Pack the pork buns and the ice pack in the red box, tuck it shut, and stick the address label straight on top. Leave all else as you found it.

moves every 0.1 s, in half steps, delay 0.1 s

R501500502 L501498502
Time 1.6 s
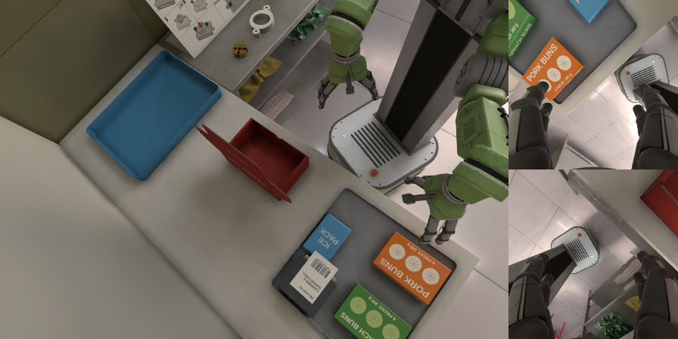C568 R531693363509599491400509498126t518426647i518574647m482574647r482426647e553660434 L567693279493600497495503600126t518574647i518426647m482426647r482574647e600663345

R501494502 L501492502
R501480502e500480500 L501480502e500482500
R502466503e500468500 L502466503e500468500
R502460503e500462500 L502460503e500462500
R502466503e500466500 L501466502e500466500
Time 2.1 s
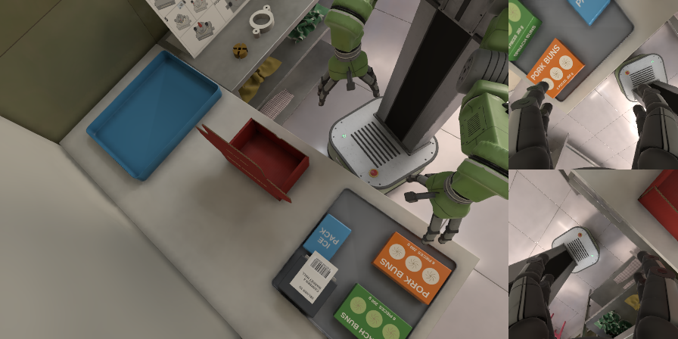C568 R531688363509599491400509498126t518426647i518574647m482574647r482426647e553656434 L567688279493600497495503600126t518574647i518426647m482426647r482574647e600659345

R501480502e500480500 L501480502e500480500
hold
hold
hold
hold
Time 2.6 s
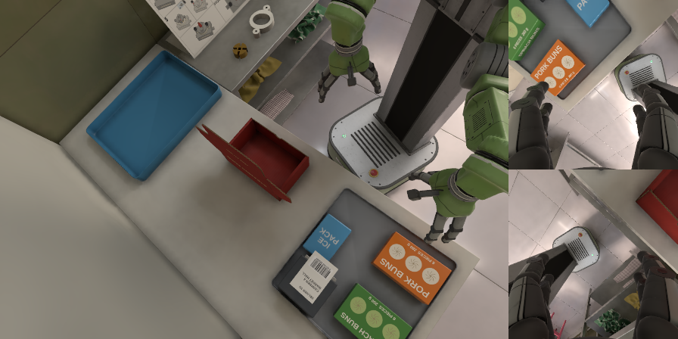C568 R531685363509599491400509498126t518426647i518574647m482574647r482426647e553652434 L567685279493600497495503600126t518574647i518426647m482426647r482574647e600654345

hold
B500495505
B500484517
B501470532
L495494512 B503458545
B504449554
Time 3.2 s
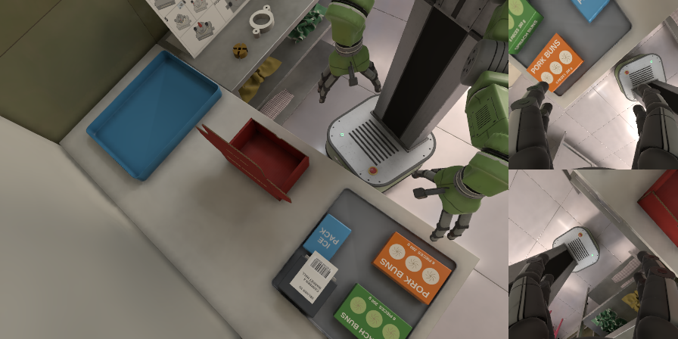C568 R531685364509599492401508493126t518426647i518574647m482574647r482426647e548652438 L571685282493600497490502600126t518574647i518426647m482426647r482574647e600654351

B504444559
B504442561
B504446558
B503453551
B502463540
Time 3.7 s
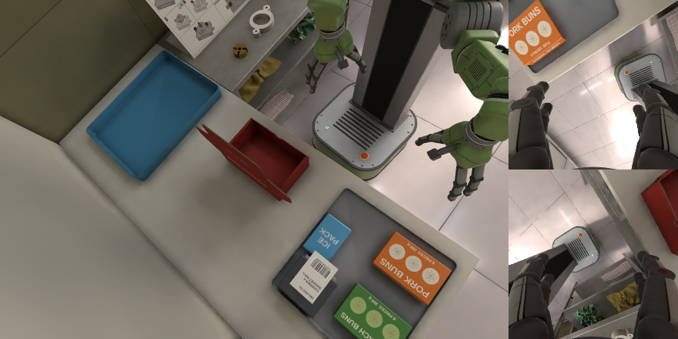C568 R523685377511599494404509472126t518426647i518574647m482574647r482426647e526652450 L579684305495600495469503595126t518574647i518426647m482426647r482574647e594654377

B501476527
B501490512
hold
hold
hold
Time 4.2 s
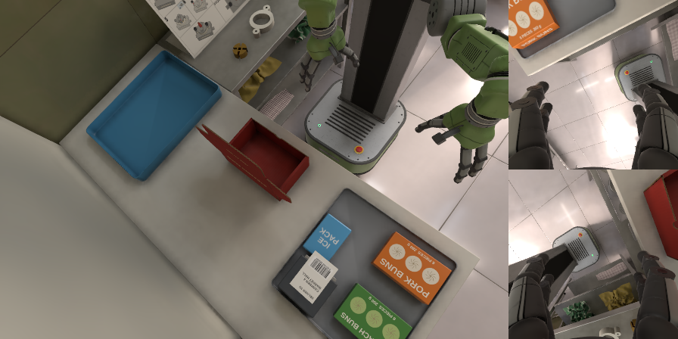C568 R519685379512599495407509464126t518426647i518574647m482574647r482426647e516652453 L582684313495600494461503592126t518574647i518426647m482426647r482574647e591654386

hold
hold
hold
hold
hold
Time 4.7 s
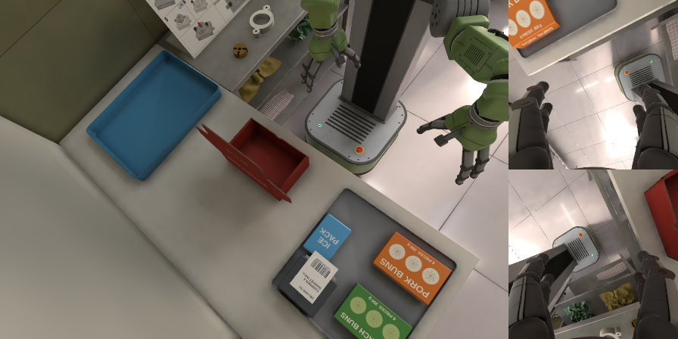C568 R520685379511599495407509464126t518426647i518574647m482574647r482426647e516652453 L582685313495600495461503592126t518574647i518426647m482426647r482574647e591654386

hold
Lt500501500i500499500m500499500r500501500
Lt500508496i500492496m500492496r500508496
Lt500517489i500482490m500482490r500518490
Lt500523484i500476485m500476485r500524485
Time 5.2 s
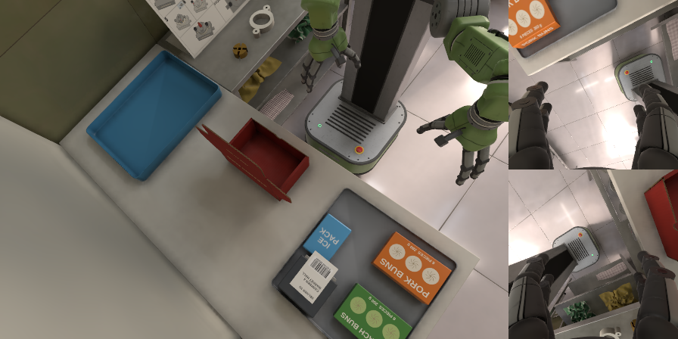C568 R520685379511599495407509464126t518426647i518574647m482574647r482426647e516652453 L583685312495600495461503592126t518579644i518422645m482422645r482578645e591654386

Lt500519485i500479486m500479486r500521486
hold
hold
Li500499498m500499498r500501498
hold
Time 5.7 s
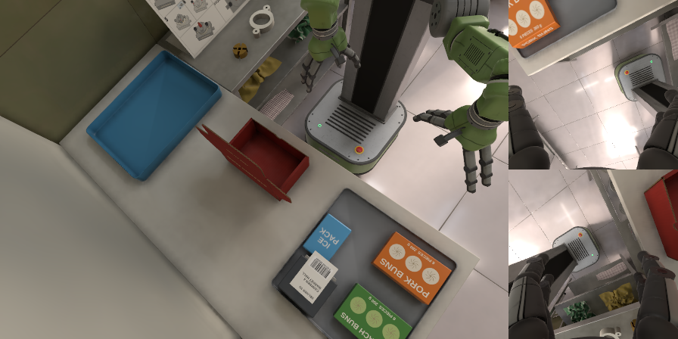C568 R520685379511599495407509464126t518426647i518574647m482574647r482426647e516652453 L583685312495600495461503592126t518601627i518398629m482398629r482602629e591654386

R496498501t500505500i500495500m500495500r500505500 L508500498497504495500
R489494494498502498500t500510500i500490500m500490500r500510500 L527504491495514483500
R482490489496504499500t500511500i500489500m500489500r500511500 L544508483490524471500
R475490487496504499500t500509500i500489500m500489500r500511500 L554506473488532462500
R468488484495504497500t500507500i500489500m500489500r500511500 L559500466486534458500
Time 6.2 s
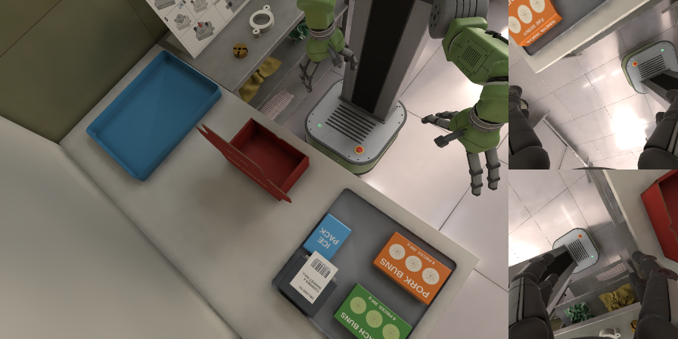C568 R517683377512599493407509465109t518437647i518562647m482562647r482437647e515652451 L590686309509599489475513596126t518601627i518399629m482399629r482601629e591657385

R464484481495504497500t500505500i500489500m500489500r500511500 L556492462485536456500
R462482481493504497500t500505500i500489500m500489500r500511500 L551486459485536454500
R460484483493506497500t500506500i500489500m500489500r500511500 L544478455485536454500
R460484485494506499500t500508500i500489500m500489500r500511500 L540472453485534456500e499512504
R460482485492504500500t500509500i500489500m500489500r500511500 L535466452487534456500
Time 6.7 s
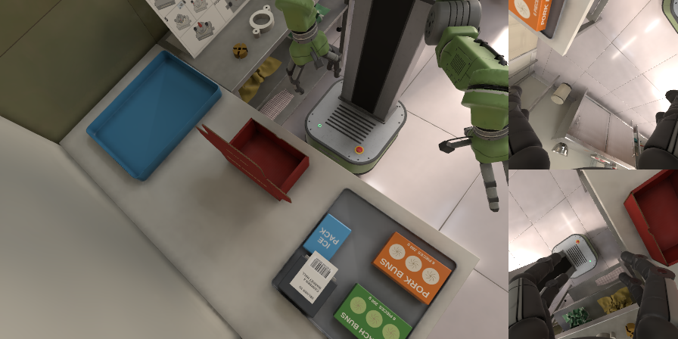C568 R507680371515598488405510469083t518447647i518546647m482546647r482454647e513650446 L605683297541586469516527595126t518601627i518399629m482399629r482601629e590661385

R459482488492504500500t500509500i500489500m500489500r500511500 L527462450487534454500
R459482490494506499500t500509500i500488500m500488500r500512500 L518456447485534454500
R457482490494504499500t500508500i500489500m500489500r500512500e484502483 L512450447485534454500e498508502
R457482490494504499500t500510500i500494500m500494500r500506500 L506446448487534454500e500508508
R458482492494504499500t500512499i500495499m500495499r500504499e492498489 L498444449486534452500e499514504
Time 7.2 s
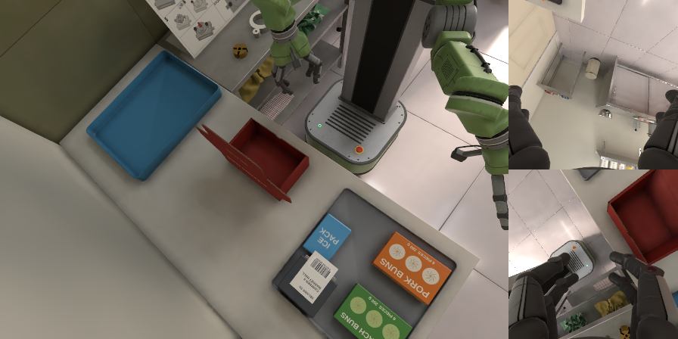C568 R497675367515597482405510472055t518460647i518531647m482531647r482470647e510650443 L611672283557562447552523583126t518601627i518399629m482399629r482601629e589664386

R458482494494504499500t500505499r500503499e493494495 L490440451484532452500e498514502
R456482496494504499500t500507498i500486496m500486496r500514496 L482440453484532452500
R456480496494504501500t500501500i500499500m500499500r500501500 L475438454486532452500
R456482496494504501500t500504501 L467438458486530452500
R457482498492504502500t500507499i500494499m500494499r500506499 L462440461486530452500
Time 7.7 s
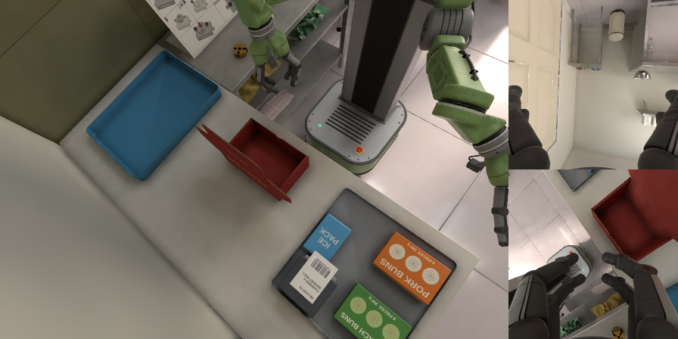C568 R484670364515596475404509475034t518471646i518521645m482521645r482479645e505647439 L607654267557525422581498559126t518601627i518399629m482399629r482601629e589667385

R457482500492502502500t500502501i500503501m500503501r500497501 L454442464486530452500
R457482500494502501500 L449442467484528452500
R457482500494504501500t500498501 L443444470484528450500
R456482503494502501500 L438448474486528450500
R456482505494502501500 L434454476486526450500
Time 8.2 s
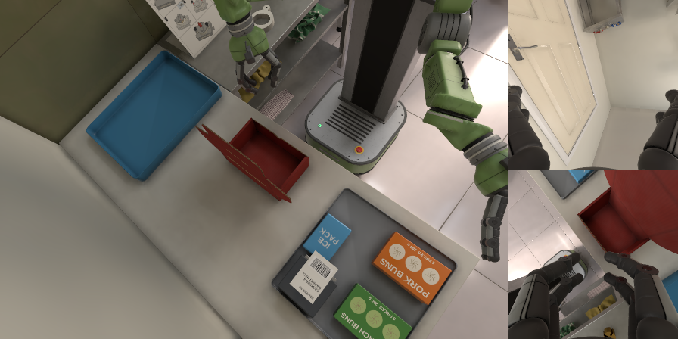C568 R473666363514594470403507477035t518474647i518525647m482525647r482475647e501646438 L594639257541495409586468540126t518601627i518399629m482399629r482601629e588668384

R456482505494502501500 L429458481486526450500
R458482504494502501500 L426464484486526450500
R458480506494502501500 L424470487486524448500
R457480509492502502500 L424478488486524448500
R457482509 L423484491488524447500
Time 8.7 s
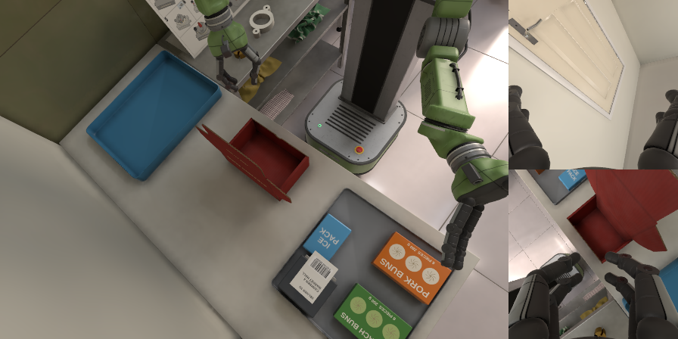C568 R459661364513592464403505478035t518474647i518526647m482526647r482474647e494643436 L571627251507469405566430527126t518601627i518399629m482399629r482601629e587669381

R457482509495500503500 L424492495488522449500
R457482509493500504500 L424498495488522449500
R457482509494500501500 L424508497488522447500
R457482511494498501500 L428514498487522445500
R457482511494498501500 L432524497489522447500
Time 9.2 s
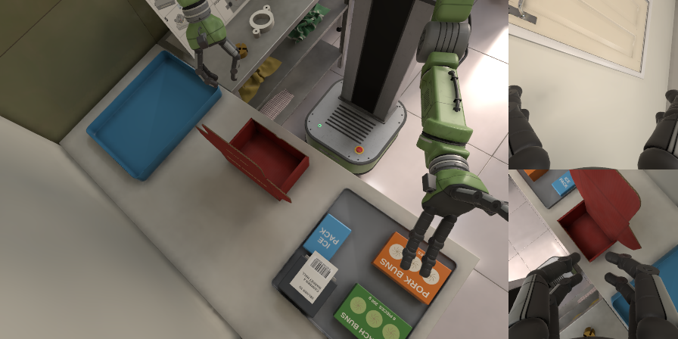C568 R447656365512590459402503478035t518474647i518526647m482526647r482474647e487640435 L548628249471465411531409526126t518601627i518399629m482399629r482601629e586668376

R459482510494498501500 L436532498489520447500
R459482510493496504500e468496494 L443540499491520447500
R457482509493496504500 L449548498491520447500
R457482509494494501500 L457552498493520444500
R456482507494492499500e467474498 L465560497493518444500
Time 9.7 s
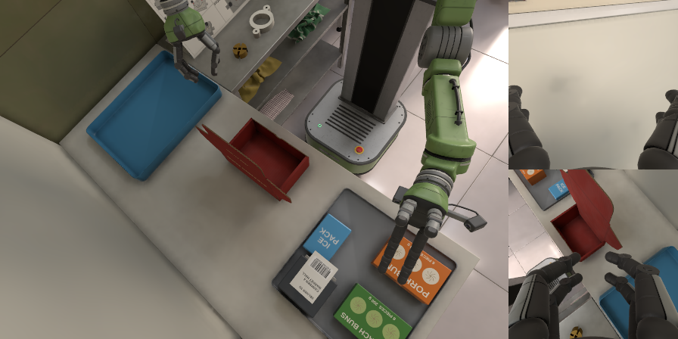C568 R435651367513588454403500474035t518474647i518526647m482526647r482474647e479637434 L531639248441480422489406533126t518601627i518399629m482399629r482601629e586665370

R456480505492490500500e467468500 L473566497495518446500e498492470
R457480500490488500500e463474497 L481570498497518445500
R462484495490484500500e457478490 L491576496497518445500
R467484488489480498500e457476488 L501576496499518445500e500490480
R476488480489478496500 L512582498501518445500e500490467
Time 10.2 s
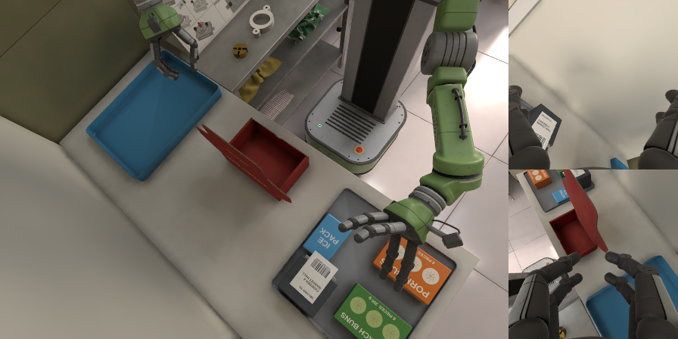C568 R425647367519584450407499464035t518474647i518526647m482526647r482474647e471630434 L525657247427508432453422541126t518602627i518399629m482399629r482601629e585663365

R485490476489478496500 L522582496503518444500e502484467
R493490475491478496500 L534580497503518444500
R500492471491478494500 L545580499506518446500
R508492468491478494500 L555576501510518445500
R512492467491480494500 L564570504510516445500
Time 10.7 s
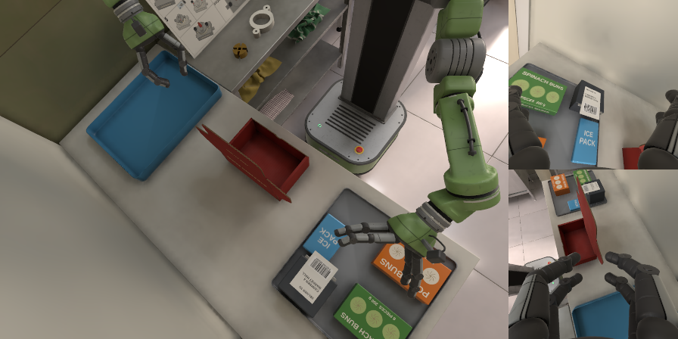C568 R421645359534578448417500445035t518474647i518526647m482526647r482474647e462623429 L531681246431547445428452550126t518601627i518399629m482399629r482601629e586659357

R516492468490480492500 L573566506511516445500
R518492468490480492500 L581560508514516446500
R518492470491480494500 L588552511514516448500
R520492476493484493500 L591544515517514452500
R518492480493488493500e488494482 L587534515516512456500
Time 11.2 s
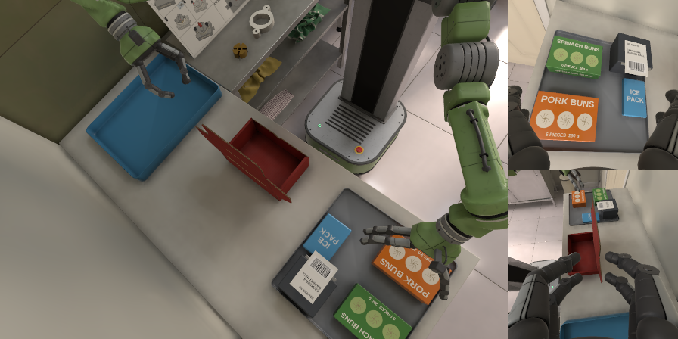C568 R426643349551570451430500428035t518474647i518526647m482526647r482474647e456616421 L555702249459584463421488560126t518601627i518399629m482399629r482601629e588653348

R515494485495490495500e491500484 L572522514513510465500
R511494492495492497500 L549512511511506475500
L524502506
hold
hold
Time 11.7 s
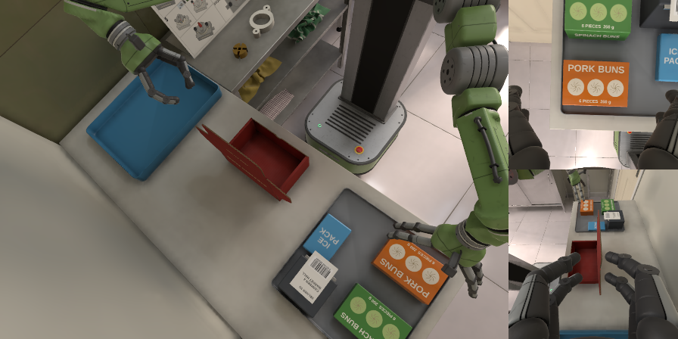C568 R428641346557567452435500424035t518474647i518526647m482526647r482474647e455616419 L570707251478594474423500564126t518602627i518399629m482399629r482601629e589651345

L498496502
hold
hold
R503498505 L498496502
hold
hold
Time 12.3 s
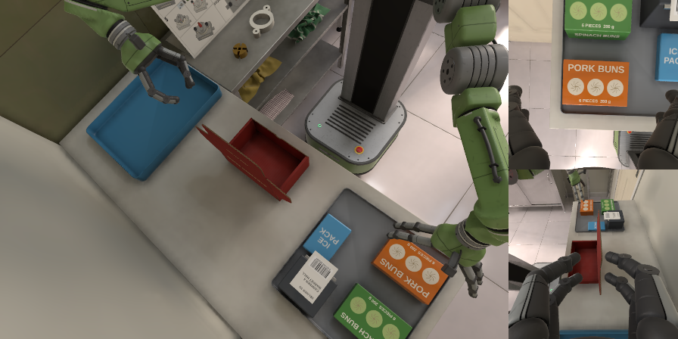C568 R428642346557567452435500424035t518474647i518526647m482526647r482474647e455616419 L569706251478594474423500564126t518602627i518399629m482399629r482601629e589651345

L501498504
hold
L500500502500502500500t500497502i500501501m500501501r500499501
L493512497i500504504m500504504r500496504
L484528493t500498501i500501501m500501501r500499501
L480544490500502498500t500498502i500505504m500505504r500495504
L477552488t500493505i500512508m500512508r500488508
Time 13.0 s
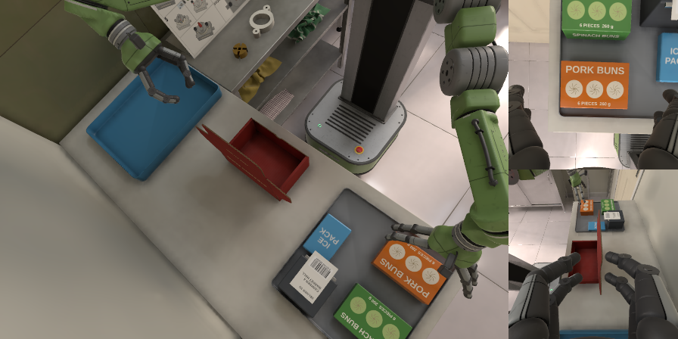C568 R428641346557567452435500424035t518474647i518526647m482526647r482474647e455616419 L568709250478594474424499565126t518599629i518401631m482401631r482599632e588651344

L484546491498502500500t500500499i500499498m500498498r500502498
L493536495i500495496m500495496
L498518500t500504497r500507494
hold
L500498502i500499499m500499499
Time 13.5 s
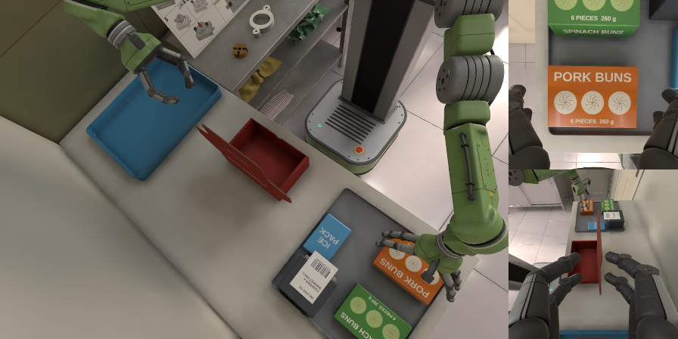C568 R428641346557567452435500424035t518474647i518526647m482526647r482474647e455616419 L564720248478594474425500566126t518599629i518401631m482401631r482599631e586653341

L500498502
L500500502
L500514502500498500500
L500530502
L500536502
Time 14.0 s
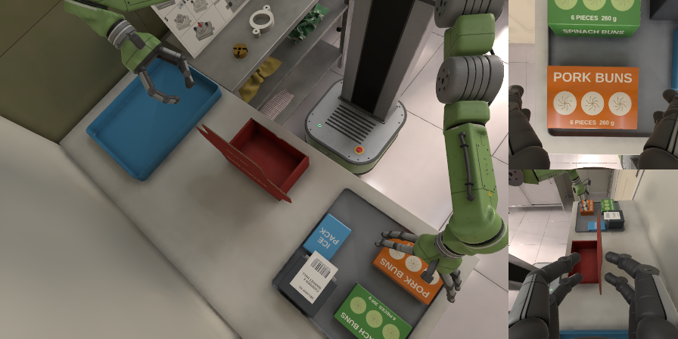C568 R428641346557567452435500424035t518474647i518526647m482526647r482474647e455616419 L564722247478594474424500565126t518599629i518400630m482400630r482598631e586653340

L500534502
L500520502
hold
hold
hold
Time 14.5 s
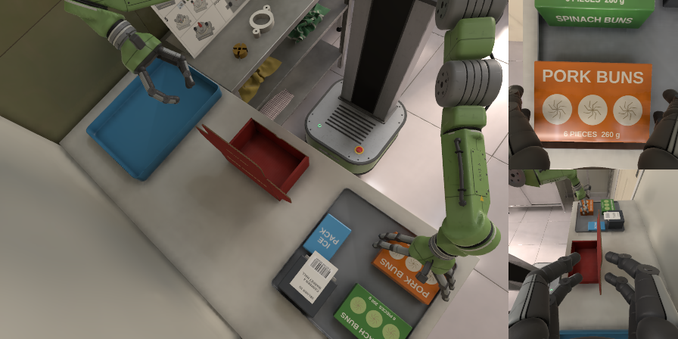C568 R428641346557567452435500424035t518474647i518526647m482526647r482474647e455616419 L564729247478594474424500565126t518599629i518400630m482400630r482598631e586654339

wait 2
Lt500495504i500506503m500505503r500494503
Lt500489509i500512507m500511507r500488507
Lt500488510i500513509m500512508r500487509
Lt500489509i500512509m500511507r500489508
Lt500501499i500501500m500500499r500498501
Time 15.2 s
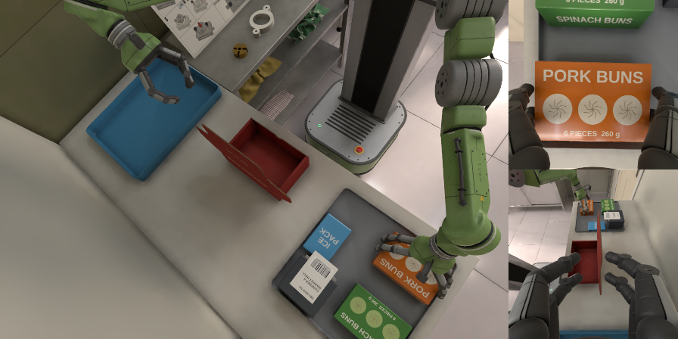C568 R428641346557567452435500424035t518474647i518526647m482526647r482474647e455616419 L564729247478594474424500565126t518588638i518412638m482408636r482590637e586654339

Lt500500499i500505502m500505503r500491504
Lt500494501i500513504m500513506r500484506
Lt500490504i500517507m500517508r500480508
Lr500481508
Li500516506
L503488505i500515506
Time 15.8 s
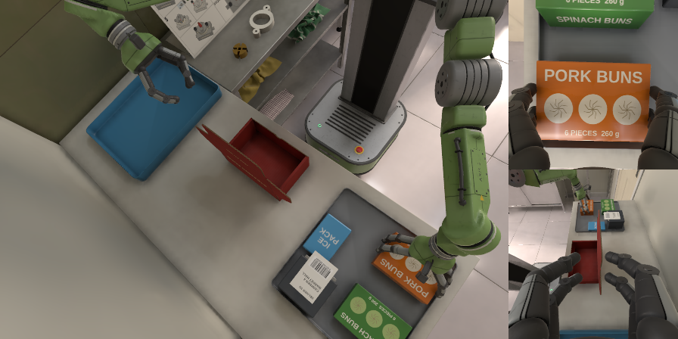C568 R428641346557567452435500424035t518474647i518526647m482526647r482474647e455616419 L564729247478594474424500565126t518584639i518415639m482412637r482586638e586654339

L506464509m500512506
L511434512
R501498506 L513410516
L513402522
L507398525
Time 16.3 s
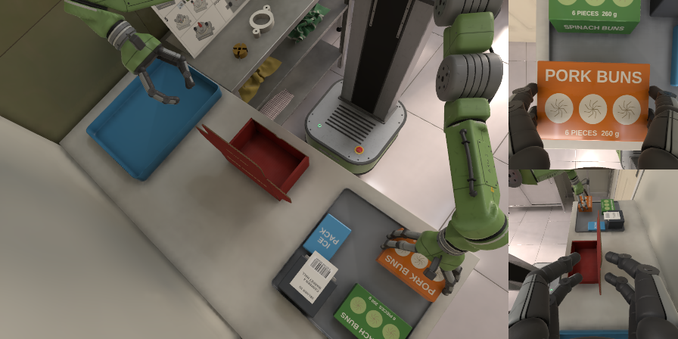C568 R428642346557567452435500424035t518474647i518526647m482526647r482474647e455616419 L566718250478594474424500565126t518584639i518416639m482413638r482585638e587653343

L491408536
L463430552
L439458563
L426478568
L420490569
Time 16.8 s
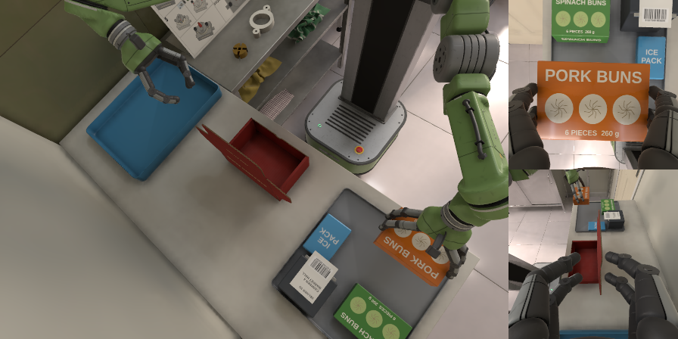C568 R428642346557567452435500424035t518474647i518526647m482526647r482474647e455616419 L560698261478594474424501565126t518584639i518416639m482413638r482585638e585650353

L420494569
L422494569
L422494569m500511506
L422496569500500502500e483510536
L422496569e482508532
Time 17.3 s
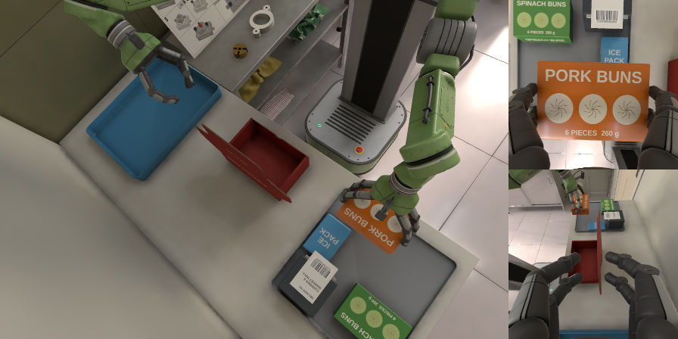C568 R428642346557567452435500424035t518474647i518526647m482526647r482474647e455616419 L538697279478594474424501565126t518584639i518416639m482413638r482585638e580653366

L422496569e481504528
L424494568m500511505r500483507e480500524
L424498570e479500518
L424496568e476498515
L423496566i500515506
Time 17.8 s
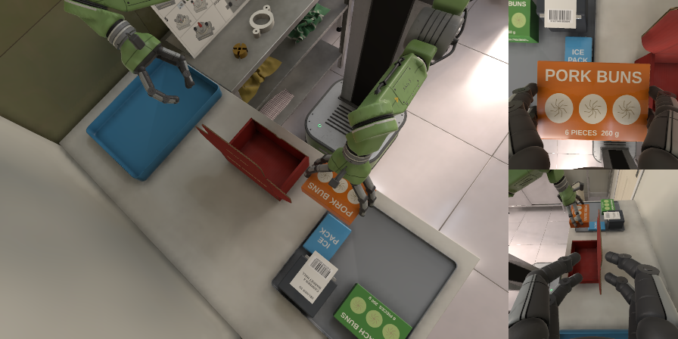C568 R428642346557567452435500424035t518474647i518526647m482526647r482474647e455616419 L516697297478594473424501565126t518584639i518416639m482413638r482585638e575654375

L421500565
L418504561
L418506559
L418510557m500510505
L417514553
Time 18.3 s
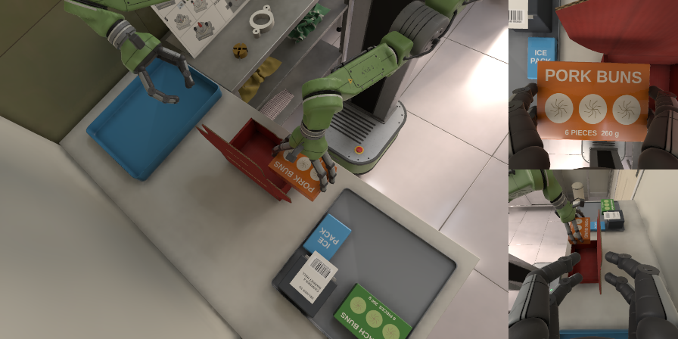C568 R428642346557567452435500424035t518474647i518526647m482526647r482474647e455616419 L493698314478594473424501565126t518583639i518416639m482413638r482585638e567653378

L416514549
L416514549
L423514546
L438512537
L460506524
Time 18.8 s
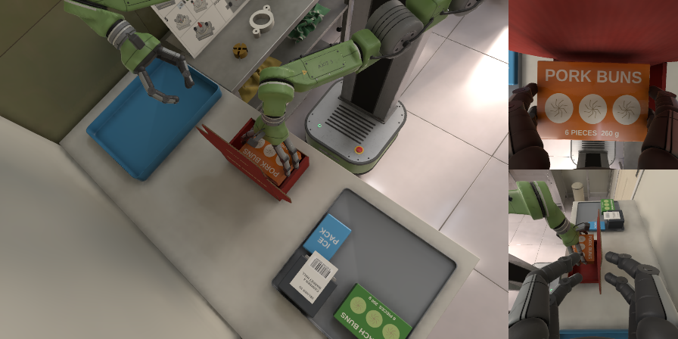C568 R428642346557567452435500424035t518474647i518526647m482526647r482474647e455616419 L470703327479594474424501565126t518583639i518416639m482413638r482585638e553650378

L484500511
hold
hold
hold
hold
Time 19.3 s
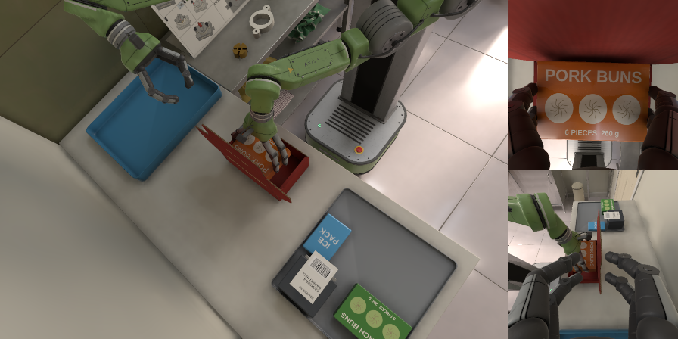C568 R428642346557567452435500424035t518474647i518526647m482526647r482474647e455616419 L464704330478594474424500565126t518583639i518416639m482413638r482585638e549649378

Lm500509505
L506496499
hold
Lm500510505
Li500516506
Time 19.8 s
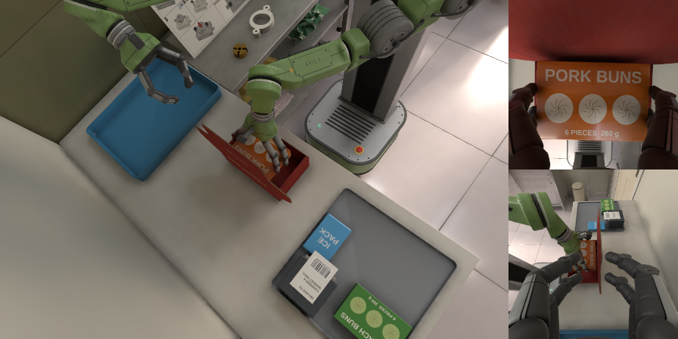C568 R428642346557566452435500424035t518474647i518526647m482526647r482474647e455616419 L465704330478594474424500565126t518583639i518416639m482412638r482585638e550650378

hold
L504500501
L504520499
L502544500500498500500
L502562498
L500570498
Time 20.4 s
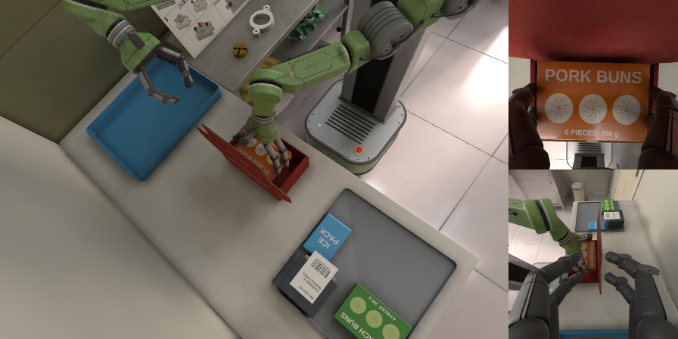C568 R428642346557567452435500424035t518474647i518526647m482526647r482474647e455616419 L465709330478594474424500565126t518583639i518416639m482413638r482585638e549651378

L502566500
L502552502
L504540501
L504532501
L504518501m500509504
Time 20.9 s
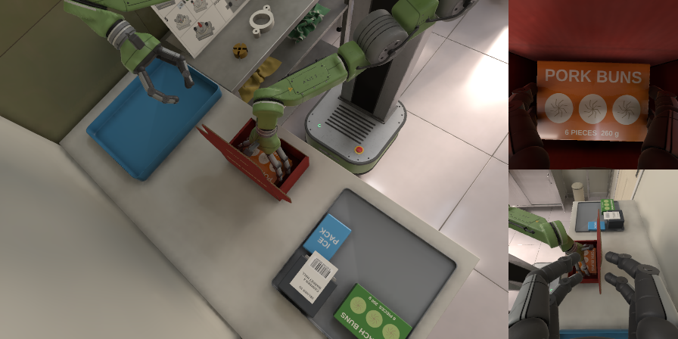C568 R428642346557567452435500424035t518474647i518526647m482526647r482474647e455616419 L464727329478594474423500564126t518583639i518416639m482413638r482585638e548656377

Lr500483507
hold
hold
L502498500t500497502i500509504m500505503r500491505
Lt500499500i500501500m500501500r500499500
L504498501t500501499i500499499m500499499r500501499
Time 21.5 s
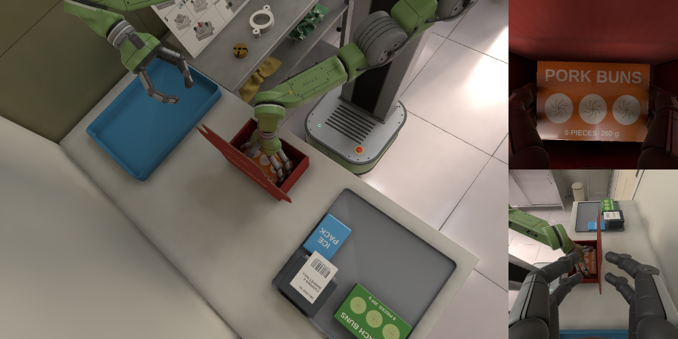C568 R428642346557567452435500424035t518474647i518526647m482526647r482474647e455616419 L464729329478594474423500564126t518584639i518416639m482413637r482585638e548656377

Lt500502498i500499499m500499499r500501499
Lt500502498i500499499m500498499r500501499
Lt500503498i500498499m500498499r500502499
Lt500507495i500493496m500494497r500506497
Lt500507496i500492496m500494497r500509496
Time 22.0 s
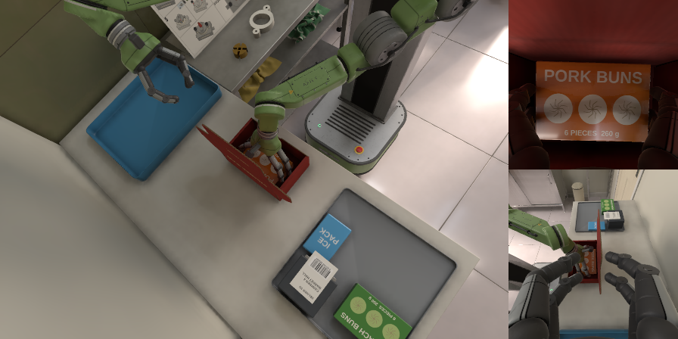C568 R428642346557567452435500424035t518474647i518526647m482526647r482474647e455616419 L464729329478594473423500564126t518587637i518412637m482409635r482589636e548656377

Lt500506497m500496498r500506497
Lt500503498
L502488502t500502499i500498499
L504464501
L507440503
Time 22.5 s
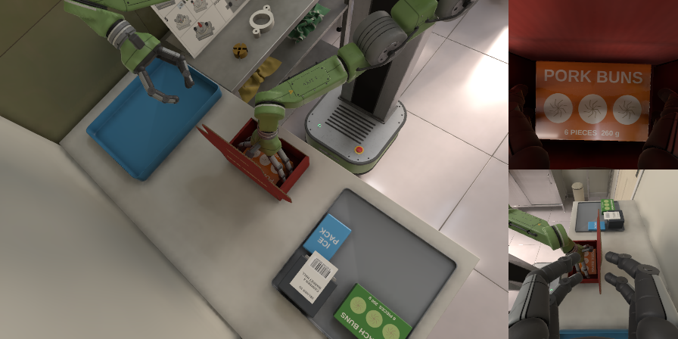C568 R428642346557567452435500424035t518474647i518526647m482526647r482474647e455616419 L464728330478594474423500564126t518595632i518404633m482404632r482596632e548656377

L509424506
L510424510e507486503
L510438510
L508458509
L505480503
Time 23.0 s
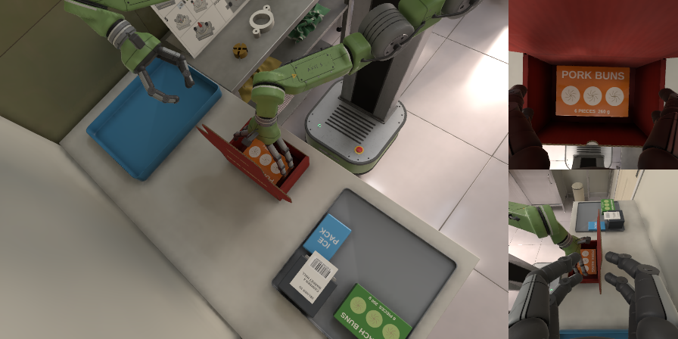C568 R428642347557567452435500424035t518474647i518526647m482526647r482474647e455616419 L466711331478594473424500564126t518596631i518403632m482404632r482596632e551653379

hold
R504498501
hold
L514492497t500494504i500505503m500505503r500494503
L536478489t500489508i500511507m500511507r500489507
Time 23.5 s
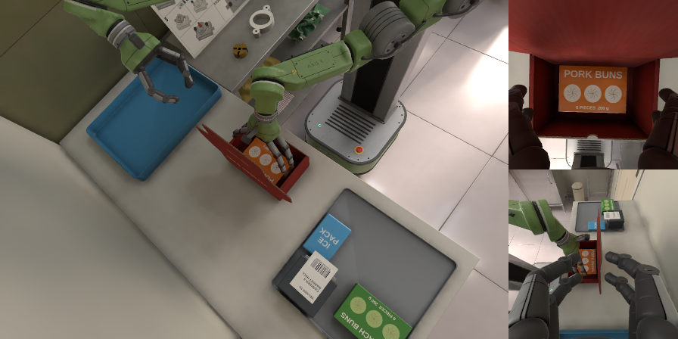C568 R428642346557567452435500424035t518474647i518526647m482526647r482474647e455616419 L466708332478594474423500564126t518596631i518403632m482404632r482596632e551652379

L559468478t500488509i500512508m500512508r500488508
L575462469t500490507i500510507m500511507r500488508
L583466457t500491506i500512507m500512507r500489507
L583480445498500500500t500491506i500512507m500511507r500489507
L577496436496500503500t500492504i500512505m500510505r500489504
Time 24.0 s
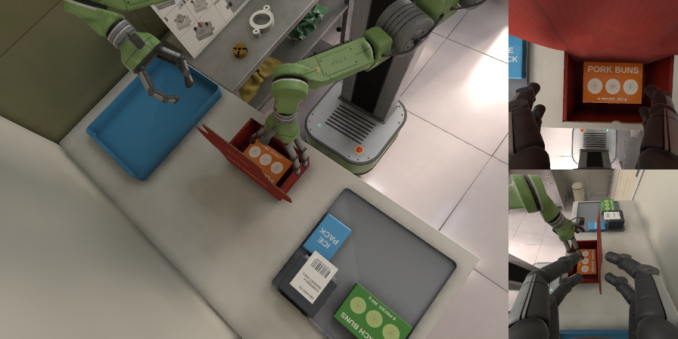C568 R428642347557566452435500424035t518474647i518526647m482526647r482474647e455616419 L481701325477594473424500564126t518580643i518418642m482419642r482581643e562653380

L574504430496500503500t500493502i500511502m500511502r500488502
L569506427496498503500t500493501i500511501m500511501r500489501
L562510422495498503500t500495500i500512500m500511500r500488500
L555512418495500503500t500495500i500505500m500509500r500496500
L546514413495500503500t500492500i500504500m500504500r500496500
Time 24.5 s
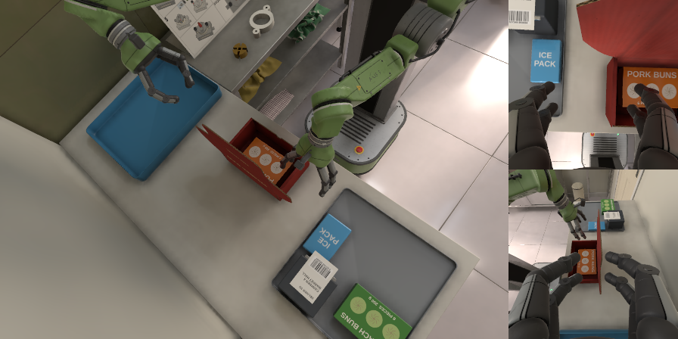C568 R428642346557567452435500424035t518474647i518526647m482526647r482474647e455616419 L502702303474592470423499564113t518567647i518439647m482438647r482561647e572656376

L537516409495500503500t500491500i500503500m500503500r500497500
L530518406495500503500t500499501i500507501m500505501r500493501
L524518407493498504500t500502500i500501500m500501500r500499500
L521522408493498505500t500498499i500500499r500500499
L514534418t500495500i500506500m500505500r500495500
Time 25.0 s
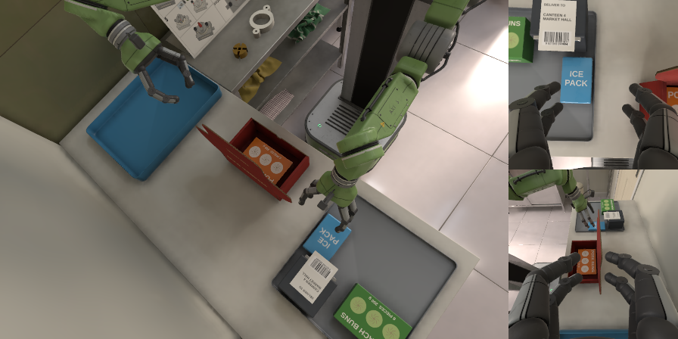C568 R428642346557567452435500424035t518474647i518526647m482526647r482474647e455616419 L510707278471590466423500564103t518562647i518443647m482443647r482556647e570655362

L502550438495500503500t500498500i500499500m500500499r500501500
L492560461t500499500i500498500r500502500
L489558478
L489542488
hold
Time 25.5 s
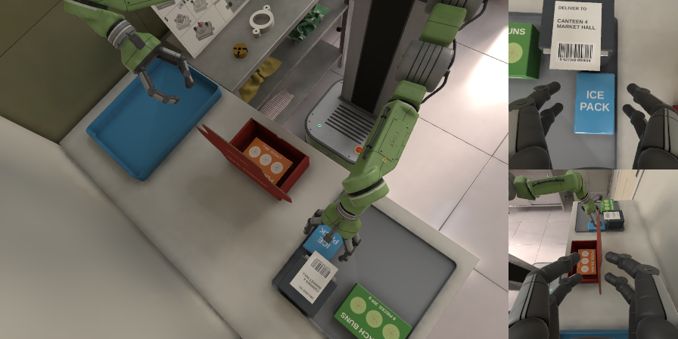C568 R428642346557567452435500424035t518474647i518526647m482526647r482474647e455616419 L510720264470589465423500564099t518558647i518443647m482443646r482557647e567656354

L498502502
hold
hold
hold
hold
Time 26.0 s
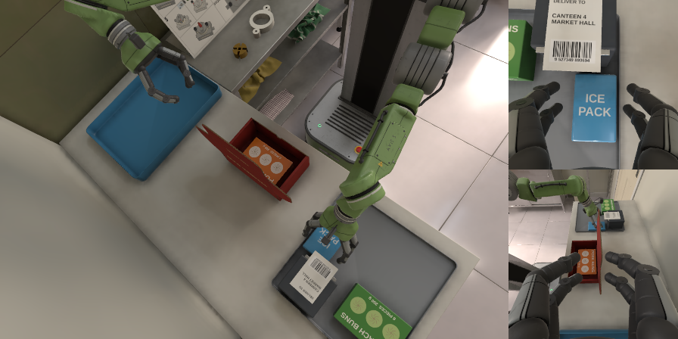C568 R428642346557567452435500424035t518474647i518526647m482526647r482474647e455616419 L509722264470588464423500564099t518557647i518442647m482443646r482557647e567656353

L498500502
hold
L501498504
hold
hold
L500514502500502500500
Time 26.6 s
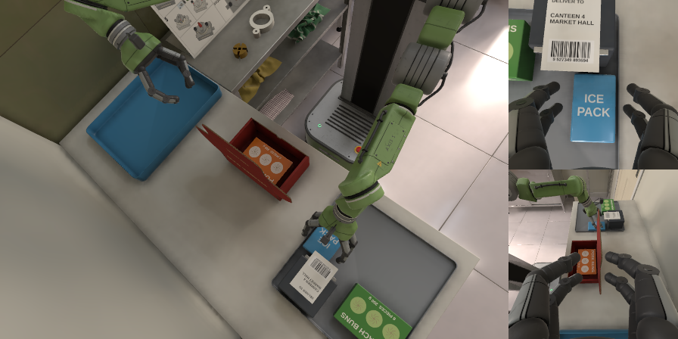C568 R428642346557567452435500424035t518474647i518526647m482526647r482474647e455616419 L509722264470588464423500564099t518557647i518442647m482443646r482557647e567656353

L500528502500504500500
L505524497
L514512489
L520512488
L518516488
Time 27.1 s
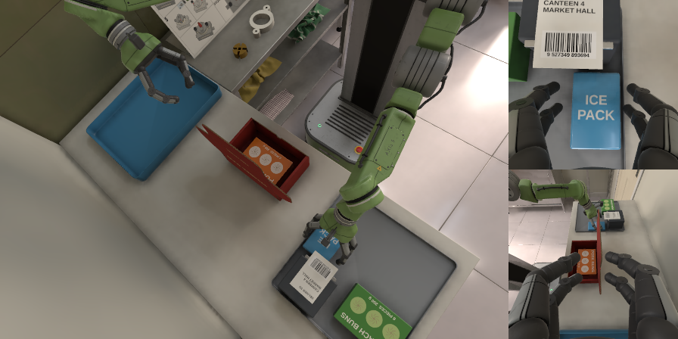C568 R428642346557567452435500424035t518474647i518526647m482526647r482474647e455616419 L510728263469588465425500566099t518557647i518442647m482443646r482558647e567657351

L513512493r500498500
L508510498r500494501
Lr500491502
Lr500489502
L504506501r500488502
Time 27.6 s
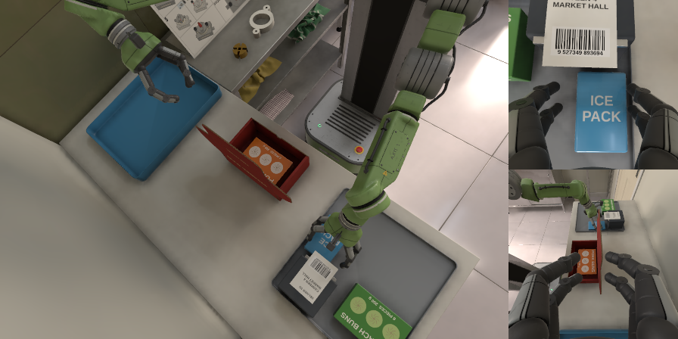C568 R428642347557567452435500424035t518474647i518526647m482526647r482474647e455616419 L512729261468588465424499566099t518557647i518442647m482443646r482565645e567657350

L504500501r500486503
L505492503r500486503
L504490501
L506494499r500499500
L506504499
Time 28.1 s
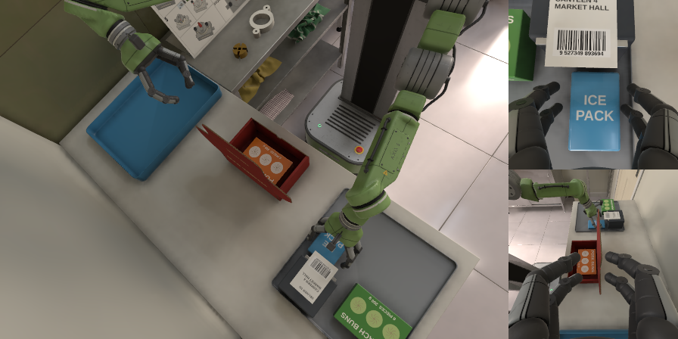C568 R428642346557567452435500424035t518474647i518526647m482526647r482474647e455616419 L512728261469588465425499566099t518557647i518442647m482443646r482553648e567657350

L504510499r500503499
L502508502r500504499
L500502502
hold
hold
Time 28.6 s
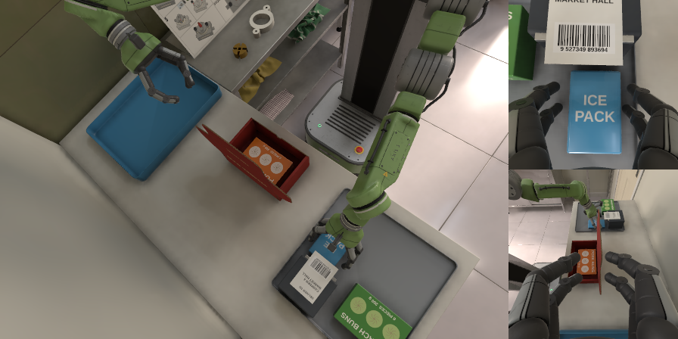C568 R428642346557567452435500424035t518474647i518526647m482526647r482474647e455616419 L513730260469588465425500566099t518557647i518442647m482443646r482556647e567657350

Lr500501500
hold
hold
L502496502
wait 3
Lt500494499i500506500m500506500r500494500
Lt500489499i500511500m500512500r500489500
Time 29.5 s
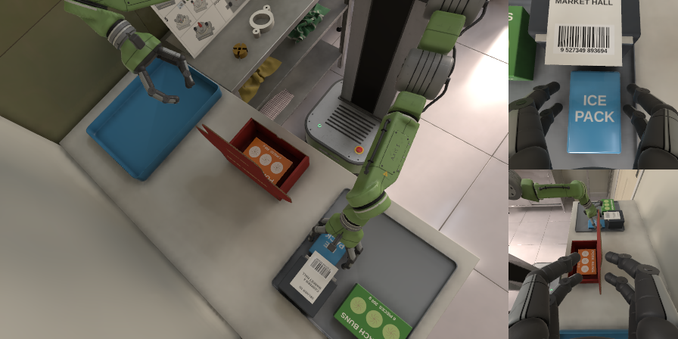C568 R428642346557567452435500424035t518474647i518526647m482526647r482474647e455616419 L513729260469588465425500566098t518557647i518443647m482443646r482557647e567657350

Lt500489500i500512500m500512500r500488500
Lt500493500i500505500m500506500r500500501
Lt500499500m500501500r500499500
Lt500505500i500505500m500507500r500492500
Lt500500501i500513500m500515500r500483500
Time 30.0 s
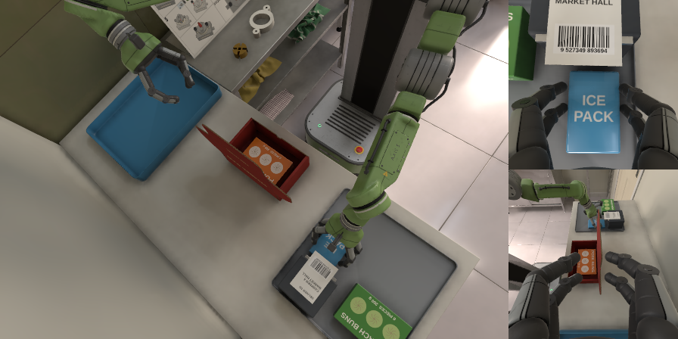C568 R428642346557567452435500424035t518474647i518526647m482526647r482474647e455616419 L513729260469588465425500566077t518547646i518454647m482452646r482550647e567657350

Lt500492500i500520498m500523498r500476498
Lt500490500i500517498m500523498r500476498
hold
L508486511t500503500i500485501m500504500r500495500
L519466523t500505500r500494500
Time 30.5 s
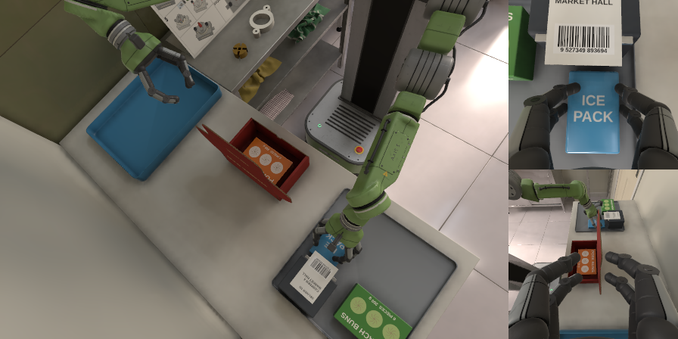C568 R428642346557567452435500424035t518474647i518526647m482526647r482474647e455616419 L513729261469588465425500566049t518539647i518473645m482453646r482549647e567657350

L526444527m500505500r500493500e521508533
L526426529m500507500r500492500e518506531
L522412528m500508500r500491499
L516402529m500509500r500490499
L502412542m500510500r500489499
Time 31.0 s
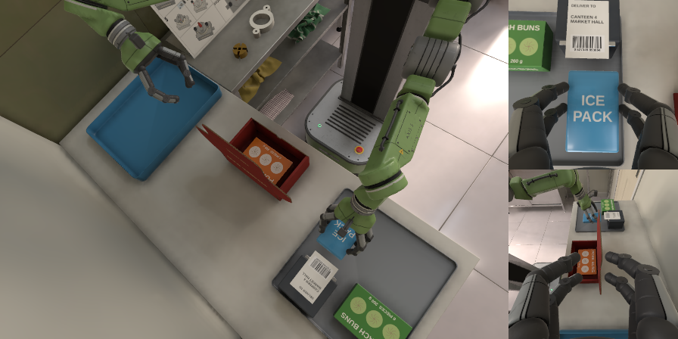C568 R428642346557567452435500424035t518474647i518526647m482526647r482474647e455616419 L519709269469588464424500566071t518544647i518456646m482451646r482548646e573658360

L484432564r500488500
L468456584m500512500
L459478594r500487500
L454492597m500513500
L452494597m500514500r500486499
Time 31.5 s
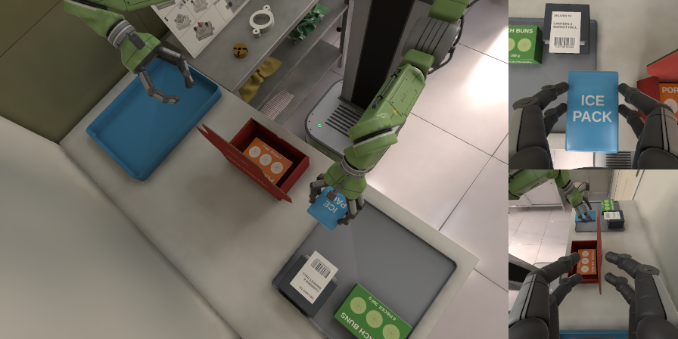C568 R428642346557567452435500424035t518474647i518526647m482526647r482474647e455616419 L512699288469588464424500565072t518544647i518456646m482451646r482548646e575657371

L449496594m500515500r500485499
L444500589502498500500m500516499
L437502582m500517499r500484499
L427506576m500518499r500483499
L419508565
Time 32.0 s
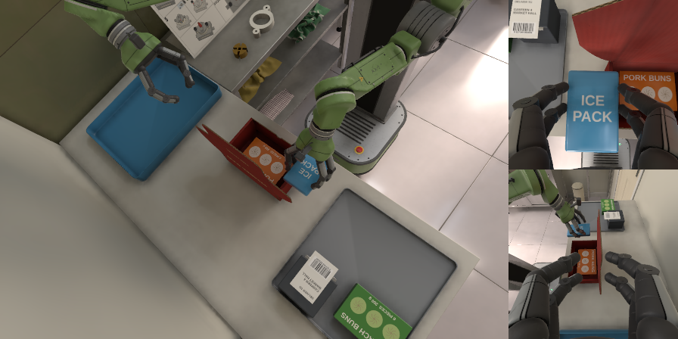C568 R428642346557567452435500424035t518474647i518526647m482526647r482474647e455616419 L496699311470588464424501564072t518544647i518456646m482452647r482548646e574658382

L413512556m500519499r500482499
L412514550m500520499r500481499
L411514546m500521499
L418510541m500521498r500480499
L435508533m500522498r500479498
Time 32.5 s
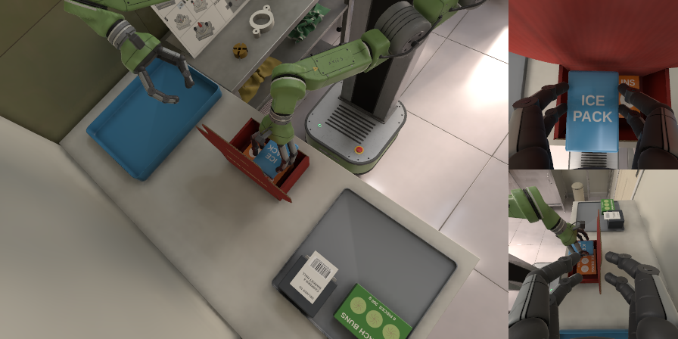C568 R428642346557567452435500424035t518474647i518526647m482526647r482474647e455616419 L471704325471589464424501564072t518544647i518456646m482452647r482548646e561656381

L460504522m500522498r500478498
L486500511m500523497r500477498
hold
Lm500524497r500476498
Lm500525497r500475497
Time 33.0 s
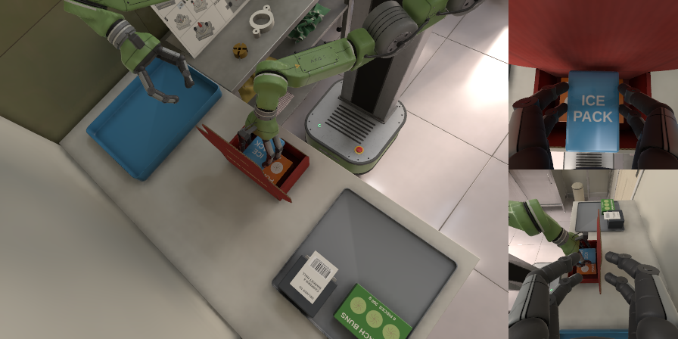C568 R428642347557567452435500424035t518474647i518526647m482526647r482474647e455616419 L463705329470588464424500565072t518544647i518456646m482453647r482548646e554654381

Lr500474497
L502500500m500526497
L501518494r500473497
L500538490502502498500m500527496r500472497
L500546490r500471496
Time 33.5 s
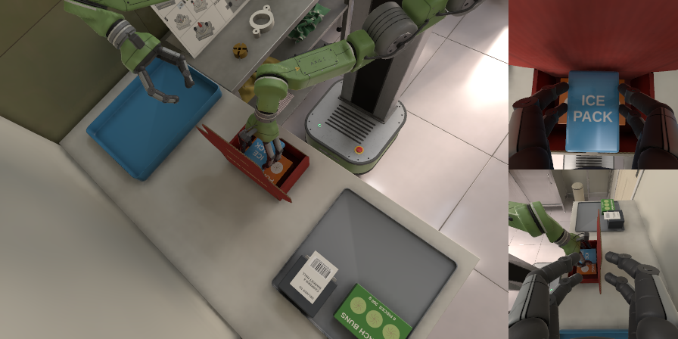C568 R428642347557567452435500424035t518474647i518526647m482526647r482474647e455616419 L463709328471589465424501565072t518544647i518456646m482453647r482548646e553655380

L501544494502500500500m500528496
L502540500r500470496
L502532502m500529496r500469496
L502518502
L504504501m500530495r500468495
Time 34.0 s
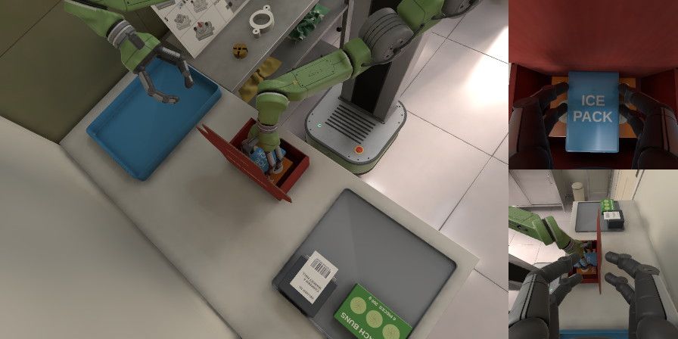C568 R428642346557567452435500424035t518474647i518526647m482526647r482474647e455616419 L462719327471589466424500565072t518544647i518456646m482453647r482548646e552657379

Lm500531495
Lr500467495
Lt500504500i500496500m500529496r500469496
L502496502t500509500i500491500m500523498r500475498
L502494502t500514499i500486500m500516500r500481500
L502492502t500511500m500514501r500484501
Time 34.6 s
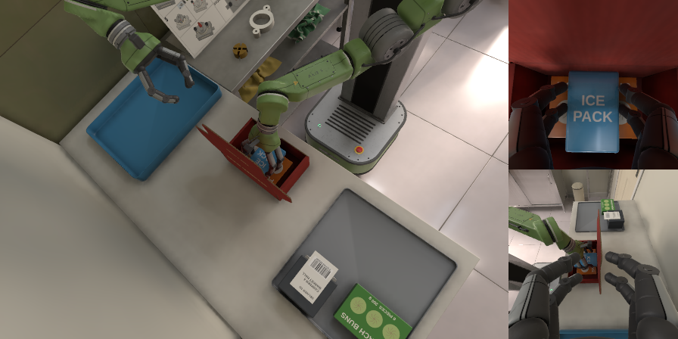C568 R428642346557567452435500424035t518474647i518526647m482526647r482474647e455616419 L463719327471589466424500565079t518548647i518452646m482453647r482548647e552657379

L504488501i500493500m500512501r500486501
L507468505m500511501r500489501
L511442506m500509501r500491501
L522420506500506502500m500507501r500493501
L533414502500514502500m500505501r500495501
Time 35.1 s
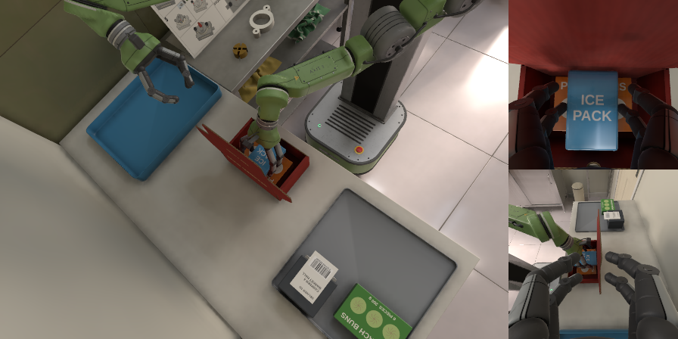C568 R428642346557566452435500424035t518474647i518526647m482526647r482474647e455616419 L464711328470589466425500566102t518559647i518441647m482451648r482548648e555655381

L544432493498524500500m500504500r500497500
L550454484498532502500m500502500r500499500
L553470479500534502500m500500499r500501499e540510494
L553472477500534502500m500498499r500503499e535508493
L553476477498534502500m500493499r500508498e533504493
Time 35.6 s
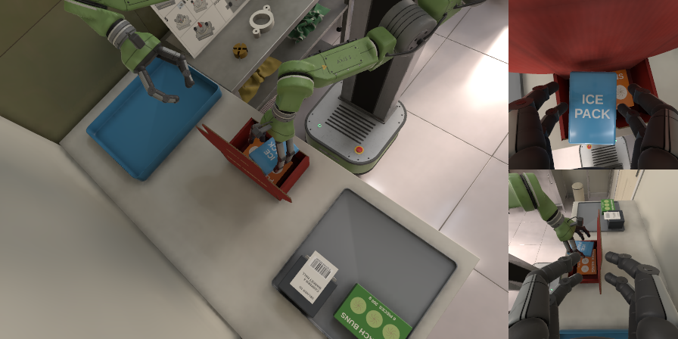C568 R428642347557566452435500424035t518474647i518526647m482526647r482474647e455616419 L474697326461588473441499581102t518559647i518441647m482451648r482548649e564655381

L553474479498534502500m500491499r500509499e529500494
L553476481498534502500r500507499e524500489
L551474480498534502500m500496499r500504499
L551476478498534502500
L548474474498536502500m500499500
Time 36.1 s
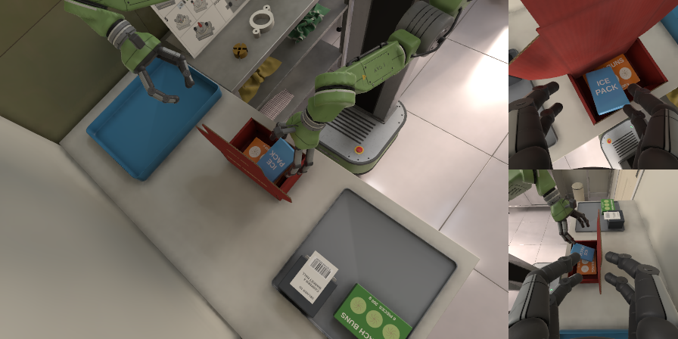C568 R428642347557567452435500424035t518474647i518526647m482526647r482474647e455616419 L487690320452587486470499595102t518559647i518441647m482442647r482558647e573656380

L543476469500536502500
L538476464500534502500
L533476459500534502500
L528476456498534502500
L523476453498534502500
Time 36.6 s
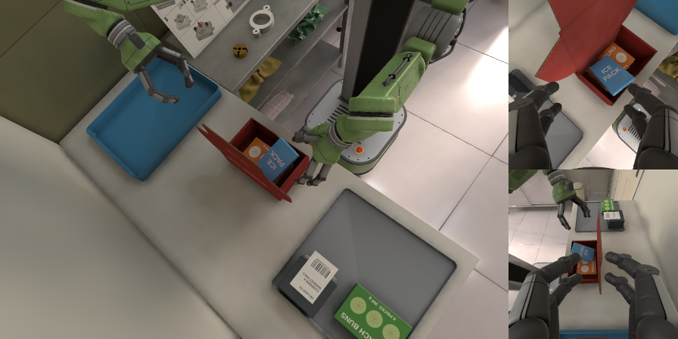C568 R428642346557567452435500424035t518474647i518526647m482526647r482474647e455616419 L498683312448585502504500600102t518559647i518441647m482441647r482559646e574652371

L522476449498534502500
L522476449499534504500
R504500501 L520476449499534504500
R513508485 L513480451498534502500
R524516467 L501486453498532502500
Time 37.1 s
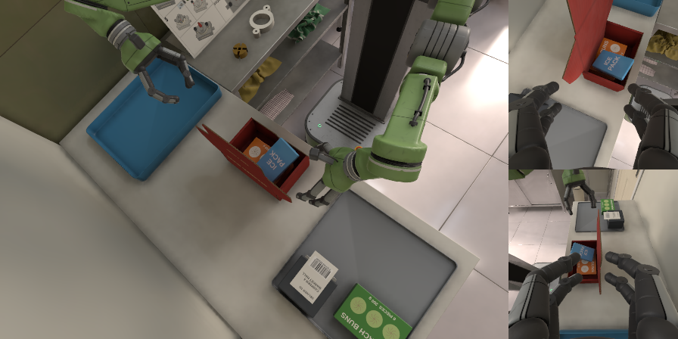C568 R428642346557567452435500424035t518474647i518526647m482526647r482474647e456617419 L504677297449583520539502592102t518559647i518441647m482441647r482559646e569640350

R533526451 L471498459496532503500
R536532444500502502500 L444512466496532503500
R533528449 L435516478496526503500
R525520462 L442514487496518503500
R515508483 L467506496498510500500
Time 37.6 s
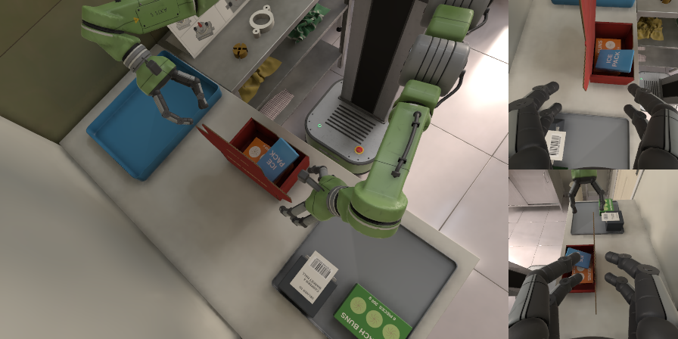C568 R436649333556567452435500424035t518474647i518526647m482526647r482474647e459622413 L495678288454582533562503578102t518559647i518441647m482441647r482559646e560631336

L488498502
hold
L503498505
R503500504
hold
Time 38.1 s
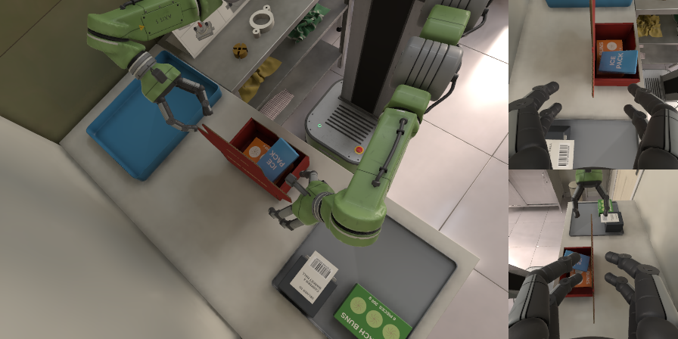C568 R437650331556567451435500424035t518474647i518526647m482526647r482474647e460623411 L490679287455583535566504575102t518559647i518441647m482441647r482559646e556629333

L500502500
R502500502
hold
hold
L529488515500492500500t500497500i500502500m500502500r500497500
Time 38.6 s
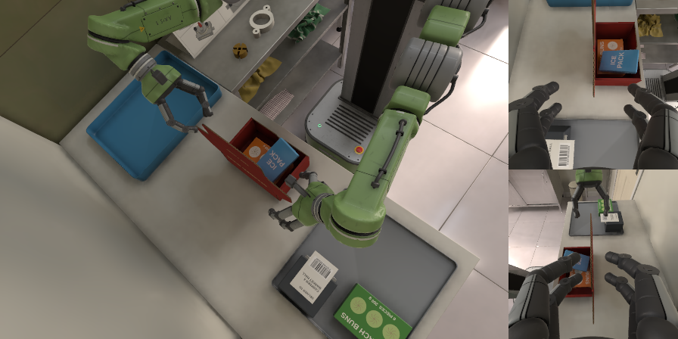C568 R437650330556567451435500424035t518474647i518526647m482526647r482474647e460623411 L490680286455583534565504576102t518559647i518441647m482441647r482559646e556629333

L558480525500482498500i500504500m500503500r500496500e540540539
L573478537499474496500t500492500i500511501m500511501r500489501
L566480546499468494500t500501500i500502500m500501500r500498500
L535494554501466494500t500495501i500509501m500509501r500491501
L503510556501466494500t500502500i500496500m500497500r500504500
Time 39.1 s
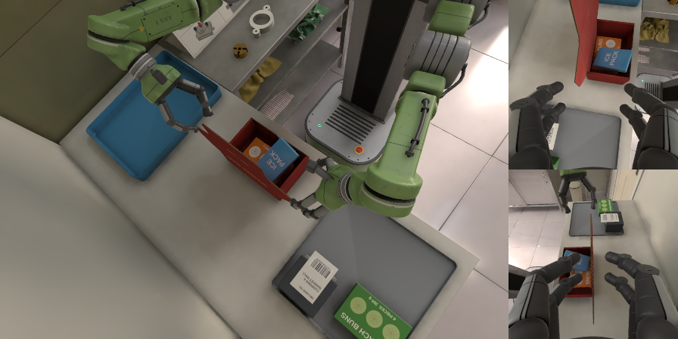C568 R438650330556567451435500424035t518474647i518526647m482526647r482474647e460623411 L504676294451584523547504588091t518555647i518448647m482447647r482552647e569640350

L485520558501466494500
L479522557501464494500i500495499m500495499
L477522558501464494500
L476522556501466494500
L476522552501466496500
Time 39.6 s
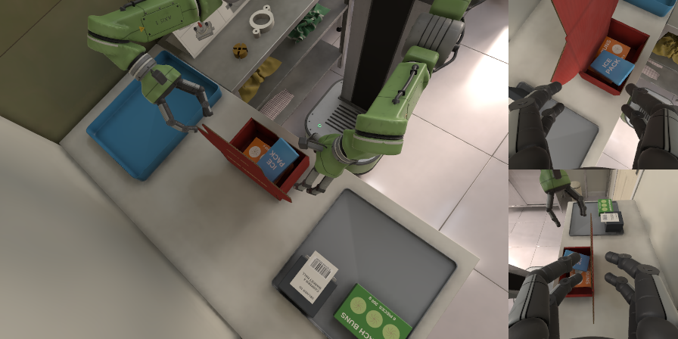C568 R437651330556567452435500424035t518474647i518526647m482526647r482474647e460623411 L499681308451587508519502598094t518555647i518445647m482445647r482555647e571647365

L472522544501464496500
L469522537499464494500
L465518531499464494500
L463520528499466496500
L462520526499466496500
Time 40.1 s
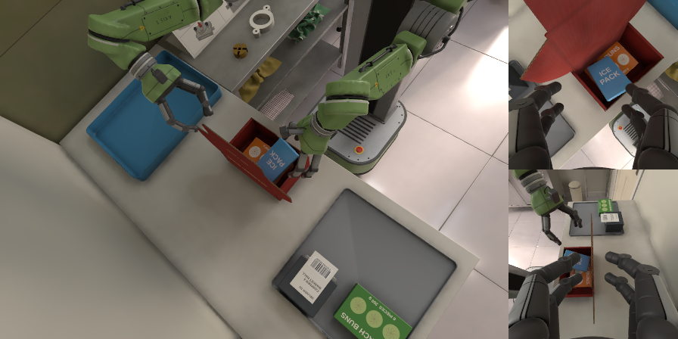C568 R437650331556567451435500424035t518474647i518526647m482526647r482474647e460623411 L491687318456589492485502599095t518555647i518445647m482445647r482555647e571652376

L462520524499464494500
L462518524499464494500
L462518524499464496500
L462522524501466496500
L465534517501470496500
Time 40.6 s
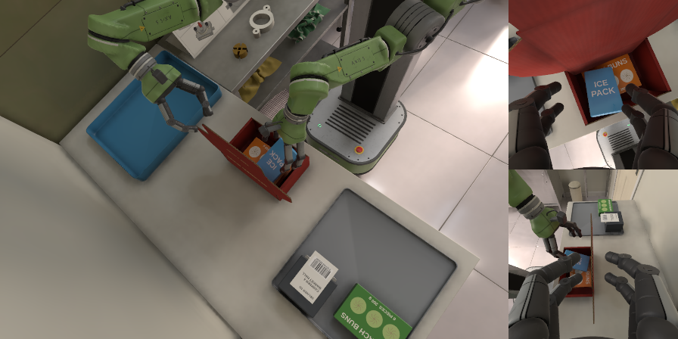C568 R437650331556567451435500424035t518474647i518526647m482526647r482474647e460623411 L479693325467592477450504587095t518555647i518445647m482445647r482555647e563652379

L467546511499474496500
L478556502500484498500
L489552496
L499532496
hold
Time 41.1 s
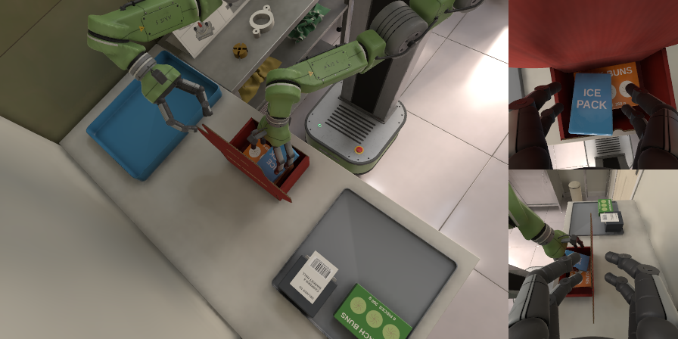C568 R437651331556567451435500424035t518474647i518526647m482526647r482474647e460623411 L472705326474593473437505578095t518555647i518445647m482445647r482555647e558653379

hold
hold
L502498500
hold
L502508500
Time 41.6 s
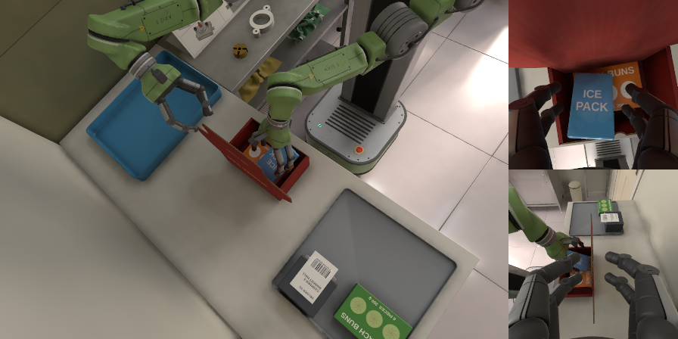C568 R437650331556567451435500424035t518474647i518526647m482526647r482474647e460623411 L473707325473592473438505578095t518555647i518445647m482445647r482555647e558654379

L502526500
L502536500500500498500
L502536500
L500526500
L502512502
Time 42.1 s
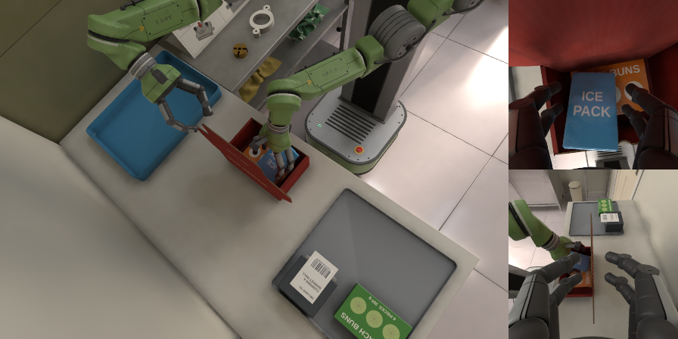C568 R437650331556567451435500424035t518474647i518526647m482526647r482474647e460623411 L472714325474593473438506578095t518555647i518445647m482445647r482555647e557656378

hold
hold
hold
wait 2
L504498499
hold
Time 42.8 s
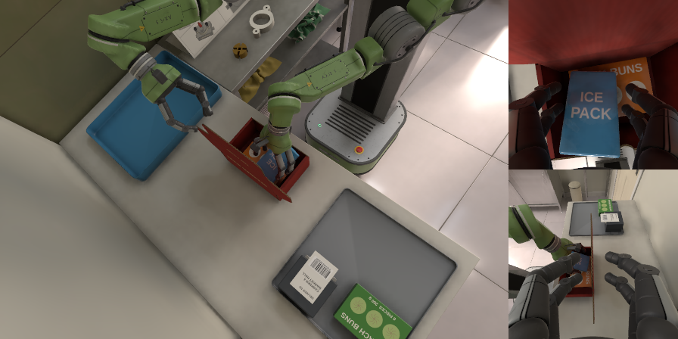C568 R437650331556567451435500424035t518474647i518526647m482526647r482474647e460623411 L472715325474593473438506578095t518555647i518445647m482445647r482555647e557656379

hold
hold
Lt500493500i500506500m500505500r500495500
Lt500489500i500511500m500511500r500490500
Lt500496500i500504500m500504500r500496500
Lt500495500i500509501m500509501r500491501
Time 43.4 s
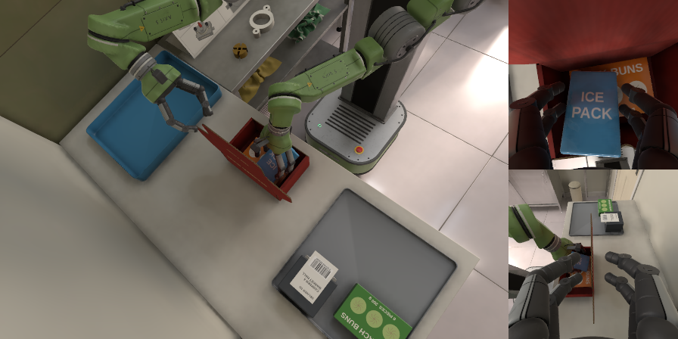C568 R437650331556567451435500424035t518474647i518526647m482526647r482474647e460623411 L473715325474593473438506578080t518547647i518452646m482450647r482549647e557656379

Lt500491500i500515500m500516500r500484500
Lt500488499i500518499m500520499r500481499
hold
Lt500505500i500491500m500505499r500496499
L498494500500496500500m500506499r500495499
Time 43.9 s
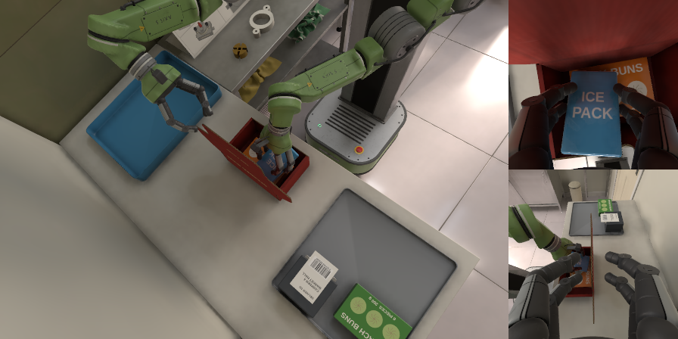C568 R437650331556567451435500424035t518474647i518526647m482526647r482474647e460623411 L473715325474593473438506578055t518538646i518467646m482451647r482548647e557656379

L490488500498490502500r500494499
L484484501495486507500m500508500r500493500
L481490508492484510500r500492500
L484496513490486512500m500509500r500491500
L484498513489486514500m500510500r500490500
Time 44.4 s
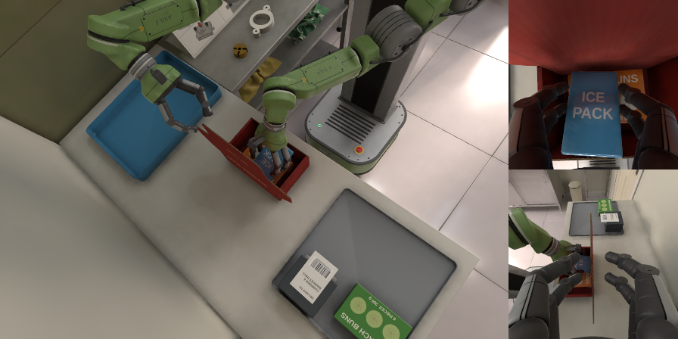C568 R437650330556567451435500424035t518474647i518526647m482526647r482474647e460623411 L468713325473590466429505571072t518544647i518456647m482452646r482549646e556656379

L486502513489488514500m500511500r500489500
L490506512489492514500m500512500r500488500
L493508514487496515500r500487499
L494506511487498515500m500513500r500486499
L498506509492500510500m500514500r500485499
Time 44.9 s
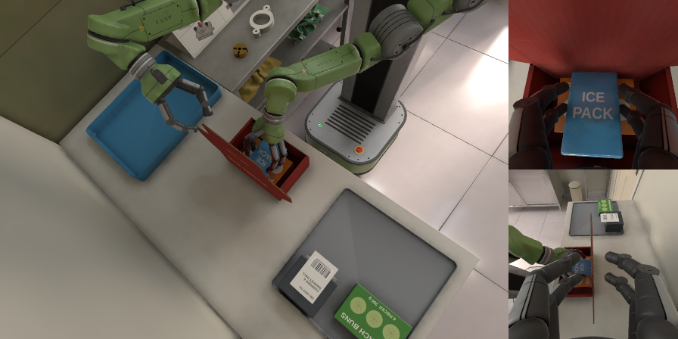C568 R437650331556567451435500424035t518474647i518526647m482526647r482474647e460623411 L465715328465581454423503564072t518544647i518456647m482452646r482548646e559660384

L501502504497500505500m500515499r500485499
Lm500516499r500484499
Lm500517499
Lr500483499
Lm500518499r500482499
L502502502496500503500m500519499r500481499
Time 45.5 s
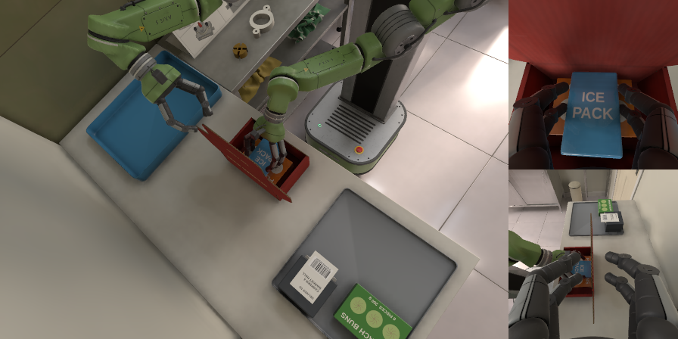C568 R437650330556567451435500424035t518474647i518526647m482526647r482474647e460623411 L464716329462579452423502564072t518544647i518456647m482452646r482548646e561662386

L502508502493500505500m500520499r500480499
L503512504491500506500
L503512504491500506500m500521498r500479499
L504508501m500522498r500478498
hold
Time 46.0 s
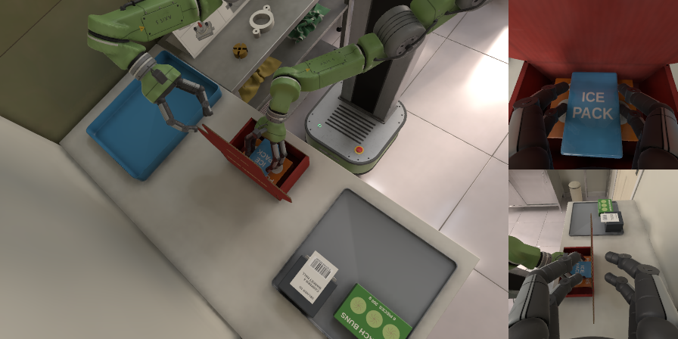C568 R437650331556567451435500424035t518474647i518526647m482526647r482474647e460623411 L464718329459574447423503564072t518544647i518456647m482452647r482548646e563664387

Lm500523498r500477498
Lm500524498r500476498
Lt500503500i500497500m500521498r500479498
Lt500509500i500491500m500515500r500484500
Lt500514500i500486500m500509502r500491502
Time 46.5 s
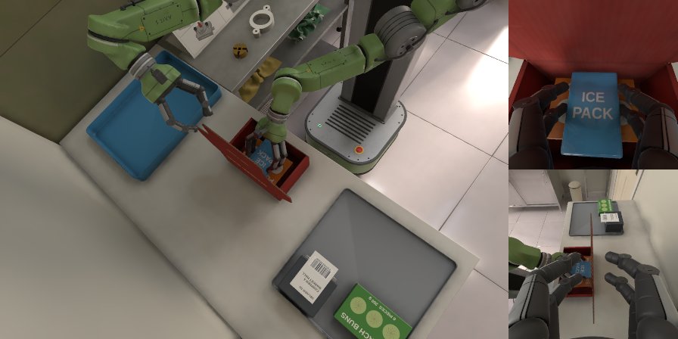C568 R437650330556567451435500424035t518474647i518526647m482526647r482474647e460623411 L464719329459574447423503564073t518545647i518455647m482452647r482548646e563665387

Li500488500m500506502r500494502
Lm500504502r500496502
Lm500502501r500497501
Lm500501500r500499500
L502498502m500499500r500501500
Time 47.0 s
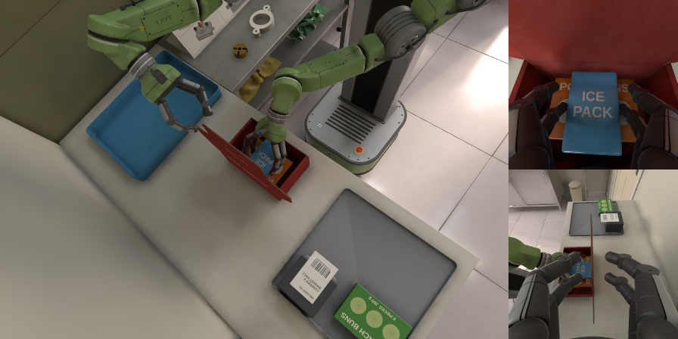C568 R437650331556567451435500424035t518474647i518526647m482526647r482474647e460623411 L464719329459574447423503564101t518559647i518441647m482451649r482549649e563665387

Lm500497499r500503499
Lm500496499r500504499
Lm500494499r500507499
Lm500493499r500507499
hold
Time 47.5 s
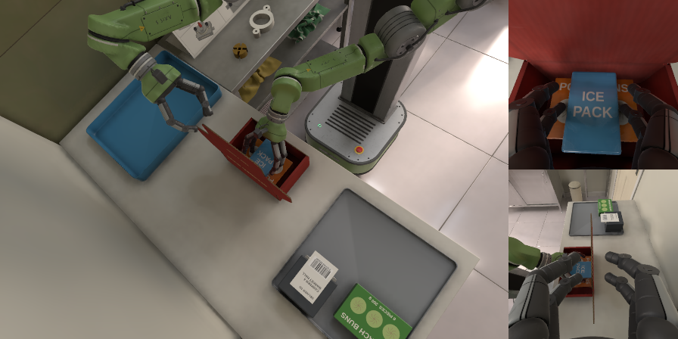C568 R437650331556567451435500424035t518474647i518526647m482526647r482474647e460623411 L464718329459574447423503564101t518559647i518441647m482447648r482554648e563665387

Lr500503499
L502496502
L505474503
L509446506
L518424507498506500500
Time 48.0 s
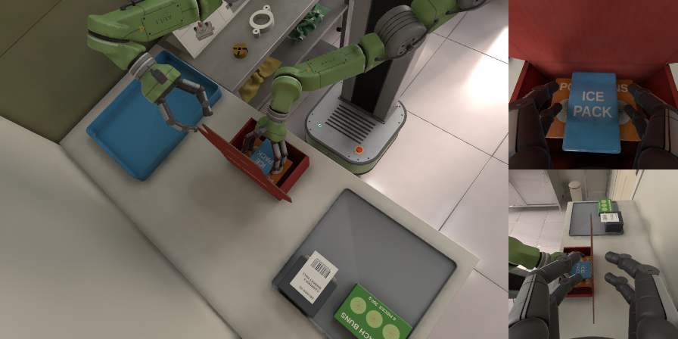C568 R437650330556567451435500424035t518474647i518526647m482526647r482474647e460623411 L464715329459574447423503564101t518559647i518441647m482442647r482559647e564664388

L527412503500512498500
L539426492501520496500
L547452482499530496500
L551468478499534496500e542504498
L550472476499534496500e534502497
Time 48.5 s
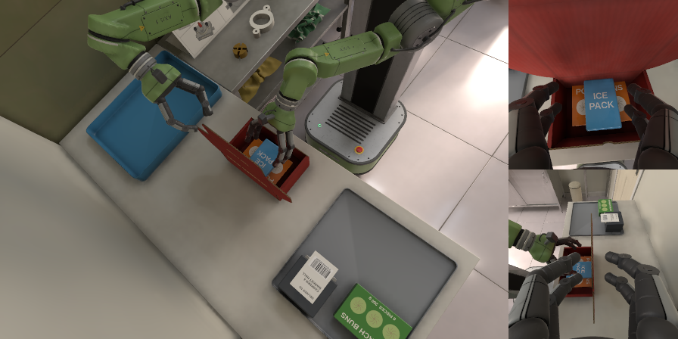C568 R437650331556567451435500424035t518474647i518526647m482526647r482474647e460623411 L472698328452574453434505575101t518559647i518441647m482442647r482559647e572661388

L550474476501534496500e528500497
L550476476501534496500
L549476478499536496500
L549472478500536498500
L548474476501534496500
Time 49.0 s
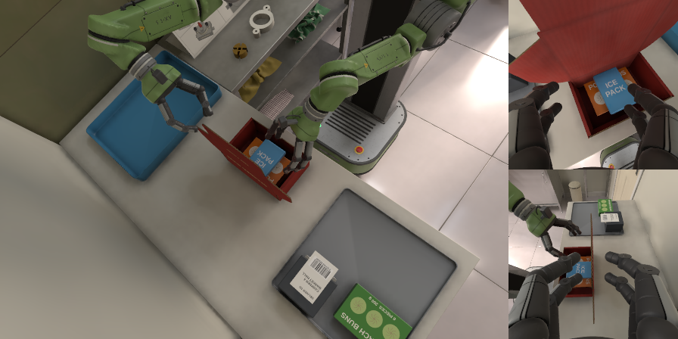C568 R437650330556567451435500424035t518474647i518526647m482526647r482474647e460623411 L485691322442576471462506592102t518559647i518441647m482442647r482559647e580661388

L546474473501534496500
L541476469499534496500
L536476464499536496500
L531476459501536496500
L528476454501534496500
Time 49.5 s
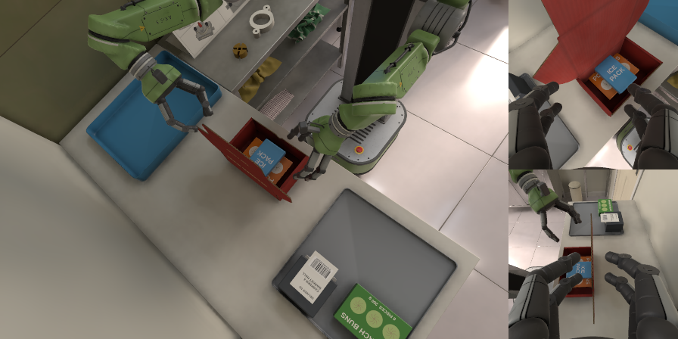C568 R437650331556567451435500424035t518474647i518526647m482526647r482474647e460623411 L497684314438578493498507600102t518559647i518441647m482442647r482559647e578655377

L525476452499534496500
L523474451499534496500
L520474449501534496500
L519476449499534496500
L513480451499534496500
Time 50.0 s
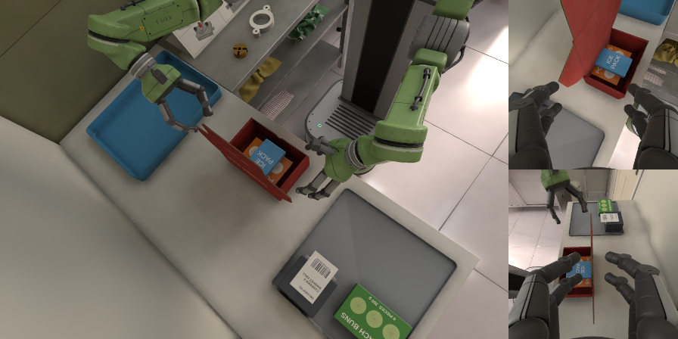C568 R437650330556567451435500424035t518474647i518526647m482526647r482474647e460623411 L503678302441580512527506596102t518559647i518441647m482442647r482559647e574647362

L503484453499534496500
L475494458499534496500
L446508464499532496500
L434514476497526496500
L440514485497520496500
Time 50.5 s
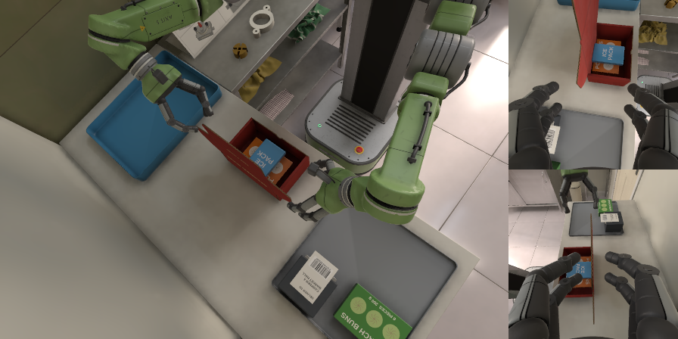C568 R438650330556567451435500424035t518474647i518526647m482526647r482474647e460623411 L499677290451582530557504582102t518559647i518441647m482442647r482559647e564634340

L462508493498512498500
hold
L499498504
hold
Rt500502500i500498500m500498500r500502500
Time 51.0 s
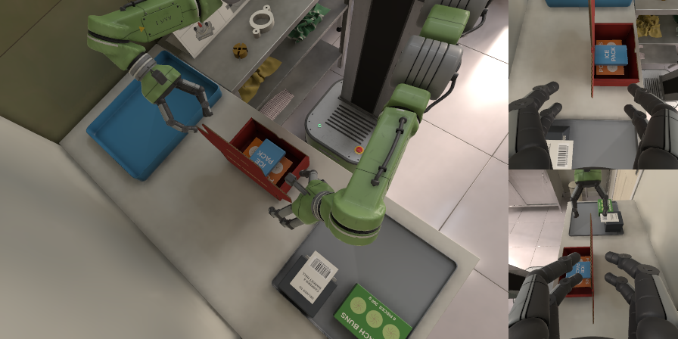C568 R437650330556567451435500424035t518474647i518526647m482526647r482474647e460623411 L490679287456583535565503576102t518559647i518441647m482442647r482559647e556628334

R506514499t500506500i500495500m500495500r500505500
R511534494i500495500m500495500r500505500 L500500502
R518546490t500506500i500495500m500495500r500505500
R521548492500498500500t500506500i500495500m500495500r500505500
R521542492t500506500i500495500m500495500r500505500
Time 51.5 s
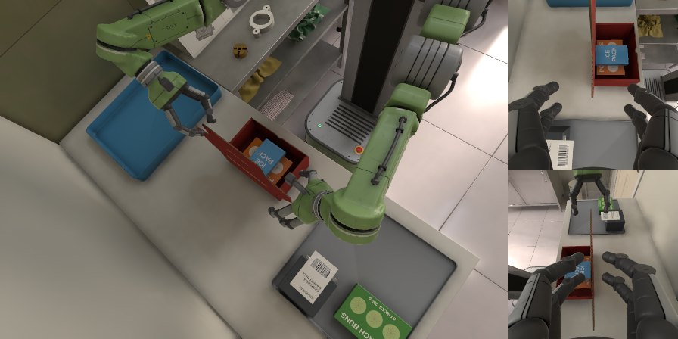C568 R439657329556567452435500424024t518480647i518521647m482521647r482479647e461627411 L490679287455583534565504576102t518559647i518441647m482442647r482559647e556628334

R517536493t500506500i500495500m500495500r500505500
R510522498t500506500i500494500m500494500r500506500
R505508503t500506500i500494500m500494500r500506500
R508500511493500505500t500506500i500494500m500494500r500506500
R516500519484500513500t500506500i500494500m500494500r500506500
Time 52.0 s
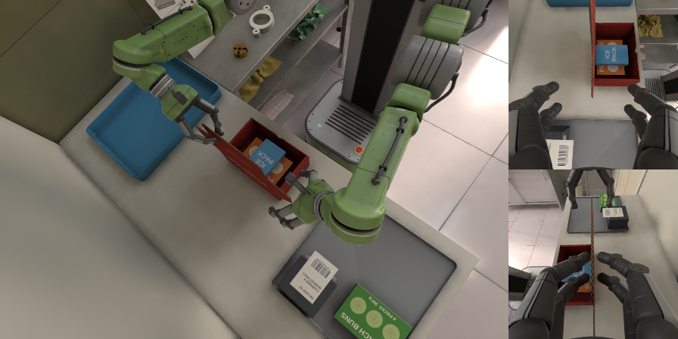C568 R442665327557567452435500424007t518490647i518513647m482513647r482487647e463632410 L490679287455583534565504576102t518559647i518441647m482442647r482559647e556628334

R522502526477500519500i500494500m500494500r500506500
R524502530474500522500t500502499i500497499m500497499r500503499
R526504529474500522500t500508495i500487493m500489494r500511494
R524506528472498522500t500514492i500478488m500481489r500520489
R519506523472498524500t500517491i500474485m500477487r500524486
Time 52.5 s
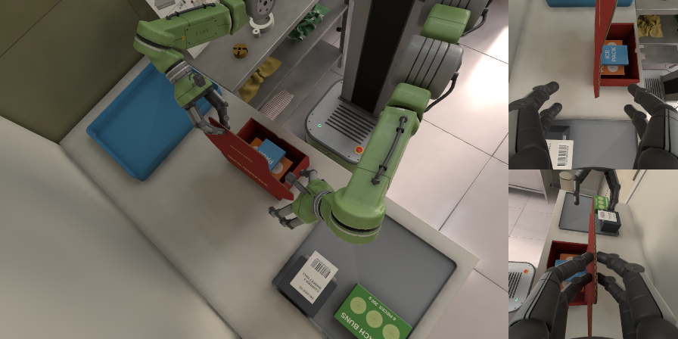C568 R447666332545565438437474427000t518495647i518510647m482507647r482492647e473649421 L490679287455583534565504576102t518559647i518441647m482442647r482559647e556628334

R514506520472500524500m500479488
R514508518472500524500t500515492
R511510516472498524500r500523487
R511512514472498524500i500474486
R509514513470498524500
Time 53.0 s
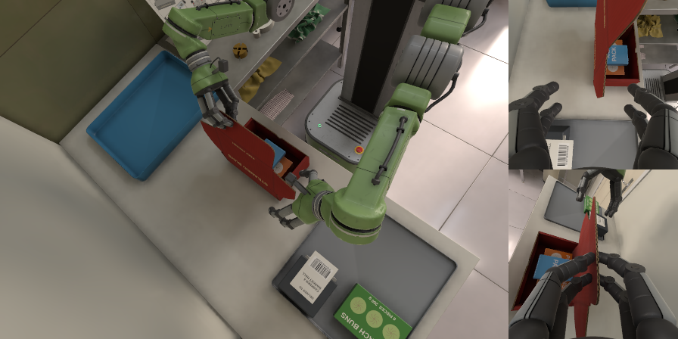C568 R451667337530554421448440439000t519497645i518511647m482506645r482492646e487665435 L490679287455583534565504576102t518559647i518441647m482442647r482559647e556628334

R509518513470498524500
R509518513473500526500
R506520511473500526500
R506522509472498524500
R506524509472498524500
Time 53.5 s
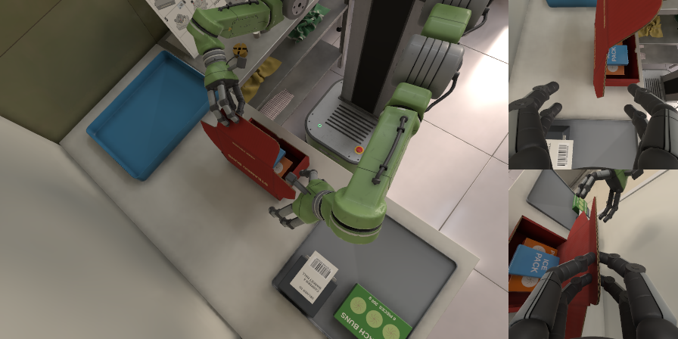C568 R454670340520536409465416459000t519498645i518511647m482506645r482492646e497675444 L490679287455583534565504576102t518559647i518441647m482442647r482559647e556628334

R504524507470500524500t500512493i500473485m500480489
R503526505470500524500
R503526505473500526500
R501526506473500526500
R501526504472500524500
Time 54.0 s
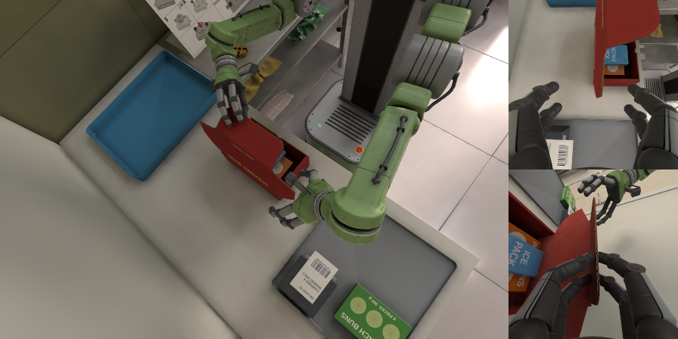C568 R455675341514515402486402483000t519497645i518510647m482506646r482493646e505680451 L490679288455583534565504576102t518559647i518441647m482442647r482559647e556628334

R500526502472500524500
R500526502474500523500
R498522500477500519500
R498518500480500514500
R498512500489500508500i500473485r500522488
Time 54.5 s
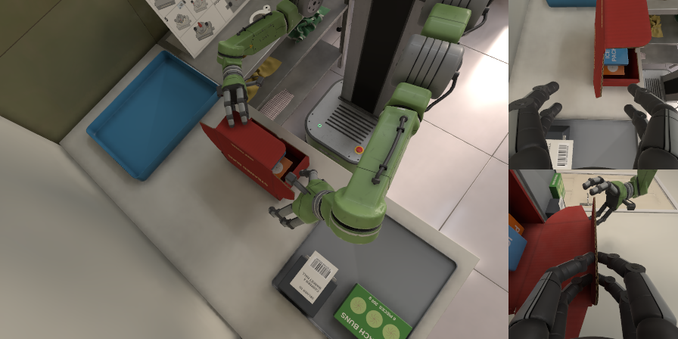C568 R455679341513494401506400507000t519497646i518510647m482507646r482493645e506683452 L490679287455583534565504576102t518559647i518441647m482442647r482559647e556628334

R498508502496500503500
hold
hold
R498498500509500492500t499512494i500476488m500482491r500519491 L499498504498498500500t500497500i500501500m500501500r500498500
R498490500517500484500t500505498i500490496m500492497r500508497 L499498506t500492500i500507500m500506500r500493500
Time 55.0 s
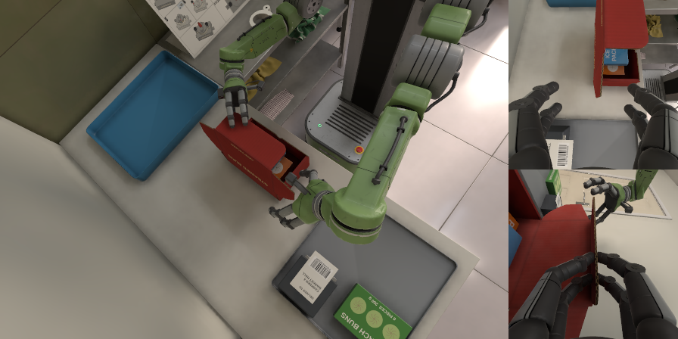C568 R455680341514490401509401511000t519496646i518510646m482507646r482493645e506683452 L490679287455583534565504576102t518559647i518441647m482442647r482559647e556628334

R498486500524500479500t501500500i500501500m500500501r500499500 Lt500488500i500511500m500511500r500488500
R498482500528500476500t500499500i500501500m500501500 Li500512500m500511500r500488500
R495482497530500476500t500498499i500501499m500501499r500498499 Lt500494500i500512500m500511500r500488500
R495480495530498476500t500498500i500501500m500501499r500498500 Lt500497500i500512500m500511500r500488500
R495480493527500474500t500495500i500503499m500503499r500495500 Lt500496500i500512500m500511500r500488500
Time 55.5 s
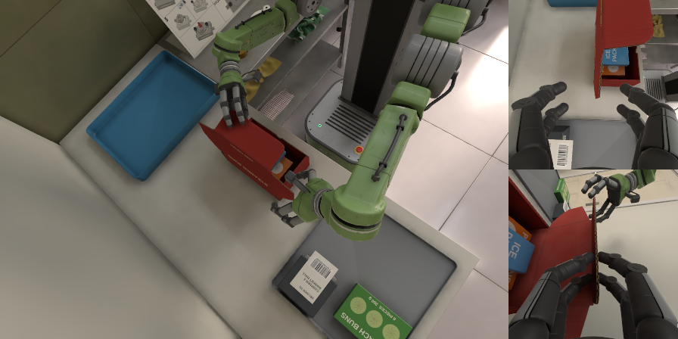C568 R454676340514512402489402486003t519494646i518513647m482510647r482492645e503680450 L490679288455583533564505576074t518546647i518456647m482455647r482543647e557629335

R493480493527500474500t500488501i500509500m500510500r500489501e468486474 Lt500494500i500511500m500512500r500489500
R492480491528500476500t500483501i500516499m500517500r500484501e463484469 Lt500492500i500505500m500505500r500495500
R491478496528500476500i500516499m500514500r500488501e461480467 Lt500489500i500504500m500505500r500496500
R487472519528500478500i500508499m500506500 Lt500498499i500505499m500505499r500495499
R483466546529502480500t500497500i500501500 Lt500494498i500513497m500514497r500487497
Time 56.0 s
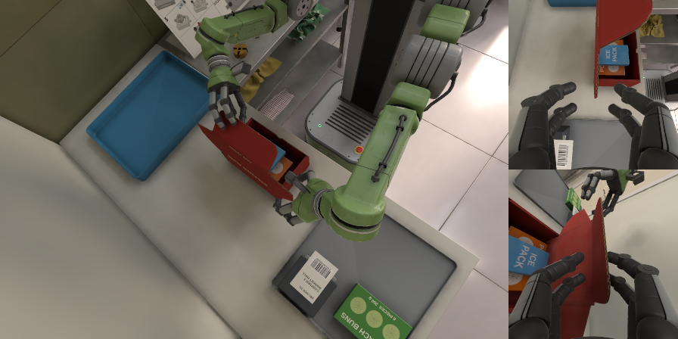C568 R452671339519534408467414462037t519477647i518530646m482526646r482477647e495675443 L490679288455583533564504576051t518534647i518468647m482467647r482532647e557629335

R474464566527502482500i500495501 Lt500499500i500501500m500501500r500499500
R465468570529504484500 Lt500493499i500505499m500505499r500495499
R456480554531504484500i500496500 Lt500498501i500494501m500494501r500506501
R450492534533504483500 Lr500505501
R445498523533504483500 Lt500501501i500495501
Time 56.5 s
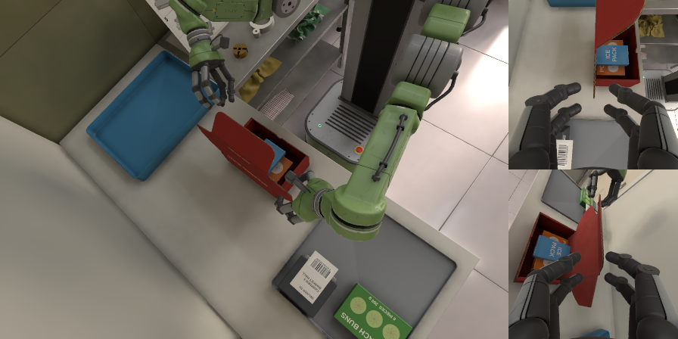C568 R444665353522552418454431444035t519475647i518526647m482525646r482475647e487668442 L490679288455583533564505576040t518530646i518474646m482474646r482526645e557629335

R445500519533504483500
R449500518533504483500
R451502518533504483500
R454510505531506484500
R459524490532506486500
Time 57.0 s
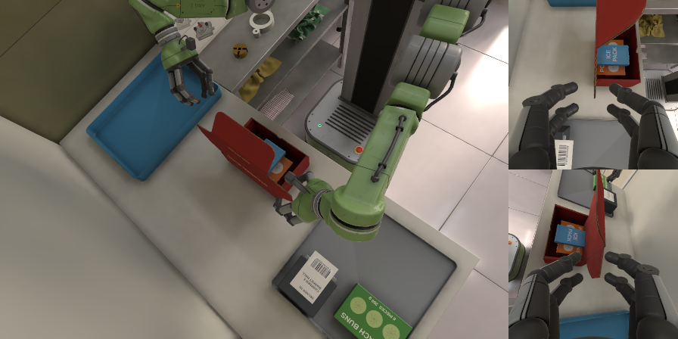C568 R427667359531572439442463427034t519475647i518525647m482525646r482475647e468650432 L490679288455583533564505576045t518531647i518469646m482469646r482531646e557629335

R467538470534506485500
R473546456532506486500
R481544457526504489500
R489534465521504492500
R496518482511502496500
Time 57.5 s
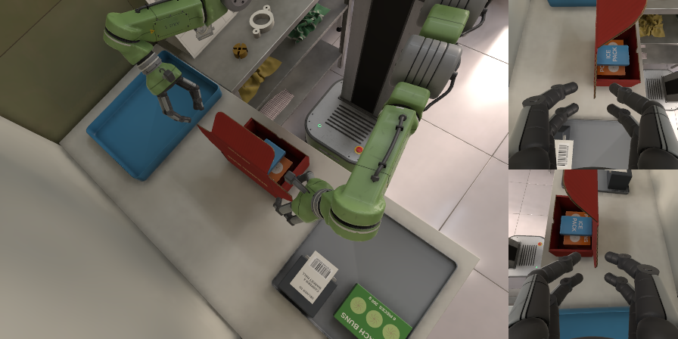C568 R419678350541582459436493423034t519475647i518525647m482525646r482475647e457635419 L490680288455583533564504576045t518531647i518469646m482469646r482531646e557629335

hold
hold
hold
hold
hold
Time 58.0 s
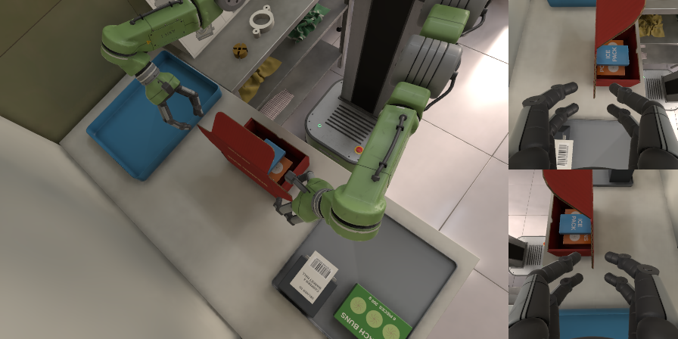C568 R419679349541583462436496423034t519475647i518525647m482525646r482475647e456634418 L490679288455583533564505576045t518531647i518469646m482469646r482531646e557629335

L500500502
R502496502
hold
R505496503
hold
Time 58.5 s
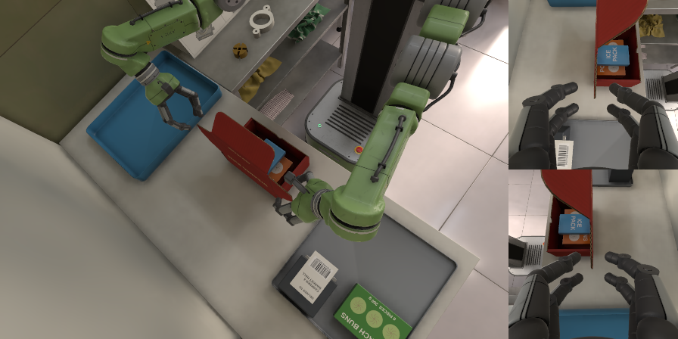C568 R419679349541583462436496424034t519475647i518525647m482525646r482475647e456634418 L490680288455583533564504576045t518531647i518469646m482469646r482531646e557629335

hold
R509512496t500506500i500495500m500496500r500505500 L496514509t500495500i500505500m500505500r500495500
R516528489500502502500 L487528515
R520536486t500506500i500495500m500496500r500505500 L483534518t500495500i500505500m500505500r500495500
R520536486t500506500i500495500m500496500r500505500 L483534516t500495500i500505500m500505500r500495500
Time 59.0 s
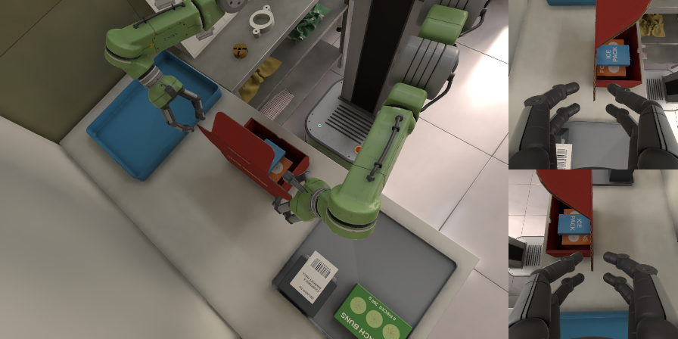C568 R420682347541583462435496424026t519479647i518522647m482523646r482479647e457636417 L488683289455583533565504576038t518527647i518472646m482472646r482527646e556631336

R520532488t500506500i500495500m500496500r500505500 L485532515500502500500t500495500i500505500m500505500r500495500
R516526491t500506500i500495500m500496500r500505500 L489526514t500495500i500505500m500505500r500495500
R511514496t500506500i500495500m500496500r500505500 L496514509t500495500i500505500m500505500r500495500
R506504501498504500500t500506500i500495500m500496500r500505500 L501502506500498500500t500495500i500505500m500505500r500495500
R505496505498512500500t500506500i500495500m500496500r500506500 L504498507500488500500t500495500i500505500m500505500r500495500
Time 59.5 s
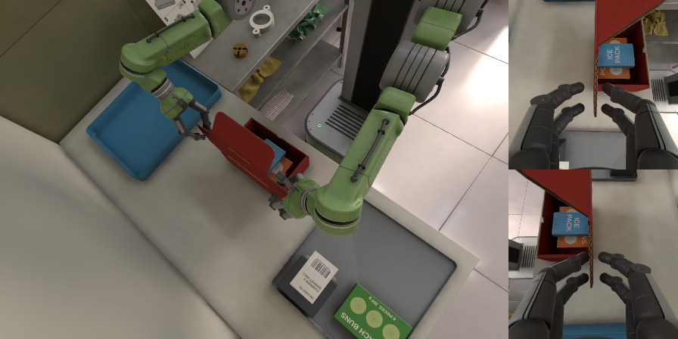C568 R424690344540583461435496424010t519488647i518515647m482517646r482486647e460641416 L484690292456583534565504576024t518519647i518479646m482479646r482520646e554634337

R507498507500522500500t500506500i500495500m500496501r500506500 L506498509500478502500t500495500i500505500m500505500r500495500
R510498508500530498500i500495500m500496501r500506500e525540522 L508498511500470502500t500495500i500505500m500505500r500495500e520538531
R512498510500534498500t500500499i500499500m500495500r500506500e529546525 L510498510500466502500t500495500i500505500m500505500r500495500e523540536
R514498509500536498500t500506497i500494497m500494497r500505497e534544526 L509498515502464502500t500495500i500505500m500505500r500495500e522538540
R514500509500536498500t500513494i500485493m500485493r500513493 L509498515502462502500t500495500i500505500m500499500r500495500e523540542
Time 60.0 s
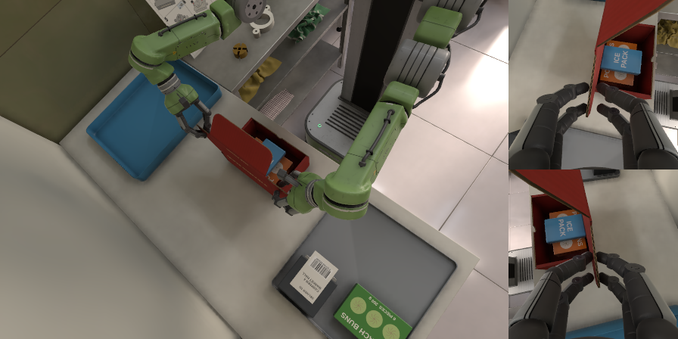C568 R425690345531583453420496440001t519493648i518510647m482513648r482494647e466650422 L485690293449583524548504588008t518511647i518487647m482486647r482513646e559642344

R514500509498538498500t500519490i500478488m500477488r500519488 L509500516502462500500t500495500i500505500m500499500r500495500e520538541
R516498509498538498500t500520490i500477488m500476487r500518489 L508502519502464500500t500499500i500505500r500495500
R518498511499538496500i500478488r500516490 L508502521504464501500t500499500i500501500m500503499r500497500
R518498509501536494500t500519490r500516491 L506502521506464501500t500493497i500510495m500513495r500492496
R520498508500536492500 L504502522508464500500t500486493i500519490m500522490r500484491
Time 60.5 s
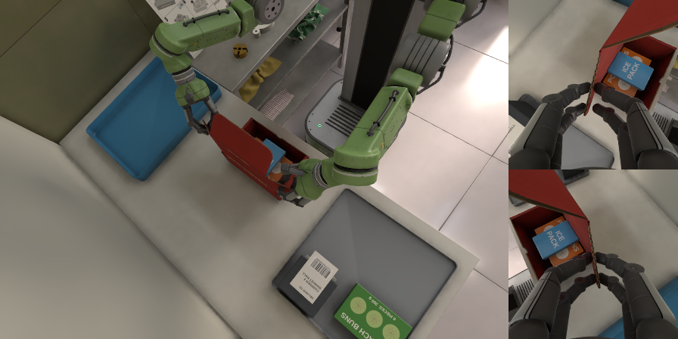C568 R429690347515582444404497471000t519494647i518507646m482512646r482498644e477660429 L487690297443582506514502599001t518508647i518491648m482483648r482506647e565652357

R522498506500536490500 L503500524511466502500t500482490i500524486m500527487r500480487
R524500506499536486500 L503500524513466504500t500482490i500522488m500523489r500484491
R523500504499534484500 L500500522513466504500
R523500502497534484500 L498500523515466505500
R524500499495534487500 L496500523515466505500
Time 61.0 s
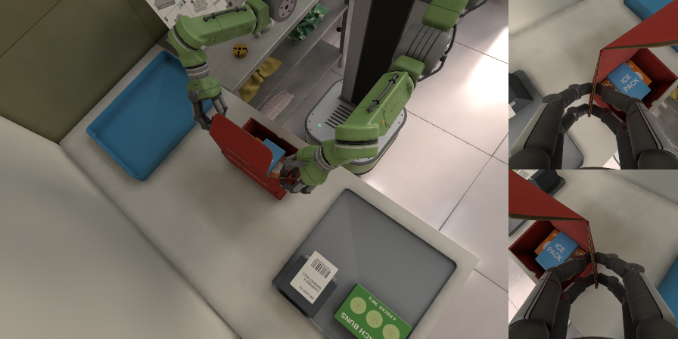C568 R434690348504581441401509507000t519494647i518507646m482511646r482498644e487666434 L487691303441581494479491597000t518506646i518493646m482488646r482501644e570656368

R524500497493534487500 L494500522514466507500
R523500493493534485500 L490500522512466510500
R523500493491532485500 L488500523513466512500
R523500491489532488500t500519489m500479489 L488500521511466512500
R522500489488534490500 L487502519509466513500m500520491r500483490
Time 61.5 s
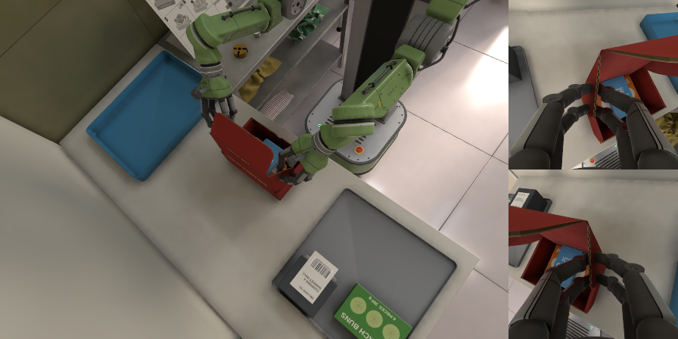C568 R439691347495578438408522534000t519495647i518508646m482510645r482497645e493668438 L485691308439578486453479585000t518506646i518493646m482488645r482502644e573658374

R523502491486532493500e532524518 L488504521505468515500e507506515
R524510499480520500500e516516511 L496510523498480521500e532524540
R527516511471508510500m500480491r500519489 L507516525487492527500t500482490m500519492r500481489
R528524519467502519500 L515522526479498529500
R525528522468498523500 L518526527473502530500
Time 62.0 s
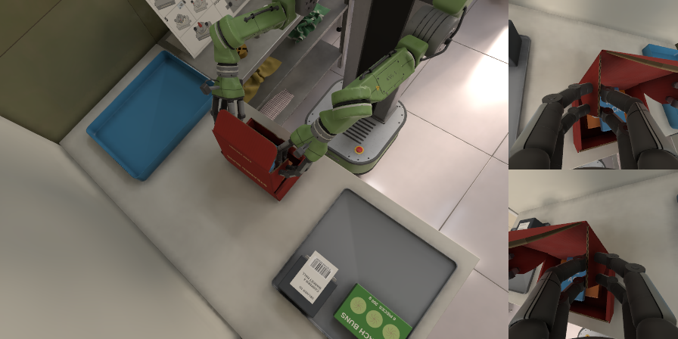C568 R444692346482568428419531550000t519495647i518508645m482510645r482495645e504674446 L484692313432568471439469573000t518506647i518493646m482489645r482504645e580664385

R522530520470496524500 L517528525471502528500
R520532518470496524500m500481491r500521488 L514530522471504526500
R517534515471494526500 L514532518470506524500r500479487
R515534515474492525500 L513532516470506524500m500517493
R513530514478494523500 L511528512473506520500
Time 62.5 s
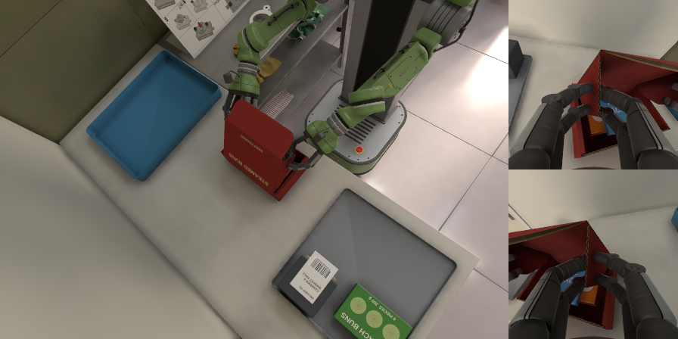C568 R449699352471540413412525541000t519495647i518509645m482509645r482495646e518681463 L488699318419541459446475581000t518506646i518492646m482489645r482504645e594672399

R510524510483494518500 L510522508478506514500
R505514505490496512500 L505512505487504509500
hold
hold
hold
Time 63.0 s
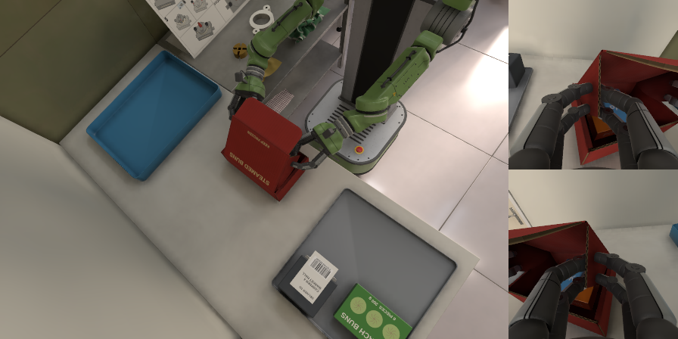C568 R450703354468526409409518537000t519495647i518508645m482509645r482495646e523683467 L490704320414526456450482585000t518506646i518492646m482489645r482504645e597678403

R504500499t500510495i500488495m500490496r500511494
R504500501t500501500i500499500m500499500r500501500
R507498503t500499500i500501500m500501500r500499500
R508498509500496500500t500498500i500501500m500501500r500499500
R520494529500490500500t500498499i500501499m500502499r500498499
R525490552500482500500t500497499i500502499m500502499r500498499
R492490565500472500500t500490500i500508500m500509500r500491500
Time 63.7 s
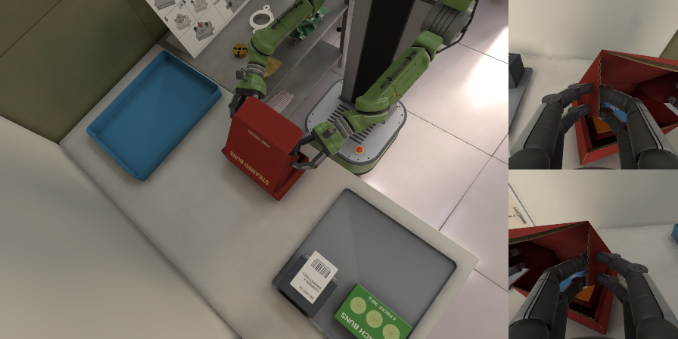C568 R453703357472526408408518533004t519492647i518512646m482513646r482493646e525683469 L490704320414526456451482585000t518506647i518493645m482489645r482503644e597678403

R456490564500464502500t500485500i500515501m500516501r500485501 Lm500517494r500479487
R445478550505466507500t500483498i500518501m500519501r500483499 Lt500480489i500518491m500516494
R452466534514472511500t500487496i500519501m500519501r500486497 Lt500480490i500519489m500520490r500480489
R473456518522476516500t500488496i500519500m500518500r500486496
R491452498527480521500t500490499i500515500m500515500r500488499 Lm500521489
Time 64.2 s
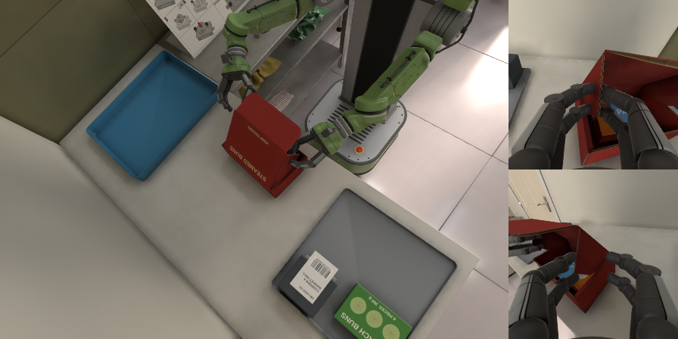C568 R446699370496530405401513508047t519467647i518530647m482532646r482468647e518683462 L490704320414526456451482586000t518509647i518496644m482491645r482505645e597678402

R500450488527484523500t500496501i500508500m500508500r500495500 Lm500518490
R501450485527484521500i500502500m500502500r500500501 Lm500519490
R501450485527484521500m500498500 Li500519490
R499450486527484521500m500497500
R499450486527484521500
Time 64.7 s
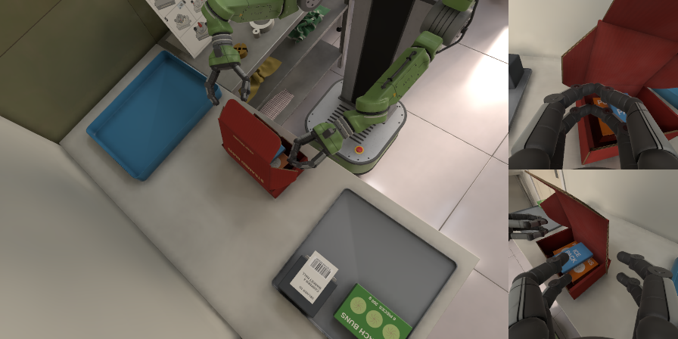C568 R445687367503552415401493492070t519457646i518543647m482545646r482457646e507680455 L490704320414525456451482585000t518506647i518496644m482492645r482502644e597678402

R501450485527484521500
R503450485525482522500 Lt501486493i500515492m500516492r500486493
R503452485525482522500e456472454 Lt500493496i500505497m500505497r500496498e500498500
R509458482527484521500e462470454 Lt500498499i500499501m500499500r500502501
R516466478527484521500e474468452 Lm500499500
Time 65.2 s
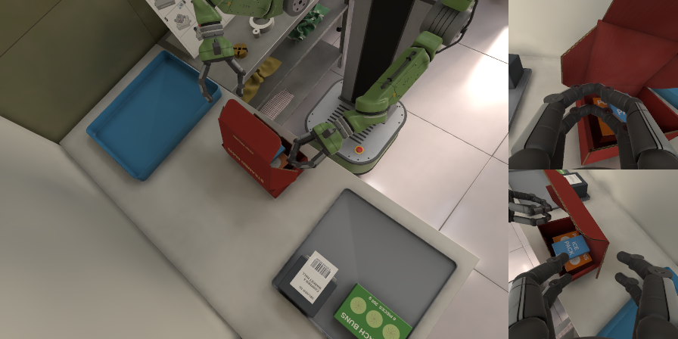C568 R445674364502572430406477473070t519457647i518543647m482543646r482457646e495673445 L490704320414525456451482585000t518506647i518496644m482491645r482503644e597678402

R527478472527484521500 Lt500498498
R536490466525484522500 Li500501499
R544496463525484522500
R547498460527484521500 Lm500501500
R547500460527484521500
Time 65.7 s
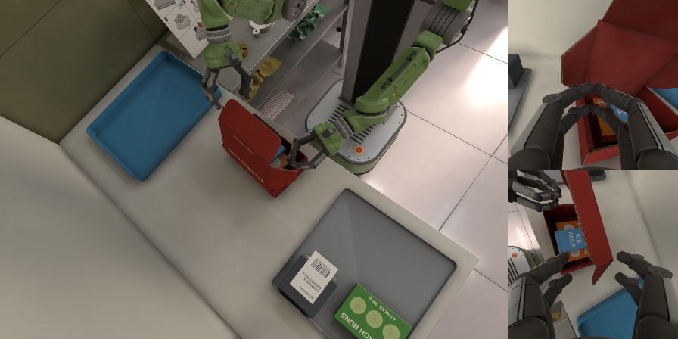C568 R452670356495586450418468453070t519457647i518543647m482543646r482457646e493666432 L490704320414525456451482585000t518507646i518494645m482490645r482505645e597677402

R547500460525484522500 Lt500499500i500499502m500501501r500500501
R548500462525484522500 Lt500499501m500502501r500500502
R546502462524484520500e527470462 Le500502498
R538514468520488517500e527478470 Li500502500m500504500
R532526475513492512500e523494481 Li500502500m500505500
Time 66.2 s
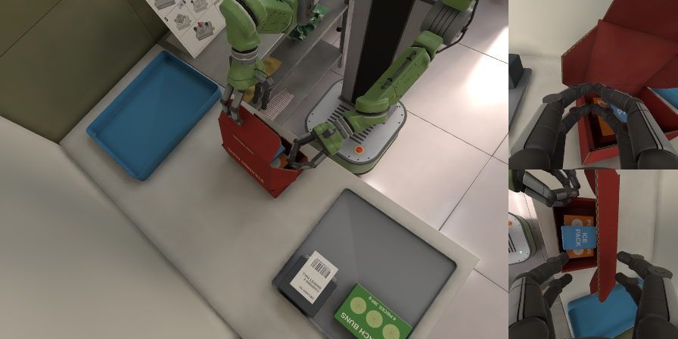C568 R464671345483594470433466434070t519457647i518543647m482543646r482457646e499659420 L490704320414526456451482585000t518507647i518492647m482491647r482505647e597677402

R521536484507496507500e515512493 Lt500497498i500503498m500504498r500495497
R513540491e509518502 Lt500490495i500512494m500513494r500485493
R506526499e505514507 Lt500484491i500521488m500521488r500477487
R502508502 Lt500491496i500512494m500513494r500486493
Lt500498499i500502499m500504498r500496498
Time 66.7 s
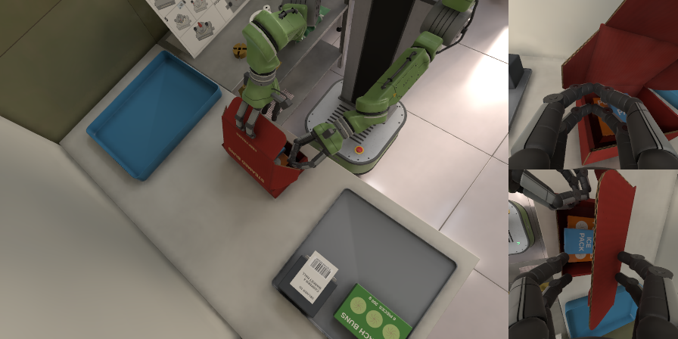C568 R469679341478594476438467429071t519457647i518544646m482543646r482458646e503660418 L490704320414525456451482585000t518505646i518494645m482493646r482503646e597678403

Ri500498500 Lt500499499m500503498
R500502502 Li500502499m500503498r500497498
L502498502t500505500i500495500m500497499r500504499
Ri500498500 L503498505t500518501i500483501m500485501r500518501
Ri500497500 L503498505t500525501i500475501m500478501r500526501
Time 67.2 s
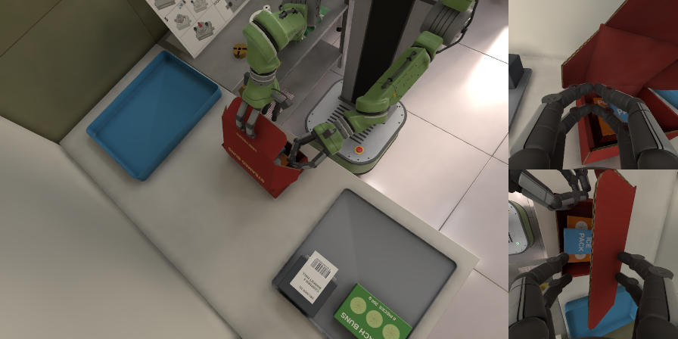C568 R469679341478594476438467429070t519457647i518543646m482543646r482458646e503660418 L490704320414525456451482585002t518509646i518491646m482490646r482506646e597678403

L506496509500502500500m500480501r500523501
Ri500497501 L522492520500506500500
L538490529500514500500m500495500r500505500
L555492508500522500500i500499500
L562492475500528500500
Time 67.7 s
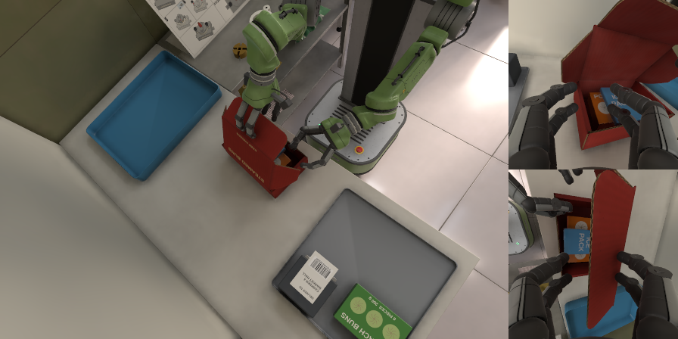C568 R469679341478594476438467429070t519457647i518543647m482543646r482458646e503660418 L498702324410526465460482590048t518532647i518468647m482468647r482531647e600678408

L560492453497530496500t500499500m500500499
R500506500502498498500 L555494446496528489500i500501500m500501500
R500528502509498492500 L539490449494522481500m500501500
R501552504516500487500 L524488455491512473500
R499570504523500481500 L512486459490508469500
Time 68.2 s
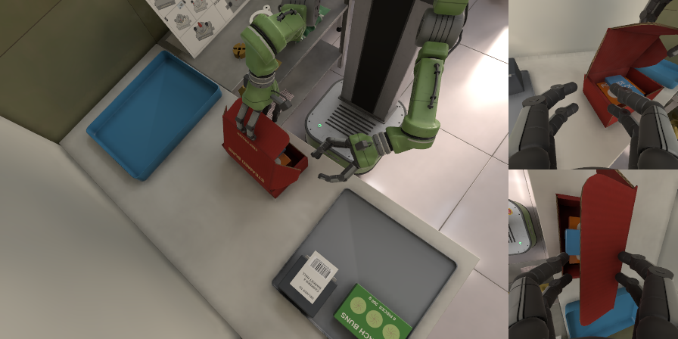C568 R470681340481596478437471428073t519457647i518547646m482544645r482457646e502659417 L511700312408536483478490597047t518531647i518469647m482469647r482531647e591678396

R496588503528500476500i500493501 L509488462490506469500
R494606499531500473500i500491502m500497503 L503494463493504475500
R490508490502500500500t500499500r500499500 L487510494502500502500
R487510488i500487504m500493506
Ri500485503m500492504
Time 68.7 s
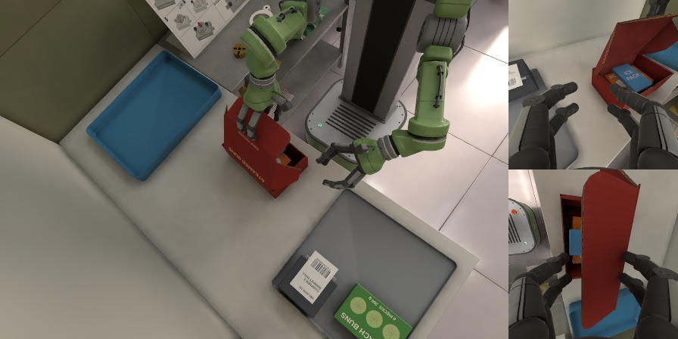C568 R469681339481596478437471428072t519457647i518544646m482545647r482457646e502659416 L511700308412545484480495598047t518531647i518469647m482469647r482531647e590678391

R498510502508500490500m500496501
R504514509m500499499
Ri500498502m500501498
R501512504i500497501
Rm500500499
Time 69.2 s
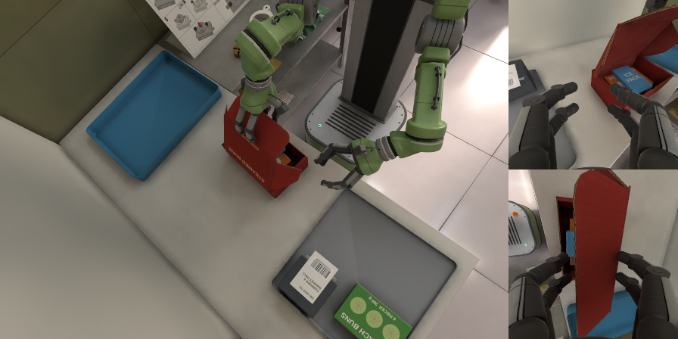C568 R469681339484597480436474428071t519456647i518543647m482544647r482457646e501657416 L512699308412545484480495598047t518531647i518469647m482469647r482531647e590677391

R496508501
Ri500496501
R501506506
R501504506
R501502504i500497500
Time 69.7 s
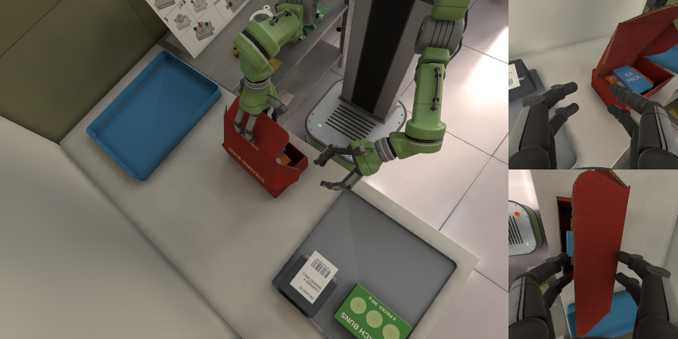C568 R469680339484597480436475428070t519456647i518542647m482543646r482457646e501656415 L511699308412545484480495598047t518531647i518469647m482469647r482531647e590677391

Ri500497500
R497496505t500503500i500499499m500496500r500504500 L500498502t500497500i500503500m500503500r500497500
R488478511500502498500t500509500i500500499m500491500r500509500 L500492502498502498500t500496499i500505499m500506499r500494499
R474462522493506495500t500512500m500488500r500512500 L498486502495504497500t500490498i500514497m500514497r500486497
R457466549484514493500t500512500i500501500m500488500r500512500 L496480503495506493500t500496499i500504499m500504499r500495499
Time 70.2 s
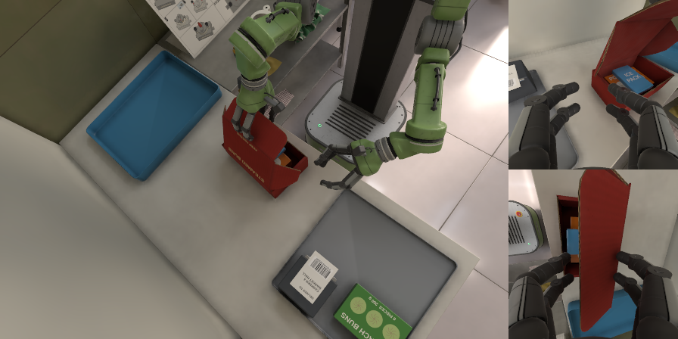C568 R467678340485597480434476428064t519462647i518542646m482538646r482462646e500655415 L511699308412545484481496598040t518528646i518472646m482473646r482527646e590677391

R443482574480518490500t500501500i500496500m500498500r500502500 L497476505494506491500t500502501i500497501m500496501r500503501
R441494583477520486500t500505499i500486499m500492499r500509499e483532567 L495472505492506491500e496494493
R448498576475522487500t500503500i500498500m500498500r500503500e486534564 L493472504490508492500e493488485
R456506558475522489500t500505500i500496500m500496500r500504500e495532558 L492476502492510489500e492488481
R467514541475522489500i500496501m500502501e500514529 L490478500492508489500e490494480
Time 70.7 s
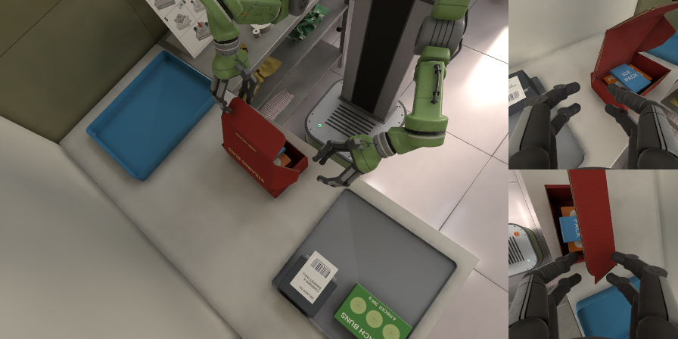C568 R453674357490592462420470448048t519472646i518536646m482528646r482473646e496660430 L510692308415551487487504599040t518528647i518472647m482472647r482527647e589675389

R478520531477522488500i500492500 L486480501492508489500
R485522525475522489500i500495500 L484482501492510489500
R485524525475522489500i500495500 L480486504490510490500
R484524524475520489500t500504499i500494499m500492498r500506499 L476488505490508492500
R484524524475520489500t500511497i500485496m500483495r500516495 L474490505492508491500
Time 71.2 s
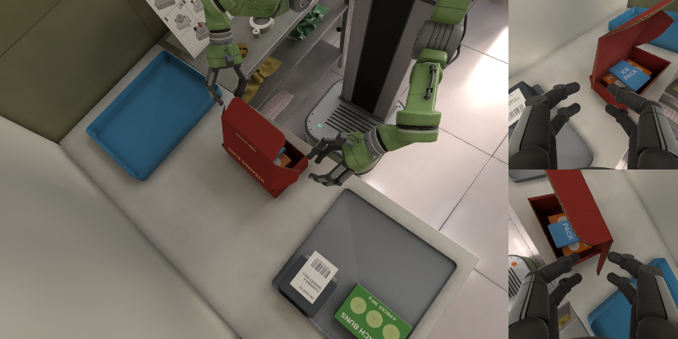C568 R447679364491583444408471472039t519474646i518528647m482530647r482474646e499668443 L505688308420558489496514599040t518528647i518472647m482472647r482528647e586673384

R484524524475522489500t500501500i500497500m500497500r500502500 L474492503492508491500
R486524523475522489500t500496502i500503502m500504502r500494502 L478494502492508491500
R486522521476520491500t500494502i500506502 L482496502495506493500
R489518518480518492500r500495501 L486496503495504495500
R493514514485514495500 L490496502497502496500
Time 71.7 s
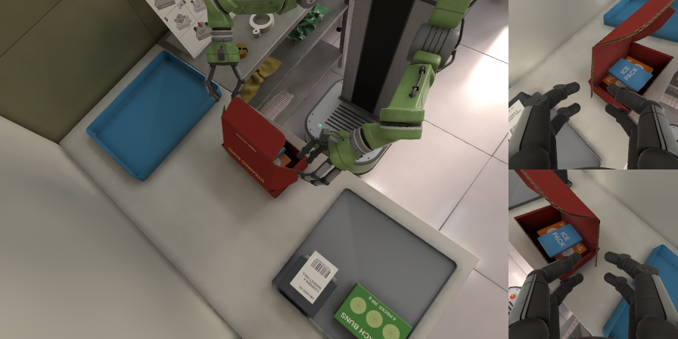C568 R442685369487569429403478496034t519475647i518525647m482525647r482475647e506675453 L499687309423564491504520598040t518528647i518472647m482472647r482528647e582672379

R498508509491506498500i500501500 L495496503498502498500
L498498502
hold
R502498500
hold
Rt500501500i500499500m500499500r500501500 Lt500498500i500501500m500501500r500499500
R500502490502502498500t500505500i500495500m500495500r500505500 L496502499504498497500t500494500i500505500m500505500r500495500
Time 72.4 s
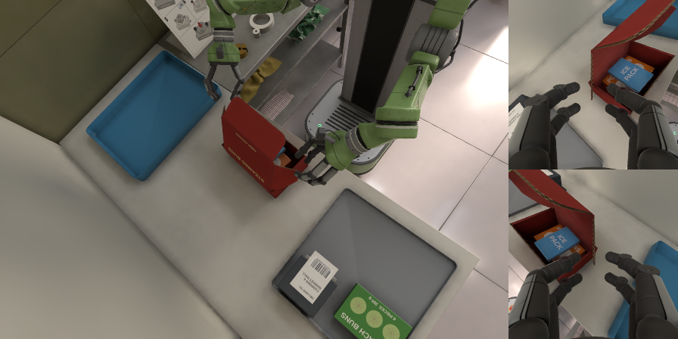C568 R441687371485566426402480502035t519474647i518526647m482526647r482474647e509676456 L498687309424564490506521598040t518528647i518472647m482472647r482528647e581671379

R497508472501504496500 L485508495507494495500
R492516461501504494500t500505500i500495500m500495500r500505500 L474516493505492495500t500494500i500505500m500505500r500495500
R494526458t500505500i500495500m500494500r500505500 L468526494504494497500t500494500i500505500m500505500r500495500
R495528464t500505500i500495500m500495500r500505500 L469528496t500494500i500505500m500505500r500495500
R497524472t500505500i500495500m500494500r500505500 L473526497t500494500i500505500m500505500r500495500
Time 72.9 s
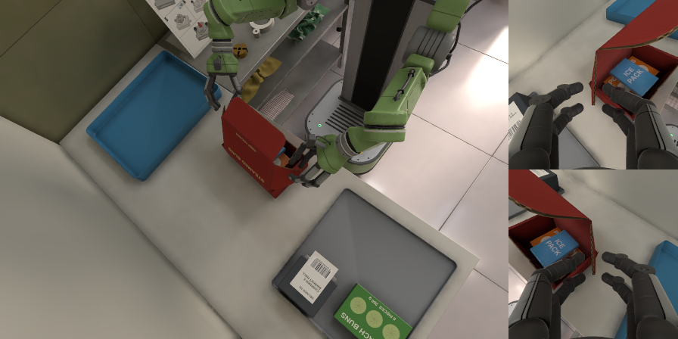C568 R440690363486567427401483503023t519481647i518520647m482520647r482480647e506676452 L492690307427567490502517599026t518520647i518478647m482478647r482522647e578671376

R499516484t500505500i500495500m500494500r500505500 L484516499t500494500i500505500m500505500r500494500
R501506496t500505500i500495500m500494500r500505500 L494504501t500494500i500505500m500505500r500495500
R500498498501504496500t500505500i500495500m500494500r500505500 L498498502504496497500t500494500i500505500m500505500r500494500
R499494496504512489500t500505500i500495500m500494500r500505500 L496494501511488496500t500494500i500505500m500505500r500494500
R498490492505518483500t500505500i500495500m500494500r500505500 L492490500517482495500t500494500i500505500m500505500r500494500
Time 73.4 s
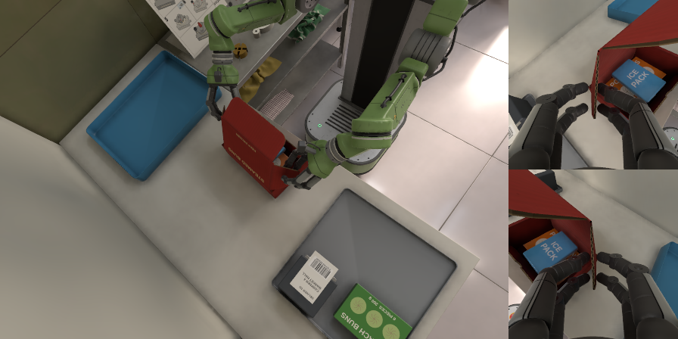C568 R439694358486568428401484505007t519489647i518513647m482511647r482487647e504676450 L488694307427568490501516599009t518510647i518485647m482485647r482514647e576671375

R500488490506522476500t500505500i500495500m500498500r500505500 L490488500521478492500t500498500i500505500m500505500r500494500
R500490488507522474500t500500499i500495500r500506500 L488490500525478491500i500505500m500500499r500494500
R500490488507522474500t500506497i500494497m500491496r500506497 L488490500527478493500i500505500m500500499
R504492489503522473500t500512494i500486493m500481491r500513493 L489492504527476495500t500495498i500502499m500504499r500498499
R508492488499524474500t500519491i500479488m500473485r500521488 L487492509526476499500t500489495i500510495m500515495r500490494
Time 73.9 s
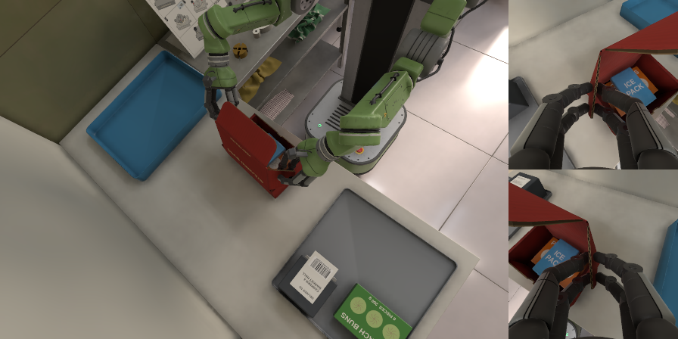C568 R439692355488575435403504523000t519491647i518507647m482509648r482493647e500672445 L485692307434575491482495598001t518508648i518492647m482487647r482505647e572666371

R510492490497526476500t500519490i500479488m500473485r500522487 L488494513525476501500t501482491i500518490m500524489r500482489
R512494489495526476500 L489494514523474504500t501479489i500522487m500526486r500478487
R516494489490526480500 L491496516520472508500m500525487
R518496490487528484500m500475486 L491496518517472513500t500481490
R521500494482526491500 L496500521509474516500i500521489m500524488
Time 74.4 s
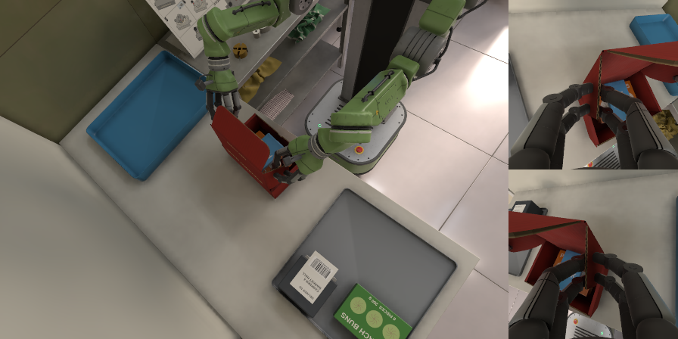C568 R441691352489575435414526544000t519492647i518506646m482507646r482493646e499671444 L482691309434575493460474588000t518507647i518494645m482490646r482504646e571665371

R524506497479522498500 L500506522502478522500
R525512505475512507500 L507512523495488525500
R527518513470502514500 L515518524487498529500
R526522517469498520500 L517522525482502532500
R526526517472496524500 L519526523478502531500r500476485
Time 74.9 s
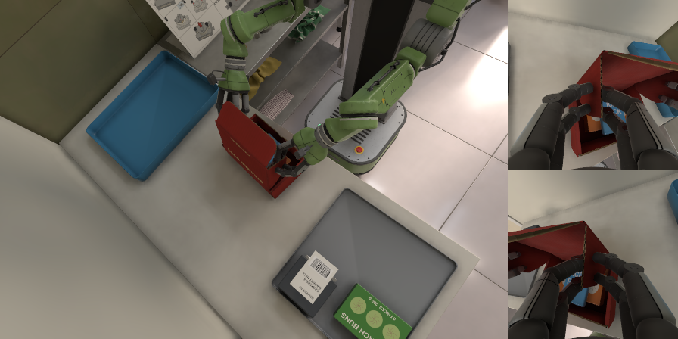C568 R446694352477561424422535552000t519492647i518507645m482507646r482492647e511676454 L482694314423561481453465581000t518507647i518493646m482490646r482505646e580672383

R524528516472496524500 L516528521475504529500
R521530514473494526500m500475487r500524486 L516530519475506527500
R519532513473492526500 L516532517475506527500
R516534511474492525500 L513532516475506527500
R514530511478494525500 L513530512476506523500
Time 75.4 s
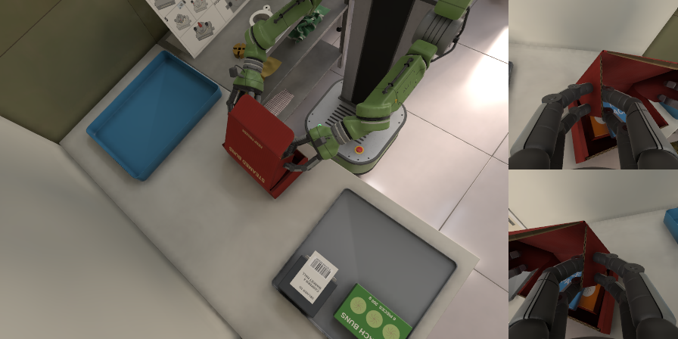C568 R451700356467535412413525543000t519492647i518507645m482507646r482492647e523681468 L487700319411535471461474589000t518507647i518492646m482490646r482505646e591679396

R512526508483494520500 L510524508481506518500
R507516505488494511500 L505516505488506513500
R504508501 L501506504
Ri500480490 Lt500480489m500523489
hold
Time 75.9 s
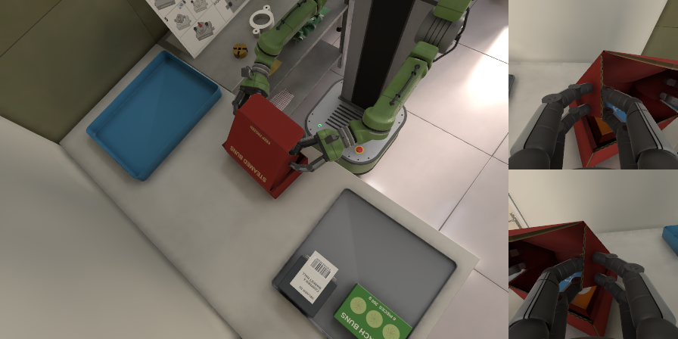C568 R452705359464519409410517539000t519492647i518507645m482507646r482492647e527683472 L489705320407519469466483592000t518507647i518493645m482490646r482505646e594682400

Ri500481491m500477488
Rt500509496i500491496m500488495r500512494
Rt500499500i500499500m500499500r500500501
R502502498498496500500i500501500m500501500r500499500
Rt500499500i500502500m500502500r500499500
Rt500499499i500502500m500503500r500499499
Rt500497499i500503500m500504500r500497499
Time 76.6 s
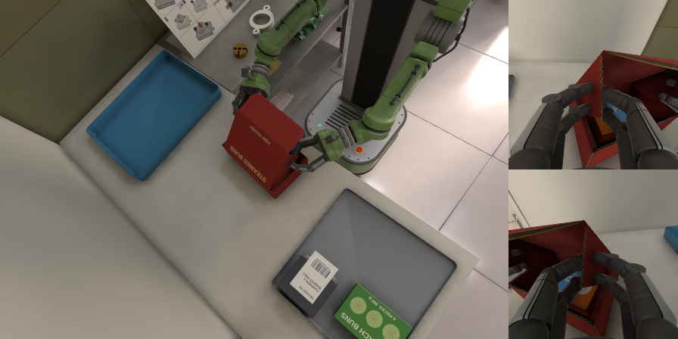C568 R453705358465518408409517538003t519489648i518509645m482509646r482490648e527683472 L489705320407519469466483592000t518507647i518493645m482490646r482505646e594682400

Rt500491499i500511501m500510500r500491499
Rt500487500i500519501m500516500r500486500
Rt500485500i500523500m500522499r500483500
Rt500484500i500519500m500526498r500482500
Rt500483500i500517500m500518500r500482500
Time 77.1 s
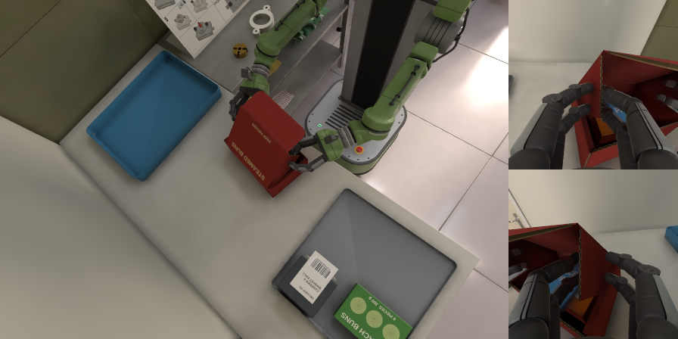C568 R452705358466518408409517537045t519471647i518532646m482533646r482472647e527683471 L489705320406519470467483593000t518507647i518494645m482490646r482504646e594682400

R502498502t500487500r500486500 Li500520490r500476485
Rm500503501r500491500 L500498502500502502500
hold
hold
hold
R513496516500496500500
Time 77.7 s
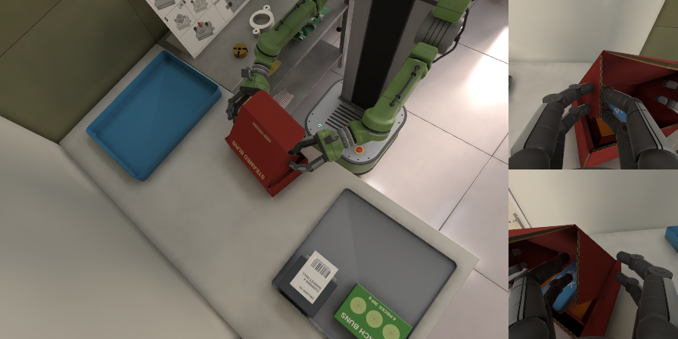C568 R453705358466518408409517537068t519458647i518543646m482543646r482458647e527683471 L489705320406519471468483593000t518507647i518493645m482490646r482504646e594682399

R532492538500488500500
R520494557500478500500
R483494569500470500500
R459488563502468502500
R454480548509468506500 L500500500
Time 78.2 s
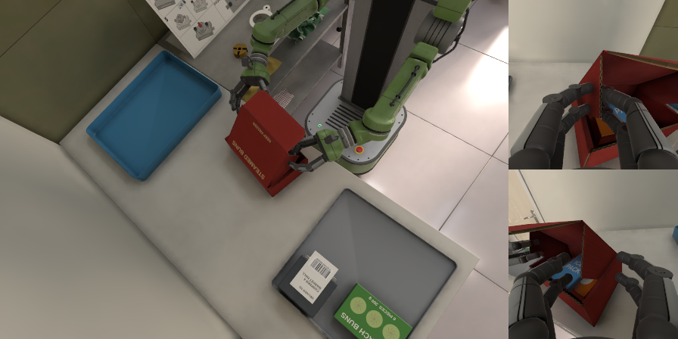C568 R454704371482519403404517521069t519458647i518543646m482543647r482458647e530683468 L489705320406519471468483593000t518507647i518493646m482490646r482504646e594682399

R466470525518474511500 Lm500522490
R482460503525480515500
R494452491528484519500
R497450486528486519500
R497450484528486519500
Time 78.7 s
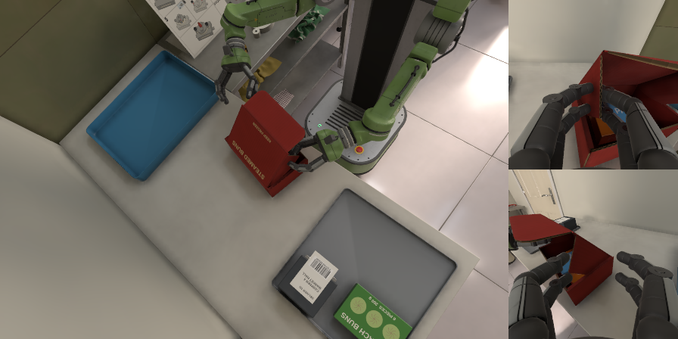C568 R448695374498536407400502503069t519458647i518543646m482543647r482458647e518683461 L489705320406519471468483593000t518507647i518494646m482490646r482504646e594682399

R495450485528486519500
R497452484526486519500
R497452484526486519500
R497452486528488519500
R497450486528488519500e445482458 Le500498498
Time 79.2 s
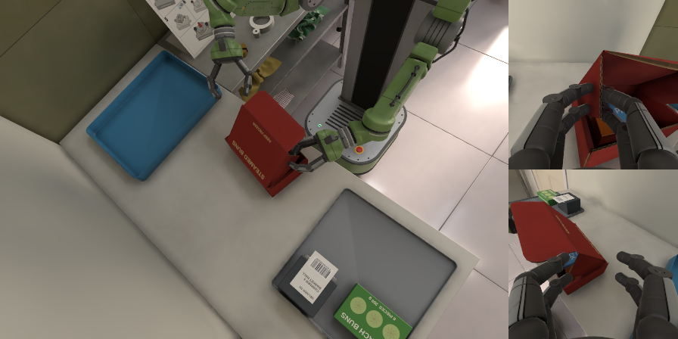C568 R447684370501557418401487490069t519458647i518543646m482543647r482458647e508680456 L489705320406519471468483593000t518507647i518494646m482490646r482504646e594682399

R501452484528486519500
R502456481528486519500
R508466478526486519500
R515474475526486519500
R525484471528486519500
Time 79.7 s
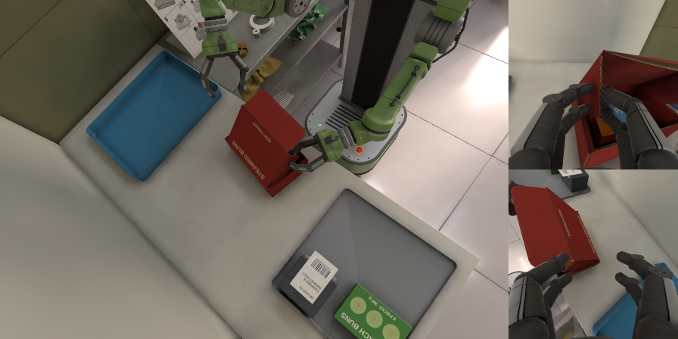C568 R447673366498576435407474473069t519458647i518543646m482543647r482458647e496673444 L489705320406519471468483593000t518507647i518494645m482490646r482504646e594682399

R534494465528486519500
R537500462528486519500 Lt500479488m500521491r500475484
R537500462528486519500
R535500462526486519500
R537500462526486519500
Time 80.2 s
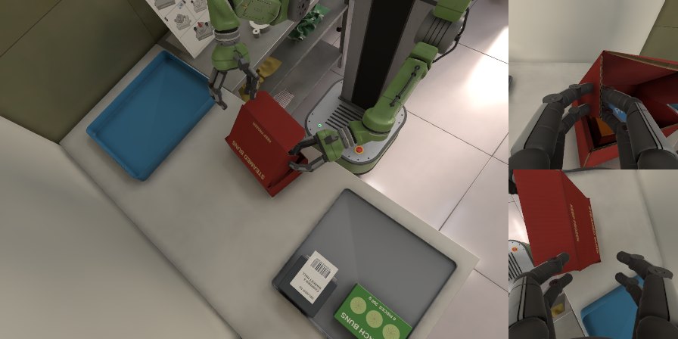C568 R455672357490589456418468453069t519458647i518543646m482543647r482458647e495666431 L489705320406519471468483593000t518507647i518493646m482490646r482504646e594682399

R537502462526488519500
R537502462526488519500e524468455
R539506462521490514500e524468467 Le500500500
R539514462510494508500e522480477
R529516474503496504500e516494487
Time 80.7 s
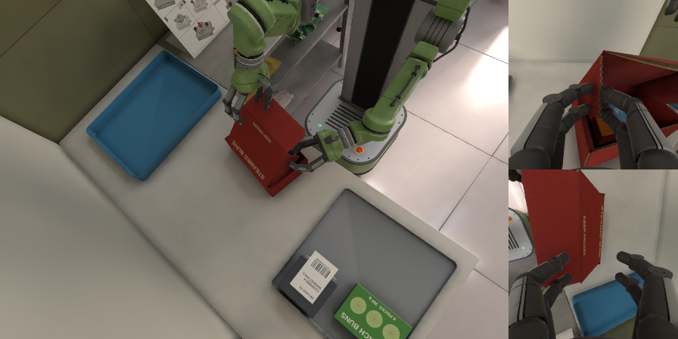C568 R465673346478595477430468437069t519458647i518543646m482543647r482458647e501658419 L489705320406519471468483593000t518507647i518494646m482490646r482504646e594681399

R512504489e507498495
Re502500498
hold
hold
hold
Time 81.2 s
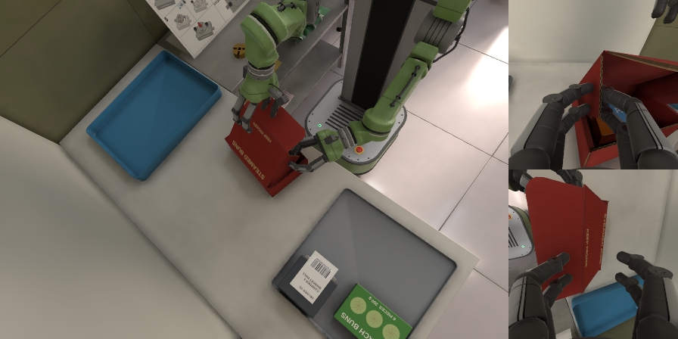C568 R468675342477595478431468435069t519458647i518543646m482543647r482458647e503658418 L489705320406519471468483593000t518507647i518493646m482490646r482504646e594682399

hold
R501498504
R499498504
hold
hold
R503500504500502500500
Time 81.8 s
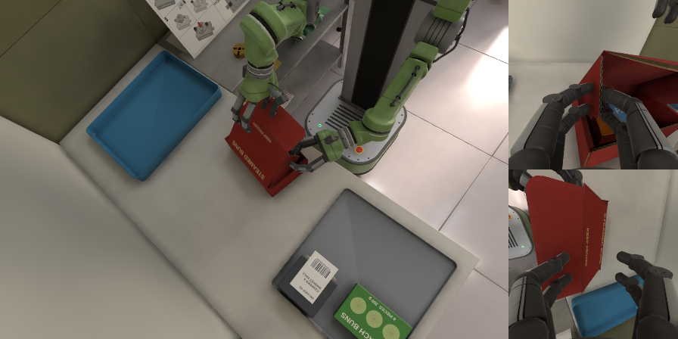C568 R468675343477595478431468435069t519458647i518543646m482543647r482458647e503658418 L489705320406519471468483593000t518507647i518494646m482490646r482504646e594682399

R510510508500510500500
R515522513500518502500
R513534512500514502500
R508540509500508500500
R503526505
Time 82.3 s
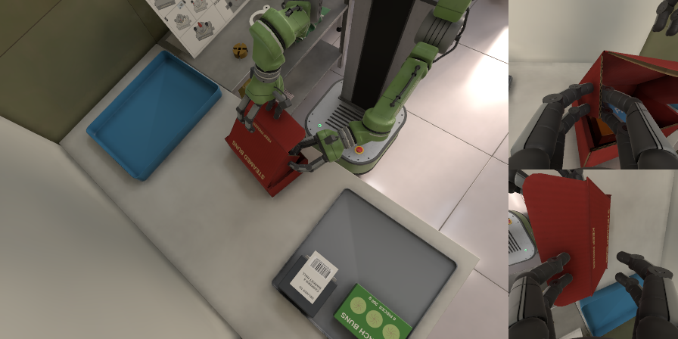C568 R470680345474594480425467442068t519458647i518543646m482543647r482458647e505660420 L489705320406519471468483593000t518507647i518494646m482490646r482504646e594682399

hold
R500502502t500499500
Li500519490
Rt499499500r500498500
Lt500484492i500514494m500516494r500482490
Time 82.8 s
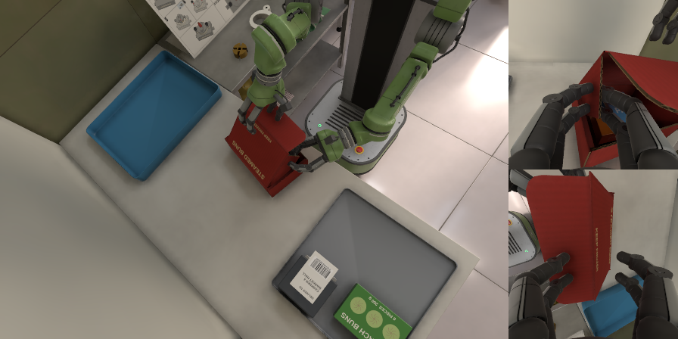C568 R471683345474595481425468443069t518458647i518543646m482543647r482459647e505662421 L489706320406519471468483593000t518507648i518493646m482489647r482504646e594682399

Lt500495498i500504499m500505499r500495498
Rr500497500 Lt500501500i500499500m500499500r500501500
Lt500501500i500499500m500499500r500501500
L500498502500500500500t500501499i500498499m500498499r500501499
Lt500502500i500498500m500498500r500502500
Lt500507499i500493500m500494500r500508500
Rt501499499 Lt501512499i500488501m500488500r500513501
Lt501509499i500490501
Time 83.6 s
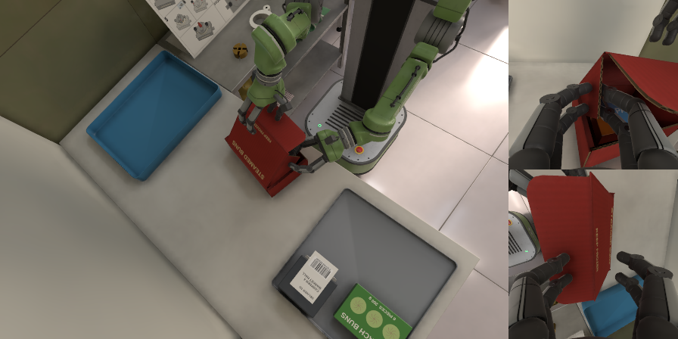C568 R471683345474595481425468443069t518458647i518543646m482543647r482458646e505662421 L489705320406519471468482593007t518512648i518489646m482485646r482508646e594682399

Rt501500500 Li500495500m500496500r500508500
Lt500501500m500502500
Lt500499500m500504500
Li500499500
hold
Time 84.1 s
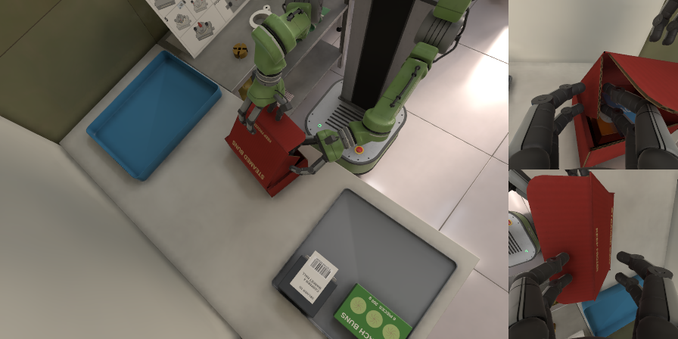C568 R471683345474595481425468443069t519457646i518543646m482543647r482458646e505662421 L489705320406519471468482593024t519521647i518481646m482478646r482520646e594682399

Rt499500500r500498500
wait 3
Rr500498501
L499498504
L499496504
hold
hold
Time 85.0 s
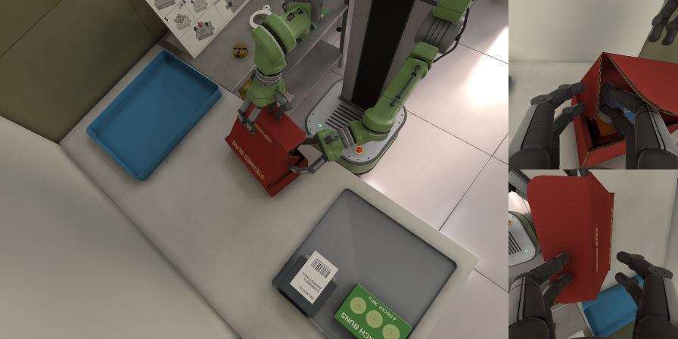C568 R471683345474595481425468443069t518457646i518543646m482543647r482457647e505662421 L489705320406519471468482593024t519520647i518480646m482480646r482520646e594682399

Rr500498500 L505498505t500501500m500499500r500501500
L526496519500506500500t500507500i500494500m500494500r500506500
L550492527500512500500t500511500i500489500m500489500r500511500
L564494504500522500500
L568494470498532500500
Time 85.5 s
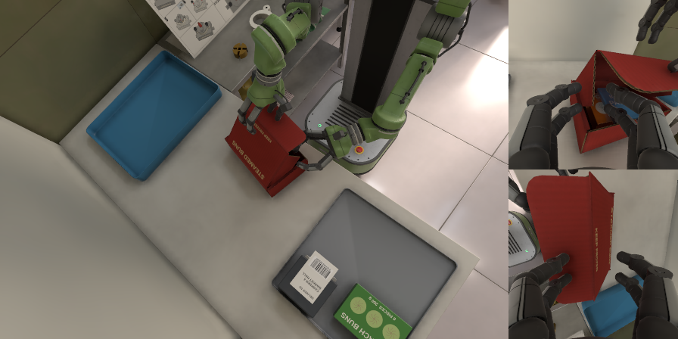C568 R471683345474595481425468443069t518457646i518543646m482543647r482457647e505662421 L496704324405519477474482595039t519528647i518473646m482473646r482527646e596681403

Rr500499500 L558492444497534495500r500502500
R500502500 L544490434495530487500
R500514502505500495500 L525484440491520477500
R503528505508500488500 L509480453488512470500
R504534507509500484500r500501500 L498478462485510466500
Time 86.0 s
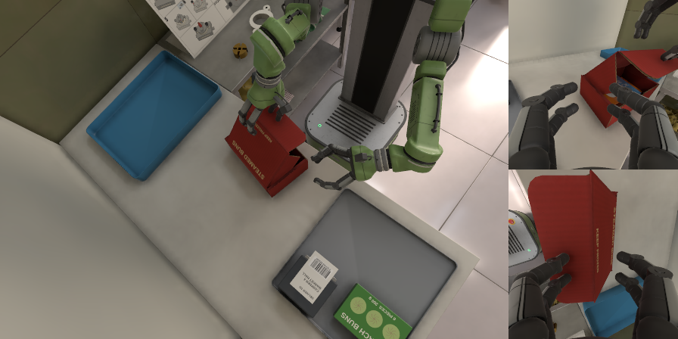C568 R471686345478596484424473441069t518457646i518543646m482543647r482456647e504661421 L508702309406533500496490599046t519531647i518469646m482469646r482531646e588680384

R504534507511500484500 L497480466486508468500
R501534504513500483500 L498482470486506472500
R498534502511500484500r500502500 L497486476490506480500
R498530502509500486500 L498492488496504489500
R498524502508500488500r500503500 L500496498
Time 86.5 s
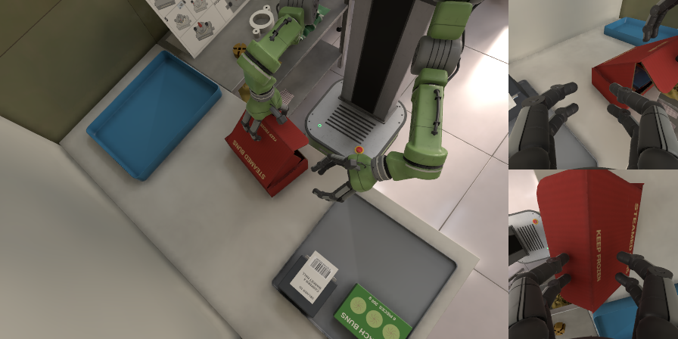C568 R472695346492600494421491440070t518457646i518543646m482543647r482455647e502658418 L508698301415552501501500600046t519531647i518469646m482469646r482531646e585676375

R498514502t501501500
Rr500504500
hold
Rr500504500
R500500502t500502500r500504500
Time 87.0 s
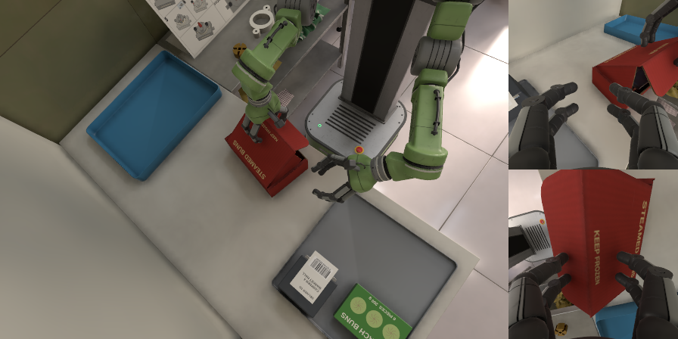C568 R472697346497600497421496439070t519457646i518543646m482543647r482456646e500657417 L508698302415553501501500600046t519531647i518469646m482469646r482531646e584676374

Rt500502501r500505500
L498500502
Rt500502500
Rr500505500
Rt500502500
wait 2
R500504502505502495500t500501500i500494500m500494500r500501500 L500498492491500496500
R500508502507504493500i500489500m500489500 L502498481482500491500
R498506502498502502500t500499500i500488500m500488500r500499500 L505498475477502488500
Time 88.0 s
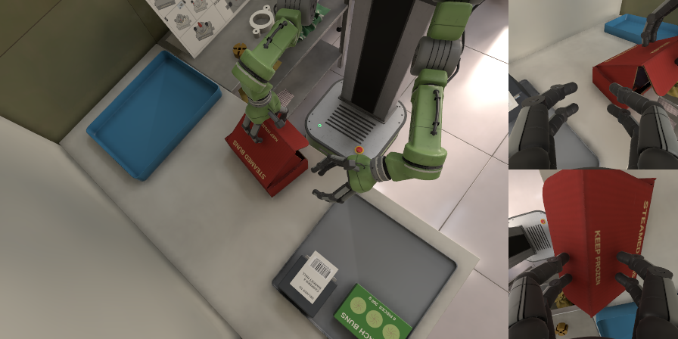C568 R472698346499600500420499440066t519458647i518540646m482540647r482458647e499656415 L508699300416554499501504600046t519531647i518469646m482469646r482531646e584676373

R498506502490500512500t500507499i500493499m500493499r500509499 L507500472473504487500
R500506502485500519500m500496499r500511499 L509498472471504487500
R498506500486500521500t500510499i500497499m500497499r500513499 L509498472473502487500
R498506500484500522500t500508500i500494500m500493499r500510500 L506498470473502485500
R496506499484500522500t500507500m500492499r500509500 L504498471473502487500
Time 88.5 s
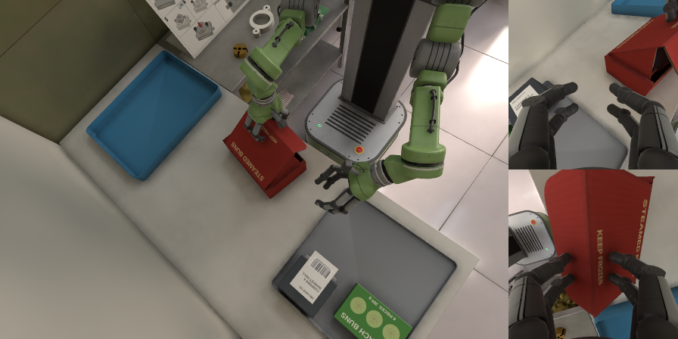C568 R472699346489599492420486441052t519462646i518531646m482531646r482463646e502662420 L510699292422562488506526596046t519531647i518469646m482469646r482531646e583675371

R494508499484500522500 L506500476477502488500
R496506499484500522500i500496499r500507499 L505500483482500491500
R498502500489500514500
R498500502 L500498500
hold
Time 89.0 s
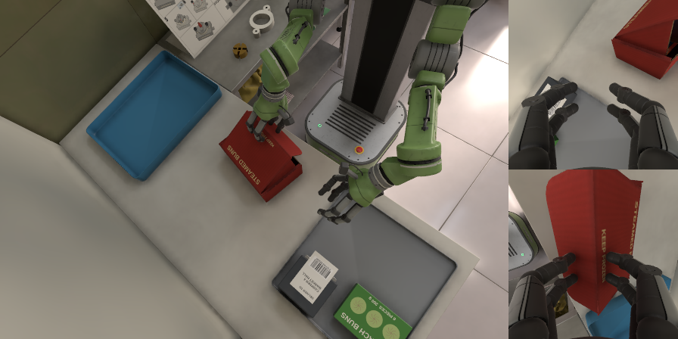C568 R471700345472594480424466444043t519467646i518527646m482527645r482467646e507669427 L511699286428565478510542590046t519531647i518469646m482469646r482531646e582675371

hold
R498496498500496500500t500501500i500499500m500499500r500503500
R495494497500494500500t500499500i500501500m500501500r500501500
R491490496503496493500r500499500
R489490494508498488500t500498500i500502500m500502500r500498500
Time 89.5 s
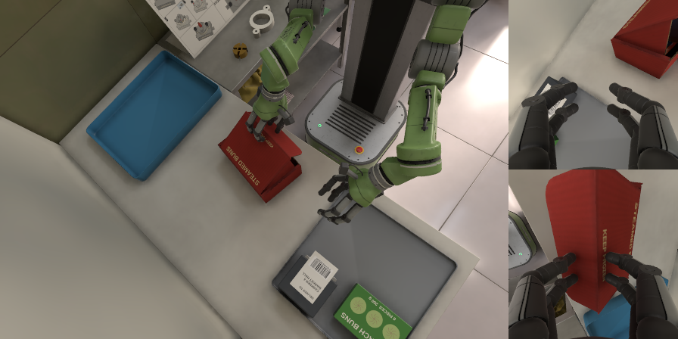C568 R470700344473594479426466442043t519467646i518526645m482526645r482467646e507669427 L511699286428565478510542590046t519531647i518469646m482469646r482531646e582675371

R488490492513500483500t500497500i500503500m500503500r500498500
R489492494515500481500t500497500i500504500m500504500r500498500e473470458
R489492496515500481500t500494500i500510501m500510501r500495500e472472461
R491494498515500481500t500494500i500509501r500495500
R492494500515500481500t500495501i500507501m500507501
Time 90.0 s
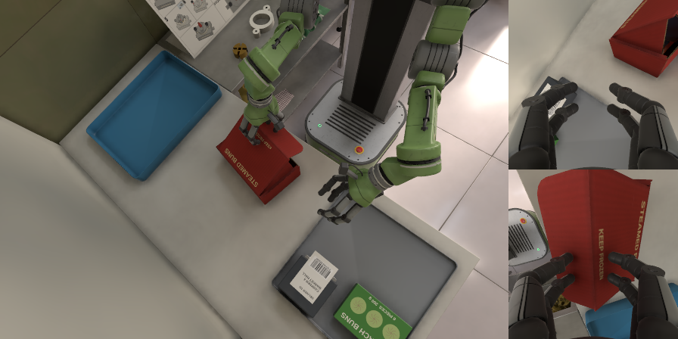C568 R468698343488599491422484439053t519462646i518532646m482532646r482461646e501661417 L511699286428565478510542590046t519531647i518469646m482469646r482531646e582675371

R494494499515500481500t500499500
R494494499513500483500t500501500r500499501
R496496501509500486500i500498500m500498500r500502501
R498498502t500509499i500488498m500487498r500514499
R501498504502500498500t500516497i500478495m500478495r500525495
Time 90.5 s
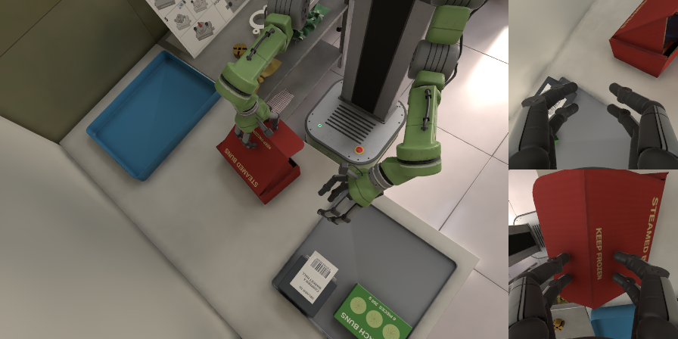C568 R467697342505600504422506438062t519459646i518537647m482537647r482458647e494651409 L511699286428565478510542590046t519531647i518469646m482469646r482531646e582675371

R501498504t500517497i500480495m500480495r500526494
Rt500496501i500510502m500510502r500496501
Rt500488502i500519504m500519504r500484503
Rt500488502m500518503r500479503
Rr500485501
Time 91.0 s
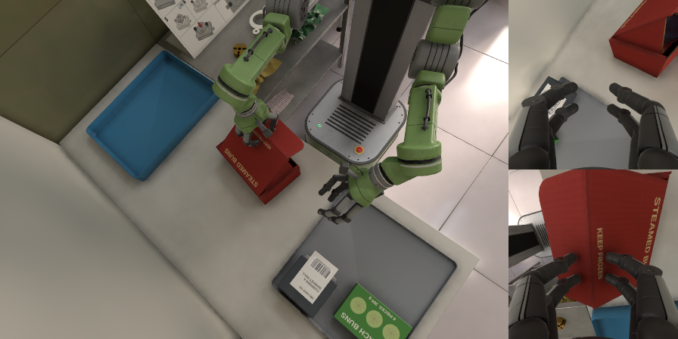C568 R467697342505600505422507438049t519466646i518531646m482531646r482468646e494651408 L511699286428565478510542590046t519531647i518469646m482469646r482531646e582675371

hold
Rr500501500
R501496504496500503500t500504500i500495500m500495500r500505500 L489496506502500500500
R503494505493498507500t500505500r500511500 L460492512512500498500
R503490505490496512500t500505500i500495500m500495500r500512500 L430488516520498496500
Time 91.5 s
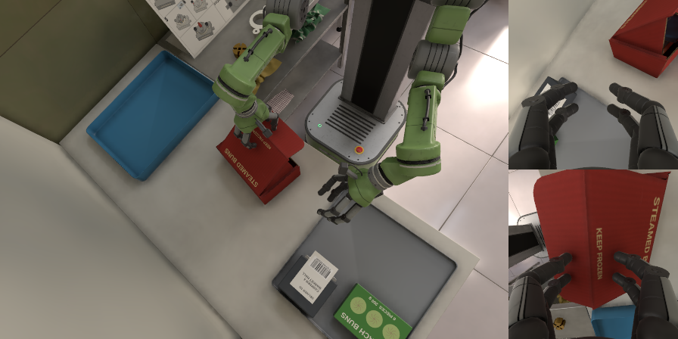C568 R467697342504600504422506438060t519462646i518538647m482538647r482457647e494651409 L510699286428566478510541591046t519531647i518469646m482469646r482531646e582675371

R503490505489496514500t500505500i500495500m500495500r500510500 L410486520525498493500
R505490507489498514500t500504500r500505500 L399484524529498492500
R508494509487500517500t500504499i500493499m500494499r500506499e511512512 L395484525529498494500e435466452
R510494510483500520500t500517496i500475493m500476493r500524493 L397488526529498494500
R513496514480498522500t500500501i500501500m500501500r500502500 L400492530527498495500
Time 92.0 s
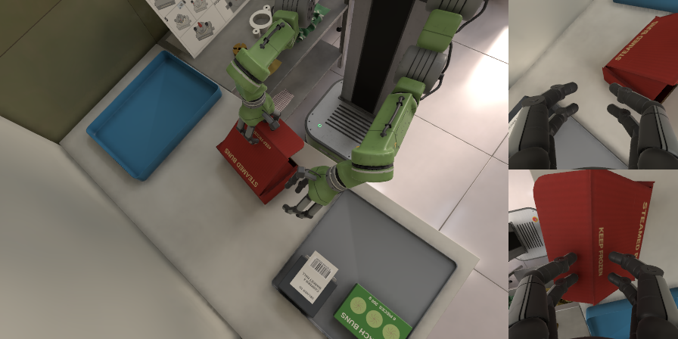C568 R468694343490599492423487437041t519471646i518528646m482528646r482469646e501659418 L483696292432573496510515598046t519531647i518469646m482469646r482531646e565665357

R513496514480500524500t500495501 L401498534526496495500
R513496512482500522500t500490502m500512503 L404510539522496496500
R510500510485500519500t500494501r500494501 L405518545520498496500
R507506507487500517500 L407524547518498497500
R503510504490500512500t500499500r500496500 L416528547516498499500
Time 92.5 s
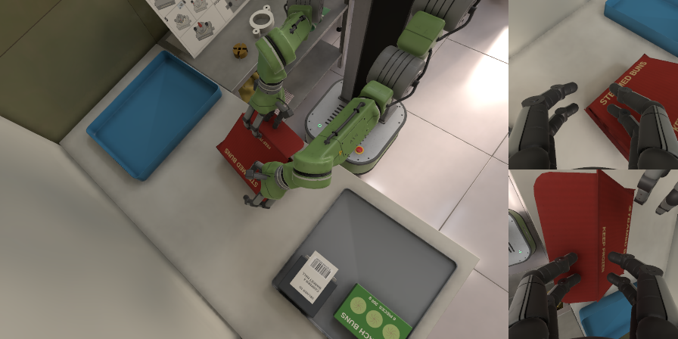C568 R470693345470592476429462441045t519469647i518530646m482530647r482471647e508668429 L456699302436576511508492599046t519531647i518469646m482469646r482531646e548653351

R500512502r500498500 L433530544512498500500
R498514500 L455530540508498498500
R496514499t500501500e496516493 L478530535e484490503
R496510499e496512493 L495526527e498512511
Re497500496 L501514514e501516506
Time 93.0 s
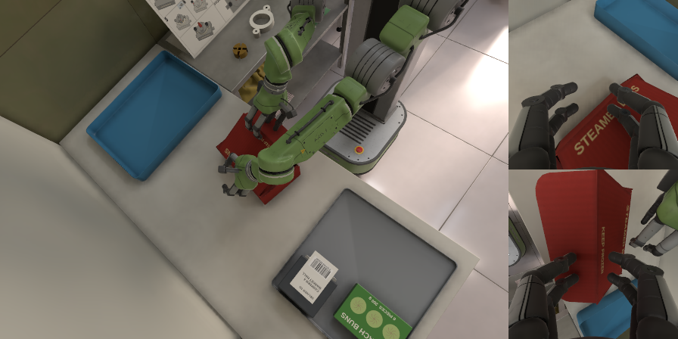C568 R470696345467590473430457442046t519468647i518531646m482530647r482468646e508671430 L443706312437576517506483598046t519531647i518469646m482469646r482531646e540648352

Rr500501501
hold
Rr500502501
hold
Rr500503500
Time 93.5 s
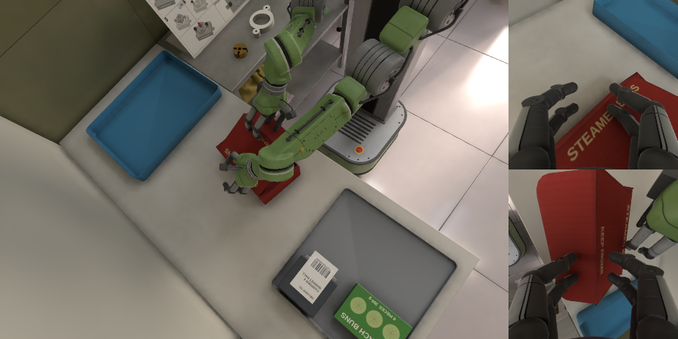C568 R470696345467591473430458442045t519469647i518531646m482530647r482467647e508671430 L443708314437576517506484598046t519531647i518469646m482469646r482531646e541651353

L503498504
Rr500504499 L505498503
hold
R500500500
L500498502
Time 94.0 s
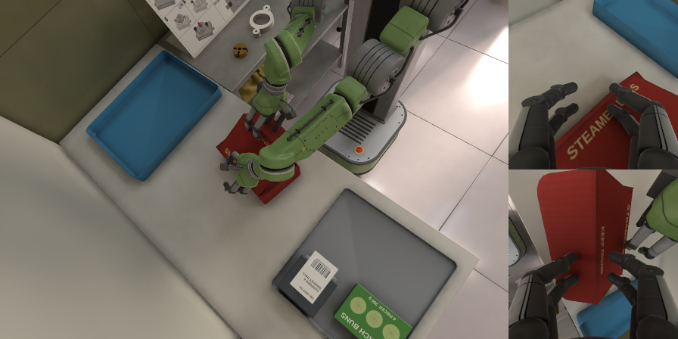C568 R469697345467591473430458442045t519469647i518531646m482530647r482469647e508671430 L443708314437576517506484598046t519531647i518469646m482469646r482531646e541651353

Rr500504500
R498504498 L503500504
R495508495 L505504505
R495508493498502500500
R493502493
R493498493
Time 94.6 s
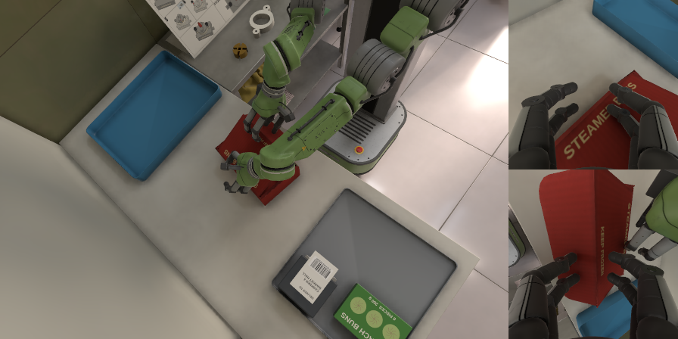C568 R468698344467591473430457443045t519469647i518531646m482530647r482469647e508671429 L443708314437576517506484598046t519531647i518469646m482469646r482530646e541652354

R493496493 L502502502
R492494491r500505499
R490494492r500506499
R491494494r500507499 Lr500501501
R493494493t500501500r500509499 L502502502r500502501
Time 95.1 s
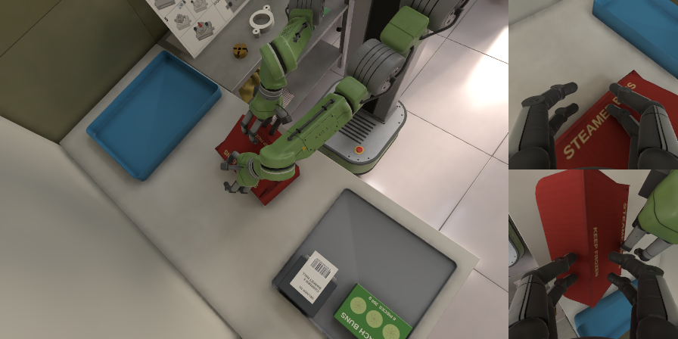C568 R466697342467591473430458443046t519469647i518531646m482530647r482466647e507670427 L443708314437575517506483598046t519531647i518469646m482469646r482529646e541652354

L502502502r500503501
Rr500510498
hold
Rt500502500r500511498 Lr500504500
hold
R495502497r500511498
R493502495 Lr500504501
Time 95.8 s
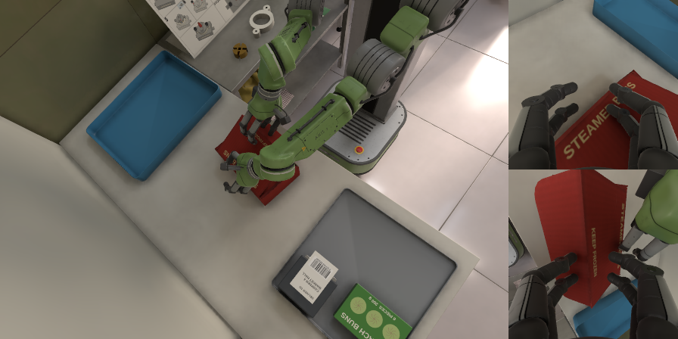C568 R466696342467591473430458443045t519469647i518531646m482530647r482468646e507670426 L443708314437575517506484598046t519531647i518469646m482469646r482530646e541651353

R493502495
R493502495t500502499r500511499 Lr500505501
R493502495
Rr500511499 Lr500506501
R496500499498500502500
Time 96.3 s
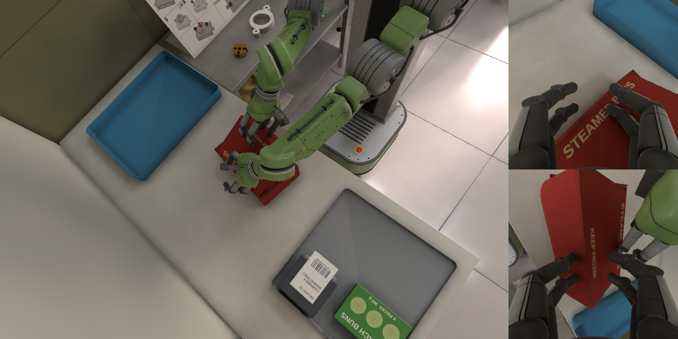C568 R465697341467591473430458443045t519469646i518531646m482530647r482469646e506670426 L443708314436575516506484598046t519531647i518469646m482469646r482529646e541651353

R498500498
Lr500507501
R495498497
R493496495 L503504504
R493494495t500501500
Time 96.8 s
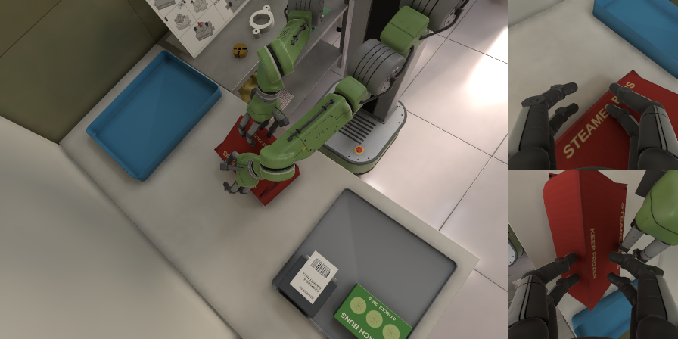C568 R465697341467591473430458443045t519470646i518531646m482530647r482470647e506670426 L443708314436575516506484598046t519531647i518469646m482469646r482530646e541651353

R493492495 L503502504r500508501
R491490494t499501501
R491490494
L503504504r500508501
R496498499t500501500
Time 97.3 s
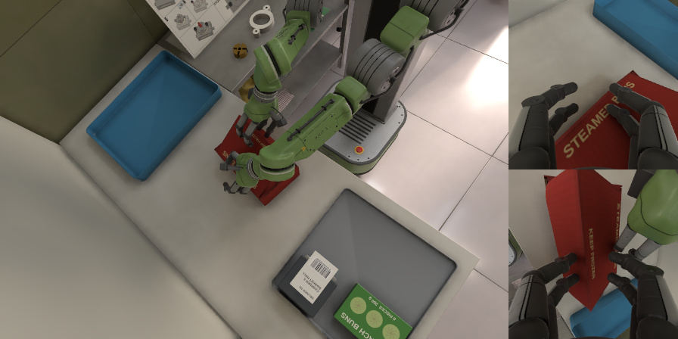C568 R463695339467591473430458443045t518469647i518531646m482530647r482470647e505668424 L443708314436575516506484598046t519531647i518469646m482469646r482530646e541651353

hold
Lr500509501
hold
R495500497t501501500
R493502495
R493502495
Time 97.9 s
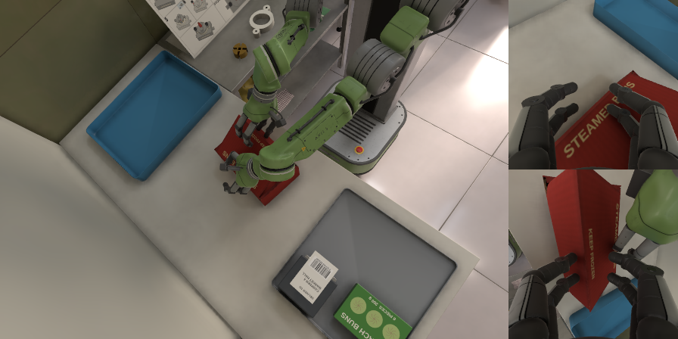C568 R463695339467591473430458443045t518469647i518531646m482530647r482470647e505668424 L443708313436575516506484598046t519531647i518469646m482469646r482530646e541651353

R493504495
R495508497
R500514500 L503506505
R503520504 L503508505
R505520505r500507499 Lr500509501
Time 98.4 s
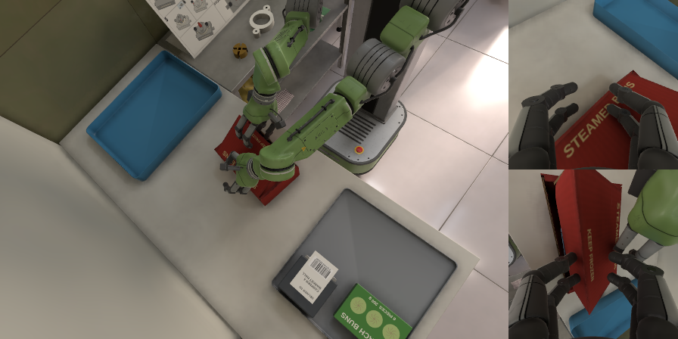C568 R463697339467591473430458443045t519469647i518531646m482530647r482472646e505668424 L443708314436575516506484598046t519531647i518469646m482469646r482530646e541651353

R503514504t500502499r500506499 L503506505
Rr500505499 L503506505
Rt499501500r500504500 Lr500509502
Rr500503500
Rr500502500
R498506498503498495500r500502501
R498512498508496490500r500502501 Lr500509501
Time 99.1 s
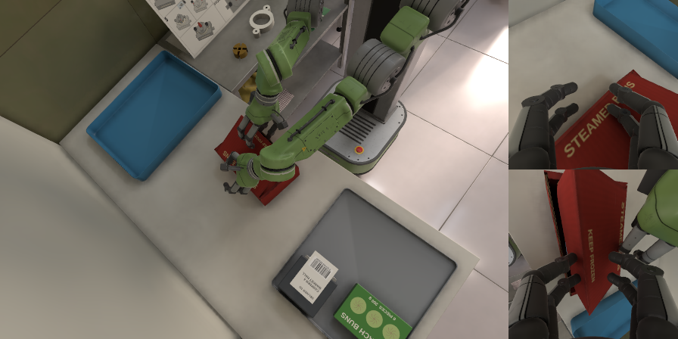C568 R464699340467590473430457443045t518470647i518531646m482530647r482472646e506670425 L443708313436575516506484598046t519531647i518469646m482469646r482531647e541651353

R496514499511498486500r500502501
R496514499513500483500r500502500 L503506505
R498514500515500481500 L498500500
R500514502515500481500r500503500 L494490491
R503512504510500488500t501503499 L494478481r500505500
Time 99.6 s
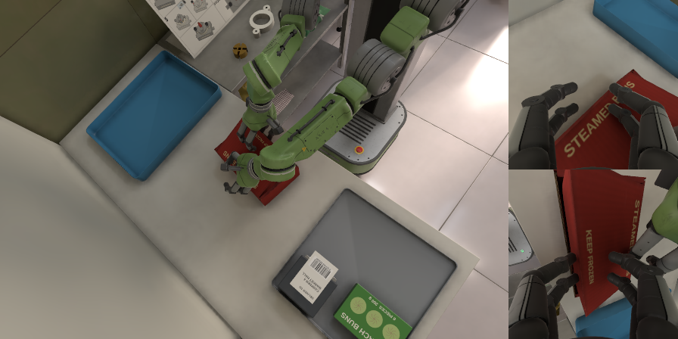C568 R464703340482597485425477438045t518469647i518531646m482530647r482470647e501664418 L443708313437576517506483598046t519531647i518469646m482469646r482536648e540650352

R505510505r500502500 L499470474r500496499
R505508507 L503476483r500493499
R505506505r500501500 L503488495r500493499
Rt499500500i500499500
Rt500499500i500498500r500499500
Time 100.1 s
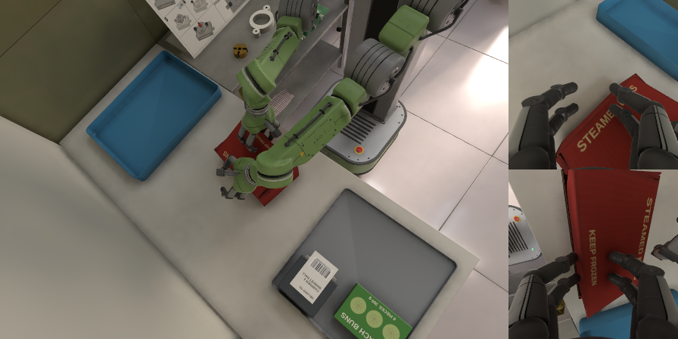C568 R465705340485598488425481437045t519471646i518532647m482532647r482471647e500664418 L442704309437576517506484598046t519531647i518469646m482469646r482532647e539646350

Rt500497500i500499500m500499500r500497500 L502498502
R502506502502500498500t500492500i500506500m500506500r500491500 L522490487496502501500
R504510501t500488501i500512500m500513500r500487500 L545482471492502500500
R509514504500500500500i500514500m500514500 L567478456487502498500
R512516508t500494500i500511500m500511500 L579474448485504497500
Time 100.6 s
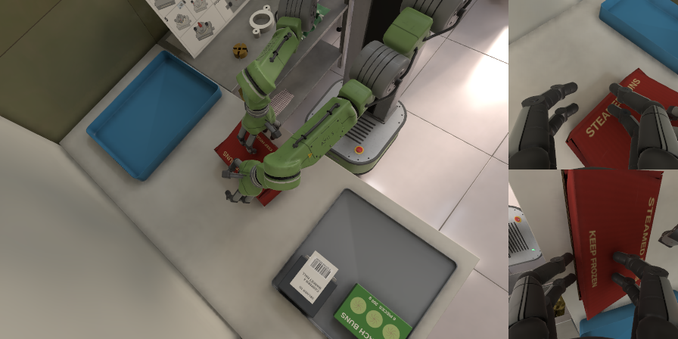C568 R465706340486598488424482437063t519461647i518540647m482540647r482462647e500664418 L449701304437577514507488599046t519531647i518469646m482469646r482531646e542648350

R512520510 L585474446479506496500
R510522510498500502500e506520509 L583480447473506495500e522508498
R510524508 L577490454470506494500
R508524509498500502500i500498500m500498500 L568496462466508494500
R508522509498498502500i500496500m500496500 L561502468464508493500
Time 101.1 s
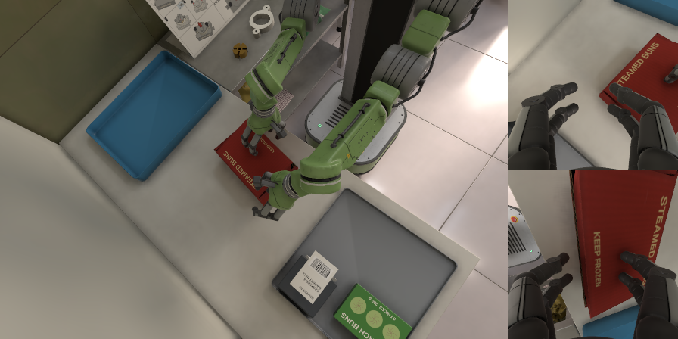C568 R468712342483598486425478438076t519457647i518549646m482549646r482458647e503669422 L472697289441581497513514598046t519531647i518469646m482469646r482531646e556655352

R507520507498498502500i500495500m500495500 L557504468464508493500
R505516505i500494500m500494500 L557504470466506492500
R503514505500500500500i500493500m500494500 L557502470466506494500
R503510505i500493500m500493500 L557504470464508495500
Ri500493500m500493500 L557504468464508495500
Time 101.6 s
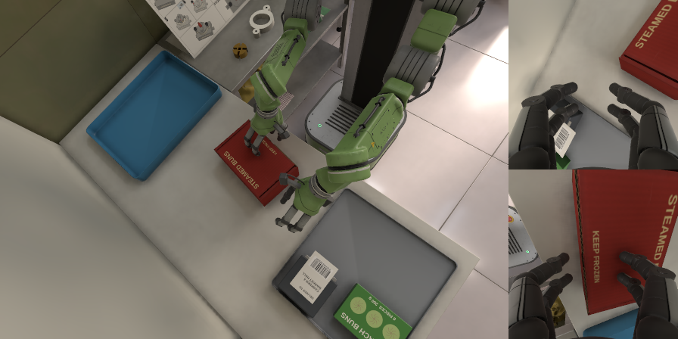C568 R468715343482597485426476438073t519457646i518546646m482545646r482458647e504670424 L487698280445580476521541589046t519531647i518469646m482469646r482531646e564662357

R503504504i500493500 L557504470464506493500
L557504470464506493500
Rm500495501 L555506471466508494500
Ri500495501 L557506468466508494500
Rm500497501 L557506468464506495500
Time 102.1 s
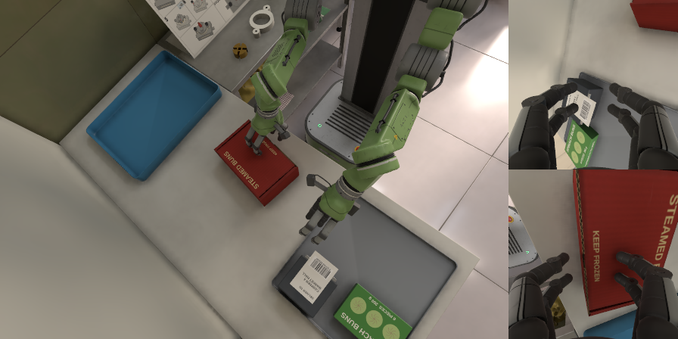C568 R469715343482597485426476438067t519457646i518541646m482541647r482458647e504670424 L504699269446570453531568567046t519531647i518469646m482469646r482531646e574671365

Ri500498500 L557504468464506495500
Ri500498500m500498500 L550516466466506494500
Ri500499500m500499500 L537530462470506494500
L513542465481504496500
Rm500499499 L493546473492500500500
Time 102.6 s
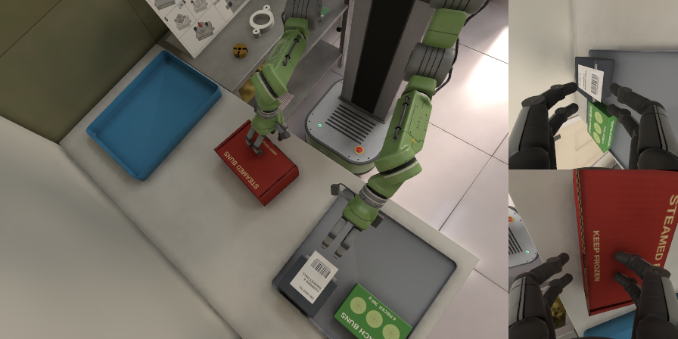C568 R469715343482597485426476438067t519457646i518540647m482541647r482458647e504670424 L515704260447559439537581545046t519531647i518469646m482469646r482531646e579676369

Ri500501500 L487530486
Rm500500499 L493510497
Rm500502500
R500502502500500500500i500502500 L499498504
R500502502
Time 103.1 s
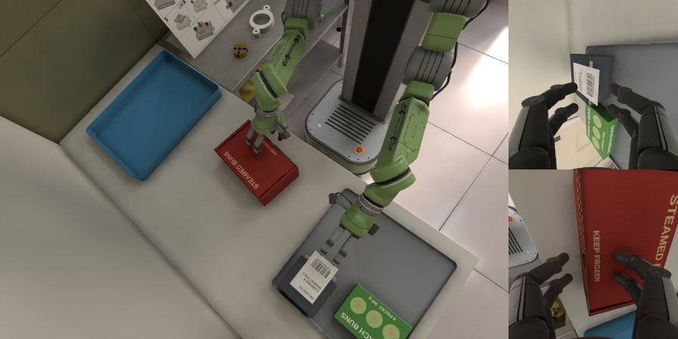C568 R469715343482597485426476438067t519457646i518541646m482541646r482458647e504671424 L513710257447557438537582544046t519531647i518469646m482469646r482531646e578676366

Ri500502500m500501500
Ri500503501
hold
L498498502
hold
Ri500502500
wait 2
R498478502t500505500i500496500m500495500r500504500 L493508493t500495500i500504500m500504500r500496500
R497454505500500498500t500510500i500490500m500490500r500510500 L487516484498502498500m500505500r500495500
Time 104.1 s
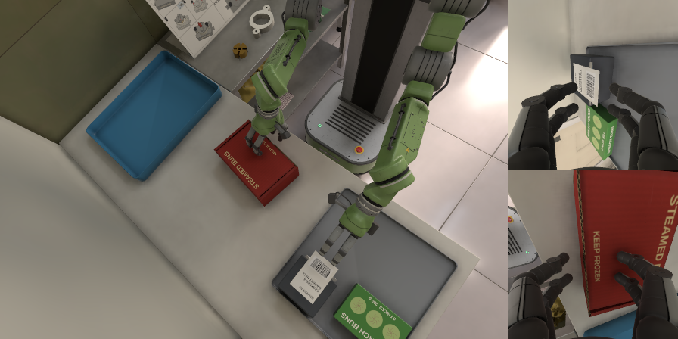C568 R469715343482597485426476438069t519457646i518543647m482542646r482458647e504671424 L513710257447557438537582544046t519531647i518469646m482469646r482531646e578676366

R487442507495504493500t500512500i500488500m500488500r500512500 L484518483t500495500i500504500r500495500
R476446513489510488500t500512500i500488500m500488500r500512500 L483518485500500500500t500495500i500504500m500505500r500495500
R467458517484512483500t500512500i500488500m500488500r500512500 L483516485t500495500i500504500m500505500r500495500
R461472520482512481500t500503499i500496499m500496499r500505499 L487512488t500495500i500504500m500505500r500495500
R459476518482514481500t500508498i500487497m500488497r500513497 L493506495t500495500i500504500m500505500r500495500
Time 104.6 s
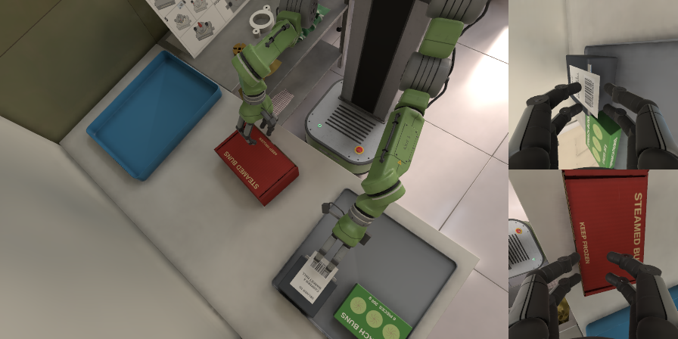C568 R463703345490597477419479445035t519475647i518526647m482525646r482474647e501668425 L508715251446557438538582543030t519522647i518475646m482476646r482523646e575674361

R461478520482514481500t500502500i500496500m500497500r500503500 Lt500495500i500504500m500504500r500495500
R461478520482514481500t500505500i500494499m500494499r500506499 L500498502t500495500i500504500m500504500r500495500
R461480520482514481500t500499501i500502501m500502501r500498501 Lt500495500i500504500m500505500r500495500
R461480518482514481500i500502501m500502501r500498501 Lt500495500i500504500r500495500
R461478518480512482500 Lt500495500i500504500m500505500r500495500
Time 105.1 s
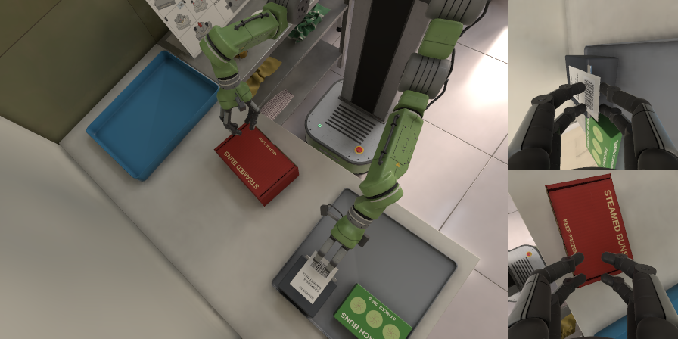C568 R452696350505591460409487461026t519479646i518521646m482521646r482480646e493667431 L508716251446557438538582543015t519513647i518482646m482484646r482515646e574673359

R461480518482512481500 Lt500495500i500504500m500505500r500495500
R465480517482512483500 L500494502t500495500i500504500m500505500r500495500
R471482516485510487500 L495474497t500495500i500504500m500505500r500495500
R480488512490508490500 L492454491t500496500i500504500m500505500r500495500
R489492506 L487440486i500504500m500505500r500495500
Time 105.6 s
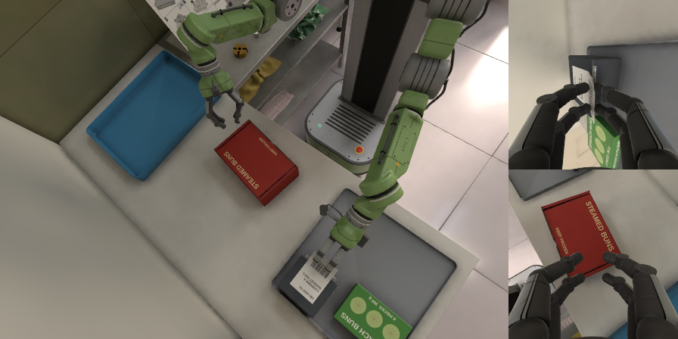C568 R443692353513584447405496470028t519478646i518522646m482522646r482478647e489666435 L507712250446557438538582543003t519506647i518487646m482490647r482509647e574673359

R496496503498502498500 L482434483i500504500m500505500r500496500
L482422481i500499500m500501499r500499499
R502500502 L482420489500504500500t500492496i500508496m500511494r500491495
L482438520500516500500t500487493i500517492m500518490r500482490
L479462549500528500500t500484491i500523488m500523487r500476486
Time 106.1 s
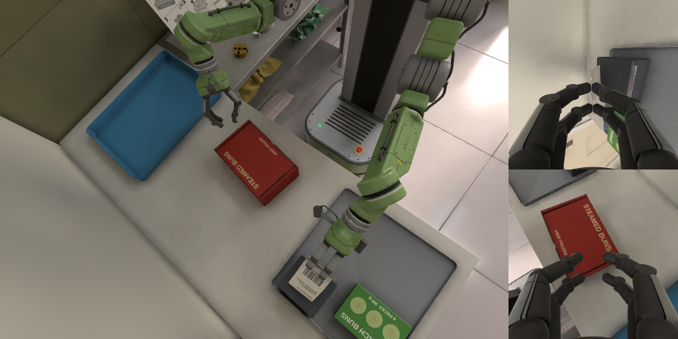C568 R442691353513583445404497472028t519478646i518522646m482522646r482478647e488666436 L502694246445557439539582542000t519503646i518490646m482493646r482506646e571667354

L480484563500536500500i500522489
L478494565500538500500r500477487
L479500567500538500500
L477500568500538502500t500486492
L477502568500538502500
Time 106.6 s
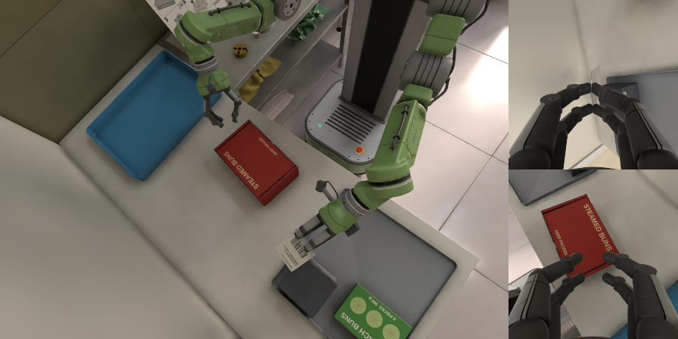C568 R442691353513583445404497472028t519478646i518522646m482522646r482478647e488666436 L495691264429558460551582527000t519502645i518491645m482494645r482505645e573668357

L476500566500538500500m500522488
L479500567502538500500
L479500567502538500500
L477502568500538500500
L477500568500538502500
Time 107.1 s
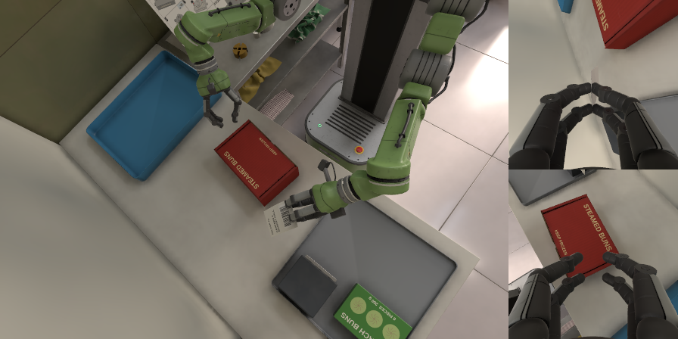C568 R442691353513583445404497472028t519478646i518522646m482522646r482478647e488666436 L489691282420558486557582509000t519502645i518491645m482494645r482505645e573669359

L477500568502538502500
L477498568502538500500
L475498568500538500500
L476500566500536500500
L476500566500536500500
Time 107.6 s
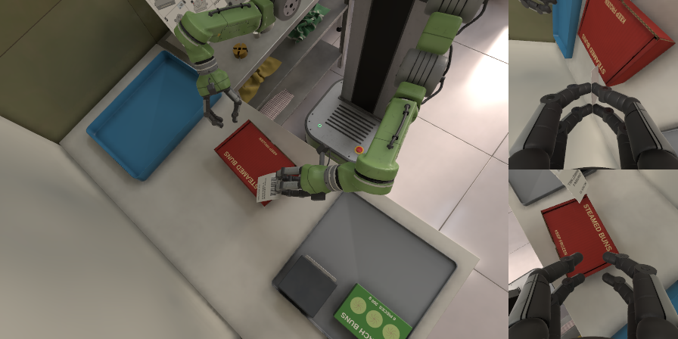C568 R442691353513583445404497472028t519478646i518522646m482522646r482478647e488666436 L482691301419558514557582489000t519502645i518491645m482494645r482505645e570668358

L476498566502538500500
L477498568502538500500
L474498566500536500500
L474500566500536500500
L476498564500536500500
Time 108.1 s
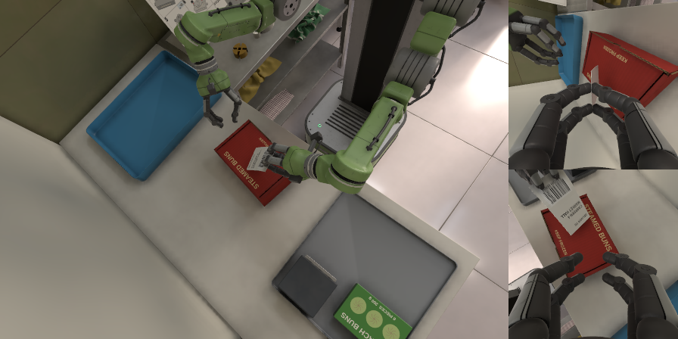C568 R442691353513583445404497472028t519478646i518522646m482522646r482478647e488666436 L475691319429558540550582471000t519502645i518491645m482494645r482505645e564664357

L482498554500530500500
L486498542500522500500
L493498524502514500500
hold
L504498501500500500500
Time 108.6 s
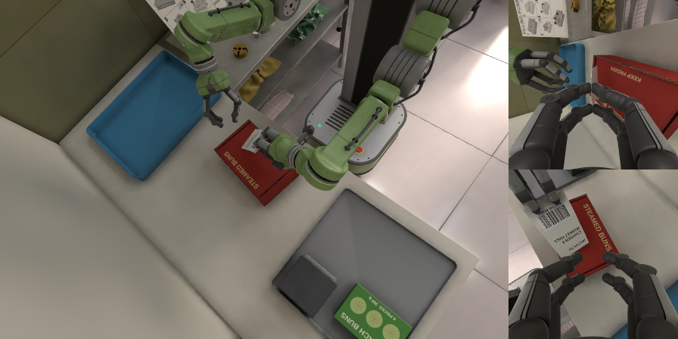C568 R442691353513583445404497472028t519478646i518522646m482522646r482478647e488666436 L471691330439558555543582462000t519502645i518491645m482494645r482505645e558661356

hold
hold
hold
hold
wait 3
B502504495
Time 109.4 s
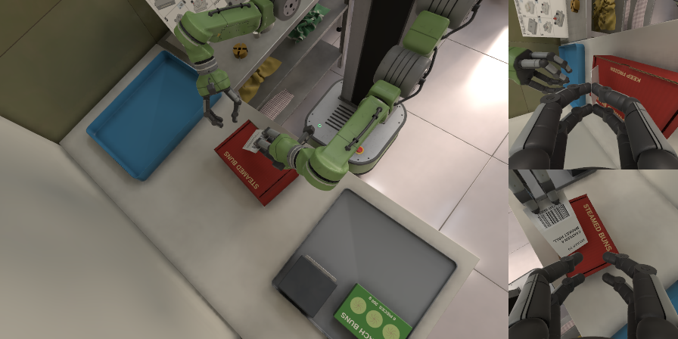C568 R442691353513583445404497472028t519478646i518522646m482522646r482478647e488666436 L471691330439558555543582462000t519502645i518491645m482494645r482505645e558661356

B508515482
L504500499 B516528466
B521536457
B520535459
B514526471
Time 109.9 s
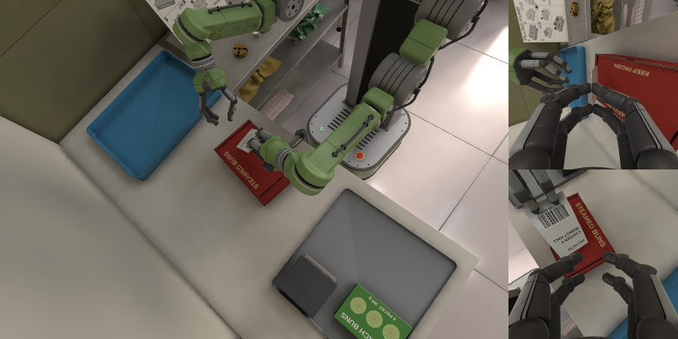C568 R438691354508582444402497481028t519478646i518522646m482522646r482478647e492666431 L465691329444558559539581458000t519502645i518491645m482494645r482505645e554661345

B506511487
Lt500487493i500522488m500521489
hold
hold
hold
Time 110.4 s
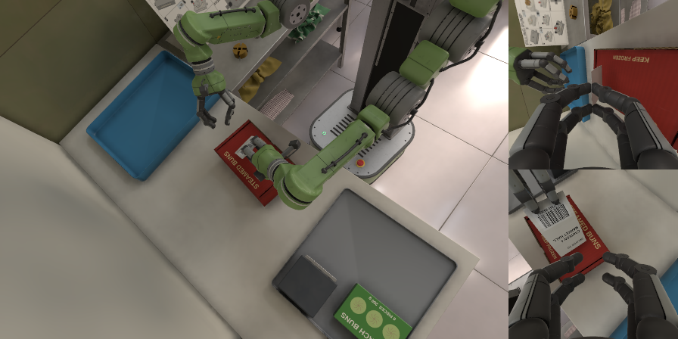C568 R437691354505582444401497486028t519478646i518522646m482522646r482478647e494666429 L462691327448558562537582456000t519502645i518491645m482494645r482505645e552661340

hold
hold
hold
hold
hold
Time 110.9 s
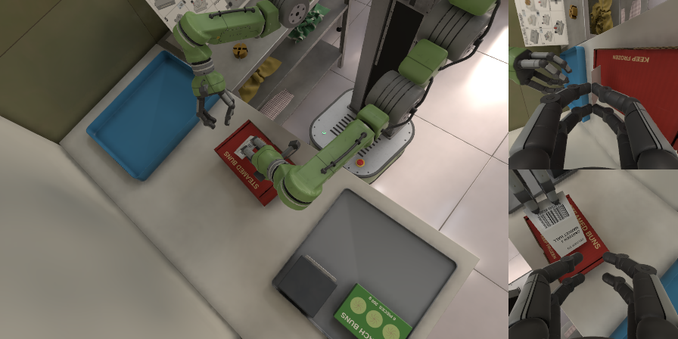C568 R437691352505583444401497486028t519478646i518522646m482522646r482478647e494666428 L462691325447557563537582456000t519502645i518491645m482494645r482505645e552661339

R517510488 L497518510500504500500
R536522462 L494540506500510500500
R549532445 L501548496
R553538439 L512544485500504500500
R550540449500498500500 L517540481
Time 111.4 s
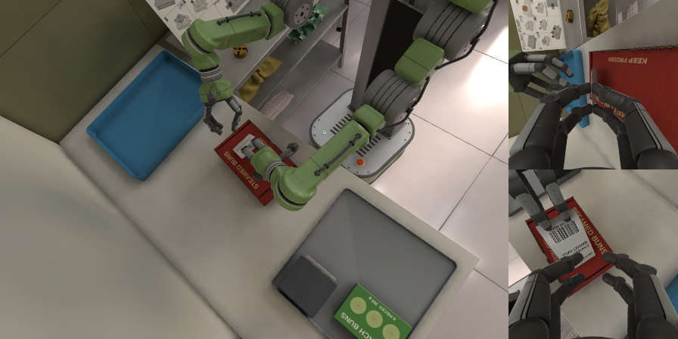C568 R443695346505583444401497486028t519478646i518522646m482522646r482478647e497668427 L461698327451558565535582454000t519502645i518491645m482494645r482505645e550660338

R540538463 L516534486498500501500
R529538473 L516532490
R521536480 L512528492
R511528490 L506516494
R503518497
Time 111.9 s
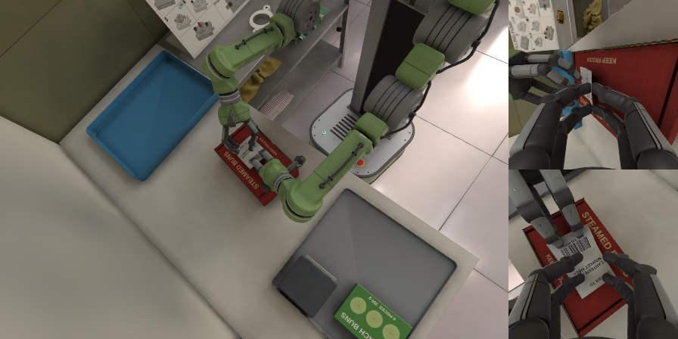C568 R453707336506583444401497485028t519478646i518522646m482522646r482478647e501671425 L465708323451558565535582454000t519502645i518491645m482494645r482505645e550661336

R503514501
R503512501
R501510504
hold
hold
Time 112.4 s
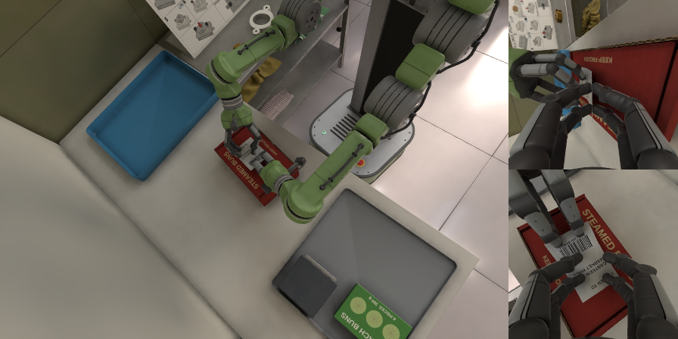C568 R453710335506582444401497485028t519478646i518522646m482522646r482479646e502672425 L465708322451558565535582454000t519503646i518492645m482494646r482504645e550661335

Rr500498501 Lt500503499i500500498m500502498r500500499
Lt500507500i500496500m500496500r500506501
Lt500506498i500496499
Lt500507499i500496499m500496499r500506501
Lt500503499i500496499m500496499r500507502
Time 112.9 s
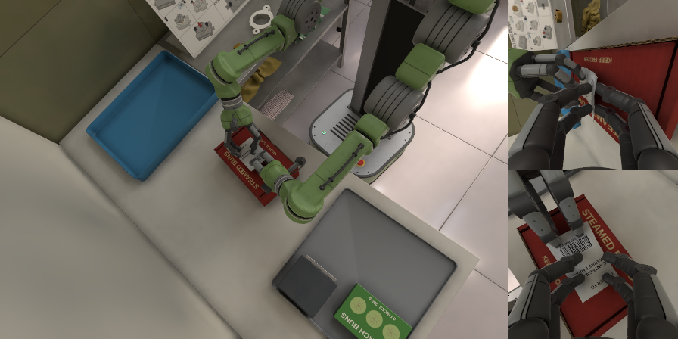C568 R453710335506583444401497485028t519478646i518522646m482522646r482478646e502672425 L465708322451558565535582454004t518509646i518490644m482491645r482508646e550661335

Lt500498500i500494500m500495499r500509502
Lt501493501i500493501m500494501r500507503
Rr500498502
hold
Lt500498499i500493501m500493501r500493498
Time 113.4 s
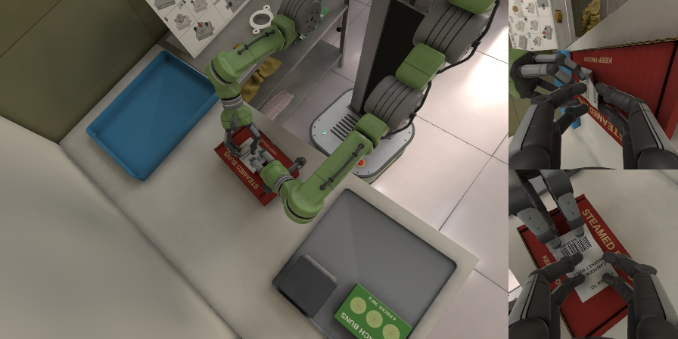C568 R453710335506583444401497485028t519478646i518522646m482522646r482479646e502672425 L465708322451558565535582454011t519508647i518482644m482484645r482515648e550661335

Lt500498498i500493501r500491497
Li500493501m500493501r500490497
Lt499501499i500493500m500493500r500491496
Rr500497501 L502500499t499502500i500493500m500493500r500496498
L505498496t499504501i500494500m500493500r500501500
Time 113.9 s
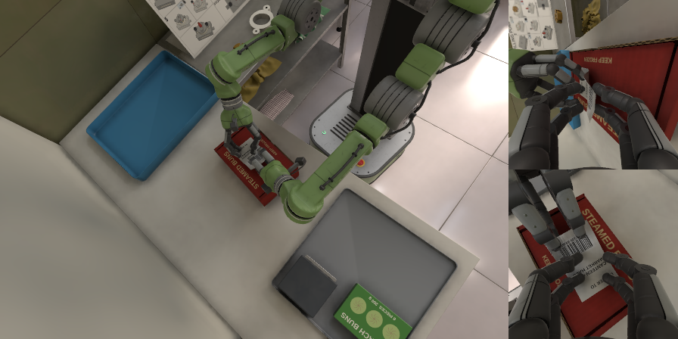C568 R453710335506583444401497485028t519478646i518522646m482522646r482478647e502672425 L465709322451558565535582454017t519506644i518472645m482475646r482506645e550661335

L506498494t499505503r500506502
Rm500501501 L508498493t499505503r500508502
Lt500502503r500508502
L505496496
hold
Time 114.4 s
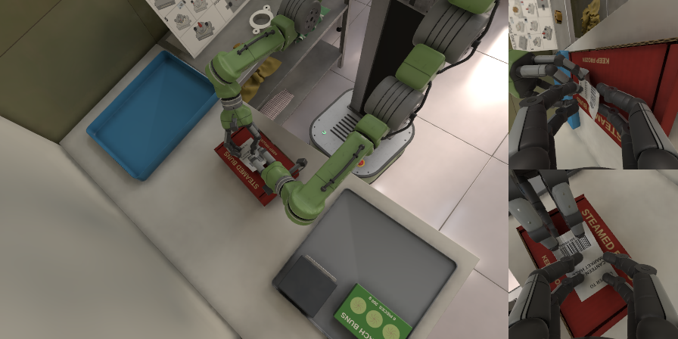C568 R453710335506582444401497485028t519478646i518522646m482522647r482477647e502672425 L466709321451558565535582454028t518512648i518468645m482470646r482514648e551661335

L503498497
L503498497
Rr500499501 Lt501495496r500494498
Lt501496497r500490497
Lt501497497r500490497
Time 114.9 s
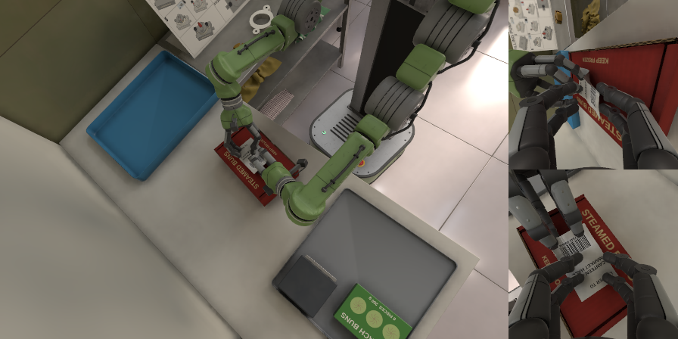C568 R453710335506582444401497485028t519478646i518522646m482522647r482477647e502672425 L466709321451558565535582454027t518511648i518468645m482470646r482515648e551661335

Rm500500499 Lt500498497r500491496
Lt500499499r500496497
Lt500500501r500500499
Lr500505500
Lr500507501
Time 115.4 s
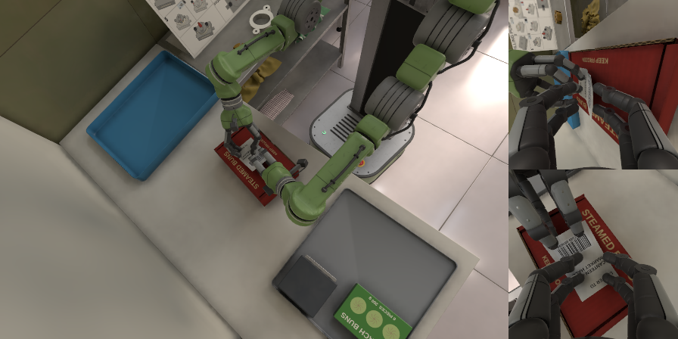C568 R453710335506582444401497485028t519478646i518522646m482522646r482478647e502672425 L466709321451558565535582454023t519507645i518468645m482470646r482507645e551661335

Lr500507501
Rr500499500 Lr500506502
L502498499
Lr500500501
Rm500500501 Lt499500500r500496500
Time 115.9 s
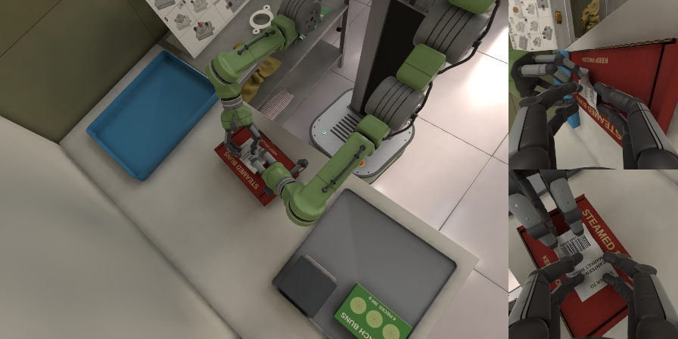C568 R453710335506582444401497485028t519478646i518522646m482522646r482478646e502672425 L467709321451558565535582454024t519508646i518468645m482470646r482516648e551661335

Lt499502500m500499500r500496499
Rr500499501 Lt500504500i500499501m500498500r500498499
Lt500504500r500500499
Li500500501
Rm500501500
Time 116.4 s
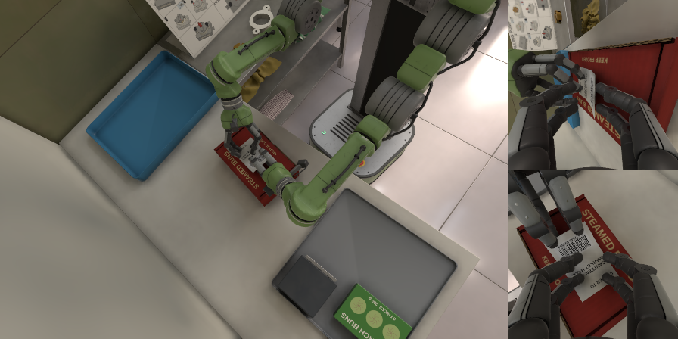C568 R453710335506582444401497485028t519478646i518522646m482521647r482478646e502672425 L467709320451558565535582454028t518511646i518467646m482468646r482512647e551661335

Rr500500501 L508498493t500501501r500501500
L519498481t500501500
R501500504 L529488469500494500500
R503488503 L536474462497486497500
R515484501 L542462462496478495500
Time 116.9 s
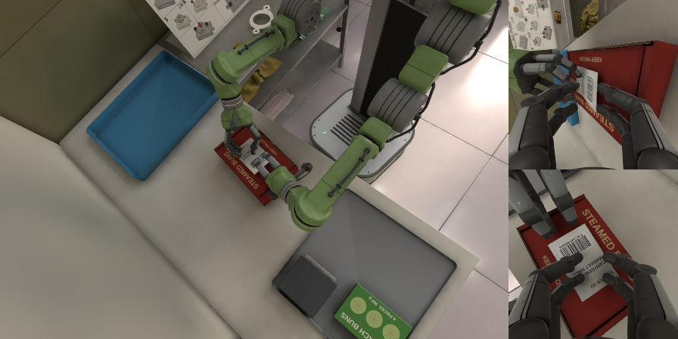C568 R453710335506583444401497485028t519478646i518522646m482522646r482478647e502672425 L470708316450558564536582454029t518513646i518467646m482468646r482513647e553661333

R529488498500500500500 L551452463496472495500
R530502500r500500499 L558450465496470495500
R515512501 L560450471496470495500
R504516501 L560452473496470495500
R500510500 L558454473495470493500
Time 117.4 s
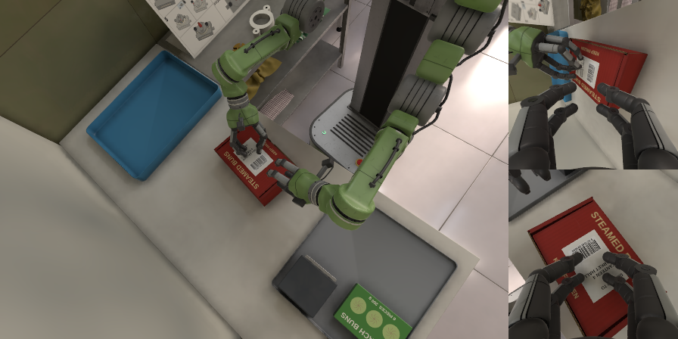C568 R458709334506583444401497485028t519478646i518522646m482522646r482478647e504672426 L484696306438563547550578462029t518513646i518467646m482468646r482513647e566666339

R502498499 L552460478496474495500
R504486499 L539470484497480497500
R516482484 L524480490499488496500
R534490463 L509490497499496498500
R532504463 L503498501
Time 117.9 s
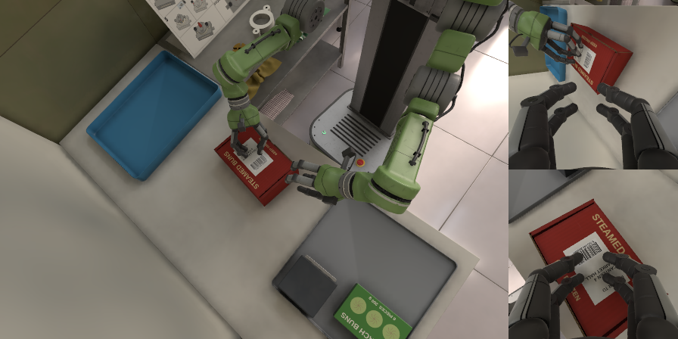C568 R459708333506583444401497485028t519478646i518522646m482522646r482477646e504672425 L495686300432567531561574472029t518513646i518467646m482468646r482513647e574667345

R517514481
R508514497
R501508504
R499498504
R499486503
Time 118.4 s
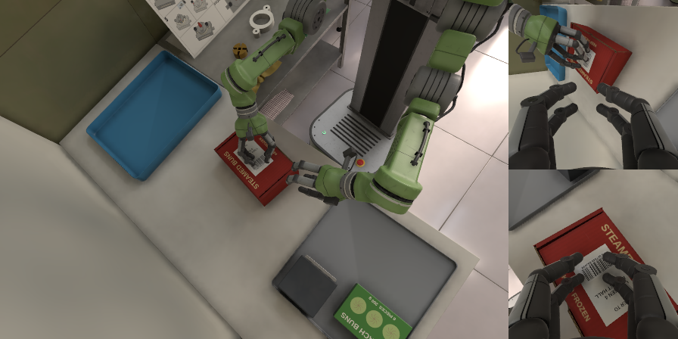C568 R464710327506583444401497485028t519478646i518522646m482522646r482478646e505672423 L496686299432567531561574472029t518513646i518467646m482468646r482513647e574667345

R487482492
R471490478
R473502478
R486512490
R497512499
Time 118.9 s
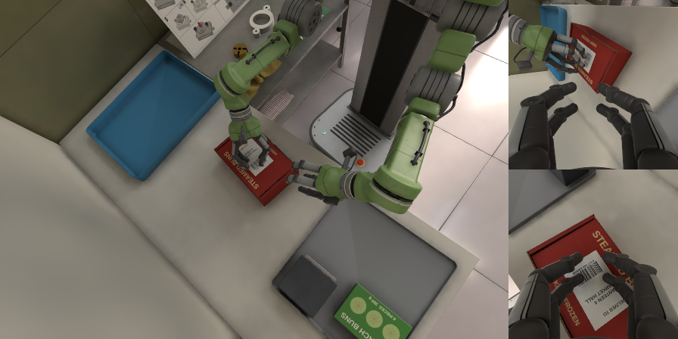C568 R459709323506583445401498485028t519478646i518522646m482522646r482478646e501669419 L496686299433567531561574472029t518513646i518467646m482468646r482513647e574667345

R501508504
R504498505
R505486502
R516482497
R532492493
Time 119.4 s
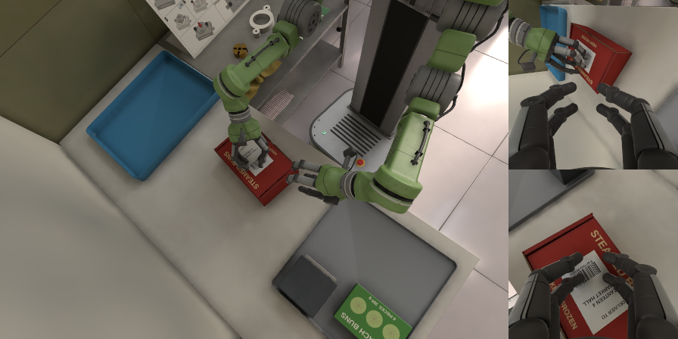C568 R459709323506583444401497485028t519478646i518522646m482522646r482478646e502669419 L496686299432567531561574472029t518513646i518467646m482468646r482513647e574667345

R530504496
R516512498
R505514502
R501510502
hold
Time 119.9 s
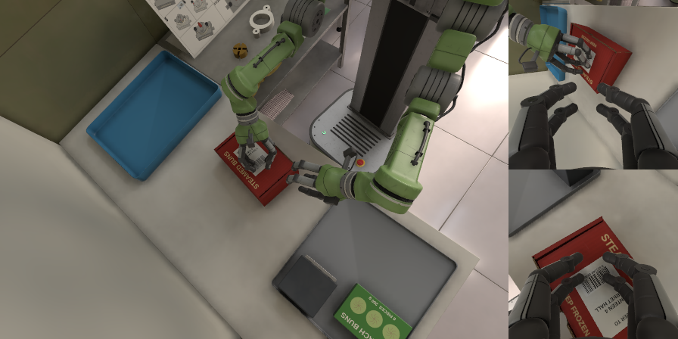C568 R464710322506583444401497485028t519478646i518522646m482522646r482478646e504670419 L496686299432567531561574472029t518513646i518467646m482468646r482513647e574667345

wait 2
Rr500501501
R501498502t500496500i500504500m500504501r500497501 Lt500511501i500509501m500509501r500510500
R499476504t500490500i500510500m500511501r500490501 Lt500516501i500504501m500503501r500516500
R494450513t500486500i500515500m500516500r500481500 Lt500519500i500496500m500496500r500520500
R482442538498504501500t500488500r500486500e495498515 Lt500516500i500490500m500490500r500517500
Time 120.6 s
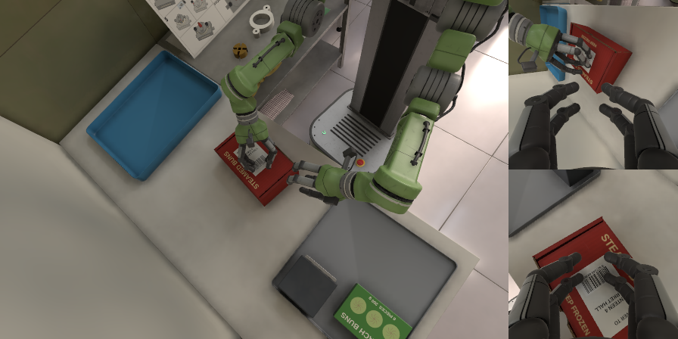C568 R464708322506583444401497485036t519473646i518526647m482526647r482474647e504670419 L496687299433567531561574472034t518522647i518472647m482472647r482521647e574667345

R469448564497508499500m500507499r500493499e494502525
R462454579499508498500m500502500e494502532 Lt500505500m500495500
R458456585499508498500
R456460585499508498500
R456460585499508498500 Lr500501500
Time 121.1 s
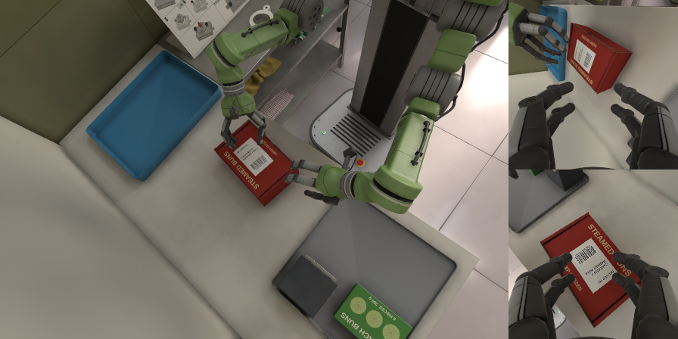C568 R456695338503582443400498491060t519462646i518537646m482538647r482462646e503670426 L496686299432567531561574472060t518538647i518463647m482463647r482537647e574667345

R456460585501508497500
R456460581501506497500
R464466568499506498500
R475476551499506498500
R488486527
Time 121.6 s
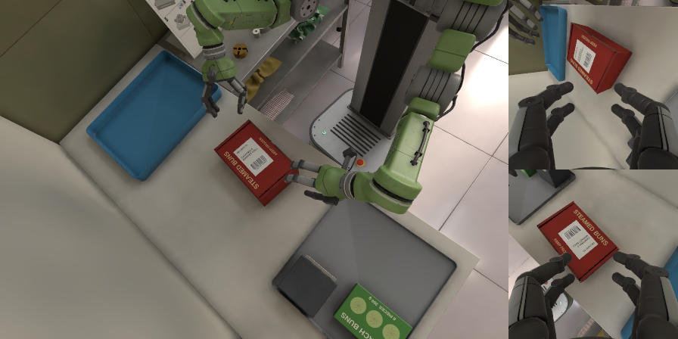C568 R444684359501581442400499498060t519462646i518537646m482538647r482462646e501667434 L496686299432567531561574472060t518538647i518463647m482462647r482538647e574667345

R497496510
hold
hold
hold
hold
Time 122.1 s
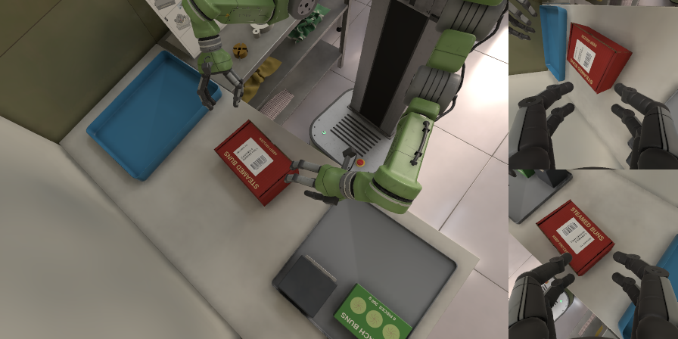C568 R442683362500582442400500499060t519462646i518537646m482538647r482462646e501666435 L496686299433567531561574472060t518538647i518463647m482462647r482538647e574667345

R503498501
hold
hold
hold
hold
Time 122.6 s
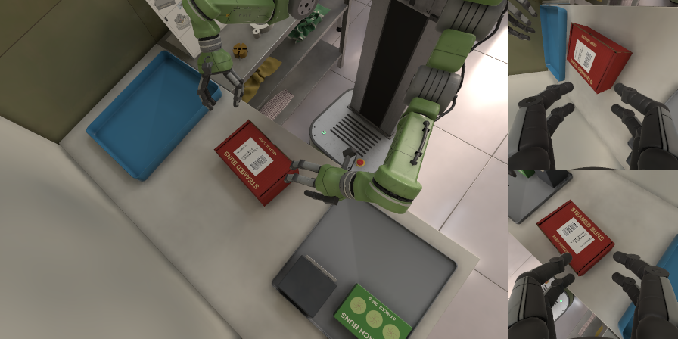C568 R442683362500582442400500499060t519462646i518537646m482538647r482462646e501666435 L496686299433567531561574472060t518538647i518463647m482462647r482538647e574667345

hold
hold
hold
hold
hold
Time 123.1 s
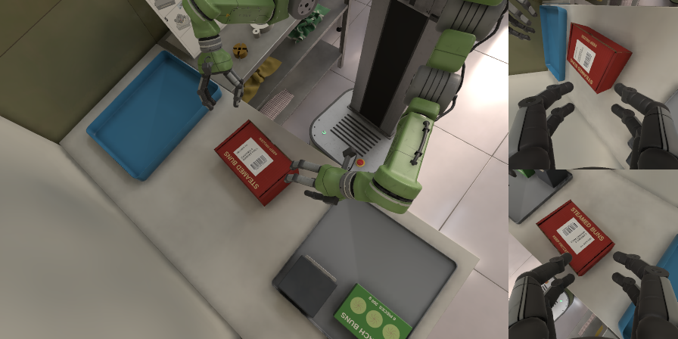C568 R442683362500582442400500499060t519462646i518537646m482538647r482462646e501666435 L496686299433567531561574472060t518538647i518463647m482462647r482538647e574667345

done
